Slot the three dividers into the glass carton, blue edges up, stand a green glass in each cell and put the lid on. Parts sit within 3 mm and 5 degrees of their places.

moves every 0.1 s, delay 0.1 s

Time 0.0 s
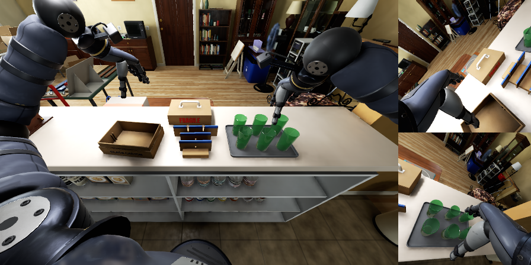C544 R564562345500600500536500593096t515488623i521606624m504606625r487607622l472604602e614540273 L444551364500600500464500407096t515512623i521394624m504394625r487393622l472396602e383552306 E521545

hold
B500500503
B501500513
B501500526
R498500501 L498500500 B502500538
B503500549
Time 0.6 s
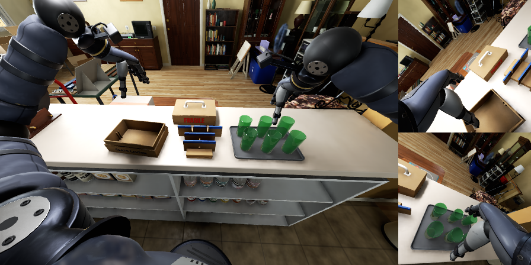C544 R563563345500600500536500593096t515488623i521606624m504606625r487607622l472604602e614540271 L444551364500600500464500407096t515512623i521394624m504394625r487393622l472396602e384552308 E521545

B503500558
R499500500 L499500500 B503500565
L499500499 B503500570
R499499499 B504500574
B504500576
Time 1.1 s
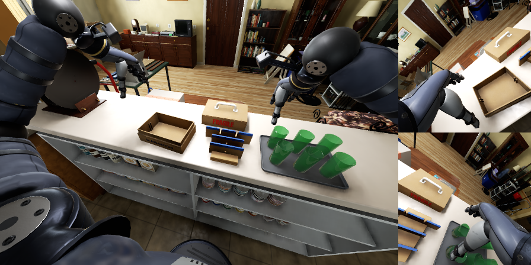C544 R563562345500600500536500593096t515488623i521606624m504606625r487607622l472604602e614540273 L444551364500600500464500407096t515512623i521394624m504394625r487393622l472396602e383552306 E521545

B504500575
R500500500 B504500571
L500499499 B503500566
B503500559
L501499499 B503500550
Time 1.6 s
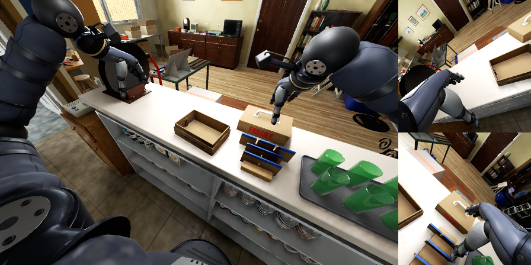C544 R563562345500600500536500593096t515488623i521606624m504606625r487607622l472604602e614540273 L444551364500600500464500407096t515512623i521394624m504394625r487393622l472396602e383552305 E521545

B502500539
R502500500 B501500527
R502500499 B501500515
R503500498 L503499499
hold
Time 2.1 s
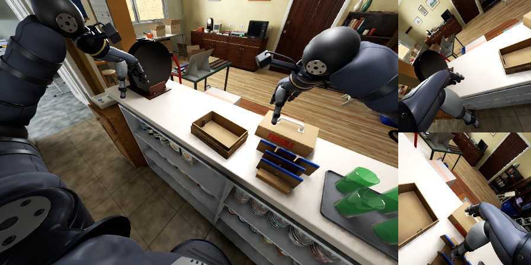C544 R563562345500600500536500593096t515488623i521606624m504606625r487607622l472604602e614540273 L444551364500600500464500407096t515512623i521394624m504394625r487393622l472396602e383552306 E521545

hold
hold
hold
E499500
E485500
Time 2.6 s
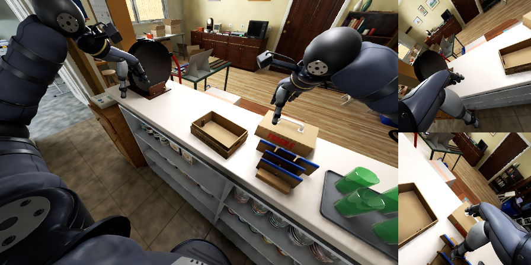C544 R564562345500600500536500593096t515488623i521606624m504606625r487607622l472604602e614540273 L444551364500600500464500407096t515512623i521394624m504394625r487393622l472396602e383552306 E521545

E457500
E422500
E393500
E375500
E374500
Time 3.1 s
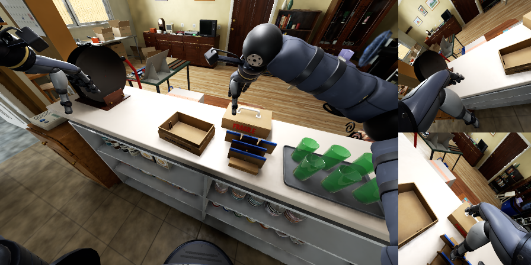C544 R513562360500600500496500600096t515488623i521606624m504606625r487607622l472604602e588540315 L396551330500600500505500400096t515512623i521394624m504394625r487393622l472396602e363552252 E497545

E389500
E419500
hold
hold
hold
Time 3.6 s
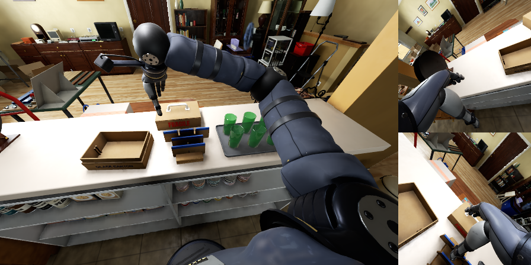C544 R460562355500600500456500590096t515488623i521606624m504606625r487607622l472604602e548540343 L365551280500600500544500410096t515512623i521394624m504394625r487393622l472396602e367552196 E474545

hold
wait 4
Ri501500500r500495501
Rm501500500r500472499l501485506
Ri502500500m502500500r501440477l505454502
Rr502442452l507437477
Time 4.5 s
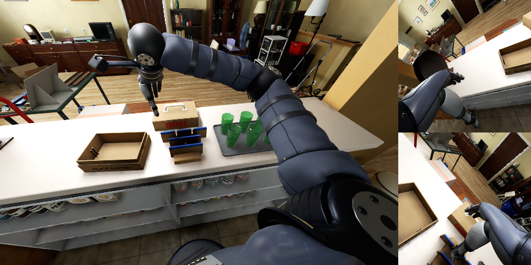C544 R459562354500600500455500589096t515488623i522605624m504606625r487597623l472601604e546540344 L365551278500600500545500411096t515512623i521394624m504394625r487393622l472396602e367552194 E473545

Rr505468448l506454454
Rr502494469l504483458
Rr500500489l501499481
Rl500501494
R502501500t500506501i500490501m500493500r500500498l501501497 L499500496
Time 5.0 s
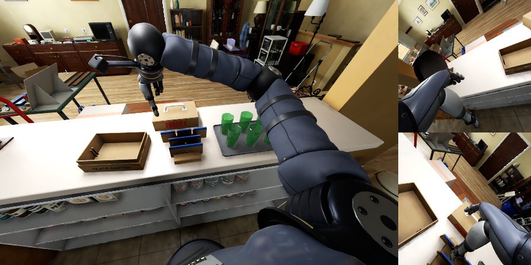C544 R459562354500600500455500589096t515488623i523606624m506606625r490540567l478538562e546540344 L365551278500600500545500411096t515512623i521394624m504394625r487393622l472396602e367552194 E473545

R507504501500501500500t500512501i500485501m500488500r500500499 L497500486
R511506502500502500500t500513501i501487500m500488500 L495499476
R513506501500503500500t500513500i501489500m500488500 L494499467
R513507501500503500500t500512500i500488500m500488500 L493499464
R514509502500503500500t500513500i500487500m500488500 L492499467
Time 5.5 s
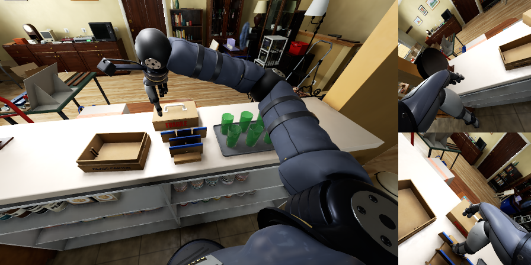C544 R463565355500600500457500590073t515502624i524589625m506592625r490540566l479539560e550541344 L363551269500600500545500411096t515512623i521394624m504394625r487393622l472396602e371550182 E473545

R516511503500504500500t500512500i500488500m501488500 L493500473
R517513504500505500500t500511500i500488500m501488500 L496500481
R517513504500505500500t500510500i500488500m500488500 L498500488
R516513504500505500500t500509500i500495500m500488500 L499500495
R515514503500506500500t500509500i500496500m500495500
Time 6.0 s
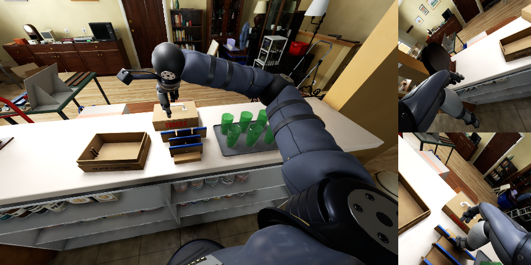C544 R472572357500600500465500594033t515522624i524567625m506571625r490540566l479539560e559546344 L359551255500600500545500411096t515512623i521394624m504394625r487393622l472396602e380543165 E473545

R515515503500506500500t500503500m500496500
R514516503500505499500i500499500m500499500
R513516502500505499500t500503499i500497499m500496499r500500499
R511516502500504500500t500502500i500499500m500499500r499500500
R509516502500504500500t500503500i500498500m500498500e509504498
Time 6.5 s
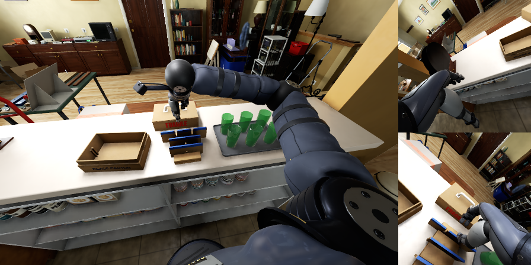C544 R479579358500600500475500597023t515527624i524565625m506565625r490540566l479539560e564550343 L359551255500600500545500411096t515512623i521394624m504394625r487393622l472396602e380543165 E473545

R508515501500504500500t500500501i500501500m500501500r500500501
R506513501500503500500i500501500
R504512501500502500500
R503509500500502500500
R502507500t500500499
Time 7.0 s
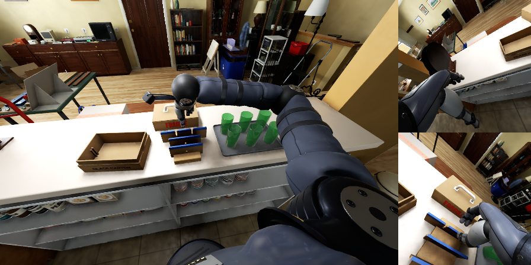C544 R483588359500600500481500598021t515528625i524564625m507565625r490540566l479539560e568553343 L359551255500600500545500411096t515512623i521394624m504394625r487393622l472396602e380543165 E473545

R501505500500501500500
R500504500
R500503500
R500502500
R500502500
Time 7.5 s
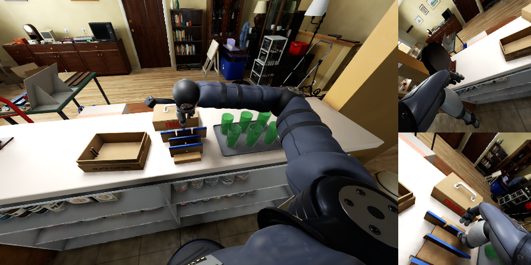C544 R484590359500600500482500598021t515529624i524564625m507565625r490540566l479539560e568554342 L359551255500600500545500411096t515512623i521394624m504394625r487393622l472396602e380544165 E473545

hold
hold
hold
R501511500500501500500
R501523500
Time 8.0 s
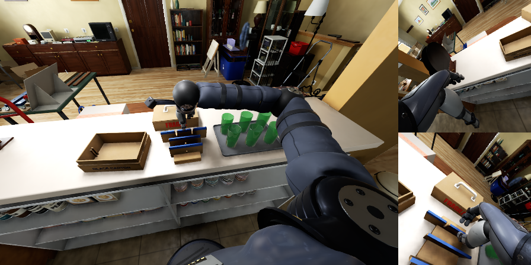C544 R483591359500600500482500598021t515528624i524565625m507565625r490540566l479539560e568554342 L359551255500600500545500411096t515512623i521394624m504394625r487393622l472396602e380543165 E473545

R501525500 L500500500
R500519500
R500510500
R500503500
hold
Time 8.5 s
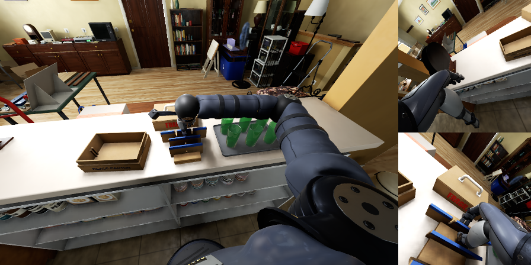C544 R484601359500600500483500599021t515528624i524565625m507565625r490540566l479539560e569559342 L359551255500600500545500411096t515512623i521394624m504394625r487393622l472396602e380543165 E473545

hold
Rt500503500i500496500m500496500
Rt500504500i500495500
Ri500495500m500495500
Rt500503500i500495500m500495500
Rt500503500i500495500m500495500
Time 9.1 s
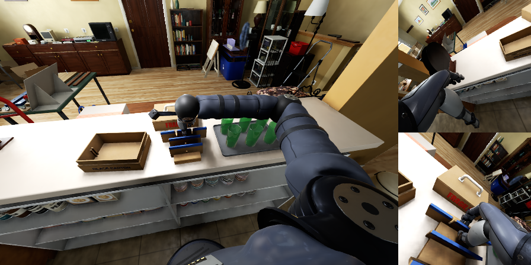C544 R484601359500600500483500599012t515532624i524559625m507559625r490540566l479539560e569560342 L359551255500600500545500411096t515512623i521394624m504394625r487393622l472396602e380543165 E473545

Rt500503500i500495500m500495500
Rt500503500i500495500m500495500
Rt500503500i500495500m500495500
Rt500504500m500496500
Rt500503499i499498499m500499499r500500499
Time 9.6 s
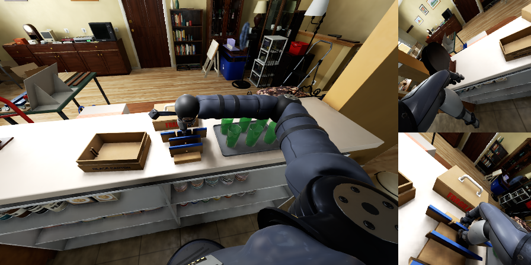C544 R484601359500600500483500599003t515535624i524553626m507553626r490540566l479539560e569559342 L359551255500600500545500411096t515512623i521394624m504394625r487393622l472396602e380543165 E473545

Rt500507498i498497498m499498498r500500497l500500498
Rt501510496i498495497m499496497
R500498500t501509497i499495498r500500497l501500497
R499484500t501509497i499494498m500495498r500500497
R496469499r500500497l501500498e495482503
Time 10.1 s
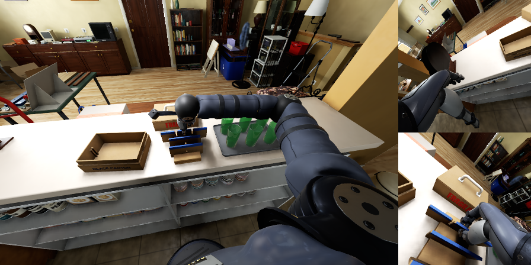C544 R483598359500600500483500599001t515537624i524553625m506553625r490540563l479540556e568558342 L359551255500600500545500411096t515512623i521394624m504394625r487393622l472396602e380543165 E473545

R485461495500501500500r500500497l500500498
R473460491500502499500r500500497l500500498
R460469488500502498500
R452480486500502498500r500501497l500501498e446472502
R448489484500503499500e447464497
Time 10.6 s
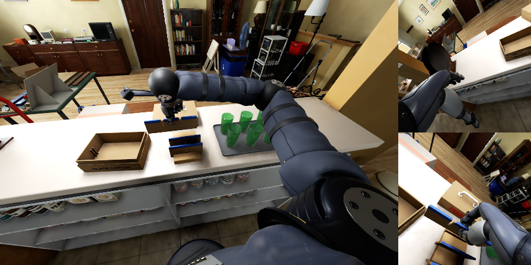C544 R467580354502600500486500599001t515537624i524552625m507553625r490540559l479540554e548546345 L359551255500600500545500411096t515512623i521394624m504394625r487393622l472396602e380544166 E473545

R448493484500503499500e446475493
R448497484500503499500r499501499l500501498e444487489
R448500484500503499500e445486484
R448501485501503500500e448486480
R448501485501502500500r500502499e447492476
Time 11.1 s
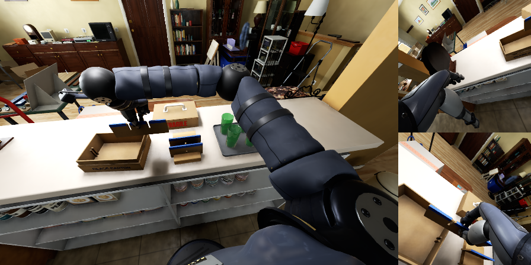C544 R441579346504600500491501600001t515537624i524552625m507553625r490541557l478541551e523537340 L359551255500600500545500411096t515512623i521394624m504394625r487393622l472396602e380543165 E473545

R450501484500502499500
R455502485500502500500
R467504490
R480506495
R491504498500500500500
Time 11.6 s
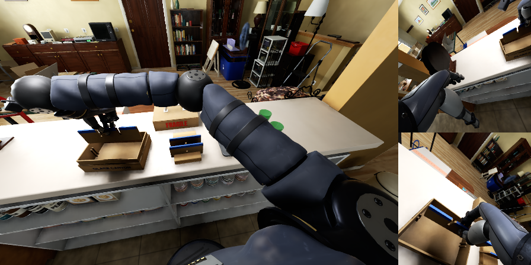C544 R418580339505600500495501600001t515537624i524552625m507553625r490543556l478541551e498536326 L359551255500600500545500411096t515512623i521394624m504394625r487393622l472396602e380543166 E473545

R497502499
hold
R500500500
hold
hold
R500502500502502500500
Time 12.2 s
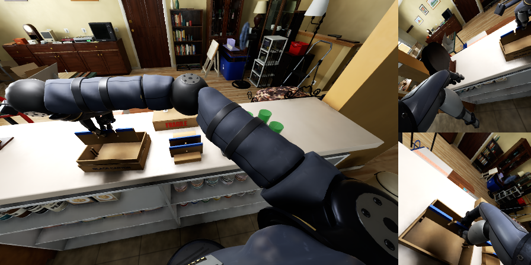C544 R416581338505600500495501600001t515537624i524552625m507553625r490543556l478541551e495537324 L359551255500600500545500411096t515512623i521394624m504394625r487393622l472396602e380543165 E473545

R500504500503503500500
R499507500
R498508500
R498509500
R499509500
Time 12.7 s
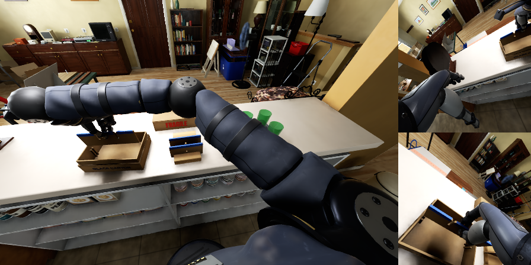C544 R415585338506600502497498600001t515537624i524552625m507553625r490543556l478541551e494538323 L359551255500600500545500411096t515512623i521394624m504394625r487393622l472396602e380543165 E473545

R500508500500500502500
R502506499500500503500
R502504500
R501501500499500501500
R500500500
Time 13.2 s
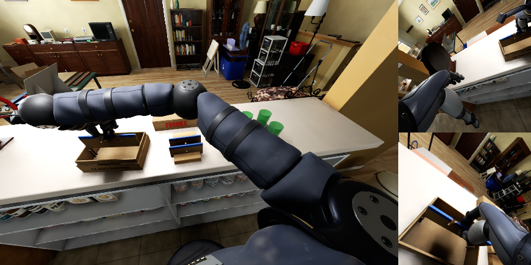C544 R415588338503600502497498600001t515537624i524552625m507553625r490543556l478541551e495541324 L359551255500600500545500411096t515512623i521394624m504394625r487393622l472396602e380543165 E473545

hold
hold
R500502500501500499500
R499505500501501499500
R499509500
R500513500t502509497i499496498m499494497
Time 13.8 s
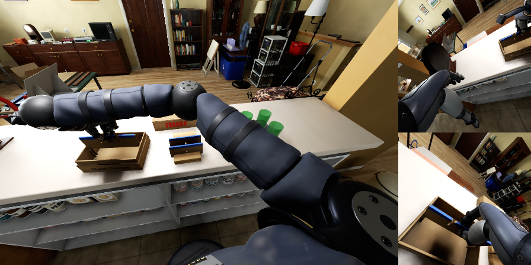C544 R415590338503600502498498600001t515537624i524552625m507553625r490543556l478541551e494542324 L359551255500600500545500411096t515512623i521394624m504394625r487393622l472396602e380543165 E473545

R500516500501500500500e499505500
R500518500
R500519499
R501517500
R500512500
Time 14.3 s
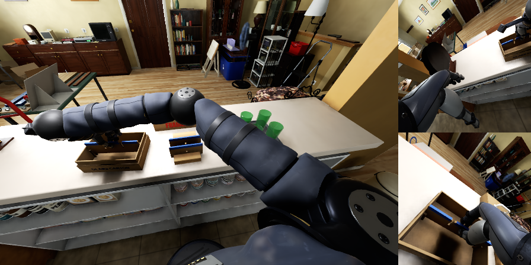C544 R415598338503600503499497600001t515537624i524552625m506553625r490543556l478541551e494546324 L359551255500600500545500411096t515512623i521394624m504394625r487393622l472396602e380543165 E473545

R500508500
hold
hold
hold
Rt501505499i499498500m500497499
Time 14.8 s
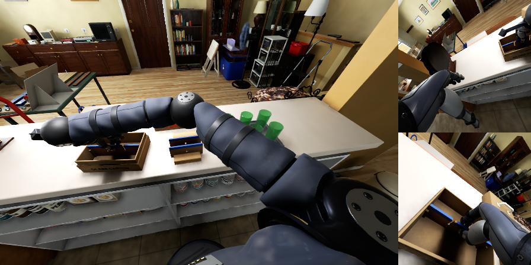C544 R415602338503600503498497600001t515537624i524552625m506553625r490543556l478541551e494548324 L359552255500600500545500411096t515512623i521394624m504394625r487393622l472396602e380543165 E473545

Rt499500500i500499500m500499500
Rt500498500i500501500m500501500
Rt500497500i500504500m500503500
Rt500497500m500504500
Rt500493500i500510500m500510500r500499502l500499501
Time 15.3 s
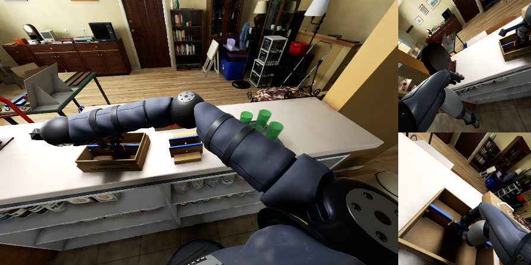C544 R415602338503600503499497600008t515533624i524556626m506556626r490543556l478541551e494548324 L359552255500600500545500411096t515512623i521394624m504394625r487393622l472396602e380543165 E473545

Rt500496500m500509500r500497503l500498505
Rr500498506l501498505
Ri500503500r500499504l501498504
Rl501500504
R501492500r500500502
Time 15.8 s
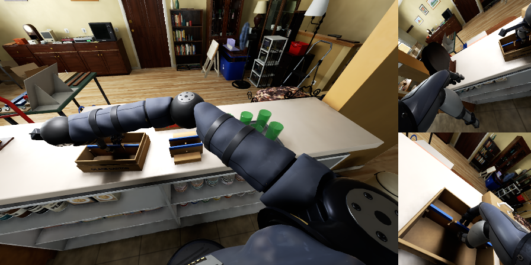C544 R415602338503600503499497600020t515529624i524565625m506565626r490540562l479539557e494548324 L359552255500600500545500411096t515512623i521394624m504394625r487393622l472396602e380543165 E473545

R502476500r500500502l500500503
R514470502r500500502
R535478505499498500500r500500502l500500501
R551488508499497500500r500500502
R557495509499497501500
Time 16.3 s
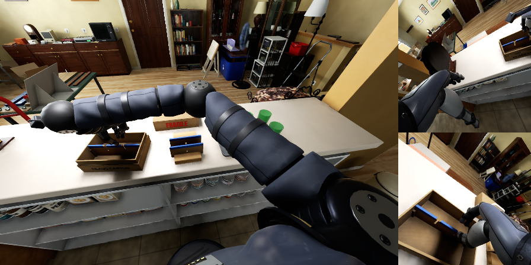C544 R428591340503600503496497600021t515529624i524565625m506565626r490540565l478539560e507543333 L359552255500600500545500411096t515512623i521394624m504394625r487393622l472396602e380543165 E473545

R558499509499497501500r500500501
R557501508499497500500
R556501507499496500500e557500516
R556501507499496500500e561498512
R557500508498496500500e562500507
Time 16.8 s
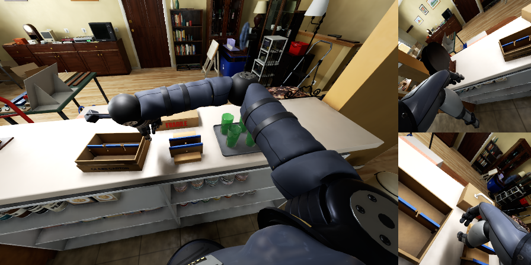C544 R456591344501600502490498599021t515529624i524565625m506565626r490540566l479539560e532543343 L359551255500600500545500411096t515512623i521394624m504394625r487393622l472396602e380543165 E473545

R557500508498496500500e563502502
R555500508499497500500e562503497
R552500507499497500500e560504492
R543500505e551502490
R530500504500499500500
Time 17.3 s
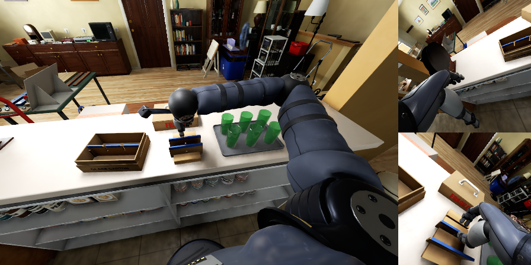C544 R487591348500600500484500599021t515529624i524565625m506565626r490540566l479539560e571544341 L359551255500600500545500411096t515512623i521394624m504394625r487393622l472396602e380543165 E473545

R517500503
R508500502
R503500501
R501500500
hold
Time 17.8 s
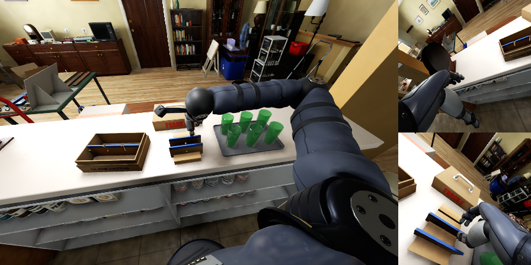C544 R492591349500600500483500599021t515529624i524565625m506565626r490540566l479539560e577545340 L359551255500600500545500411096t515512623i521394624m504394625r487393622l472396602e380543165 E473545

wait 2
R500512500
R500522500
R500524500500499499500
R500519500
R500510500500500500500
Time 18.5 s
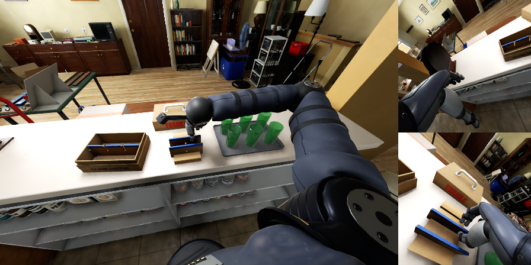C544 R492599349501600500482500598021t515529624i524565625m506565626r490540566l479539560e576549340 L359551255500600500545500411096t515512623i521394624m504394625r487393622l472396602e380543165 E473545

R500503500
R500500500
hold
Rt500503501i500496500m500495500
Rt500504500i500495500m500494500
Rt500504500i500495500m500494500
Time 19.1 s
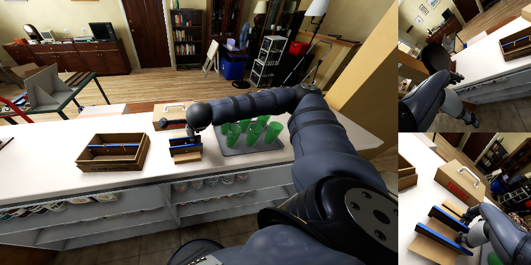C544 R492601349500600500482500598019t515530624i524564625m506564626r490540566l479539560e576550340 L359551255500600500545500411096t515512623i521394624m504394625r487393622l472396602e380543165 E473545

Rt500505500i500495500m500494500
Rt500504500i500495500m500494500
Rt500504500i500495500m500494500
Rt500505500i500494500m500495500
Rt500501500m500498499
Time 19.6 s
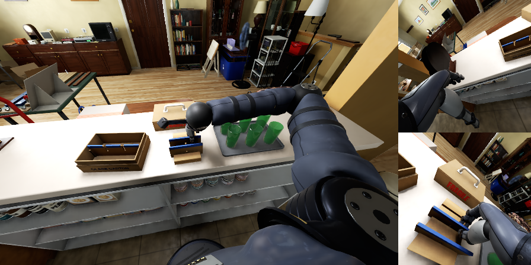C544 R492601349500600500482500598004t515536625i524556626m506554626r490540566l479539560e577550340 L359551255500600500545500411096t515512623i521394624m504394625r487393622l472396602e380543165 E473545

Rt500505498i499498499m500497498l500500499
Rt501510496i499498498m499495497r500500497l501500497
R500498500t501512496i499498498
R499485500i499496498m499494497r500500497l501501497
R496471499500498500500r500500497l501500497e497483500
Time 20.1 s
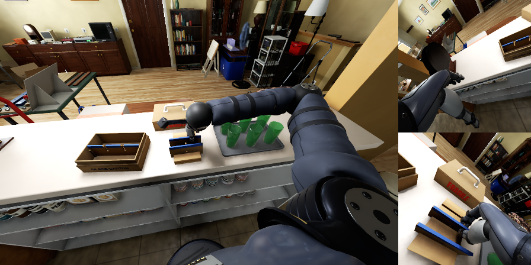C544 R492600349500600500482500598001t515538624i524554625m506553626r490540563l479539557e576549340 L359551255500600500545500411096t515512623i521394624m504394625r487393622l472396602e380543165 E473545

R484465498500491500500m500493497l500500498
R471465498500485500500r500500497l500500498
R464474498500483499500
R461484498501482499500r500501497l500501498
R461491498501482500500
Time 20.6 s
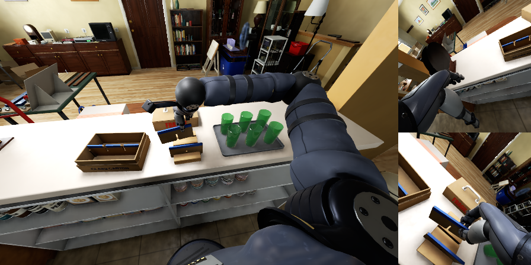C544 R479583348501600501461500592001t515537624i524554625m506552626r490540559l479540554e566541342 L359551255500600500545500411096t515512623i521394624m504394625r487393622l472396602e380543165 E473545

R463494498501482500500
R465497498501482500500r499501498l500501498e478497503
R465498498501482500500
R466499498500482500500
R467500498500482500500r500502499l500501500
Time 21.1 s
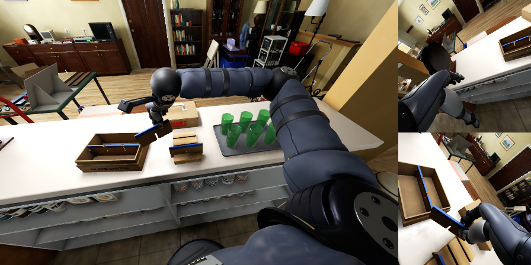C544 R461581347502600503434499575001t515537624i524554625m506552626r490542556l478541551e555540344 L359551255500600500545500411096t515512623i521394624m504394625r487393622l472396602e380543165 E473545

R467500498501482500500
R467500497501482501500
R466500497501482501500
R466500498501482500500e474501498
R465500498501482500500
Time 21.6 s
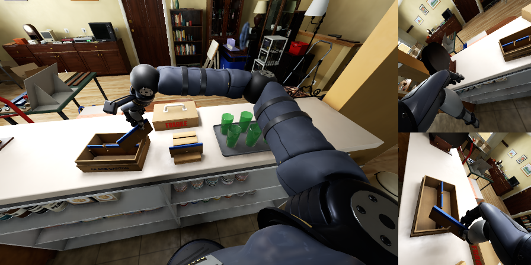C544 R440581346501600504411499545001t515537624i524554625m506552626r490543556l478542551e539542344 L359551255500600500545500411096t515512623i521394624m504394625r487393622l472396602e380544165 E473545

R464500498501482500500
R462500498501481500500
R460500497501482500500
R459500497501483500500
R459500497501484500500
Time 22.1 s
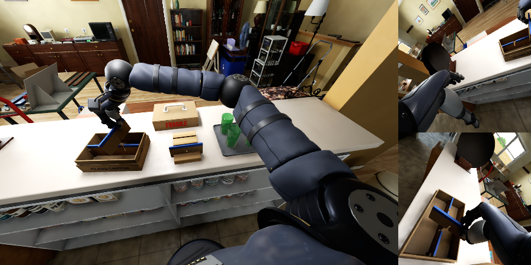C544 R421581345501600506401500515001t515537624i524554625m506552626r490543556l478542551e524544341 L359551255500600500545500411096t515512623i521394624m504394625r487393622l472396602e380543165 E473545

R468500498501488500500
R480500499501493500500
R490499501500497501500
R496499501500499501500
hold
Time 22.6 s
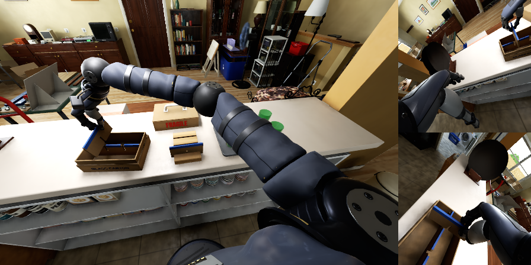C544 R406581344500600506400500496001t515537624i524554625m506552626r490543556l478542551e508546334 L359551255500600500545500411096t515512623i521394624m504394625r487393622l472396602e380543166 E473545

hold
hold
R500501500500499501500
R500502500499498503500
R500502500498497504500
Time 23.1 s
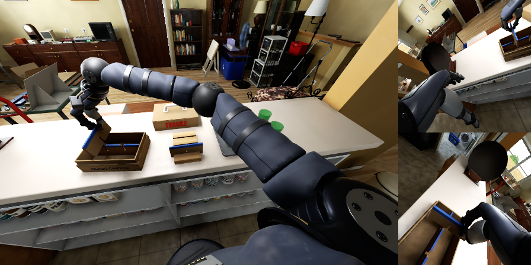C544 R406581344499600507400500495001t515537624i524554625m506552626r490543556l478542551e507547334 L359551255500600500545500411096t515512623i521394624m504394625r487393622l472396602e380543166 E473545

R501503500498498503500t499510497i499497499e505502503
R500506499499499502500
R500507498
R500509497
R500509498
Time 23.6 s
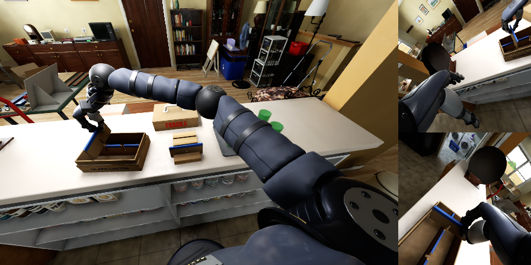C544 R405584343494600504400495492001t515537624i523554625m506552626r490543556l478542551e509549335 L359551255500600500545500411096t515512623i521394624m504394625r487393622l472396602e380543165 E473545

R501511501498500500500
R501512503496500500500
R500513503495500500500
R500515502496500500500
R500517502
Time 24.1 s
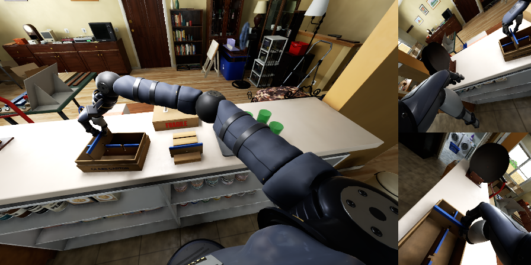C544 R405590344494600499400494492001t515537624i523554625m506552626r490543556l478542551e509554335 L359551255500600500545500411096t515512623i521394624m504394625r487393622l472396602e380543165 E473545

R500519501
R500518500
R500516500
R500513499
R500509500
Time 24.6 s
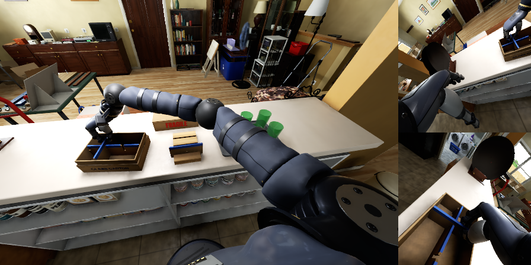C544 R405600344494600498400494493001t515537624i523554625m506553626r490543556l478542551e509559335 L359551255500600500545500411096t515512623i521394624m504394625r487393622l472396602e380543165 E473545

R500504500
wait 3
Rt500505498i500499499m500497498
Rt500501500i500500501m500499500
Rt500498500i500502500m500502500
Rt500497500i500503500m500503500
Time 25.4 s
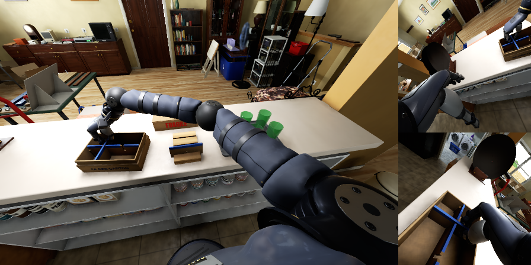C544 R405602344494600498400494493003t515536624i523555626m507553626r490543556l478542551e509561335 L359551255500600500545500411096t515512623i521394624m504394625r487393622l472396602e380543165 E473545

Rt500496500i500505500m500504500
Rt500493500i500508500m500510500r500499502l500499501
Ri500507500m500510500r500496504l501498505
Rm500507499r500499505l500499503
Rr500499503l501499505
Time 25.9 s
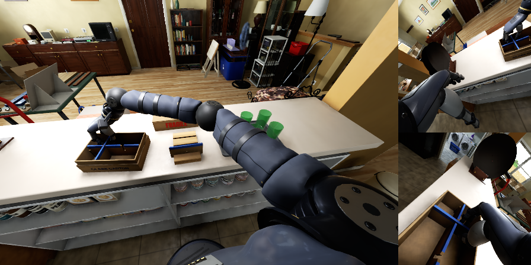C544 R405602344494600498400494493020t514529624i523564625m506565626r490540560l478540555e509561335 L359551255500600500545500411096t515512623i521394624m504394625r487393622l472396602e380543165 E473545

Ri500501500r500501504l501499504
R501492500
R502477500r500501503l500499502
R511467499500504499500r500500502e512480507
R528467498500511499500l500500501e531476516 Le499503501
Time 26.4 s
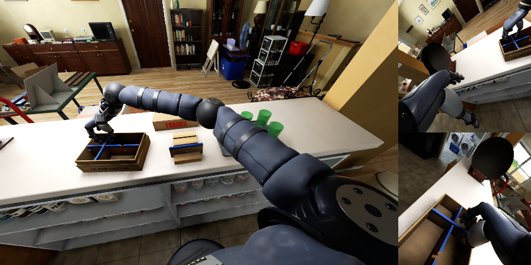C544 R406596344494600498400494493022t515528624i523564625m507565625r490542564l478539559e510559335 L359552255500600500545500411096t515512623i521394624m504394625r487393622l472396602e380543165 E473545

R540475498499516499500r500499501e544480519
R544486498499518499500r500499501e545486516
R542493497499519499500e542487511 Le500499500
R540498496499519499500
R537500497499519499500
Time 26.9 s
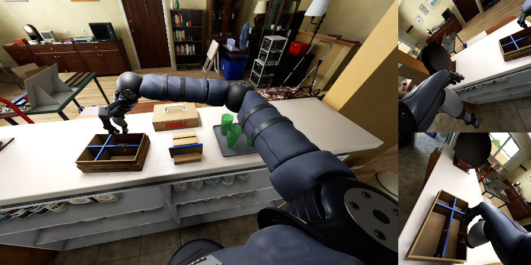C544 R427586342495600499403495525022t515528624i523564625m507565625r490540566l478539560e530549343 L359552255500600500545500411096t515512623i521394624m504394625r487393622l472396602e380543165 E473545

R535499497499519499500
R536500497499519498500
R535499498500518498500
R534500498499518499500
R534500497499519499500
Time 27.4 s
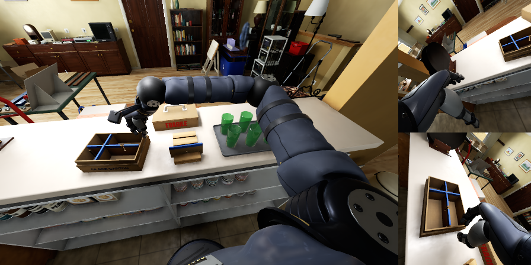C544 R447586341496600500418497557022t515528624i523564625m507565625r490540566l478539560e547546345 L359551255500600500545500411096t515512623i521394624m504394625r487393622l472396602e380544165 E473545

R534500497499519498500e517491498
R534500498500519498500
R535500498500519499500
R536500497499518499500
R538500497499518498500
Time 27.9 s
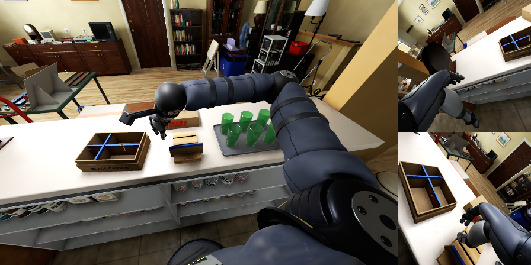C544 R466586340497600500444498583022t515528624i523564625m507565625r490540566l478539560e558543344 L359551255500600500545500411096t515512623i521394624m504394625r487393622l472396602e380544166 E473545

R539501497499519498500
R541503497499518498500
R543505497499517498500e527499494
R537508497500515499500e522500494
R524510498500510499500
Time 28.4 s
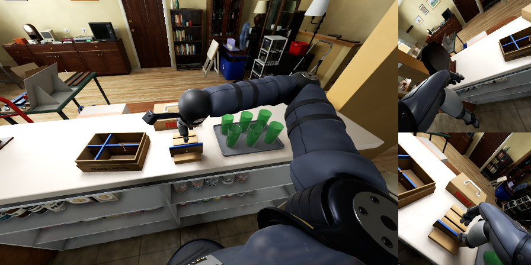C544 R489588338499600500475500597022t515528624i523564625m507565625r490540566l478539560e571543341 L359551255500600500545500411096t515512623i521394624m504394625r487393622l472396602e380544166 E473545

R512509499499505499500
R505506500499502499500
R502503500500501499500
R501501500
hold
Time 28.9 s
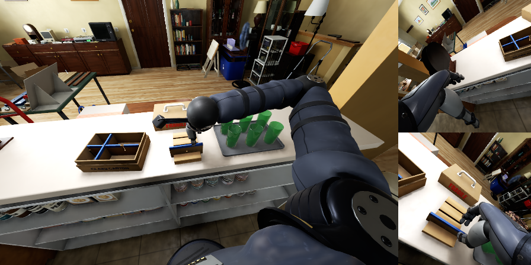C544 R494591338500600500483500598022t515528624i523564625m507565625r490540566l478539560e575544340 L359551255500600500545500411096t515512623i521394624m504394625r487393622l472396602e380544165 E473545

hold
hold
R500511500
R500522500
R501523500
R501519500
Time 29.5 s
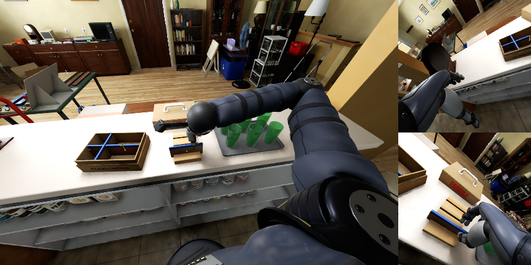C544 R494596338500600500482501598022t515528624i523564625m507565625r490540566l478539560e575547340 L359551255500600500545500411096t515512623i521394624m504394625r487393622l472396602e380544166 E473545

R500511500
hold
hold
hold
Rt500505500i500496500m500496500
hold
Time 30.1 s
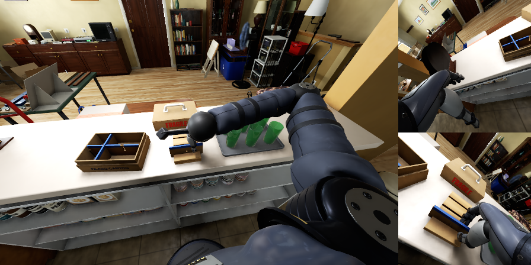C544 R494601338500600500482500598022t515528624i523564625m507565625r490540566l478539560e575550340 L359551255500600500545500411096t515512623i521394624m504394625r487393622l472396602e380544166 E473545

Rt500505500i500496500m500495500
Rt500505500i500496500m500495500
Rt500504500i500496500m500495500
Rt500505500i500495500m500495500
Rt500505500i500495500m500495500
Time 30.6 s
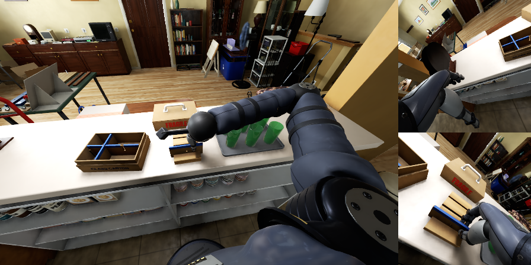C544 R494601338500600500482500598008t515536624i523558625m507558625r490540566l478539560e575550340 L359551255500600500545500411096t515512623i521394624m504394625r487393622l472396602e380544166 E473545

Rt500505500i500495500m500495500
Rt500502499i500499499m500499499
Rt501506497i499498498m499498498r500500499l501500499
Rt501511496i499496498m499496498r500500497l501500497
Rm499496498
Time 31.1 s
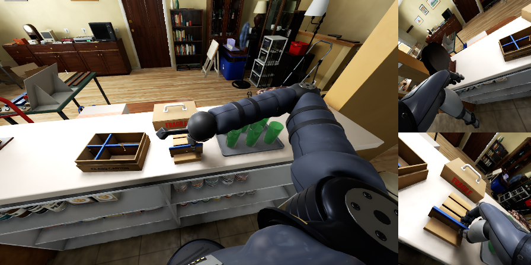C544 R494601338500600500482500598002t515538625i524555625m506555625r490540566l479539559e575549340 L359551255500600500545500411096t515512623i521394624m504394625r487393622l472396602e380544166 E473545

R500492500r500500497l501500497
R499478500500499500500m500495498r500500497l501500498
R492468501500494500500l500500498e498480499
R482466502501488500500r500500497l500500498
R474471502501484500500
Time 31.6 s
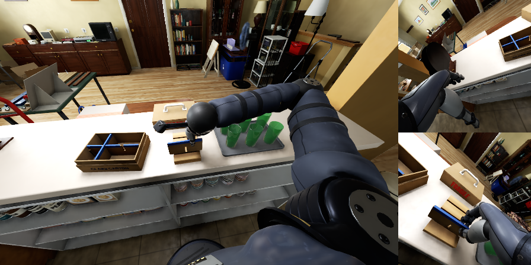C544 R492590338500600500476500597001t515539624i524555625m506555625r490540561l479539555e574542340 L359551255500600500545500411096t515512623i521394624m504394625r487393622l472396602e379544166 E473545

R470480502500482500500r500501497l500501498
R469488503500482499500
R470492503501482499500
R471494503501482500500r499501499l500501499
R472496502501482501500
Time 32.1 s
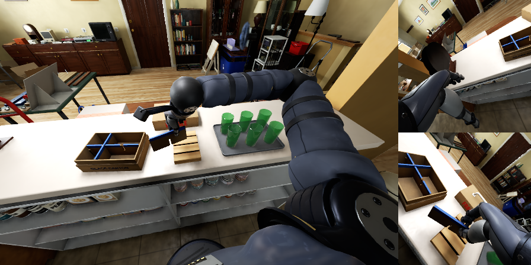C544 R477582339502600501448500586001t515539624i524555625m506555625r490541558l479540553e567540342 L359551255500600500545500411096t515512623i521394624m504394625r487393622l472396602e379544166 E473545

R472497502501483501500
R472499503501483500500r500501499l500501499e486500503
R473500503501482500500e485499502
R473500502501482500500
R473500502501483500500
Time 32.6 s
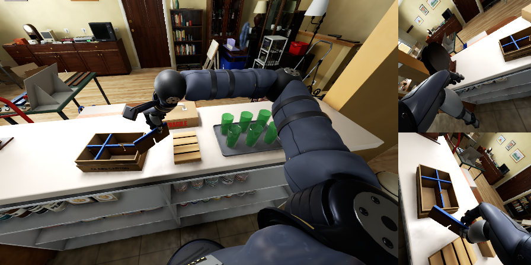C544 R460581341502600503420499560001t515539624i524555625m506555625r490542556l478542551e557541344 L359551255500600500545500411096t515512623i521394624m504394625r487393622l472396602e380544165 E473545

R473500502500483500500
R472500502500482500500
R471500503501482500500
R470500503501482500500
R469500502501482500500
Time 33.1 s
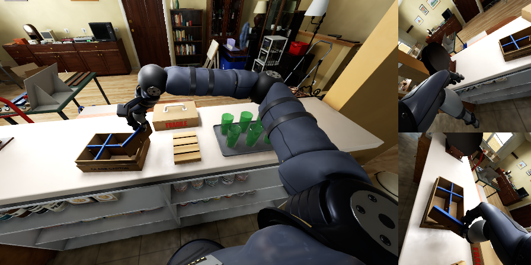C544 R446581342501600504406500534001t515539624i524555625m506555625r490542556l478542551e547543344 L359551255500600500545500411096t515512623i521394624m504394625r487393622l472396602e380544165 E473545

R467500503501483500500
R464499503501483500500
R468500503501485500500
R477500502501490500500
R486500501501495500500
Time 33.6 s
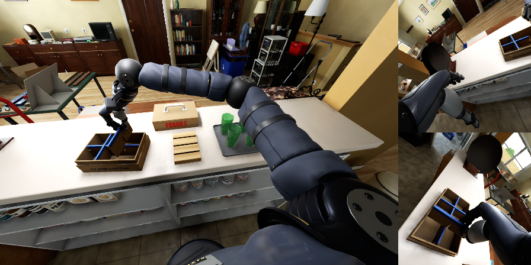C544 R427581344501600506400501502001t515539624i524555625m506555625r490542556l478542551e530546343 L359551255500600500545500411096t515512623i521394624m504394625r487393622l472396602e380544165 E473545

R493499501500497501500
R498499501500499501500
hold
hold
hold
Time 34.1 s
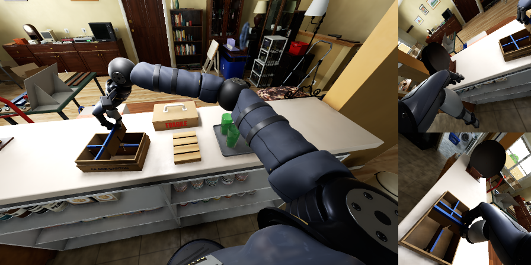C544 R423581344500600506400500497001t515539624i524555625m506555625r490542556l478542551e525547341 L359551255500600500545500411096t515512623i521394624m504394625r487393622l472396602e380544165 E473545

R501502499502500502500e505499501
R503505499503500503500e508500502 Le500499500
R503507499e506503502
R501508499e504505501
R500510498e501505501 Le500502500
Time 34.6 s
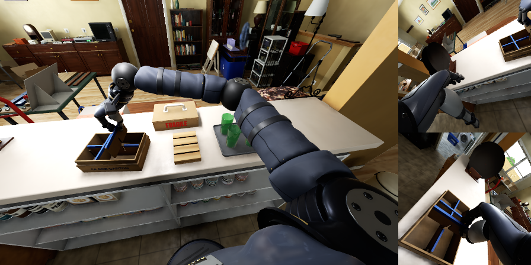C544 R424584344497600509400497497001t515539624i524555625m506555625r490542556l478542551e528547342 L359551255500600500545500411096t515512623i521394624m504394625r487393622l472396602e380544165 E473545

R500509498e501503500
R500510500498500500500 Le499501502
R500511502496500500500
R501514502495500500500
R501516502496500500500
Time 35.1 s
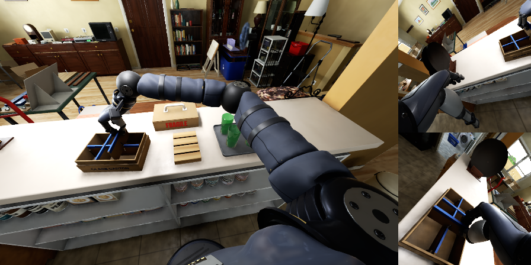C544 R424590344497600504400497497001t515539624i524555625m506555625r490542556l478542551e528551342 L359551255500600500545500411096t515512623i521394624m504394625r487393622l472396602e380544165 E473545

R500517502
R499518501
R500518500
R500516500
R501513500
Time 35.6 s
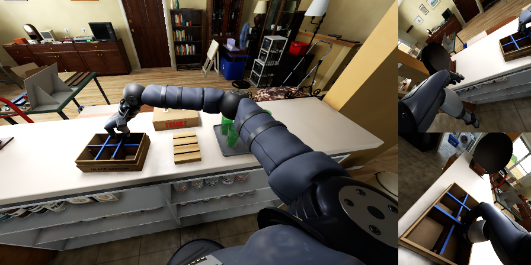C544 R424599344497600502400498497001t515539624i524555625m506555625r490542556l478542551e528556342 L359551255500600500545500411096t515512623i521394624m504394625r487393622l472396602e380544165 E473545

R500509500
R500504500
hold
hold
Rt501504499i499498499m500497499
Rt501500500i500499500m500499500
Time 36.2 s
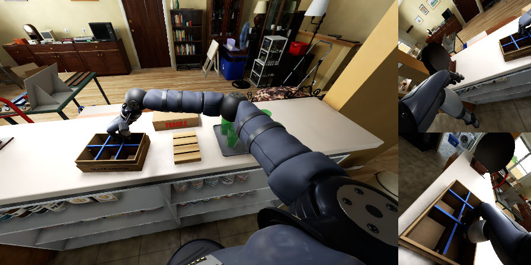C544 R424602344497600503400497497001t515539624i524555625m506555625r490542556l478542551e528558342 L359551255500600500545500411096t515512623i521394624m504394625r487393622l472396602e380544165 E473545

Rt500499500i500502500m500502500
Rt500498500i500503500m500503500
Rt500497500i500504500m500504500
Rt500492500i500508500m500508500r500499502l500499501
Rt500485500i500515500m500515500r500497503l501498505
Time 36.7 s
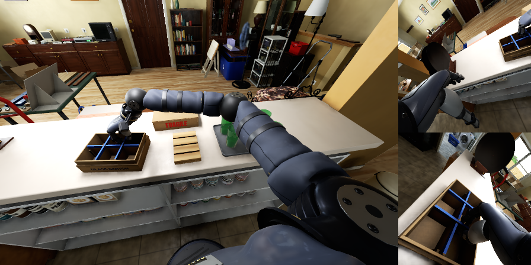C544 R424602344497600503400497497008t515535625i524559625m506559626r490542556l478542551e528558342 L359551255500600500545500411096t515512623i521394624m504394625r487393622l472396602e380544165 E473545

Rt500478500i500517500m500517500r500499506l500499503
Rt500476500i500523500m500519500r500499504l501498503
Rm500517500r500500503l501498503
Rr500500502
Rr500500502l500500502
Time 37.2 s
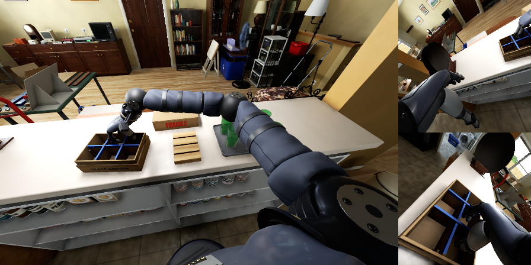C544 R424602344497600503400497497064t515507625i524586625m507585626r490540562l479539557e528558342 L359551255500600500545500411096t515512623i521394624m504394625r487393622l472396602e380544165 E473545

Rr500500502l500500502
Rr500500502
R500492500r500500502
R500478500l500501501
R508467501500502500500
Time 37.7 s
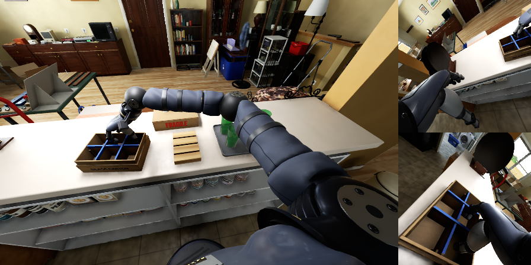C544 R424600344497600503400497497068t515505625i524587625m507588626r490540566l479538559e528557342 L359551255500600500545500411096t515512623i521394624m504394625r487393622l472396602e380544165 E473545

R520463505500505500500
R533468509499508500500e531482506
R544478511499511500500e541486506
R549489513499512500500e547491503 Le500500500
R550495513499513500500
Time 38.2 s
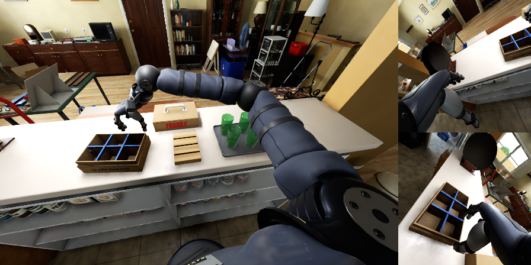C544 R442584349497600502401497513068t515505625i524587625m507588626r490540566l478539560e546549345 L359552255500600500545500411096t515512623i521394624m504394625r487393622l472396602e380543165 E473545

R550498513499514499500
R549498513500515499500
R550500513499515499500
R551500513499515499500e545499489
R551500513499516499500e544496486
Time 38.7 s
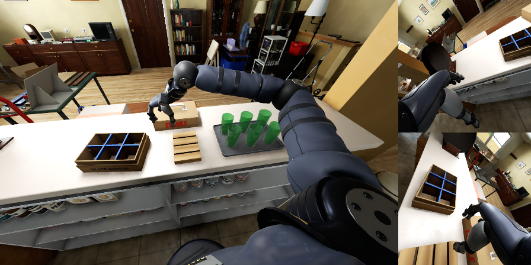C544 R470583356498600502409498541068t515505625i524587625m507588626r490540566l478539560e573548341 L359551255500600500545500411096t515512623i521394624m504394625r487393622l472396602e380543165 E473545

R550500513499516499500
R549500513499516499500
R549500513500516499500
R550500513500515499500
R551500513499514500500
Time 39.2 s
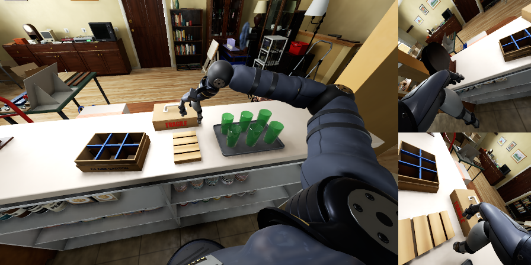C544 R495583363499600501424499564068t515505625i524587625m507588626r490540566l478539560e591547333 L359551255500600500545500411096t515512623i521394624m504394625r487393622l472396602e380543165 E473545

R551500513499514500500
R550500513499514499500
R548500512500512499500
R545500512500510499500
R538500510500508500500
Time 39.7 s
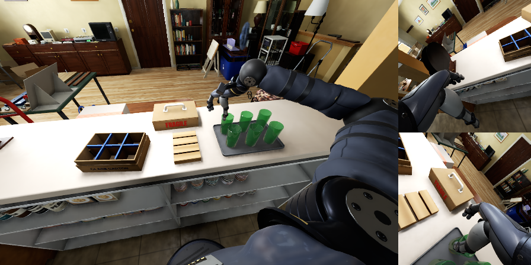C544 R522583370500600500442499581068t515505625i524587625m507588626r490540566l478539560e608549319 L359551255500600500545500411096t515512623i521394624m504394625r487393622l472396602e380543165 E473545

R528500507500505500500
R517500504500503499500
R506500502
hold
hold
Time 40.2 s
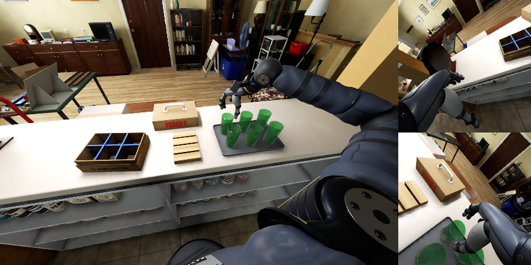C544 R533583373500600500448500585068t515505625i524587625m507588626r490540566l478539560e614550312 L359551255500600500545500411096t515512623i521394624m504394625r487393622l472396602e380543165 E473545

R500499500
hold
hold
hold
hold
R499511500
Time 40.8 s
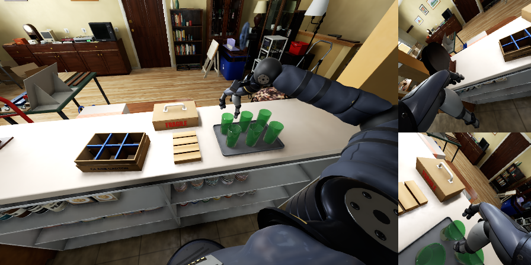C544 R533583373500600500448500585068t515505625i524587625m507588626r490540566l478539560e614550312 L359551255500600500545500411096t515512623i521394624m504394625r487393622l472396602e380543165 E473545

R499522500
R500523500
R500519500
R500511500
hold
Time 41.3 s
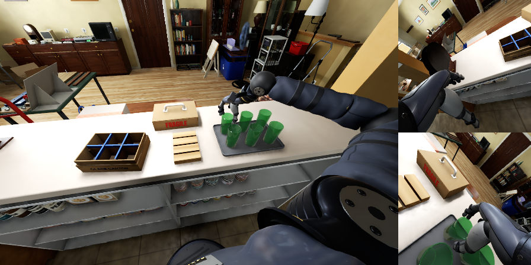C544 R533592373500600500448500585068t515505625i524587625m507588626r490540566l478539560e615551311 L359551255500600500545500411096t515512623i521394624m504394625r487393622l472396602e380543165 E473545

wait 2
Rt500504500i500495500m500495500
hold
Rt500504500i500495500m500495500
Rt500504500i500495500m500495500
Rt500504500i500495500m500495500
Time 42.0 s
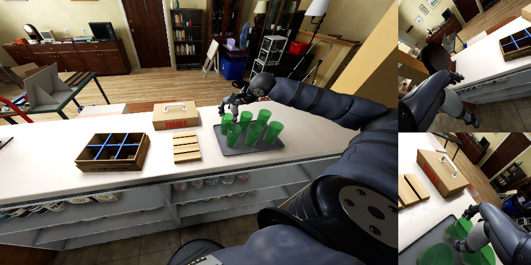C544 R533592373500600500448500585059t515509625i524583625m506583626r490540566l478539560e615551311 L359551255500600500545500411096t515512623i521394624m504394625r487393622l472396602e380543165 E473545

Rt500504500i500495500m500495500
Rt500504500i500495500m500494500
Rt500504500i500495500m500494500
Rt500502500i500499500m500499499
Rt501508499i500498500m500498499r500501499l501500499
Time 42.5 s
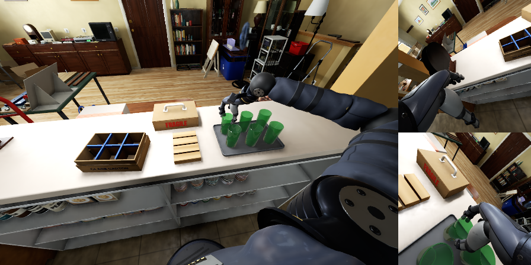C544 R533592373500600500448500585049t515512625i524576625m506577626r490540566l478539560e615551311 L359551255500600500545500411096t515512623i521394624m504394625r487393622l472396602e380543165 E473545

Rt501513498i499496499m500496498r500500497l501500497
Rt501514498i499495499m500494498
R500492500t500514498i499492499m500492498r500500497l501500497
R500478500r500500497l501500498
R495464498r500500497l500500498e495493506
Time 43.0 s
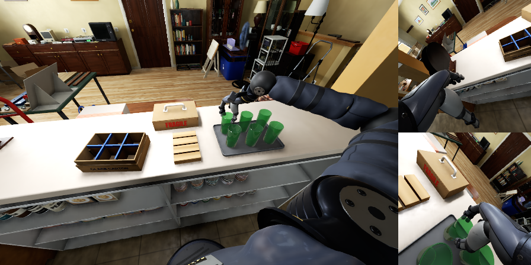C544 R533590373500600500448500585047t515514624i524576625m506577625r490540562l479539556e615551311 L359551255500600500545500411096t515512623i521394624m504394625r487393622l472396602e380543165 E473545

R487456494499499500500r500500497l500500498e491489512 Le500501500
R477457490499498500500
R467465486500497500500r500501497l500501498
R459475482500496500500
R456482481500496500500
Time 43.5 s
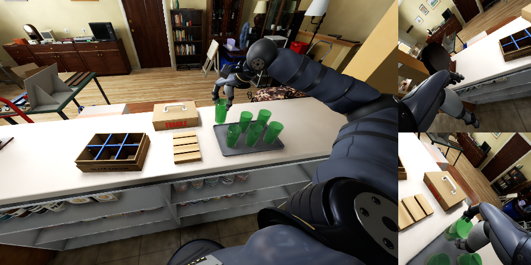C544 R519569366500600500444500583047t515514624i524576625m506577625r490541558l479540553e605545322 L359551255500600500545500411096t515512623i521394624m504394625r487393622l472396602e380544166 E473545

R454488480500497500500r499501499l500501498
R453491479500497500500e466486524
R452495479500496500500
R452497479500496501500r500501499
R452499479500496501500
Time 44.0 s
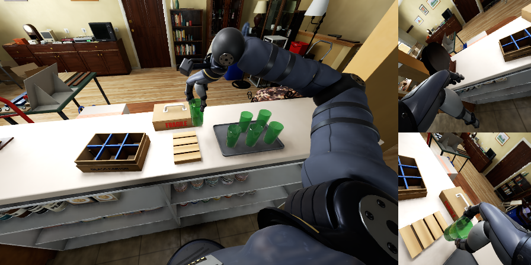C544 R495565356500600500439500580047t515514624i524576625m506577625r490541557l478541551e590540333 L359551255500600500545500411096t515512623i521394624m504394625r487393622l472396602e380544166 E473545

R453500480500496500500
R453500479500495500500e456491514
R453500479500495501500e455489510
R453499479500496501500
R453499479500497500500
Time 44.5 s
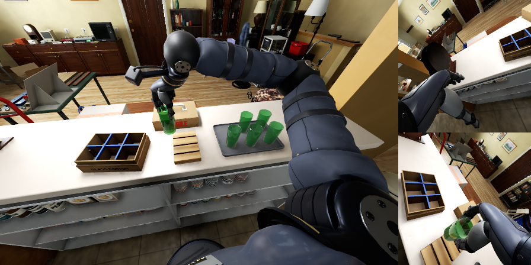C544 R469565345500600500433500574047t515514624i524576625m506577625r490542556l478541551e566535341 L359551255500600500545500411096t515512623i521394624m504394625r487393622l472396602e380544165 E473545

R453500479500497500500
R452500479500496501500
R454499480500497501500e454494496
R457499481500497501500e457492493
R464499484
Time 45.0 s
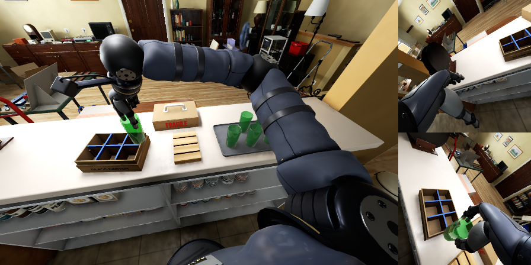C544 R443565334500600499429500570047t515514624i524576625m506577625r490542556l478541551e539532342 L359551255500600500545500411096t515512623i521394624m504394625r487393622l472396602e380544165 E473545

R474499488500499500500
R485499493
hold
R500500500
hold
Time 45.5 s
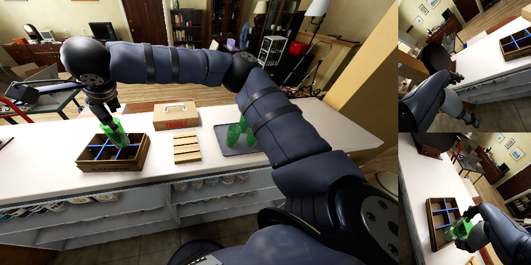C544 R433565329500600499428500569047t515514624i524576625m506577625r490542556l478541551e526530339 L359552255500600500545500411096t515512623i521394624m504394625r487393622l472396602e380544165 E473545

hold
hold
hold
hold
R501500500
hold
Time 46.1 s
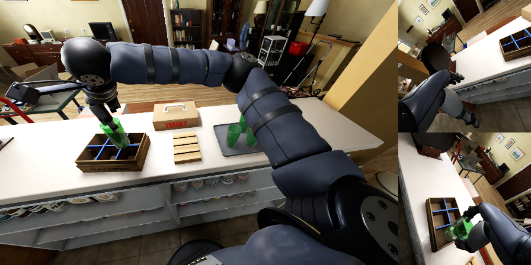C544 R433565329500600499427500569047t515514624i524576625m506577625r490542556l478541551e526531339 L359551255500600500545500411096t515512623i521394624m504394625r487393622l472396602e380544165 E473545

hold
hold
R501512499500500501500
R501526499
R501536500500500501500
R501541500e502519504
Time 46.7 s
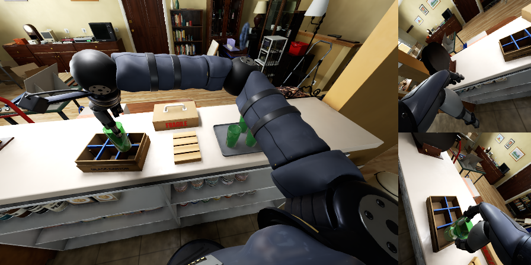C544 R433573329499600499427500569047t515514624i524576625m506577625r490542556l478541551e527536341 L359551255500600500545500411096t515512623i521394624m504394625r487393622l472396602e380544165 E473545

R501540500e501519503
R500535500e502518503
R500527500
R500518500
R501509500
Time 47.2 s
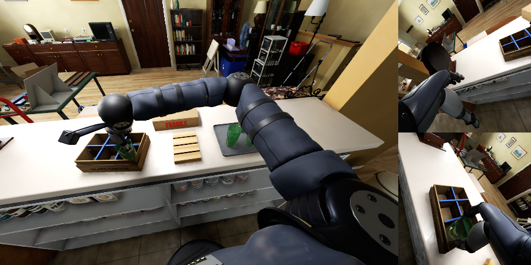C544 R433591329499600499427499569047t515514624i524576625m506577625r490542556l478541551e528544342 L359551255500600500545500411096t515512623i521394624m504394625r487393622l472396602e380544166 E473545

hold
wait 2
R500501500t501507500i500496500m500496500
Rt501500500i500499500m500499500
Rt500499500i500502500m500501500
Rt500498500i500503500m500503500
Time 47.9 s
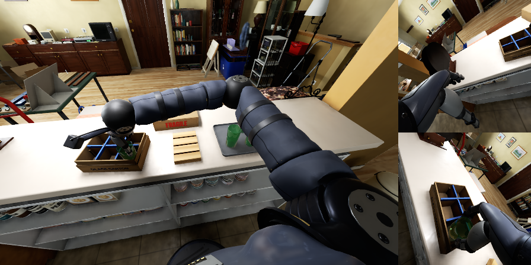C544 R433593329498600500427499569049t515513624i524577626m506577625r490542556l478541551e527545342 L359551255500600500545500411096t515512623i521394624m504394625r487393622l472396602e379544166 E473545

Rt500497500i500504500m500504500
Rt500492500i500509500m500509500r500499502l500499501
Rt500494500i500509500m500508500r500497503l500498505
Rr500499506l500499504
Rr500500504
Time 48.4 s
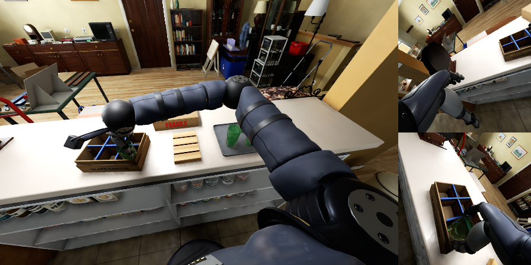C544 R433593329499600499427499569067t515506624i524587626m507587625r490540560l478540555e528545342 L359551255500600500545500411096t515512623i521394624m504394625r487393622l472396602e380544166 E473545

Rr500499503l501500502
R500491500r500500502
R501476500r500500502l500500502
R510466502r500500502l500500502
R526465505500501500500t500501500r500500502e525480503
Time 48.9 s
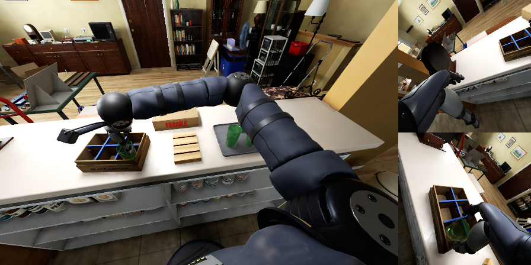C544 R433586329498600499427499569068t515505624i524588626m507587625r490540564l478540557e528543342 L359551255500600500545500411096t515512623i521394624m504394625r487393622l472396602e380544166 E473545

R541471509500503500500r500500502l500500502e537483504
R550482511500503500500e546492504
R553492512500503500500l501500501e552500503
R553497512500504499500e553502500
R553499512499504499500e554504496
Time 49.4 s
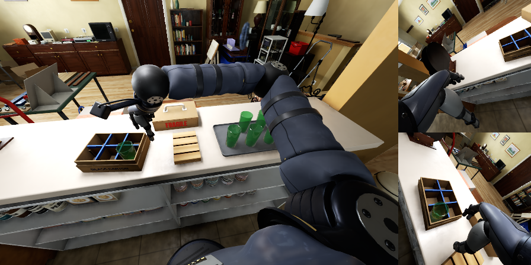C544 R457576334498600500431498573067t515506624i524588626m507587625r490540566l479540559e549537344 L359551255500600500545500411096t515512623i521394624m504394625r487393622l472396602e379544165 E473545

R553500512499504499500e554506492
R553500511500505499500e554505488
R554500511500505499500e554505483
R554500512500504499500
R553500512500504499500
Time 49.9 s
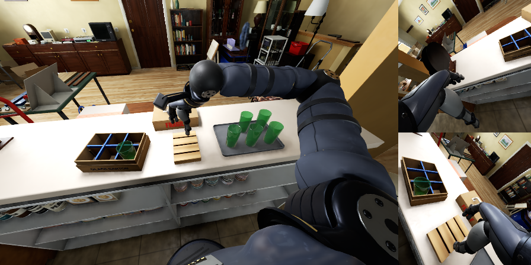C544 R487575341499600500438499578067t515506624i524588626m507587625r490540566l479540559e579540338 L359551255500600500545500411096t515512623i521394624m504394625r487393622l472396602e379544166 E473545

R553500512500504499500
R553500512500504499500
R553500512500504500500
R553502511500504500500
R551505511500504499500
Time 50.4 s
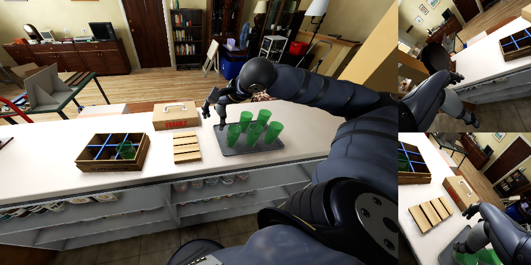C544 R517576347499600500444499583067t515506624i524588626m507587625r490540566l479540559e607546320 L359551255500600500545500411096t515512623i521394624m504394625r487393622l472396602e379544166 E473545

R548509511500503499500
R538513509500502499500
R523517505500502500500
R510514503
R503506501
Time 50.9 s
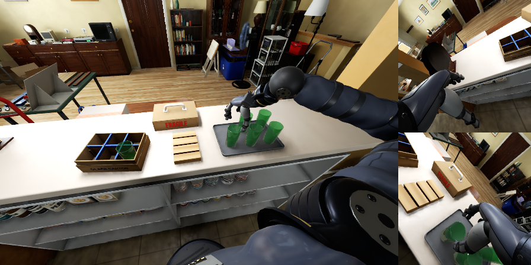C544 R536582352499600500448500585067t515506624i524588626m507587625r490540566l479540559e622550300 L359551255500600500545500411096t515512623i521394624m504394625r487393622l472396602e379544166 E473545

R500501501500500499500
hold
hold
R500511500
R500522500
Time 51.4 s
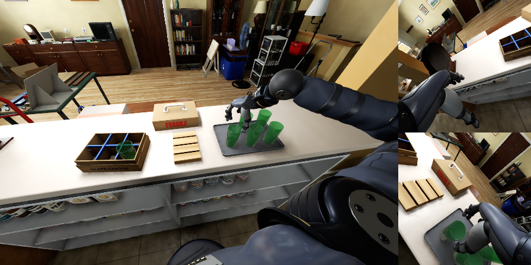C544 R537583352500600500448500585067t515506624i524588626m507587625r490540566l479540559e622550299 L359551255500600500545500411096t515512623i521394624m504394625r487393622l472396602e379544166 E473545

R500523500
R500518500
R500511499
hold
hold
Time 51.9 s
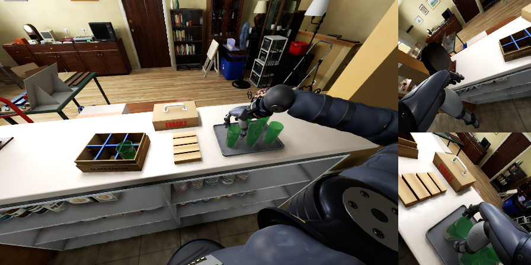C544 R537593352500600500448500585067t515506624i524588626m507587625r490540566l479540559e623551297 L359551255500600500545500411096t515512623i521394624m504394625r487393622l472396602e379544166 E473545

hold
Rt500505500i500496500m500495500
hold
Rt500505500i500496500m500495500
Rt500505500i500496500m500495500
Ri500496500m500495500
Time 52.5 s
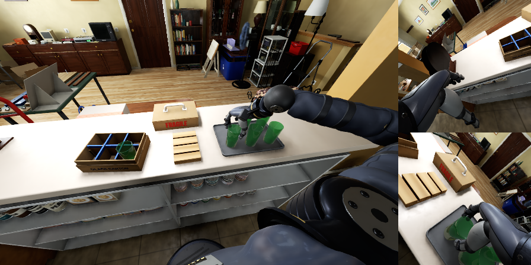C544 R537593352500600500448500585056t515512624i524583626m506581625r490540566l479540559e623551297 L359551255500600500545500411096t515512623i521394624m504394625r487393622l472396602e379544166 E473545

Rt500504500i500495500m500495500
Rt500504500i500495500m500499500
Rt500499500i500495500
Ri500494500
Rt500503500i500498500m500497500
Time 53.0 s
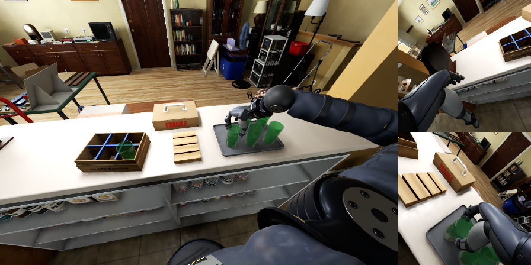C544 R537593352500600500448500585051t515513624i524577626m506579626r490540566l479540559e623551297 L359551255500600500545500411096t515512623i521394624m504394625r487393622l472396602e379544166 E473545

Rt501510499i499498499m500495499r500501498l500500499
Rt501516498i499496499m500493498r500500497l500500497
R500492500i499495499r500500497
R500477500t501514498i500493499m500493498r500500497l501500498
R494464499r500500497l501501498
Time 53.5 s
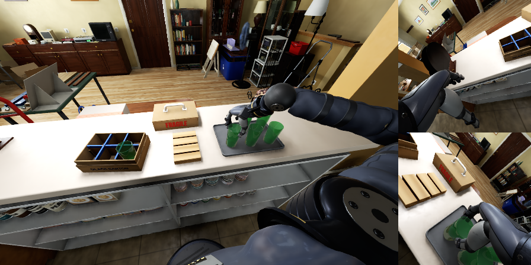C544 R537590352500600500448500585048t515515624i524577625m506578625r490540563l479540557e623550297 L359551255500600500545500411096t515512623i521394624m504394625r487393622l472396602e379544166 E473545

R485456497500499500500r500500497l500500498
R474457495500498500500i499493499r500500497l500500498
R463465493500498500500r500500497l500500498e472488540
R455475492499497500500e468484542
R451483491500497500500r500501498l500501498e462482541
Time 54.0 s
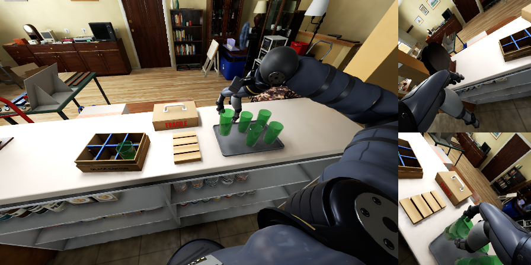C544 R521569349500600500445500583048t515515624i524577625m507577625r490540558l479540553e611545316 L359551255500600500545500411096t515512623i521394624m504394625r487393622l472396602e379544165 E473545

R449489490500497500500e457483539
R448493490500497500500e456483535
R448496490500496500500t500514498r499501499l500501499
R448498490500496500500
R448499490500497501500
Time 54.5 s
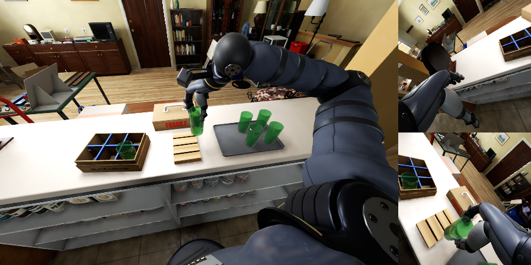C544 R495565344501600500440501580048t515515624i524577625m507577625r490541557l478542552e591538332 L359551255500600500545500411096t515512623i521394624m504394625r487393622l472396602e380544166 E473545

R448499490500497501500r500502499
R448499489500496500500
R448500489500496500500e449489510
R449500490501496501500
R449499490501496501500
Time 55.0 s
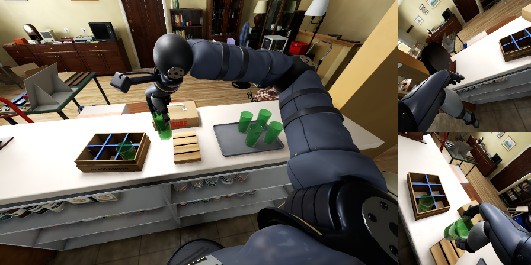C544 R463565338500600500434500575047t515515624i524577625m507578625r490543556l478542551e556532342 L359551255500600500545500411096t515512623i521394624m504394625r487393622l472396602e380544166 E473545

R449499490500497501500
R448500490500497501500
R448500490500497500500e451495493
R448499490500497500500e451494489
R450499490500497501500e454497487
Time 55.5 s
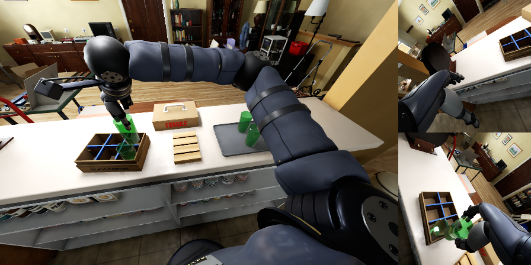C544 R437565333501600499430501572047t515515624i524577625m507578625r490543556l478542551e534530341 L359551255500600500545500411096t515512623i521394624m504394625r487393622l472396602e380544165 E473545

R453499490501498501500
R460499492501498501500
R471499495
R484499497
R495499499
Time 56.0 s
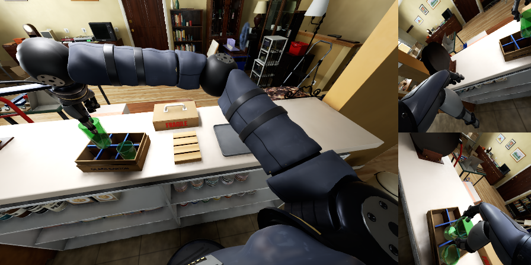C544 R416565329501600500428501569047t515515624i524577625m507578625r490543556l478542551e512530333 L359551255500600500545500411096t515512623i521394624m504394625r487393622l472396602e380544166 E473545

hold
hold
hold
R500513499
R500527499
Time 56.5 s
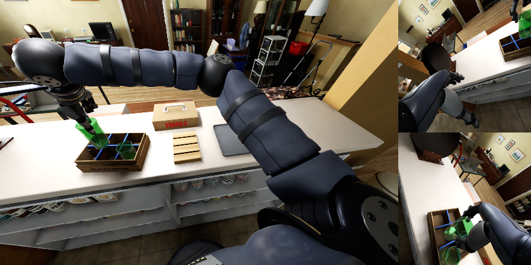C544 R415566329500600500428500569047t515515624i524577625m507578625r490543556l478542551e511530333 L359551255500600500545500411096t515512623i521394624m504394625r487393622l472396602e380544166 E473545

R501536500e502516505
R501540501e502518505
R501540500e500519504
R500536499e500518503
R500527500e500515502
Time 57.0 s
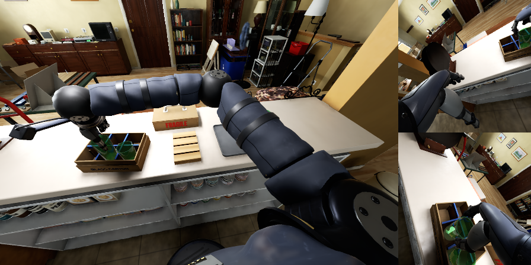C544 R415587328500600500428500569047t515515624i524577625m507577625r490543556l478542551e511539335 L359551255500600500545500411096t515512623i521394624m504394625r487393622l472396602e380544165 E473545

R500518500e500509501
R501509500
hold
hold
hold
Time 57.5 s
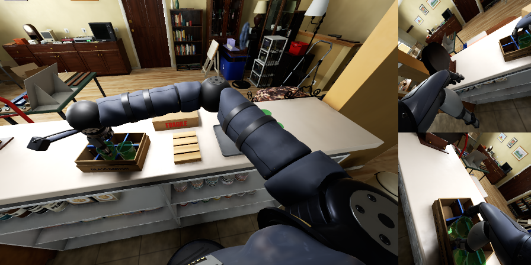C544 R415593329500600500428500569047t515515624i524577625m507578625r490543556l478542551e511543336 L359551255500600500545500411096t515512623i521394624m504394625r487393622l472396602e380544166 E473545

R500501500t501510499i499495499m500495499
Rt500503500i500498500m500498500
Rt500499500i500501500m500501500
Rt500498500i500502500m500502500
Rt500497500i500503500m500503500
Rt500496500i500504500m500504500
Rt500493500i500509500m500508500r500498504l501498502
Rr500499504l500499503
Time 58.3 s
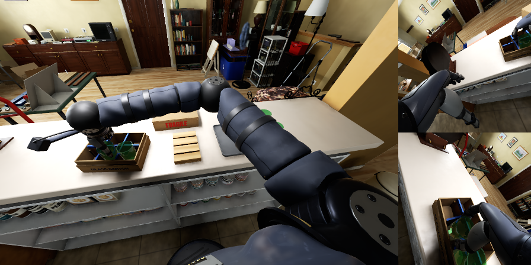C544 R415594328500600500428500569057t515510624i524581625m507582625r490543556l478542551e511543335 L359551255500600500545500411096t515512623i521394624m504394625r487393622l472396602e380544165 E473545

Rr500498507l501498506
Rt500499500r500500504
R500497500r500500503l500500503
R501483500r500500502l500500502
R504469500r500500502l500500502
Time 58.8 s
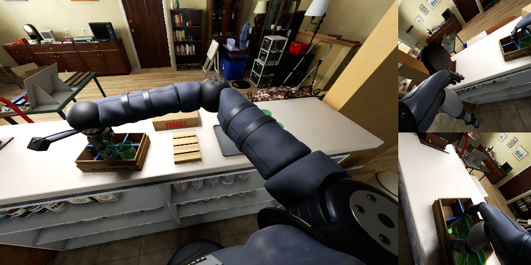C544 R415593328500600500428500569067t515506624i524588625m507588625r490541563l479540557e511543335 L359551255500600500545500411096t515512623i521394624m504394625r487393622l472396602e380544165 E473545

R518464503500501500500
R535467506500502500500r500499501
R548476509500503500500r500499501e541485513
R554487510500503499500e547491513
R556495510500504499500e550496511
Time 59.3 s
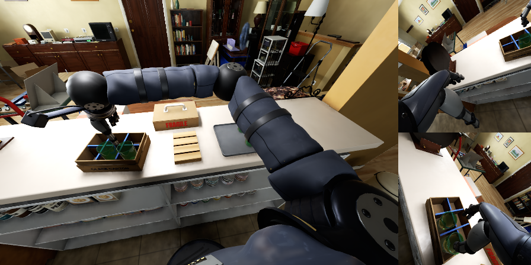C544 R428577331500600501430499571067t515506624i524588625m507588625r490540565l478539559e523535339 L359551255500600500545500411096t515512623i521394624m504394625r487393622l472396602e380544166 E473545

R555499510500504500500e553500509
R555500510499504500500e552502505
R556500510499504499500e554504502
R556500510500505499500e554504498
R556500509500505499500e554505494
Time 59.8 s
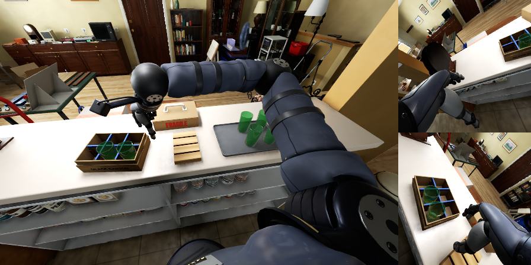C544 R462575337500600500436499577067t515506624i524588625m507588625r490540566l479540559e558536343 L359551255500600500545500411096t515512623i521394624m504394625r487393622l472396602e380544166 E473545

R556501509500505499500e554505489
R555501510499505499500e555507485
R555500510499505499500e556507480
R555500510500504500500
R555500509500504500500
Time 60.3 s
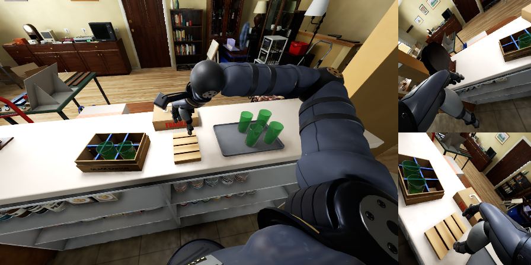C544 R490575342500600500443500582067t515506624i524588625m507588625r490540566l479540559e583538336 L359551255500600500545500411096t515512623i521394624m504394625r487393622l472396602e380544166 E473545

R555500509500505499500
R555500509500505499500
R554499510500505500500
R555500510499504500500
R555500510499504499500
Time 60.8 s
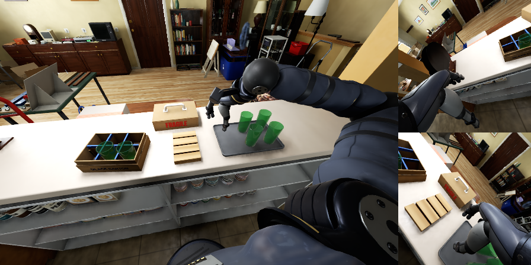C544 R520575347500600500450499587067t515506624i524588625m507588625r490540566l479540559e611546316 L359551255500600500545500411096t515512623i521394624m504394625r487393622l472396602e380544166 E473545

R555501510500504499500
R554503509500504500500
R552507509500504500500e518513454
R547511508500503499500e514512461
R532515506500502499500e509509472
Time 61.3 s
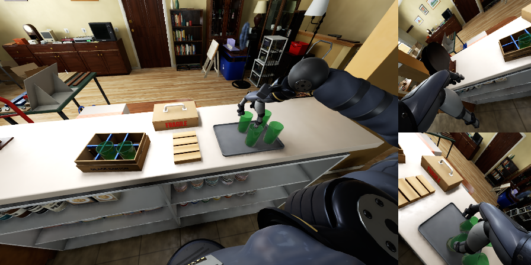C544 R553578353500600500457500591067t515506624i524588625m507588625r490540566l479540559e628554286 L359551255500600500545500411096t515512623i521394624m504394625r487393622l472396602e380544166 E473545

R517517503
R506510502
hold
hold
hold
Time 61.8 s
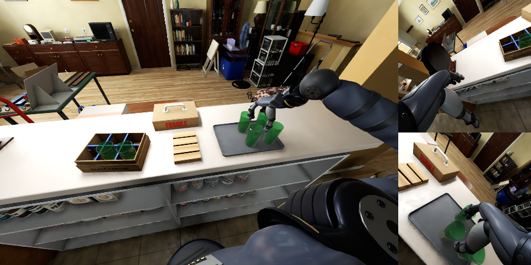C544 R560583354500600500459501591067t515506624i524588625m507588625r490540566l479540559e629555281 L359551255500600500545500411096t515512623i521394624m504394625r487393622l472396602e380544165 E473545

R500511500
R500522500500501501500
R500524499
R500519499
R500510500
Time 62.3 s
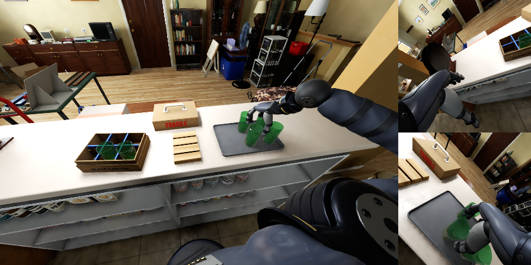C544 R559590354500600499459500591067t515506624i524588625m507588625r490540566l479540559e629555279 L359551255500600500545500411096t515512623i521394624m504394625r487393622l472396602e380544166 E473545

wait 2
R500500500
hold
Rt500506500i500494500m500495500
hold
Ri500495500m500495500
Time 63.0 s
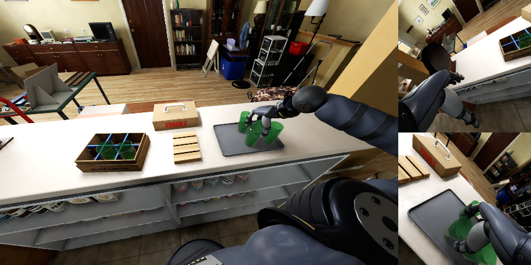C544 R559593354500600500459500591062t515509624i524585625m507585625r490540566l479540559e629555278 L359551255500600500545500411096t515512623i521394624m504394625r487393622l472396602e380544166 E473545

Rt500504500i500495500m500495500
Rt500504500i500495500m500495500
Rt500504500i500495500m500495500
Rt500504500i500495500m500495500
Rt500501500i499500500m500499500
Rt501506500i499498500m500498500r500500499
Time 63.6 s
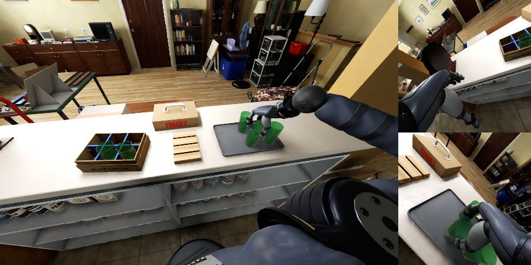C544 R560593354500600500459500591049t515513624i524577625m507578626r490540566l479540559e629555278 L359551255500600500545500411096t515512623i521394624m504394625r487393622l472396602e380544166 E473545

Rt501512499i499496500m500496499r500500497l500500497
Rt501514498i500494499m500495498l501500497
Rm500494498r500500497
R499492500t500513498i499492499m500492498r500500497l501501498
R499476500i499492499l500500498
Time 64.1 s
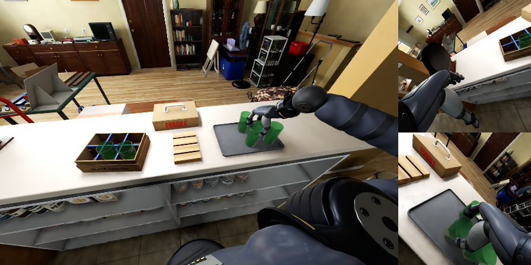C544 R559593354500600499459500591047t515516624i524577625m507578625r490540562l479540556e629555279 L359551255500600500545500411096t515512623i521394624m504394625r487393622l472396602e380544165 E473545

R494463500501499500500r500500497l500500498
R485455499501498500500l500500498
R472457498500497500500r500501497l500501498
R460466498499496499500
R453476498499496499500t501514498l500501498
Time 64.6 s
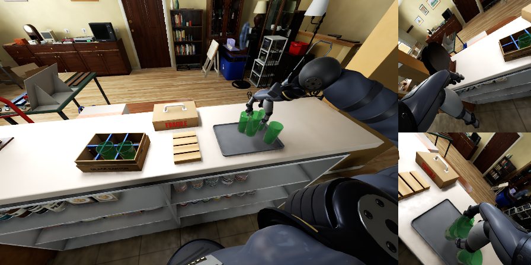C544 R553574353500600501457499590047t515515624i524577625m507578625r490540559l479540553e626553289 L359551255500600500545500411096t515512623i521394624m504394625r487393622l472396602e379544166 E473545

R449483498500496500500r499501499
R447488497500495500500
R446493497500495500500e469484543
R446496497500495501500r500501499l500501499e465483539
R446498497500495501500e462486537
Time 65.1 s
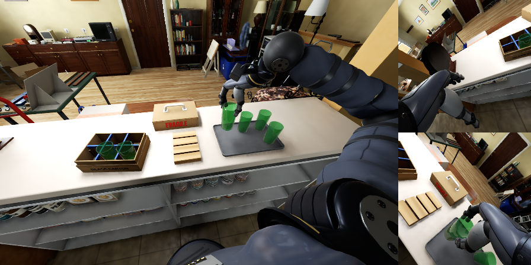C544 R525566352501600500449501586047t515515624i524577625m507578625r490542557l478541551e611545315 L359551255500600500545500411096t515512623i521394624m504394625r487393622l472396602e380544165 E473545

R446500497500495500500e458487535
R446500497501494500500e456487531
R446499497501494501500e455489527
R446499496500495501500e453490524
R447500496500495500500e452490520
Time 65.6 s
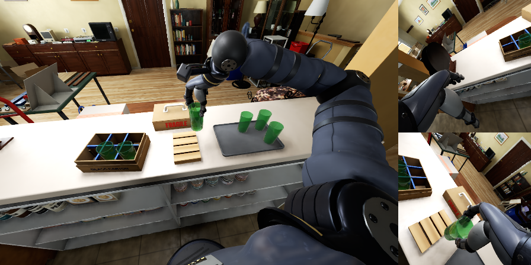C544 R495565350500600500441500580047t515515624i524577625m507578625r490542556l478542551e588537333 L359551255500600500545500411096t515512623i521394624m504394625r487393622l472396602e380544165 E473545

R447500497500495500500
R446499497500495501500
R446499497501495501500
R447499497501495500500
R447500497500496500500e451494502
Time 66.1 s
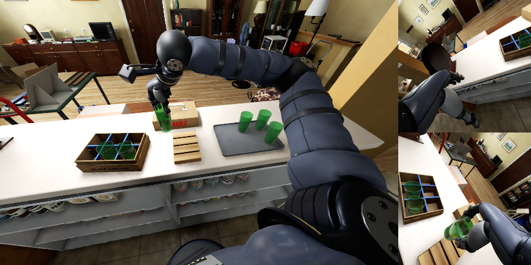C544 R462565348501600500432500574047t515515624i524577625m507578625r490542556l478542551e554533343 L359551255500600500545500411096t515512623i521394624m504394625r487393622l472396602e380544165 E473545

R448500497500496501500
R450499497501496501500
R458499497
R470499498500498501500
R483499499
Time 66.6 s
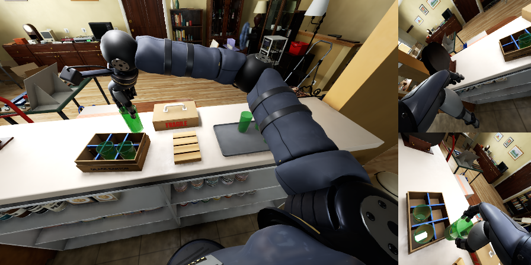C544 R437565347501600500428501569047t515515624i524577625m507578625r490542556l478542551e534532341 L359551255500600500545500411096t515512623i521394624m504394625r487393622l472396602e380544166 E473545

R494499500
hold
hold
hold
R501512500
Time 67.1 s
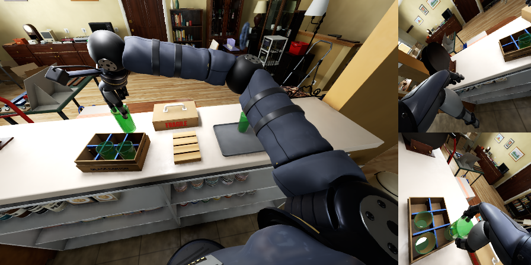C544 R432565347500600500427500569047t515515624i524577625m507578625r490542556l478542551e529532340 L359551255500600500545500411096t515512623i521394624m504394625r487393622l472396602e379544166 E473545

R501526500e502510503
R501537500499500500500e503516504
R501541500e502519504
R500541499
R500535500t502514498m499493499r500501500
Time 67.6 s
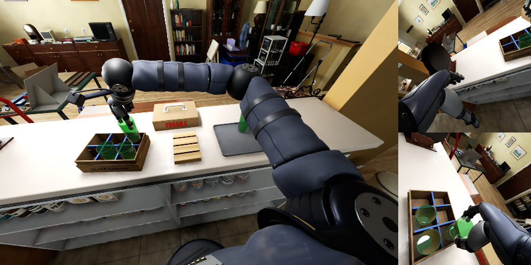C544 R433582346500600499427501569047t515515624i524577625m507578625r490542556l478542551e531541342 L359551255500600500545500411096t515512623i521394624m504394625r487393622l472396602e380544165 E473545

R500527500
R500518499
R501508499
R501502500
hold
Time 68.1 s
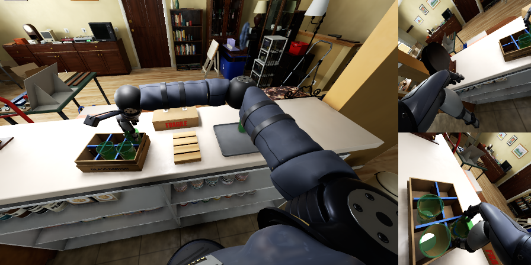C544 R433593346500600499427500569047t515515624i524577625m506577625r490543556l478542551e531546343 L359551255500600500545500411096t515512623i521394624m504394625r487393622l472396602e380544165 E473545

hold
Rt500510499i500495499m500495499
Rt500504500i500498500m500498500
Rt500499500i500501500m500501500
Rt500498500i500502500m500502500
R500501500t500497500i500503500m500503500
Rt500496500i500504500m500504500
Rt500492500i500509500m500508500r500498503l500498503
Rt500494500m500507500r500497504l501497504
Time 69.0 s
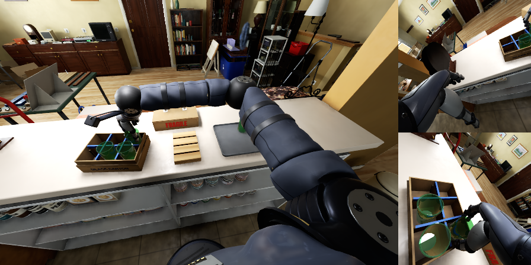C544 R433593347500600499427500569056t515511624i524581625m506582626r490543556l478542551e531546343 L359551255500600500545500411096t515512623i521394624m504394625r487393622l472396602e380544165 E473545

Rr500499505l500499504
Rr500499503l500499502
R500497500r500500502l500500502
R500483500r500500502
R504471501r500500502l501500502
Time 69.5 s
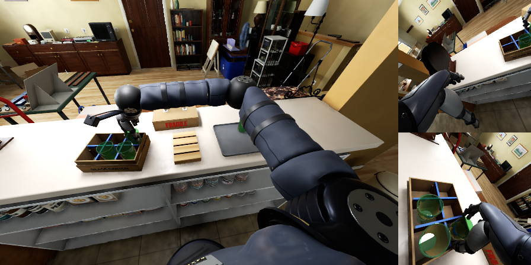C544 R433590347500600499427500569067t515505624i524588625m506588625r490541562l478540556e531545343 L359551255500600500545500411096t515512623i521394624m504394625r487393622l472396602e380544165 E473545

R523475505500501500500r500500502e521484502
R543486510500503500500r500500502l500500502
R554494513500504500500r500500502l500500502
R556498514500504500500r500500502
R555500514500504500500
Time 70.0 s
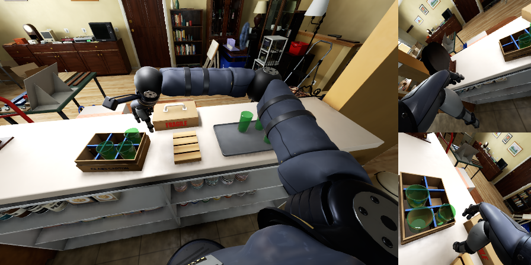C544 R454583352499600500431500572068t515505624i524588625m506588625r490540565l478539559e552541344 L359551255500600500545500411096t515512623i521394624m504394625r487393622l472396602e379544166 E473545

R553500513499504500500l501500501e552502494
R553500512499505499500e551500490 Le501498499
R554500512500505499500e551501486
R555500513500505499500
R554499514500506500500
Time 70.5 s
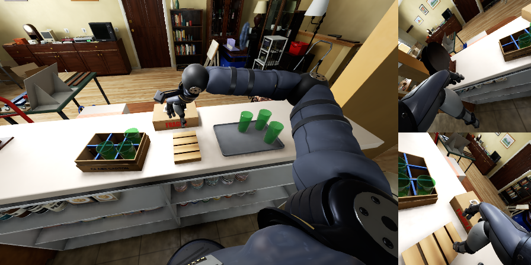C544 R484583359500600500438500578068t515505624i524588625m506588625r490541566l479539560e581543338 L359551255500600500545500411096t515512623i521394624m504394625r487393622l472396602e380543165 E473545

R554500514500506500500
R554500513500505499500
R553500513500505499500
R553500513500506500500
R554500513500505500500
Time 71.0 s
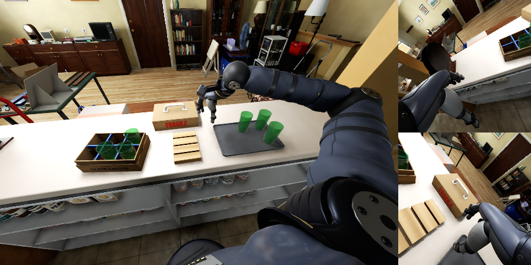C544 R511583366499600500446500584068t515505624i524588625m506588625r490541566l479539560e600546326 L359551255500600500545500411096t515512623i521394624m504394625r487393622l472396602e380543165 E473545

R554500513500505499500
R554500513500505499500
R553500513500504500500
R552500513500504500500
R548500512500504499500
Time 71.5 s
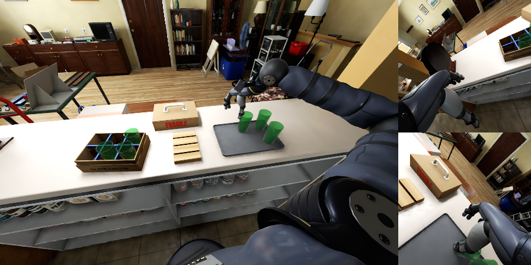C544 R541583373500600500454500589068t515505624i524588625m506588625r490541566l479539560e617550308 L359551255500600500545500411096t515512623i521394624m504394625r487393622l472396602e380543165 E473545

R537500509
R525500506500501500500
R512500504500501500500
R503500501
hold
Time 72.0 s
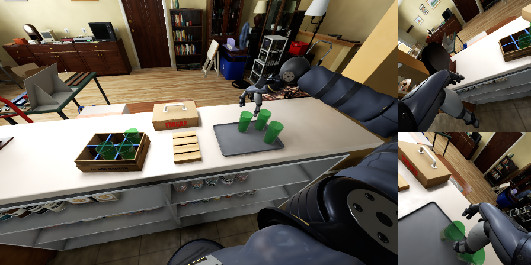C544 R556583377500600500457500590068t515505624i524588625m506588625r490541566l479539560e622550299 L359551255500600500545500411096t515512623i521394624m504394625r487393622l472396602e380543165 E473545

hold
R500511499
R500522499
R500524500
R500519500
R500511500
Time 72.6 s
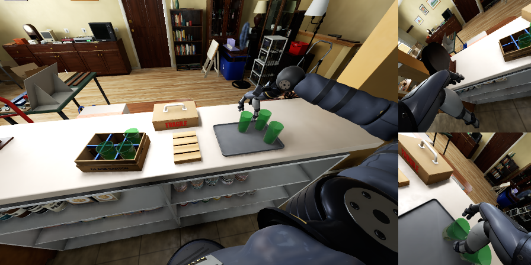C544 R556590377500600500457500590068t515505624i524588625m506588625r490541566l479539560e623551298 L359551255500600500545500411096t515512623i521394624m504394625r487393622l472396602e380543165 E473545

R500503500
hold
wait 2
Rt500504500i500495500m500496500
Rt500505500m500495500
Rt500505500i500495500m500495500
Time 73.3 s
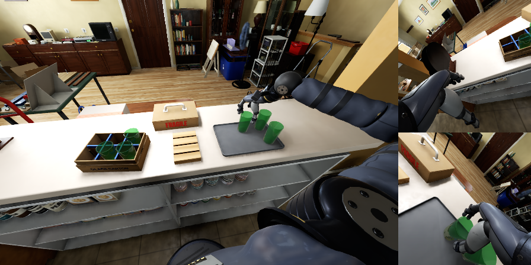C544 R556593377500600500457500590066t515506624i524587625m506587626r490541566l479539560e623551298 L359551255500600500545500411096t515512623i521394624m504394625r487393622l472396602e380543165 E473545

Rt500505500i500495500m500495500
Rt500504500i500495500m500495500
Rt500504500i500495500m500495500
Rt499504500i500495500m500495500
Rt499499500i500495500m500498500
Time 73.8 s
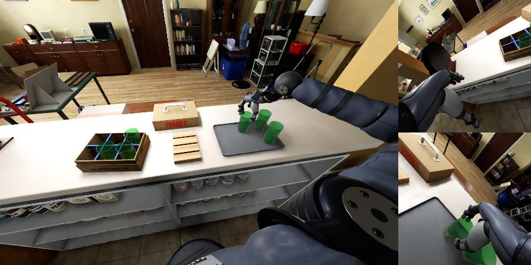C544 R556593377500600500457500590051t516513624i524579625m506579626r490541566l479539560e623551298 L359551255500600500545500411096t515512623i521394624m504394625r487393622l472396602e380543165 E473545

Rt500503500i499499500
Rt501509499i499498500m500497499r500500498l500500498
Rt501515498i499496499m500495498r500500497
Rm500494498l501500497
R500497500t501514498i499493499m500492498r500500497
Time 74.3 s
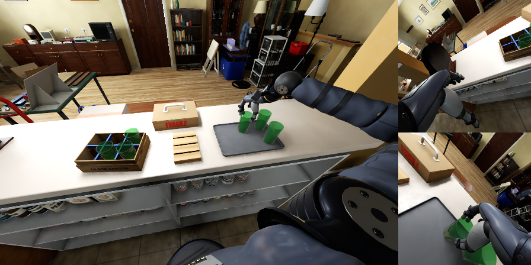C544 R556593377500600500457500590048t515515624i524577625m506577625r490540564l479539558e623551298 L359551255500600500545500411096t515512623i521394624m504394625r487393622l472396602e380543165 E473545

R500484500r500500497l501500498
R498468499r500500497l500500498
R489458496500499500500r500500497l500500498
R478455493500498500500
R466461490500498500500r500501497l500501498
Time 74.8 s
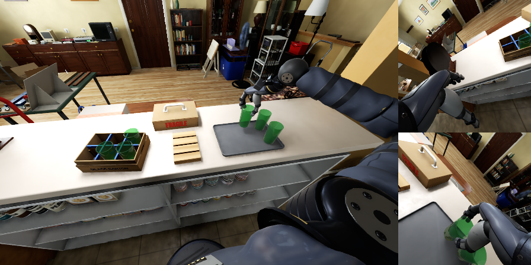C544 R552579376500600500456500590047t515515624i524577625m506577625r490540560l479540554e620550303 L359551255500600500545500411096t515512623i521394624m504394625r487393622l472396602e379543165 E473545

R457470487500497500500e481491528
R452479485500497500500e479488529 Le501500499
R450487484500497500500i500493499r499501498l500501498e476486529
R449492484500497500500
R447495484500496500500
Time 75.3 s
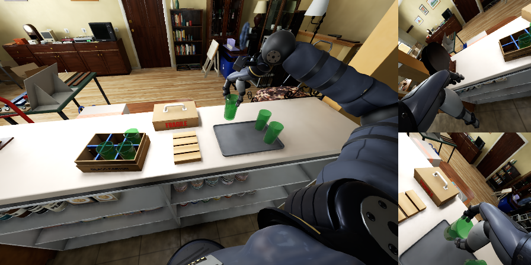C544 R531566369500600500452500588047t515515624i524577625m506577625r490541557l479541552e612545315 L359551255500600500545500411096t515512623i521394624m504394625r487393622l472396602e380544165 E473545

R447498484499496500500r500502499
R447499484500496500500
R448499484500496500500
R448499484500496501500
R448500484500496501500e457489521
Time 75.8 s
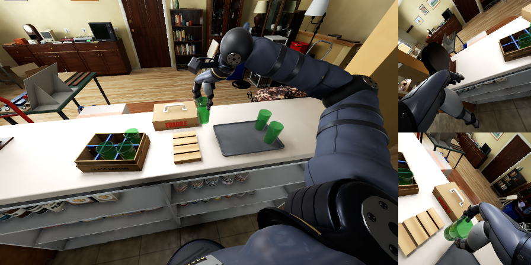C544 R499565359500600500445500583047t515515624i524576625m506577625r490543556l478541551e588538334 L359551255500600500545500411096t515512623i521394624m504394625r487393622l472396602e380544165 E473545

R448500484500496500500e455486518
R448499484500496500500
R448499484500496501500
R448499484500496501500
R448499484500497500500
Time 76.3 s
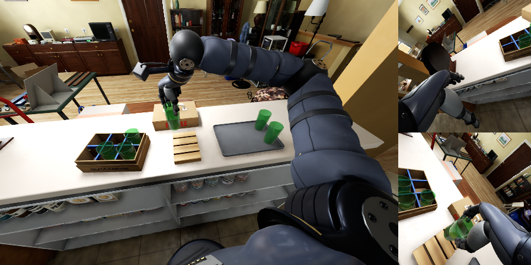C544 R470565350500600500439500579047t515515624i524576625m506577625r490543556l478541551e561533342 L359551255500600500545500411096t515512623i521394624m504394625r487393622l472396602e380544165 E473545

R448500484500497500500e449491502
R448500483500496501500e451492498
R448499483501496501500e451494495
R448499484501496501500e450496492
R448499484500497501500e450497489
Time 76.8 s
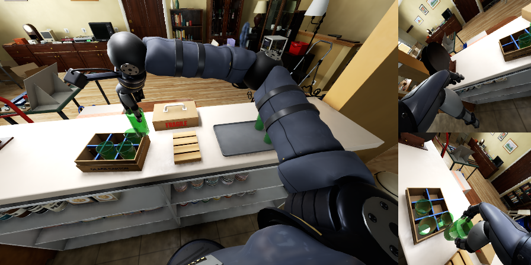C544 R443565342500600500434500575047t515515624i524576625m506577625r490543556l478541551e538530341 L359551255500600500545500411096t515512623i521394624m504394625r487393622l472396602e380544165 E473545

R449500484500497500500e452499486
R449500484500497500500e451500482
R448499484500497501500e452500478
R450499484501497501500e455500475
R455499486501498501500e458502474
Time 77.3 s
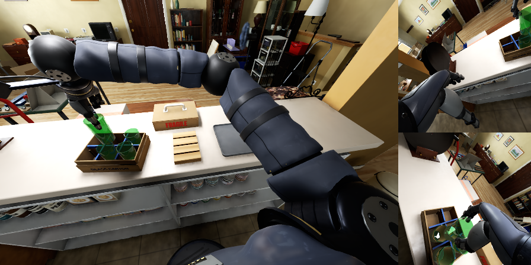C544 R412565332500600500429501570047t515515624i524576625m506577625r490543556l478541551e505529329 L359551255500600500545500411096t515512623i521394624m504394625r487393622l472396602e380544165 E473545

R465499489500498501500e467500477
R477500493e478499483
R489499498e488500491
Re497501498
hold
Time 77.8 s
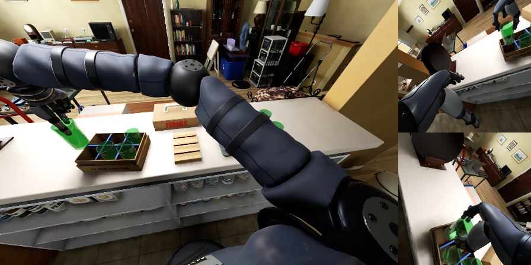C544 R397565328500600500427500569047t515515624i524576625m506577625r490543556l478541551e495529322 L359551255500600500545500411096t515512623i521394624m504394625r487393622l472396602e380544166 E473545

hold
hold
hold
R501512499
R501526499
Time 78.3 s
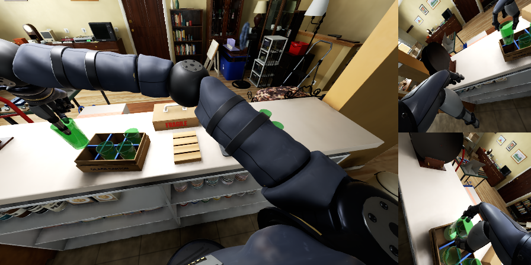C544 R397565328500600500427500569047t515515624i524576625m506577625r490543556l478541551e495530322 L359551255500600500545500411096t515512623i521394624m504394625r487393622l472396602e380544166 E473545

R501537500
R501541501
R501540500
R500535499e500515503
R500527499
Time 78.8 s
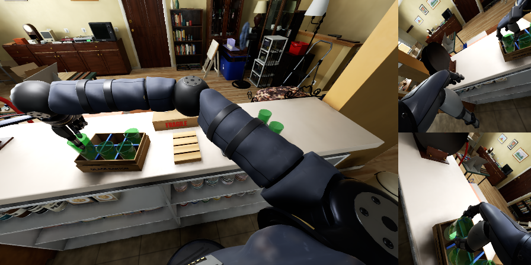C544 R398586328500600500427500569047t515515624i524576625m506577625r490543556l478541551e496541325 L359551255500600500545500411096t515512623i521394624m504394625r487393622l472396602e380544165 E473545

R501518500
R501509500
hold
hold
R500501500t501507500i499496500m500496500
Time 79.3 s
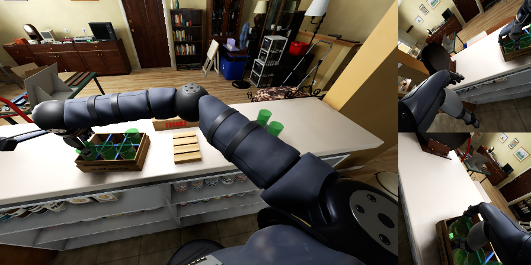C544 R398593328500600500427500569048t515514624i524577625m506577625r490543556l478541551e496544326 L359551255500600500545500411096t515512623i521394624m504394625r487393622l472396602e380544166 E473545

Rt500499500i500499500m500499500
Rt500499500i500502500m500502500
Rt500498500i500503500m500503500
Rt500497500i500504500m500504500
Rt500493500i500508500m500508500r500499502l500499501
Ri500508500m500508500r500496504l501497503
Rr500499505l500498505
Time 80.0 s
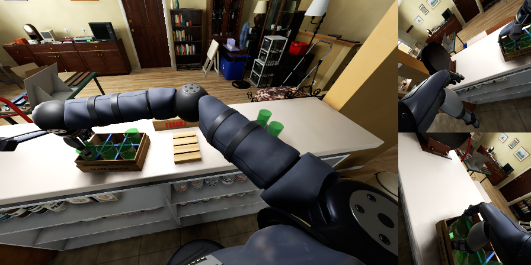C544 R398593328500600500427500569063t515507624i524585625m506586625r490542558l478540552e496544326 L359551255500600500545500411096t515512623i521394624m504394625r487393622l472396602e380544165 E473545

Rr500499503
Rr500501505l500500502
R501491500l501501503
R502475500
R513469502500501500500r500500502l500500502
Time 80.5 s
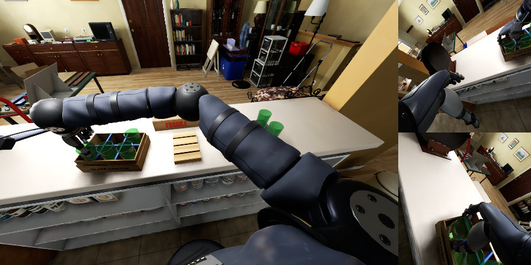C544 R398589328500600500427500569067t515506624i524587625m506588625r490541564l479540558e496542326 L359551255500600500545500411096t515512623i521394624m504394625r487393622l472396602e380544165 E473545

R533473505500502500500l500500501e529482518
R548483508500503500500r500499501l500500501e540484524
R555492510500504500500r500499501l501500501
R556498510500504500500
R555500509500504499500
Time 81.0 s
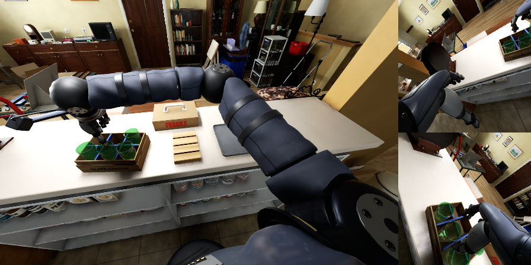C544 R422580332499600501432499573067t515506624i524587625m506588625r490540566l479539559e517535337 L359551255500600500545500411096t515512623i521394624m504394625r487393622l472396602e380544165 E473545

R555500508499505499500e548497515
R555500508499505499500e550497512
R556500509500505499500e551500509
R557501509500505499500e550501505
R556500509499505499500e553501502
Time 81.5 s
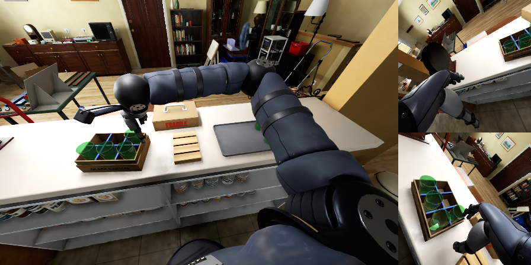C544 R452580337499600501439499579067t515506624i524587625m506588625r490540566l479539559e545535343 L359551255500600500545500411096t515512623i521394624m504394625r487393622l472396602e380544165 E473545

R555500509499506499500e552501498
R555500508500506500500
R555501508500506500500
R555500509499506499500
R555500509499505499500
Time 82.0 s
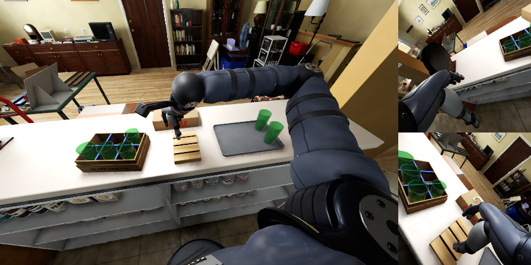C544 R480580341499600501447499585067t515506624i524587625m506588625r490540566l479539559e569537341 L359551255500600500545500411096t515512623i521394624m504394625r487393622l472396602e380544165 E473545

R555500509500505499500e555506476
R555501508500506499500e554506471
R555500508500506499500
R554500509500506499500
R554500509500506500500
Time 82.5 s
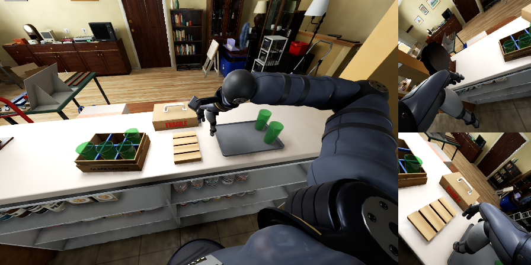C544 R510580346500600500456500590067t515506624i524587625m506588625r490540566l479539559e599542327 L359551255500600500545500411096t515512623i521394624m504394625r487393622l472396602e380544166 E473545

R554500509500505500500
R555499509500505499500
R555500508500506499500
R554500508500506500500
R554500509500505500500
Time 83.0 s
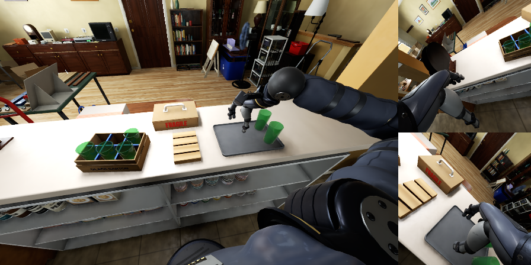C544 R541580351500600500466500594067t515506624i524587625m506588625r490540566l479539559e621550301 L359551255500600500545500411096t515512623i521394624m504394625r487393622l472396602e380544166 E473545

R555500509500504500500e514516457
R555500509500504499500
R553501509500504499500
R551502508500504500500
R543504507500503500500
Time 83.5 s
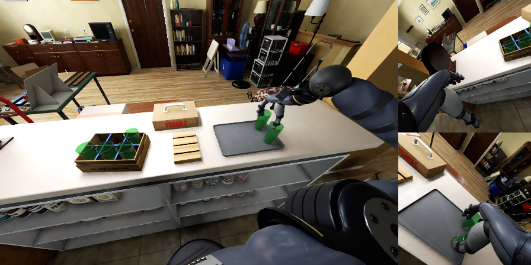C544 R573581356500600500475500597067t515506624i524587625m506588625r490540566l479539559e630558275 L359551255500600500545500411096t515512623i521394624m504394625r487393622l472396602e380544165 E473545

R531506505500502499500
R517506503e501505491
R506503501
hold
hold
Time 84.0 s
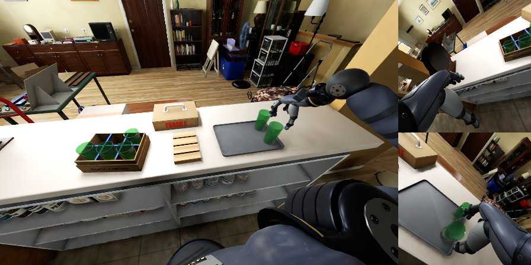C544 R582583357500600500476500597067t515506624i524587625m506588625r490540566l479539559e630560270 L359551255500600500545500411096t515512623i521394624m504394625r487393622l472396602e380543165 E473545

hold
hold
R500511500
R500522500500500501500
R500523500
R499518500
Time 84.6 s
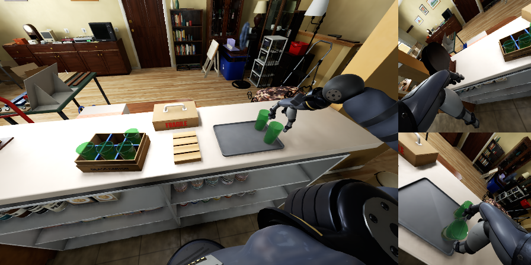C544 R582588357500600500476500597067t515506624i524587625m506588625r490540566l479539559e630560268 L359551255500600500545500411096t515512623i521394624m504394625r487393622l472396602e380543165 E473545

R500510500
R500504500
hold
hold
Rt500505500i499496500m500496500
Rt500506500i499495500m500495500
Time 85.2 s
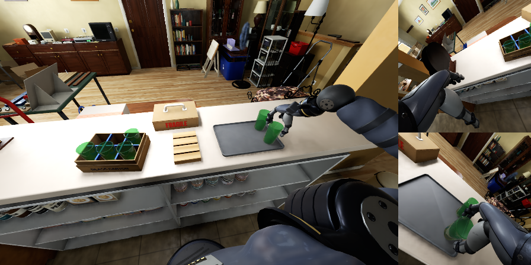C544 R582593357500600500476500597067t515506624i524587625m506588625r490540566l479539559e630560267 L359551255500600500545500411096t515512623i521394624m504394625r487393622l472396602e380544165 E473545

Ri500495500m500495500
Rt500505500i500495500m500495500
Rt500504500i500495500m500495500
Rt500504500i500495500m500495500
Rt500504500i500495500m500495500
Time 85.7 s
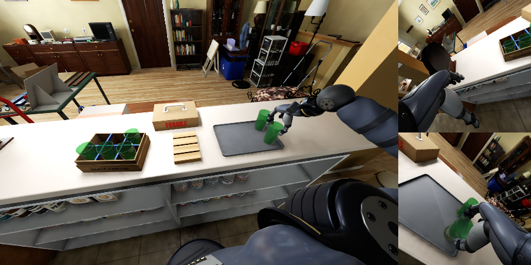C544 R582593357500600500476500597052t515513624i524580625m506580625r490540566l479539559e630560267 L359551255500600500545500411096t515512623i521394624m504394625r487393622l472396602e380544165 E473545

Rt500499500i500501500m500498500
Rt500505500i500499500
Rt500510499i500496500m500497499r500500497l500500498
R500497500t500514498i499493499m500494498
R500484500r500500497l501500497e499502506
R497468500t501513498i499492499m500492498r500500497e499501511
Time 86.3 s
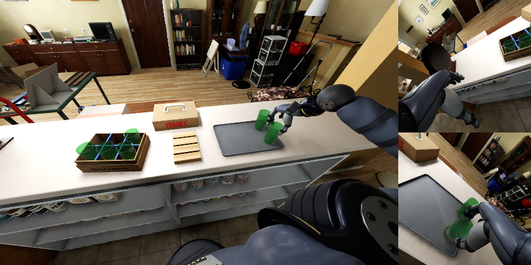C544 R582592357500600500476500597047t515516624i524578625m506578625r490540564l479539558e630560268 L359551255500600500545500411096t515512623i521394624m504394625r487393622l472396602e380544165 E473545

R488457499500499500500r500500497l501500498e498497521
R477454498500497500500r500500497l500500498
R464461497500496500500r500500497l500500498
R454471497499496500500
R449481497499495500500r500501497l500501498
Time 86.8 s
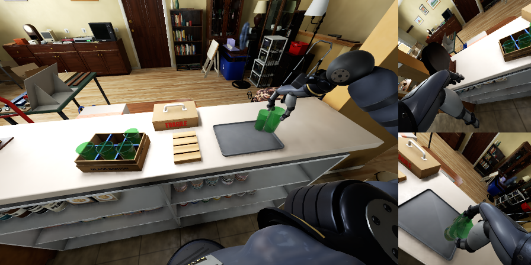C544 R572572357500600501473499596047t516515624i524577625m506577625r490540560l479540554e629557279 L359551255500600500545500411096t515512623i521394624m504394625r487393622l472396602e380544165 E473545

R447487497500495500500
R445492496500495500500
R445495496500495500500t500514498r499501499l500501499
R445498497500494500500
R445499497500494500500
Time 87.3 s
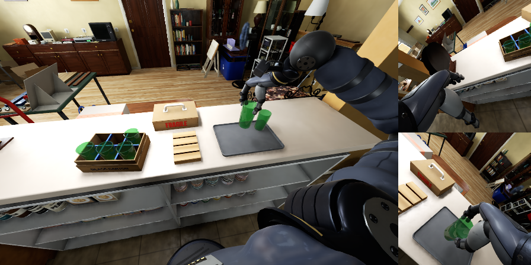C544 R543565355500600500464500593047t516515624i524577625m506577625r490541557l479541552e620549303 L359551255500600500545500411096t515512623i521394624m504394625r487393622l472396602e380544165 E473545

R444499496500494500500r500501499l500501499e468483540
R444499496500494501500e465483537
R445499496500494501500e461485535
R445500496500494500500e458486533
R445500497500494500500
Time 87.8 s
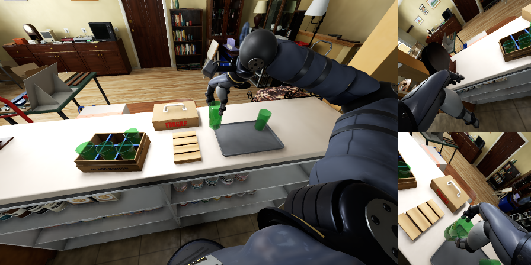C544 R509565352500600500452501588047t515515624i524577625m506577625r490542556l478542551e596539328 L359551255500600500545500411096t515512623i521394624m504394625r487393622l472396602e380543165 E473545

R445500496500494501500
R445500496501494501500
R445499496501494500500
R445499496500494500500e451491515
R445499496500494501500e451490510
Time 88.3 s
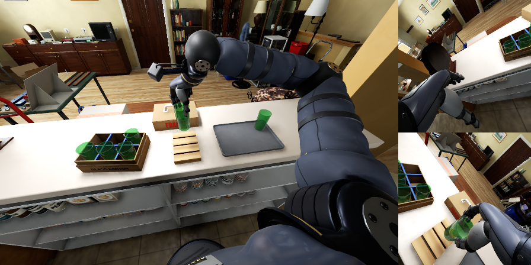C544 R478565350501600500443500582047t515515624i524577625m506577625r490542556l478542551e568534340 L359551255500600500545500411096t515512623i521394624m504394625r487393622l472396602e380543165 E473545

R445499496500494501500
R446499496500494501500
R446499496501494501500
R445499496501495500500
R445500496500496500500e450497494
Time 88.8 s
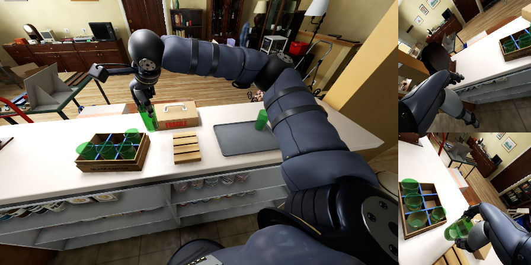C544 R448565348500600500434500575047t515515624i524577625m506577625r490542556l478542551e540531342 L359551255500600500545500411096t515512623i521394624m504394625r487393622l472396602e380544165 E473545

R445500497500496501500e450496490
R448499497501496501500
R452499497501496501500
R463499498
R475499499500498501500
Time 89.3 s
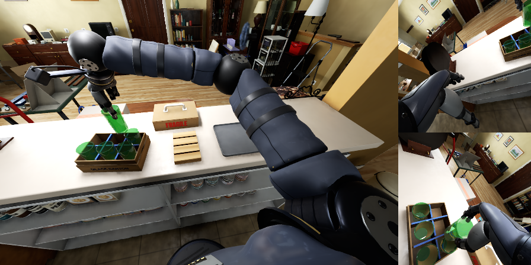C544 R422565346501600500429501570047t515515624i524577625m506577625r490542556l478542551e519531337 L359551255500600500545500411096t515512623i521394624m504394625r487393622l472396602e380544165 E473545

R488498500
hold
hold
hold
hold
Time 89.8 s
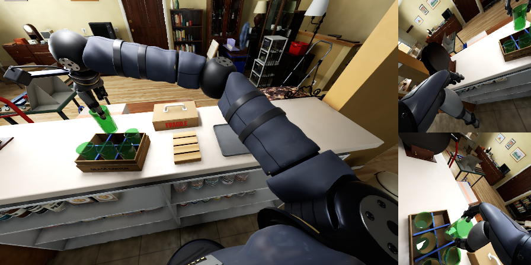C544 R414565346500600500427500569047t515515624i524577625m506577625r490542556l478542551e512532334 L359551255500600500545500411096t515512623i521394624m504394625r487393622l472396602e380544165 E473545

hold
R500512500
R501526500499500501500
R501537501e504517506
R501541501e503517505
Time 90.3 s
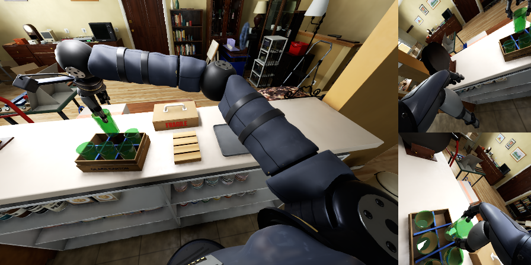C544 R414571346500600499427500569047t515515624i524577625m506577625r490542556l478542551e513535335 L359551255500600500545500411096t515512623i521394624m504394625r487393622l472396602e380544166 E473545

R500540500e502519504
R500536499e501518503
R500527499
R501518500
R501509500
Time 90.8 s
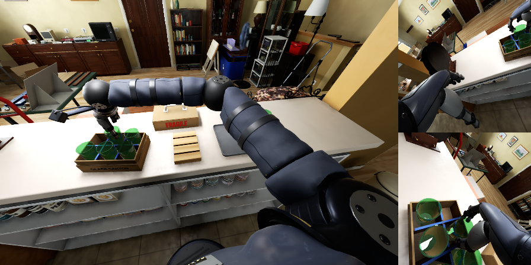C544 R414591346499600499427500569047t515515624i524577625m506577625r490542556l478542551e514544337 L359551255500600500545500411096t515512623i521394624m504394625r487393622l472396602e380544165 E473545

hold
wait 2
R500501500t501507500i500497500m500497500
Rt501500500i500500501m500499500
Rt500499500i500501500m500501500
Rt500497500i500503500m500503500
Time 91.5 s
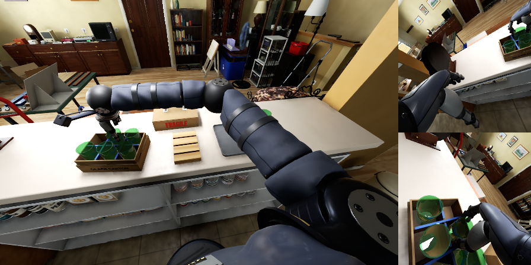C544 R414593346499600499427500569049t516514624i524578626m506578625r490542556l478542551e514545337 L359551255500600500545500411096t515512623i521394624m504394625r487393622l472396602e380544166 E473545

Rt500497500i500504500m500504500
Rt500493500i500508500m500508500r500499502l500499501
Rt500493500i500508500m500507500r500497503l501498505
Ri500505499m500505500r500499506l500499503
Rr500499504l501498505
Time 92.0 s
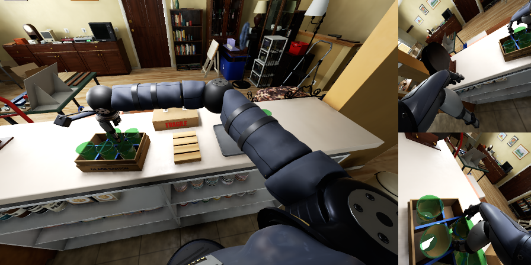C544 R414593346499600499427500569066t515506624i524587626m506587625r490540559l478540554e514545337 L359551255500600500545500411096t515512623i521394624m504394625r487393622l472396602e380544165 E473545

Rr500500503l500499504
R500491500r500500502
R501476500r500500502l500500502
R510466502500501500500r500500502
R526464505500502500500r500500502l501500501
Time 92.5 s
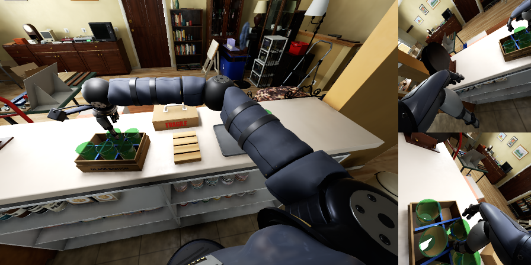C544 R415586346499600499427500569067t515505624i524588625m506587625r490540564l478539559e514543337 L359551255500600500545500411096t515512623i521394624m504394625r487393622l472396602e380544165 E473545

R540471509500503500500r500500502e537483511
R549482511500503500500e545487512
R554491511499504499500
R554496511499504499500
R553499511500504500500
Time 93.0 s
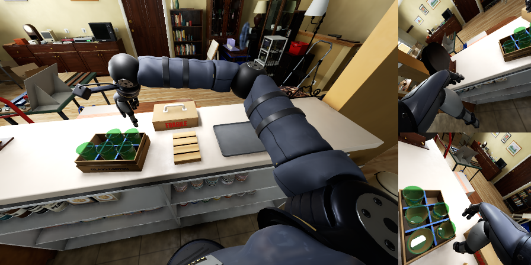C544 R439576351499600499432500573067t515505624i524588625m506587625r490540566l479539559e534537342 L359551255500600500545500411096t515512623i521394624m504394625r487393622l472396602e380543165 E473545

R553501511500504500500e551502502
R554500511500505499500e550500498
R554500511500505499500e549503495
R554500511500505499500e549506492
R553500511499505499500e550503488
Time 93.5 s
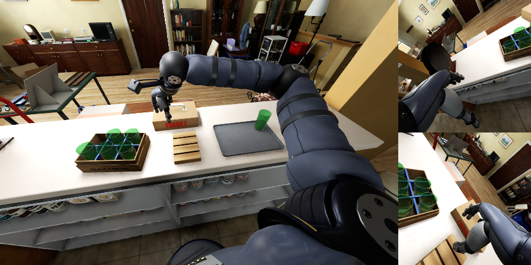C544 R472575358499600500440500580067t515505624i524588625m506587625r490540566l479539559e568539342 L359551255500600500545500411096t515512623i521394624m504394625r487393622l472396602e380543165 E473545

R553500511499505499500
R553500511500505499500
R554500510500505500500
R554500511500505500500
R553500511500505499500
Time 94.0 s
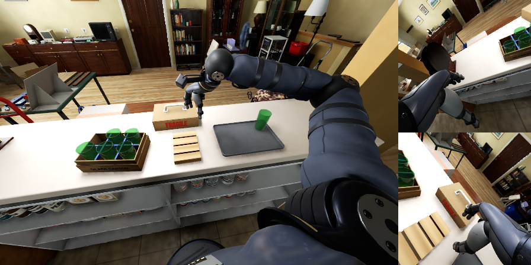C544 R499575363499600499447500585067t515505624i524588625m506587625r490540566l479539559e589541334 L359551255500600500545500411096t515512623i521394624m504394625r487393622l472396602e380544165 E473545

R553500511500505499500
R553500511500505500500
R553500511500505500500
R554500511500505499500
R554499511500505499500
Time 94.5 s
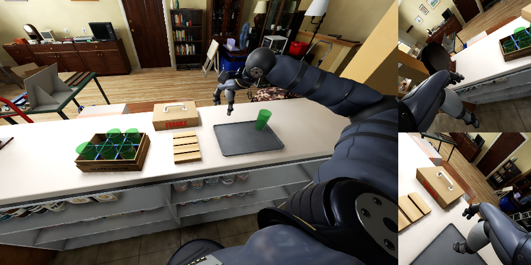C544 R531575370500600500456500590067t515505624i524588625m506587625r490540566l479539559e613547314 L359551255500600500545500411096t515512623i521394624m504394625r487393622l472396602e380544165 E473545

R553500511500505500500
R553500511500505500500
R553500511500504499500
R553501511500504499500
R551505511500504500500
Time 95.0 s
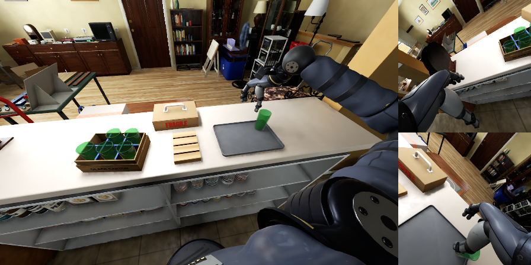C544 R558575376500600500463500593067t515505624i524588625m506587625r490540566l479539559e621550301 L359551255500600500545500411096t515512623i521394624m504394625r487393622l472396602e380544166 E473545

R549510510500503500500e509507479 Le499500500
R539514508500503499500
R523516505
R510514502500501500500
R503506501
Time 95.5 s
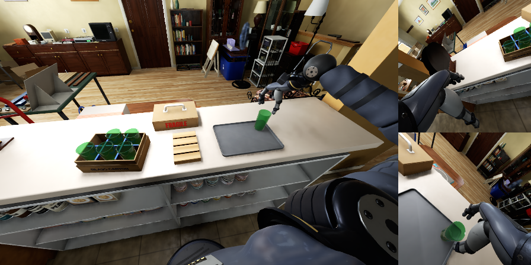C544 R578582380500600499468501595067t515505624i524588625m506587625r490540566l479539559e626553291 L359551255500600500545500411096t515512623i521394624m504394625r487393622l472396602e379544165 E473545

hold
hold
hold
R499511500
R499522500
R500524500
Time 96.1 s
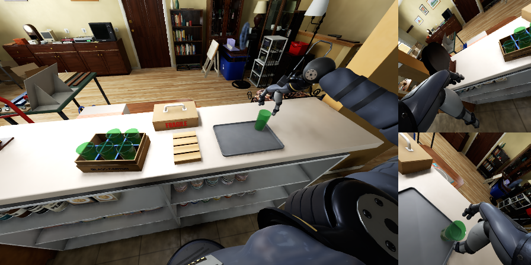C544 R578586380500600500468500595067t515505624i524588625m506588625r490540566l479539559e626553290 L359551255500600500545500411096t515512623i521394624m504394625r487393622l472396602e380544165 E473545

R500519500501500500500
R500511499
hold
hold
hold
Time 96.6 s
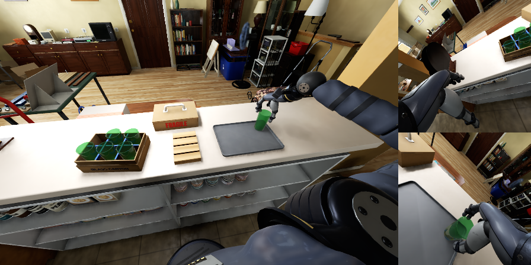C544 R578593380500600500468500595067t515505624i524588625m506587625r490540566l479539559e627553288 L359551255500600500545500411096t515512623i521394624m504394625r487393622l472396602e380544165 E473545

Rt500505500i500494500m500495500
hold
Rt500505500i500494500m500495500
Rt500504500i500494500m500495500
Rt500504500i500495500m500495500
Rt500504500i500495500m500495500
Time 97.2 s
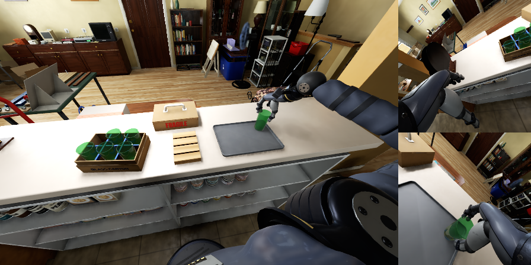C544 R578593380500600500468500595053t515511624i524579625m506580626r490540566l479539559e627553288 L359551255500600500545500411096t515512623i521394624m504394625r487393622l472396602e380544165 E473545

Rt499504500i500495500m500495500
Rt499500500i500499500m500498500
Rt500505500i499499500m500498499
Rt501510499i499497500m500496499r500501498l500500498
Rt501514498i499495499m500494498r500500497
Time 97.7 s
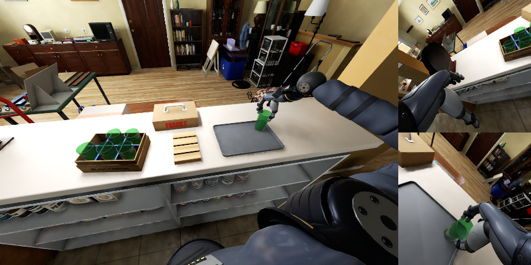C544 R578593380500600500468500595049t515513625i524576625m506577626r490540566l479539559e627553288 L359551255500600500545500411096t515512623i521394624m504394625r487393622l472396602e380544165 E473545

Rr500500497l501500497
R499491500t501513498i499492499m500492498r500500497
R496475500500499500500r500500497l501500498
R488463498500498500500r500500497l500500498
R477457495500498499500r500500497l500500498
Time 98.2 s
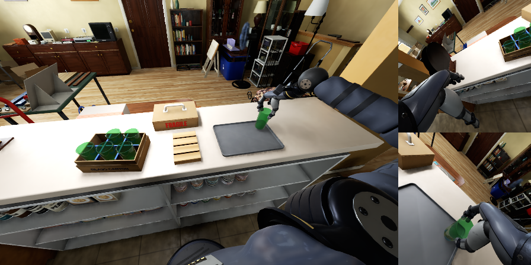C544 R577588380500600500468500595046t515515624i524576625m506577625r490540561l479539556e626553289 L359551255500600500545500411096t515512623i521394624m504394625r487393622l472396602e379544165 E473545

R465459493500497499500
R456467492500496500500r500501497l500501498
R450476491500496500500
R448482490500497500500
R447488490500496500500t500514498r499501499l500501499
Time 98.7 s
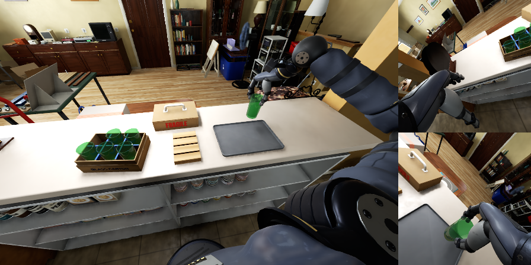C544 R558569376501600501462500593046t516515624i524575625m506576625r491541557l479540553e621550302 L359551255500600500545500411096t515512623i521394624m504394625r487393622l472396602e380544165 E473545

R446492490499496500500
R445495490499496500500e475488531
R445498490500495501500r500502499l500501499
R445498489500495501500
R445499489500496500500
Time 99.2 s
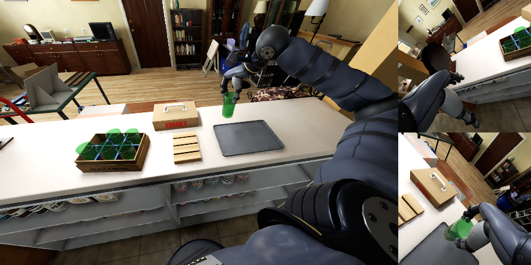C544 R525565370500600500454500589046t515515624i524575625m506577625r490542556l478542551e605543322 L359551255500600500545500411096t515512623i521394624m504394625r487393622l472396602e380544166 E473545

R445500490500496500500
R445500490500495501500e462487525
R445499489500495501500
R446499489500495500500
R446500489500495500500
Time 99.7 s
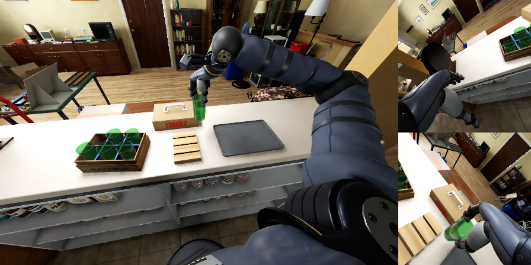C544 R494565364500600500447500585046t515515624i524575625m506577625r490543556l478542551e582537336 L359551255500600500545500411096t515512623i521394624m504394625r487393622l472396602e379544166 E473545

R445499490501495500500
R445499490500495501500e453490512
R445500489500495501500
R446500489501496500500
R446499489501496500500
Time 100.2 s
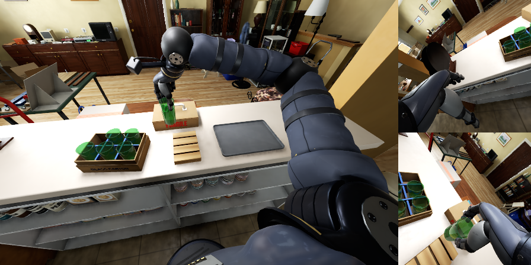C544 R463565358501600500439501579046t515515624i524575625m506577625r490543556l478542551e555533342 L359551255500600500545500411096t515512623i521394624m504394625r487393622l472396602e380544166 E473545

R445499490500496501500
R445499490500496501500e450497496
R446499489500496501500e450495492
R446499489501496500500e450496488
R446499490501496500500e449498484
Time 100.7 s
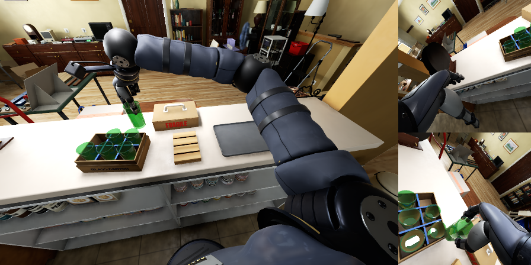C544 R436565353501600499434501575046t515515624i524575625m506577625r490543556l478542551e532532341 L359551255500600500545500411096t515512623i521394624m504394625r487393622l472396602e380544165 E473545

R446499490500496501500e449501481
R447499490500497501500e449500476
R449499491501497501500
R457499492
R469499494501499501500
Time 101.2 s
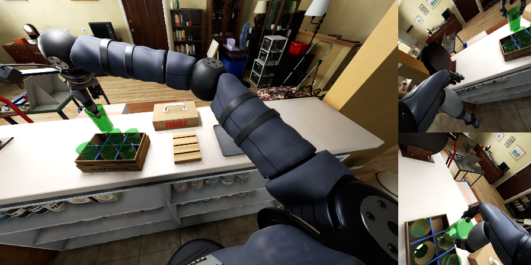C544 R404565347501600500428501570046t515515624i524575625m506577625r490543556l478542551e499532325 L359551255500600500545500411096t515512623i521394624m504394625r487393622l472396602e380544166 E473545

R482499497
R493499500
R500499501500499500500
hold
hold
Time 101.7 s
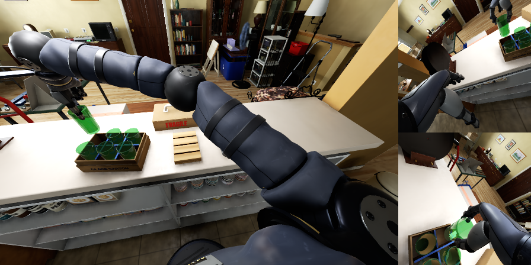C544 R397565346500600500427500569046t515515624i524575625m506577625r490543556l478542551e494532321 L359551255500600500545500411096t515512623i521394624m504394625r487393622l472396602e380544166 E473545

hold
R500512500
R499526500
R499536500
R500541500e505519508
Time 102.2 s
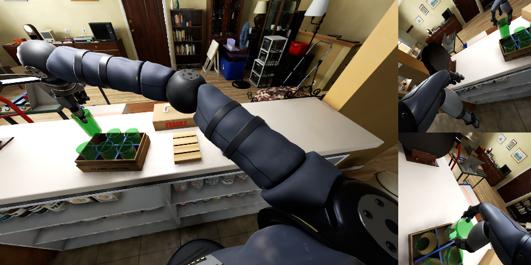C544 R396571346501600500427500569046t515515624i524575625m506577625r490543556l478542551e494535322 L359551255500600500545500411096t515512623i521394624m504394625r487393622l472396602e380544166 E473545

R501540499e505518507
R501535499e501515504
R501527500
R500518500
R500509500
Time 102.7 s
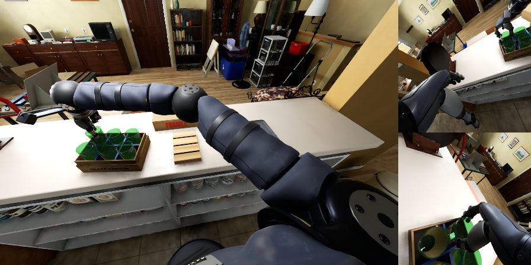C544 R397592346501600500427500569046t515515624i524575625m506577625r490543556l478542551e495546325 L359551255500600500545500411096t515512623i521394624m504394625r487393622l472396602e380544166 E473545

hold
hold
Rt501507500i500497500m500496500
Rt499500500i500499500m500499500
Rt500499500i500501500m500501500
Rt500498500i500503500m500503500
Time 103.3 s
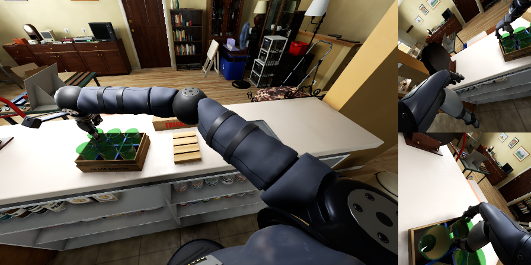C544 R396593346500600500427500569048t515513624i524576625m506577626r490543556l478542551e495546325 L359551255500600500545500411096t515512623i521394624m504394625r487393622l472396602e380544166 E473545

Rt500497500i500504500m500504500
Rt500493500i500509500m500508500r500499502l500499501
Ri500509500m500508500r500497503l501498505
Ri500507500r500499505l500499503
Rr500499503l501498505
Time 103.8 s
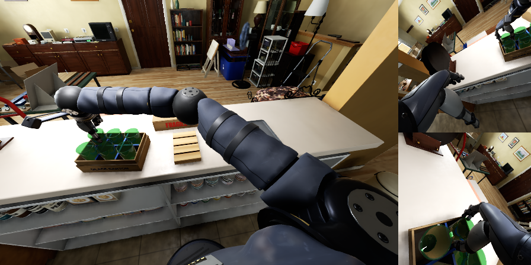C544 R396593345500600500427500569064t514507624i524586626m506586626r490541558l478541554e495546325 L359551255500600500545500411096t515512623i521394624m504394625r487393622l472396602e380544166 E473545

Rr500500502l500499504
R501491500r500499505l501499504
R501476500
R510469507500502500500r500500504
R526474519500505500500l500500501
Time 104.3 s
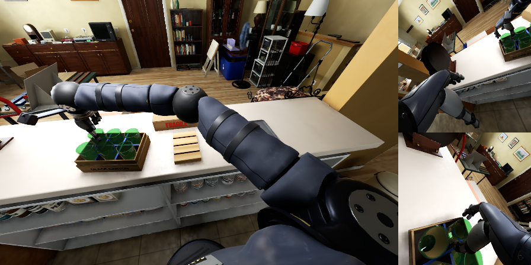C544 R397588345500600500427500569067t514506624i524588626m506587625r490540564l479539559e495544325 L359551255500600500545500411096t515512623i521394624m504394625r487393622l472396602e380544166 E473545

R539484529500508500500r500500501e534489522
R545493534500510500500e538491522
R546498534499511500500 Le501498499
R545500533499512500500
R545500532500513500500
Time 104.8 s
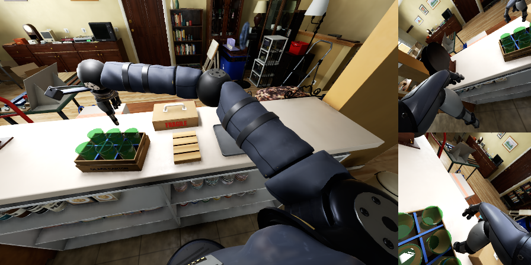C545 R416580360500600500439500579067t514506624i524588626m506587625r490540566l478539560e512538335 L359551255500600500545500411096t515512623i521394624m504394625r487393622l472396602e379544165 E473545

R545501533500514499500
R545500534500514499500
R545500534500514500500e530499508
R545500533500513500500e531497506
R546500533500513500500e529499505
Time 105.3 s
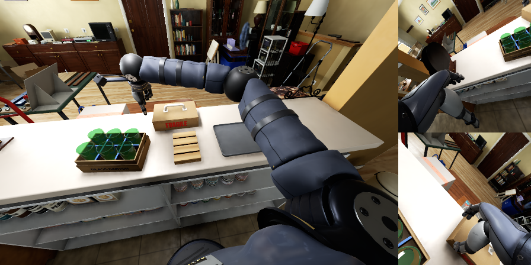C544 R444581381500600500464500593067t514506624i524588626m506587625r490540566l478539560e534538343 L359551255500600500545500411096t515512623i521394624m504394625r487393622l472396602e380543165 E473545

R545501532500512500500e528502504
R543502531500510499500e524502503
R535504526500508499500e521502501
R525506519500505500500
R514505510500503500500
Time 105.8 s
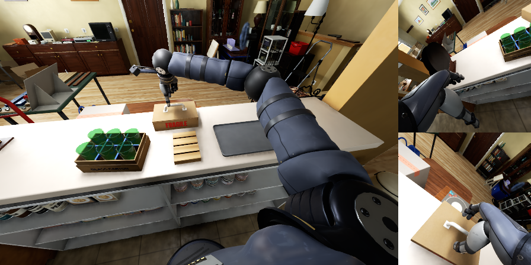C544 R464582396500600500481500598067t514506624i524588626m506587625r490540566l478539560e545539344 L359551255500600500545500411096t515512623i521394624m504394625r487393622l472396602e380543165 E473545

R505502503
hold
R500500500
hold
R500505500t501509500i500492500m500492500
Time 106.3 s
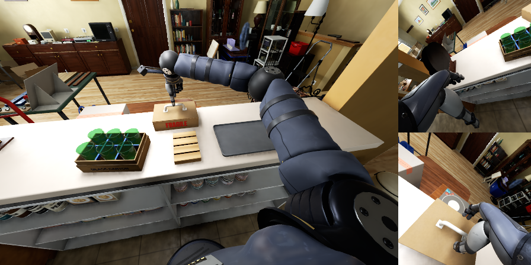C544 R468583398500600500484500599067t514506624i524588626m506587625r490540566l478539560e548540344 L359551255500600500545500411096t515512623i521394624m504394625r487393622l472396602e380543165 E473545

R500514500t501512500i500489500m500488500
R500518500t500512500i500489500m500488500
R500517500t500510500i500489500
R500512500t500502500i500495500m500495500
Rt500502500i500496500m500496500
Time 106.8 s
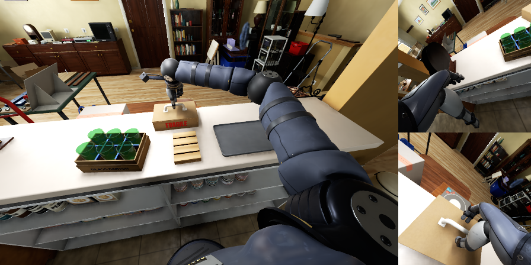C544 R468591398500600500484500599039t515520624i524573626m506574626r490540566l478539560e548544344 L359551255500600500545500411096t515512623i521394624m504394625r487393622l472396602e380543165 E473545

Rt500499500m500499500
Rt500505499i500496499m500498499r500500499l500500499
Rt500503500i500499500m500499500r499500500l501500500
Rt500505500i500495500m500495500r499500500
Rr500500501
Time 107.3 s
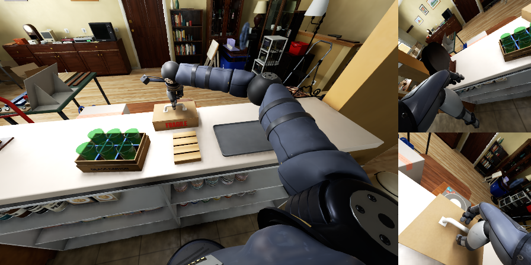C544 R468591398500600500484500599032t515523624i524569625m506571625r490540566l479539559e548544345 L359551255500600500545500411096t515512623i521394624m504394625r487393622l472396602e380543165 E473545

Rt500504500i500495500m500495500
Rt500504500i500495500m500495500
Rt500504500i500495500m500495500
Rt500504500i500494500m501495500
Rt500504500i500494500m501495500
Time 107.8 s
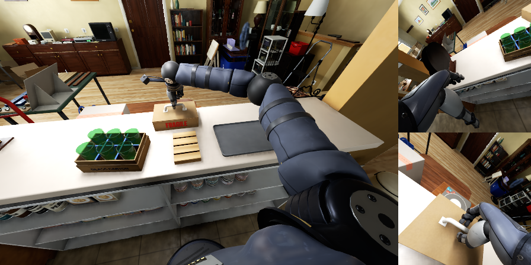C544 R468591398500600500484500599018t515529624i524561626m506562625r490540566l479539560e548544345 L359551255500600500545500411096t515512623i521394624m504394625r487393622l472396602e380543165 E473545

Rt500504500i500494500m500495500
Rt500504500i500494500m500495500
Rt499500500i500498500m500494500
Rm500494500
Rt500506499i499495499m500498499r500500499
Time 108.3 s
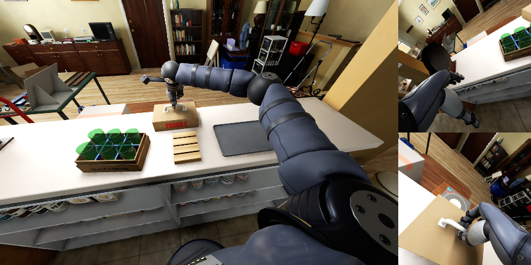C544 R468591398500600500484500599010t515531625i524556626m507556626r490540566l479539560e548544345 L359551255500600500545500411096t515512623i521394624m504394625r487393622l472396602e380543165 E473545

Rt501514496i498492497m499497497r500500497l500500498
Rt502520494i498491497m499495496l500500497
R500493499t502520493i498491496m499493496r500500497
R499478498i498490496r500500497l501500497
R497463495501501500500m500492496r500500497e495480498
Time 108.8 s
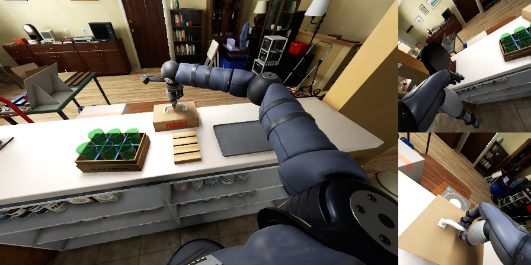C544 R468589398500600500484500599007t515533624i524554626m506555625r490540563l479539557e548542344 L359551255500600500545500411096t515512623i521394624m504394625r487393622l472396602e380543165 E473545

R493454491501502500500i497489496r500500497l501501498e492475496
R487453483500502500500r500500497l500500498e487475495
R480459475500503500500
R475469469500503500500r500501497l500500498
R471479464500503500500
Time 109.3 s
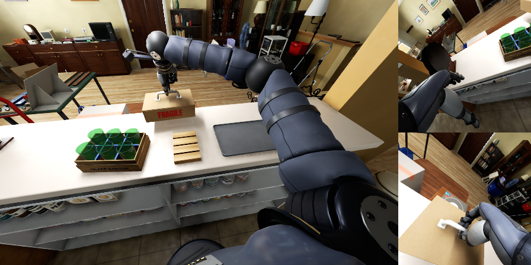C544 R462568391500600501487499599007t515533624i524554626m507555625r490540559l479539554e543532342 L359551255500600500545500411096t515512623i521394624m504394625r487393622l472396602e380544165 E473545

R469487461500503499500
R467494459500503499500r499501499l500501499e470490491
R467498459499503500500e469492490
R467500459499503500500e468493488
R468500460500503500500t503518494r500502499l500501499
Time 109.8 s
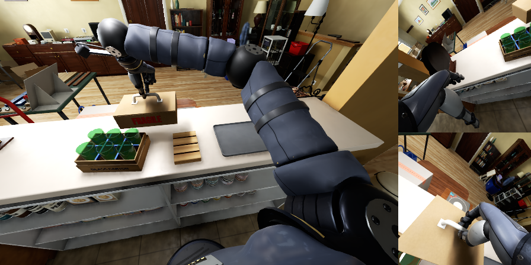C544 R445561370500600500493500600007t515533624i524554626m507555625r490541557l478541552e527526338 L359551255500600500545500411096t515512623i521394624m504394625r487393622l472396602e380544165 E473545

R470500462500502500500
R476500469
R484500479500501500500
R491500488
R496499494
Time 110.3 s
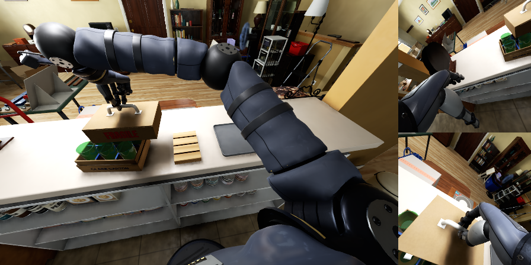C544 R431562352500600500497500600007t515533624i524554626m507555625r490543556l478542551e512524332 L359551255500600500545500411096t515512623i521394624m504394625r487393622l472396602e380544166 E473545

R499499498
hold
hold
R489500490500501500500
R477500481501502501500
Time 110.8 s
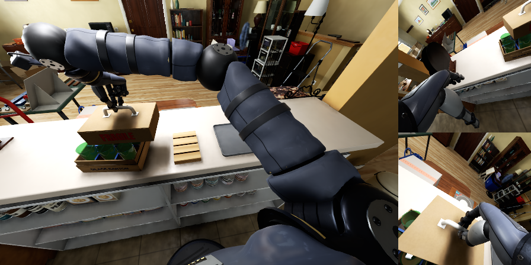C544 R429561349500600500497500600007t515533624i524554626m507555625r490543556l478542551e508524329 L359551255500600500545500411096t515512623i521394624m504394625r487393622l472396602e380544165 E473545

R470502475503502501500
R469506474503502500500e469501477
R478518481502502500500e477506484
R489527491e489512495
R497525498
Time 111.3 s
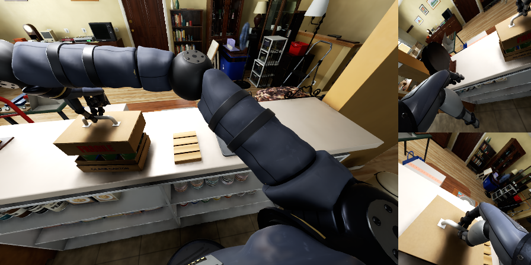C544 R415567338500600504501496600007t515533624i524554626m507555625r490543556l478542551e496528321 L359551255500600500545500411096t515512623i521394624m504394625r487393622l472396602e380544166 E473545

R500519500
R501515500
R500512499
R500511499
R501511500
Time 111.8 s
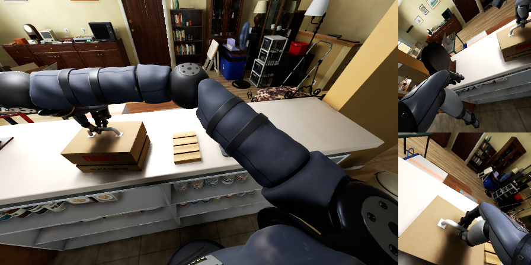C544 R415577338500600504501496600007t515533624i524554626m507555625r490543556l478542551e495532322 L359551255500600500545500411096t515512623i521394624m504394625r487393622l472396602e380544166 E473545

R501507501
Rt504519494
hold
hold
Rt503514496i498491497m499494498
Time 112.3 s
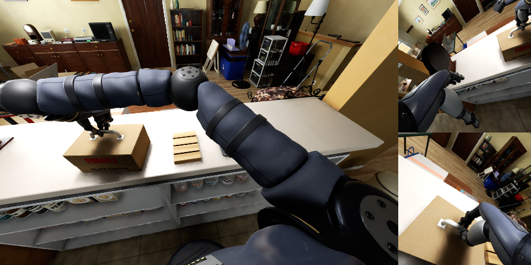C544 R415579338499600504501496600007t516533624i524554626m507555625r490543556l478542551e495533323 L359551255500600500545500411096t515512623i521394624m504394625r487393622l472396602e380544166 E473545

Rt501505499i499497499m500498499
Rt500499500i500501500m500501500
Rt500498500i500502500m500502500
Rt500497500i500503500m500503500
Rt500496500i500504500m500504500
Rt500489500i500516500m500512500r500498504l500499504
Rt500492500i500516500m499512500r500499503l500499503
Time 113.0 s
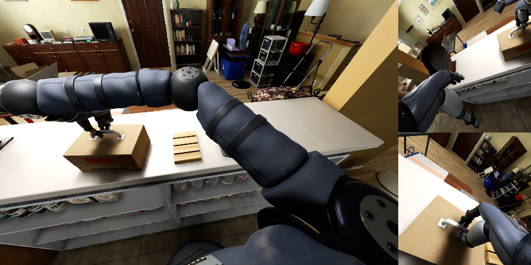C544 R415579338500600504501496600021t515526625i525562626m507562626r490542557l478541552e495533323 L359551255500600500545500411096t515512623i521394624m504394625r487393622l472396602e380544165 E473545

Rt500496500i499510499r500498507l501498506
Ri499502499r500500504l501500503
Rr500500504l500500503
Rr500500502l500500502
R500498500r500500502
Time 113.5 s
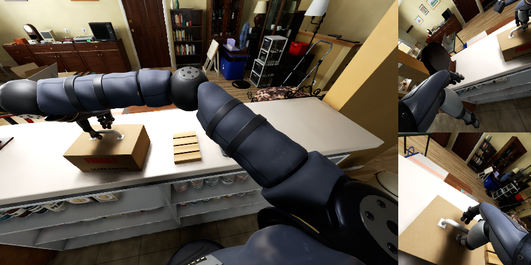C544 R415579338500600504501496600034t515522625i524571625m506571626r490541564l478540558e495533323 L359551255500600500545500411096t515512623i521394624m504394625r487393622l472396602e380544165 E473545

R500488500
R501476499r500499501l501500501
R501466497r500499501
R500461494e498478490
R500463489l500499501e498476488
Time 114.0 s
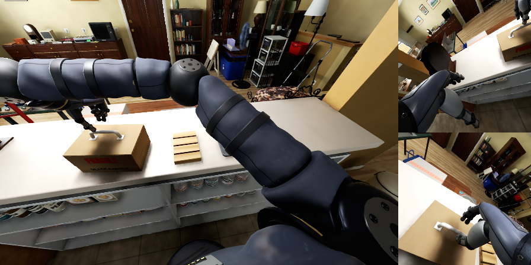C544 R415568337499600504501496600034t515522625i524571625m506571626r490540565l479540559e495529321 L359551255500600500545500411096t515512623i521394624m504394625r487393622l472396602e380544165 E473545

R500469485e499478488
R500478486e499481489
R500486489e499486491
R500493494
hold
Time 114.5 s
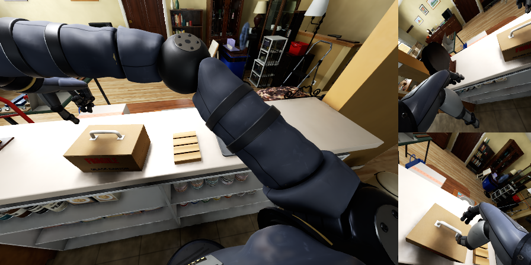C544 R414555330500600504501496600034t515522625i524571625m506571626r490540566l479539560e494518315 L359551255500600500545500411096t515512623i521394624m504394625r487393622l472396602e380543165 E473545

hold
hold
hold
hold
hold
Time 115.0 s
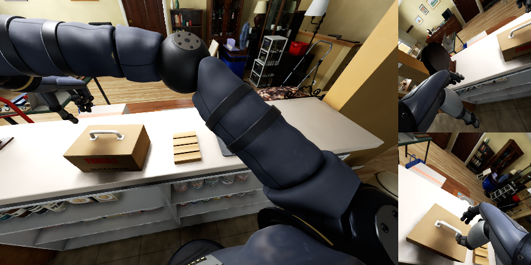C544 R414555330500600504501496600034t515522625i524571625m506571626r490540566l479539560e494518315 L359551255500600500545500411096t515512623i521394624m504394625r487393622l472396602e380543165 E473545

hold
hold
hold
hold
hold
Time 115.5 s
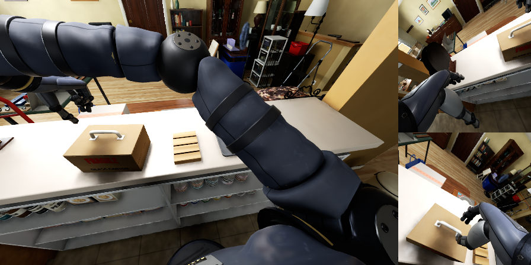C544 R414555330500600504501496600034t515522625i524571625m506571626r490540566l479539560e494518315 L359551255500600500545500411096t515512623i521394624m504394625r487393622l472396602e380543165 E473545

done
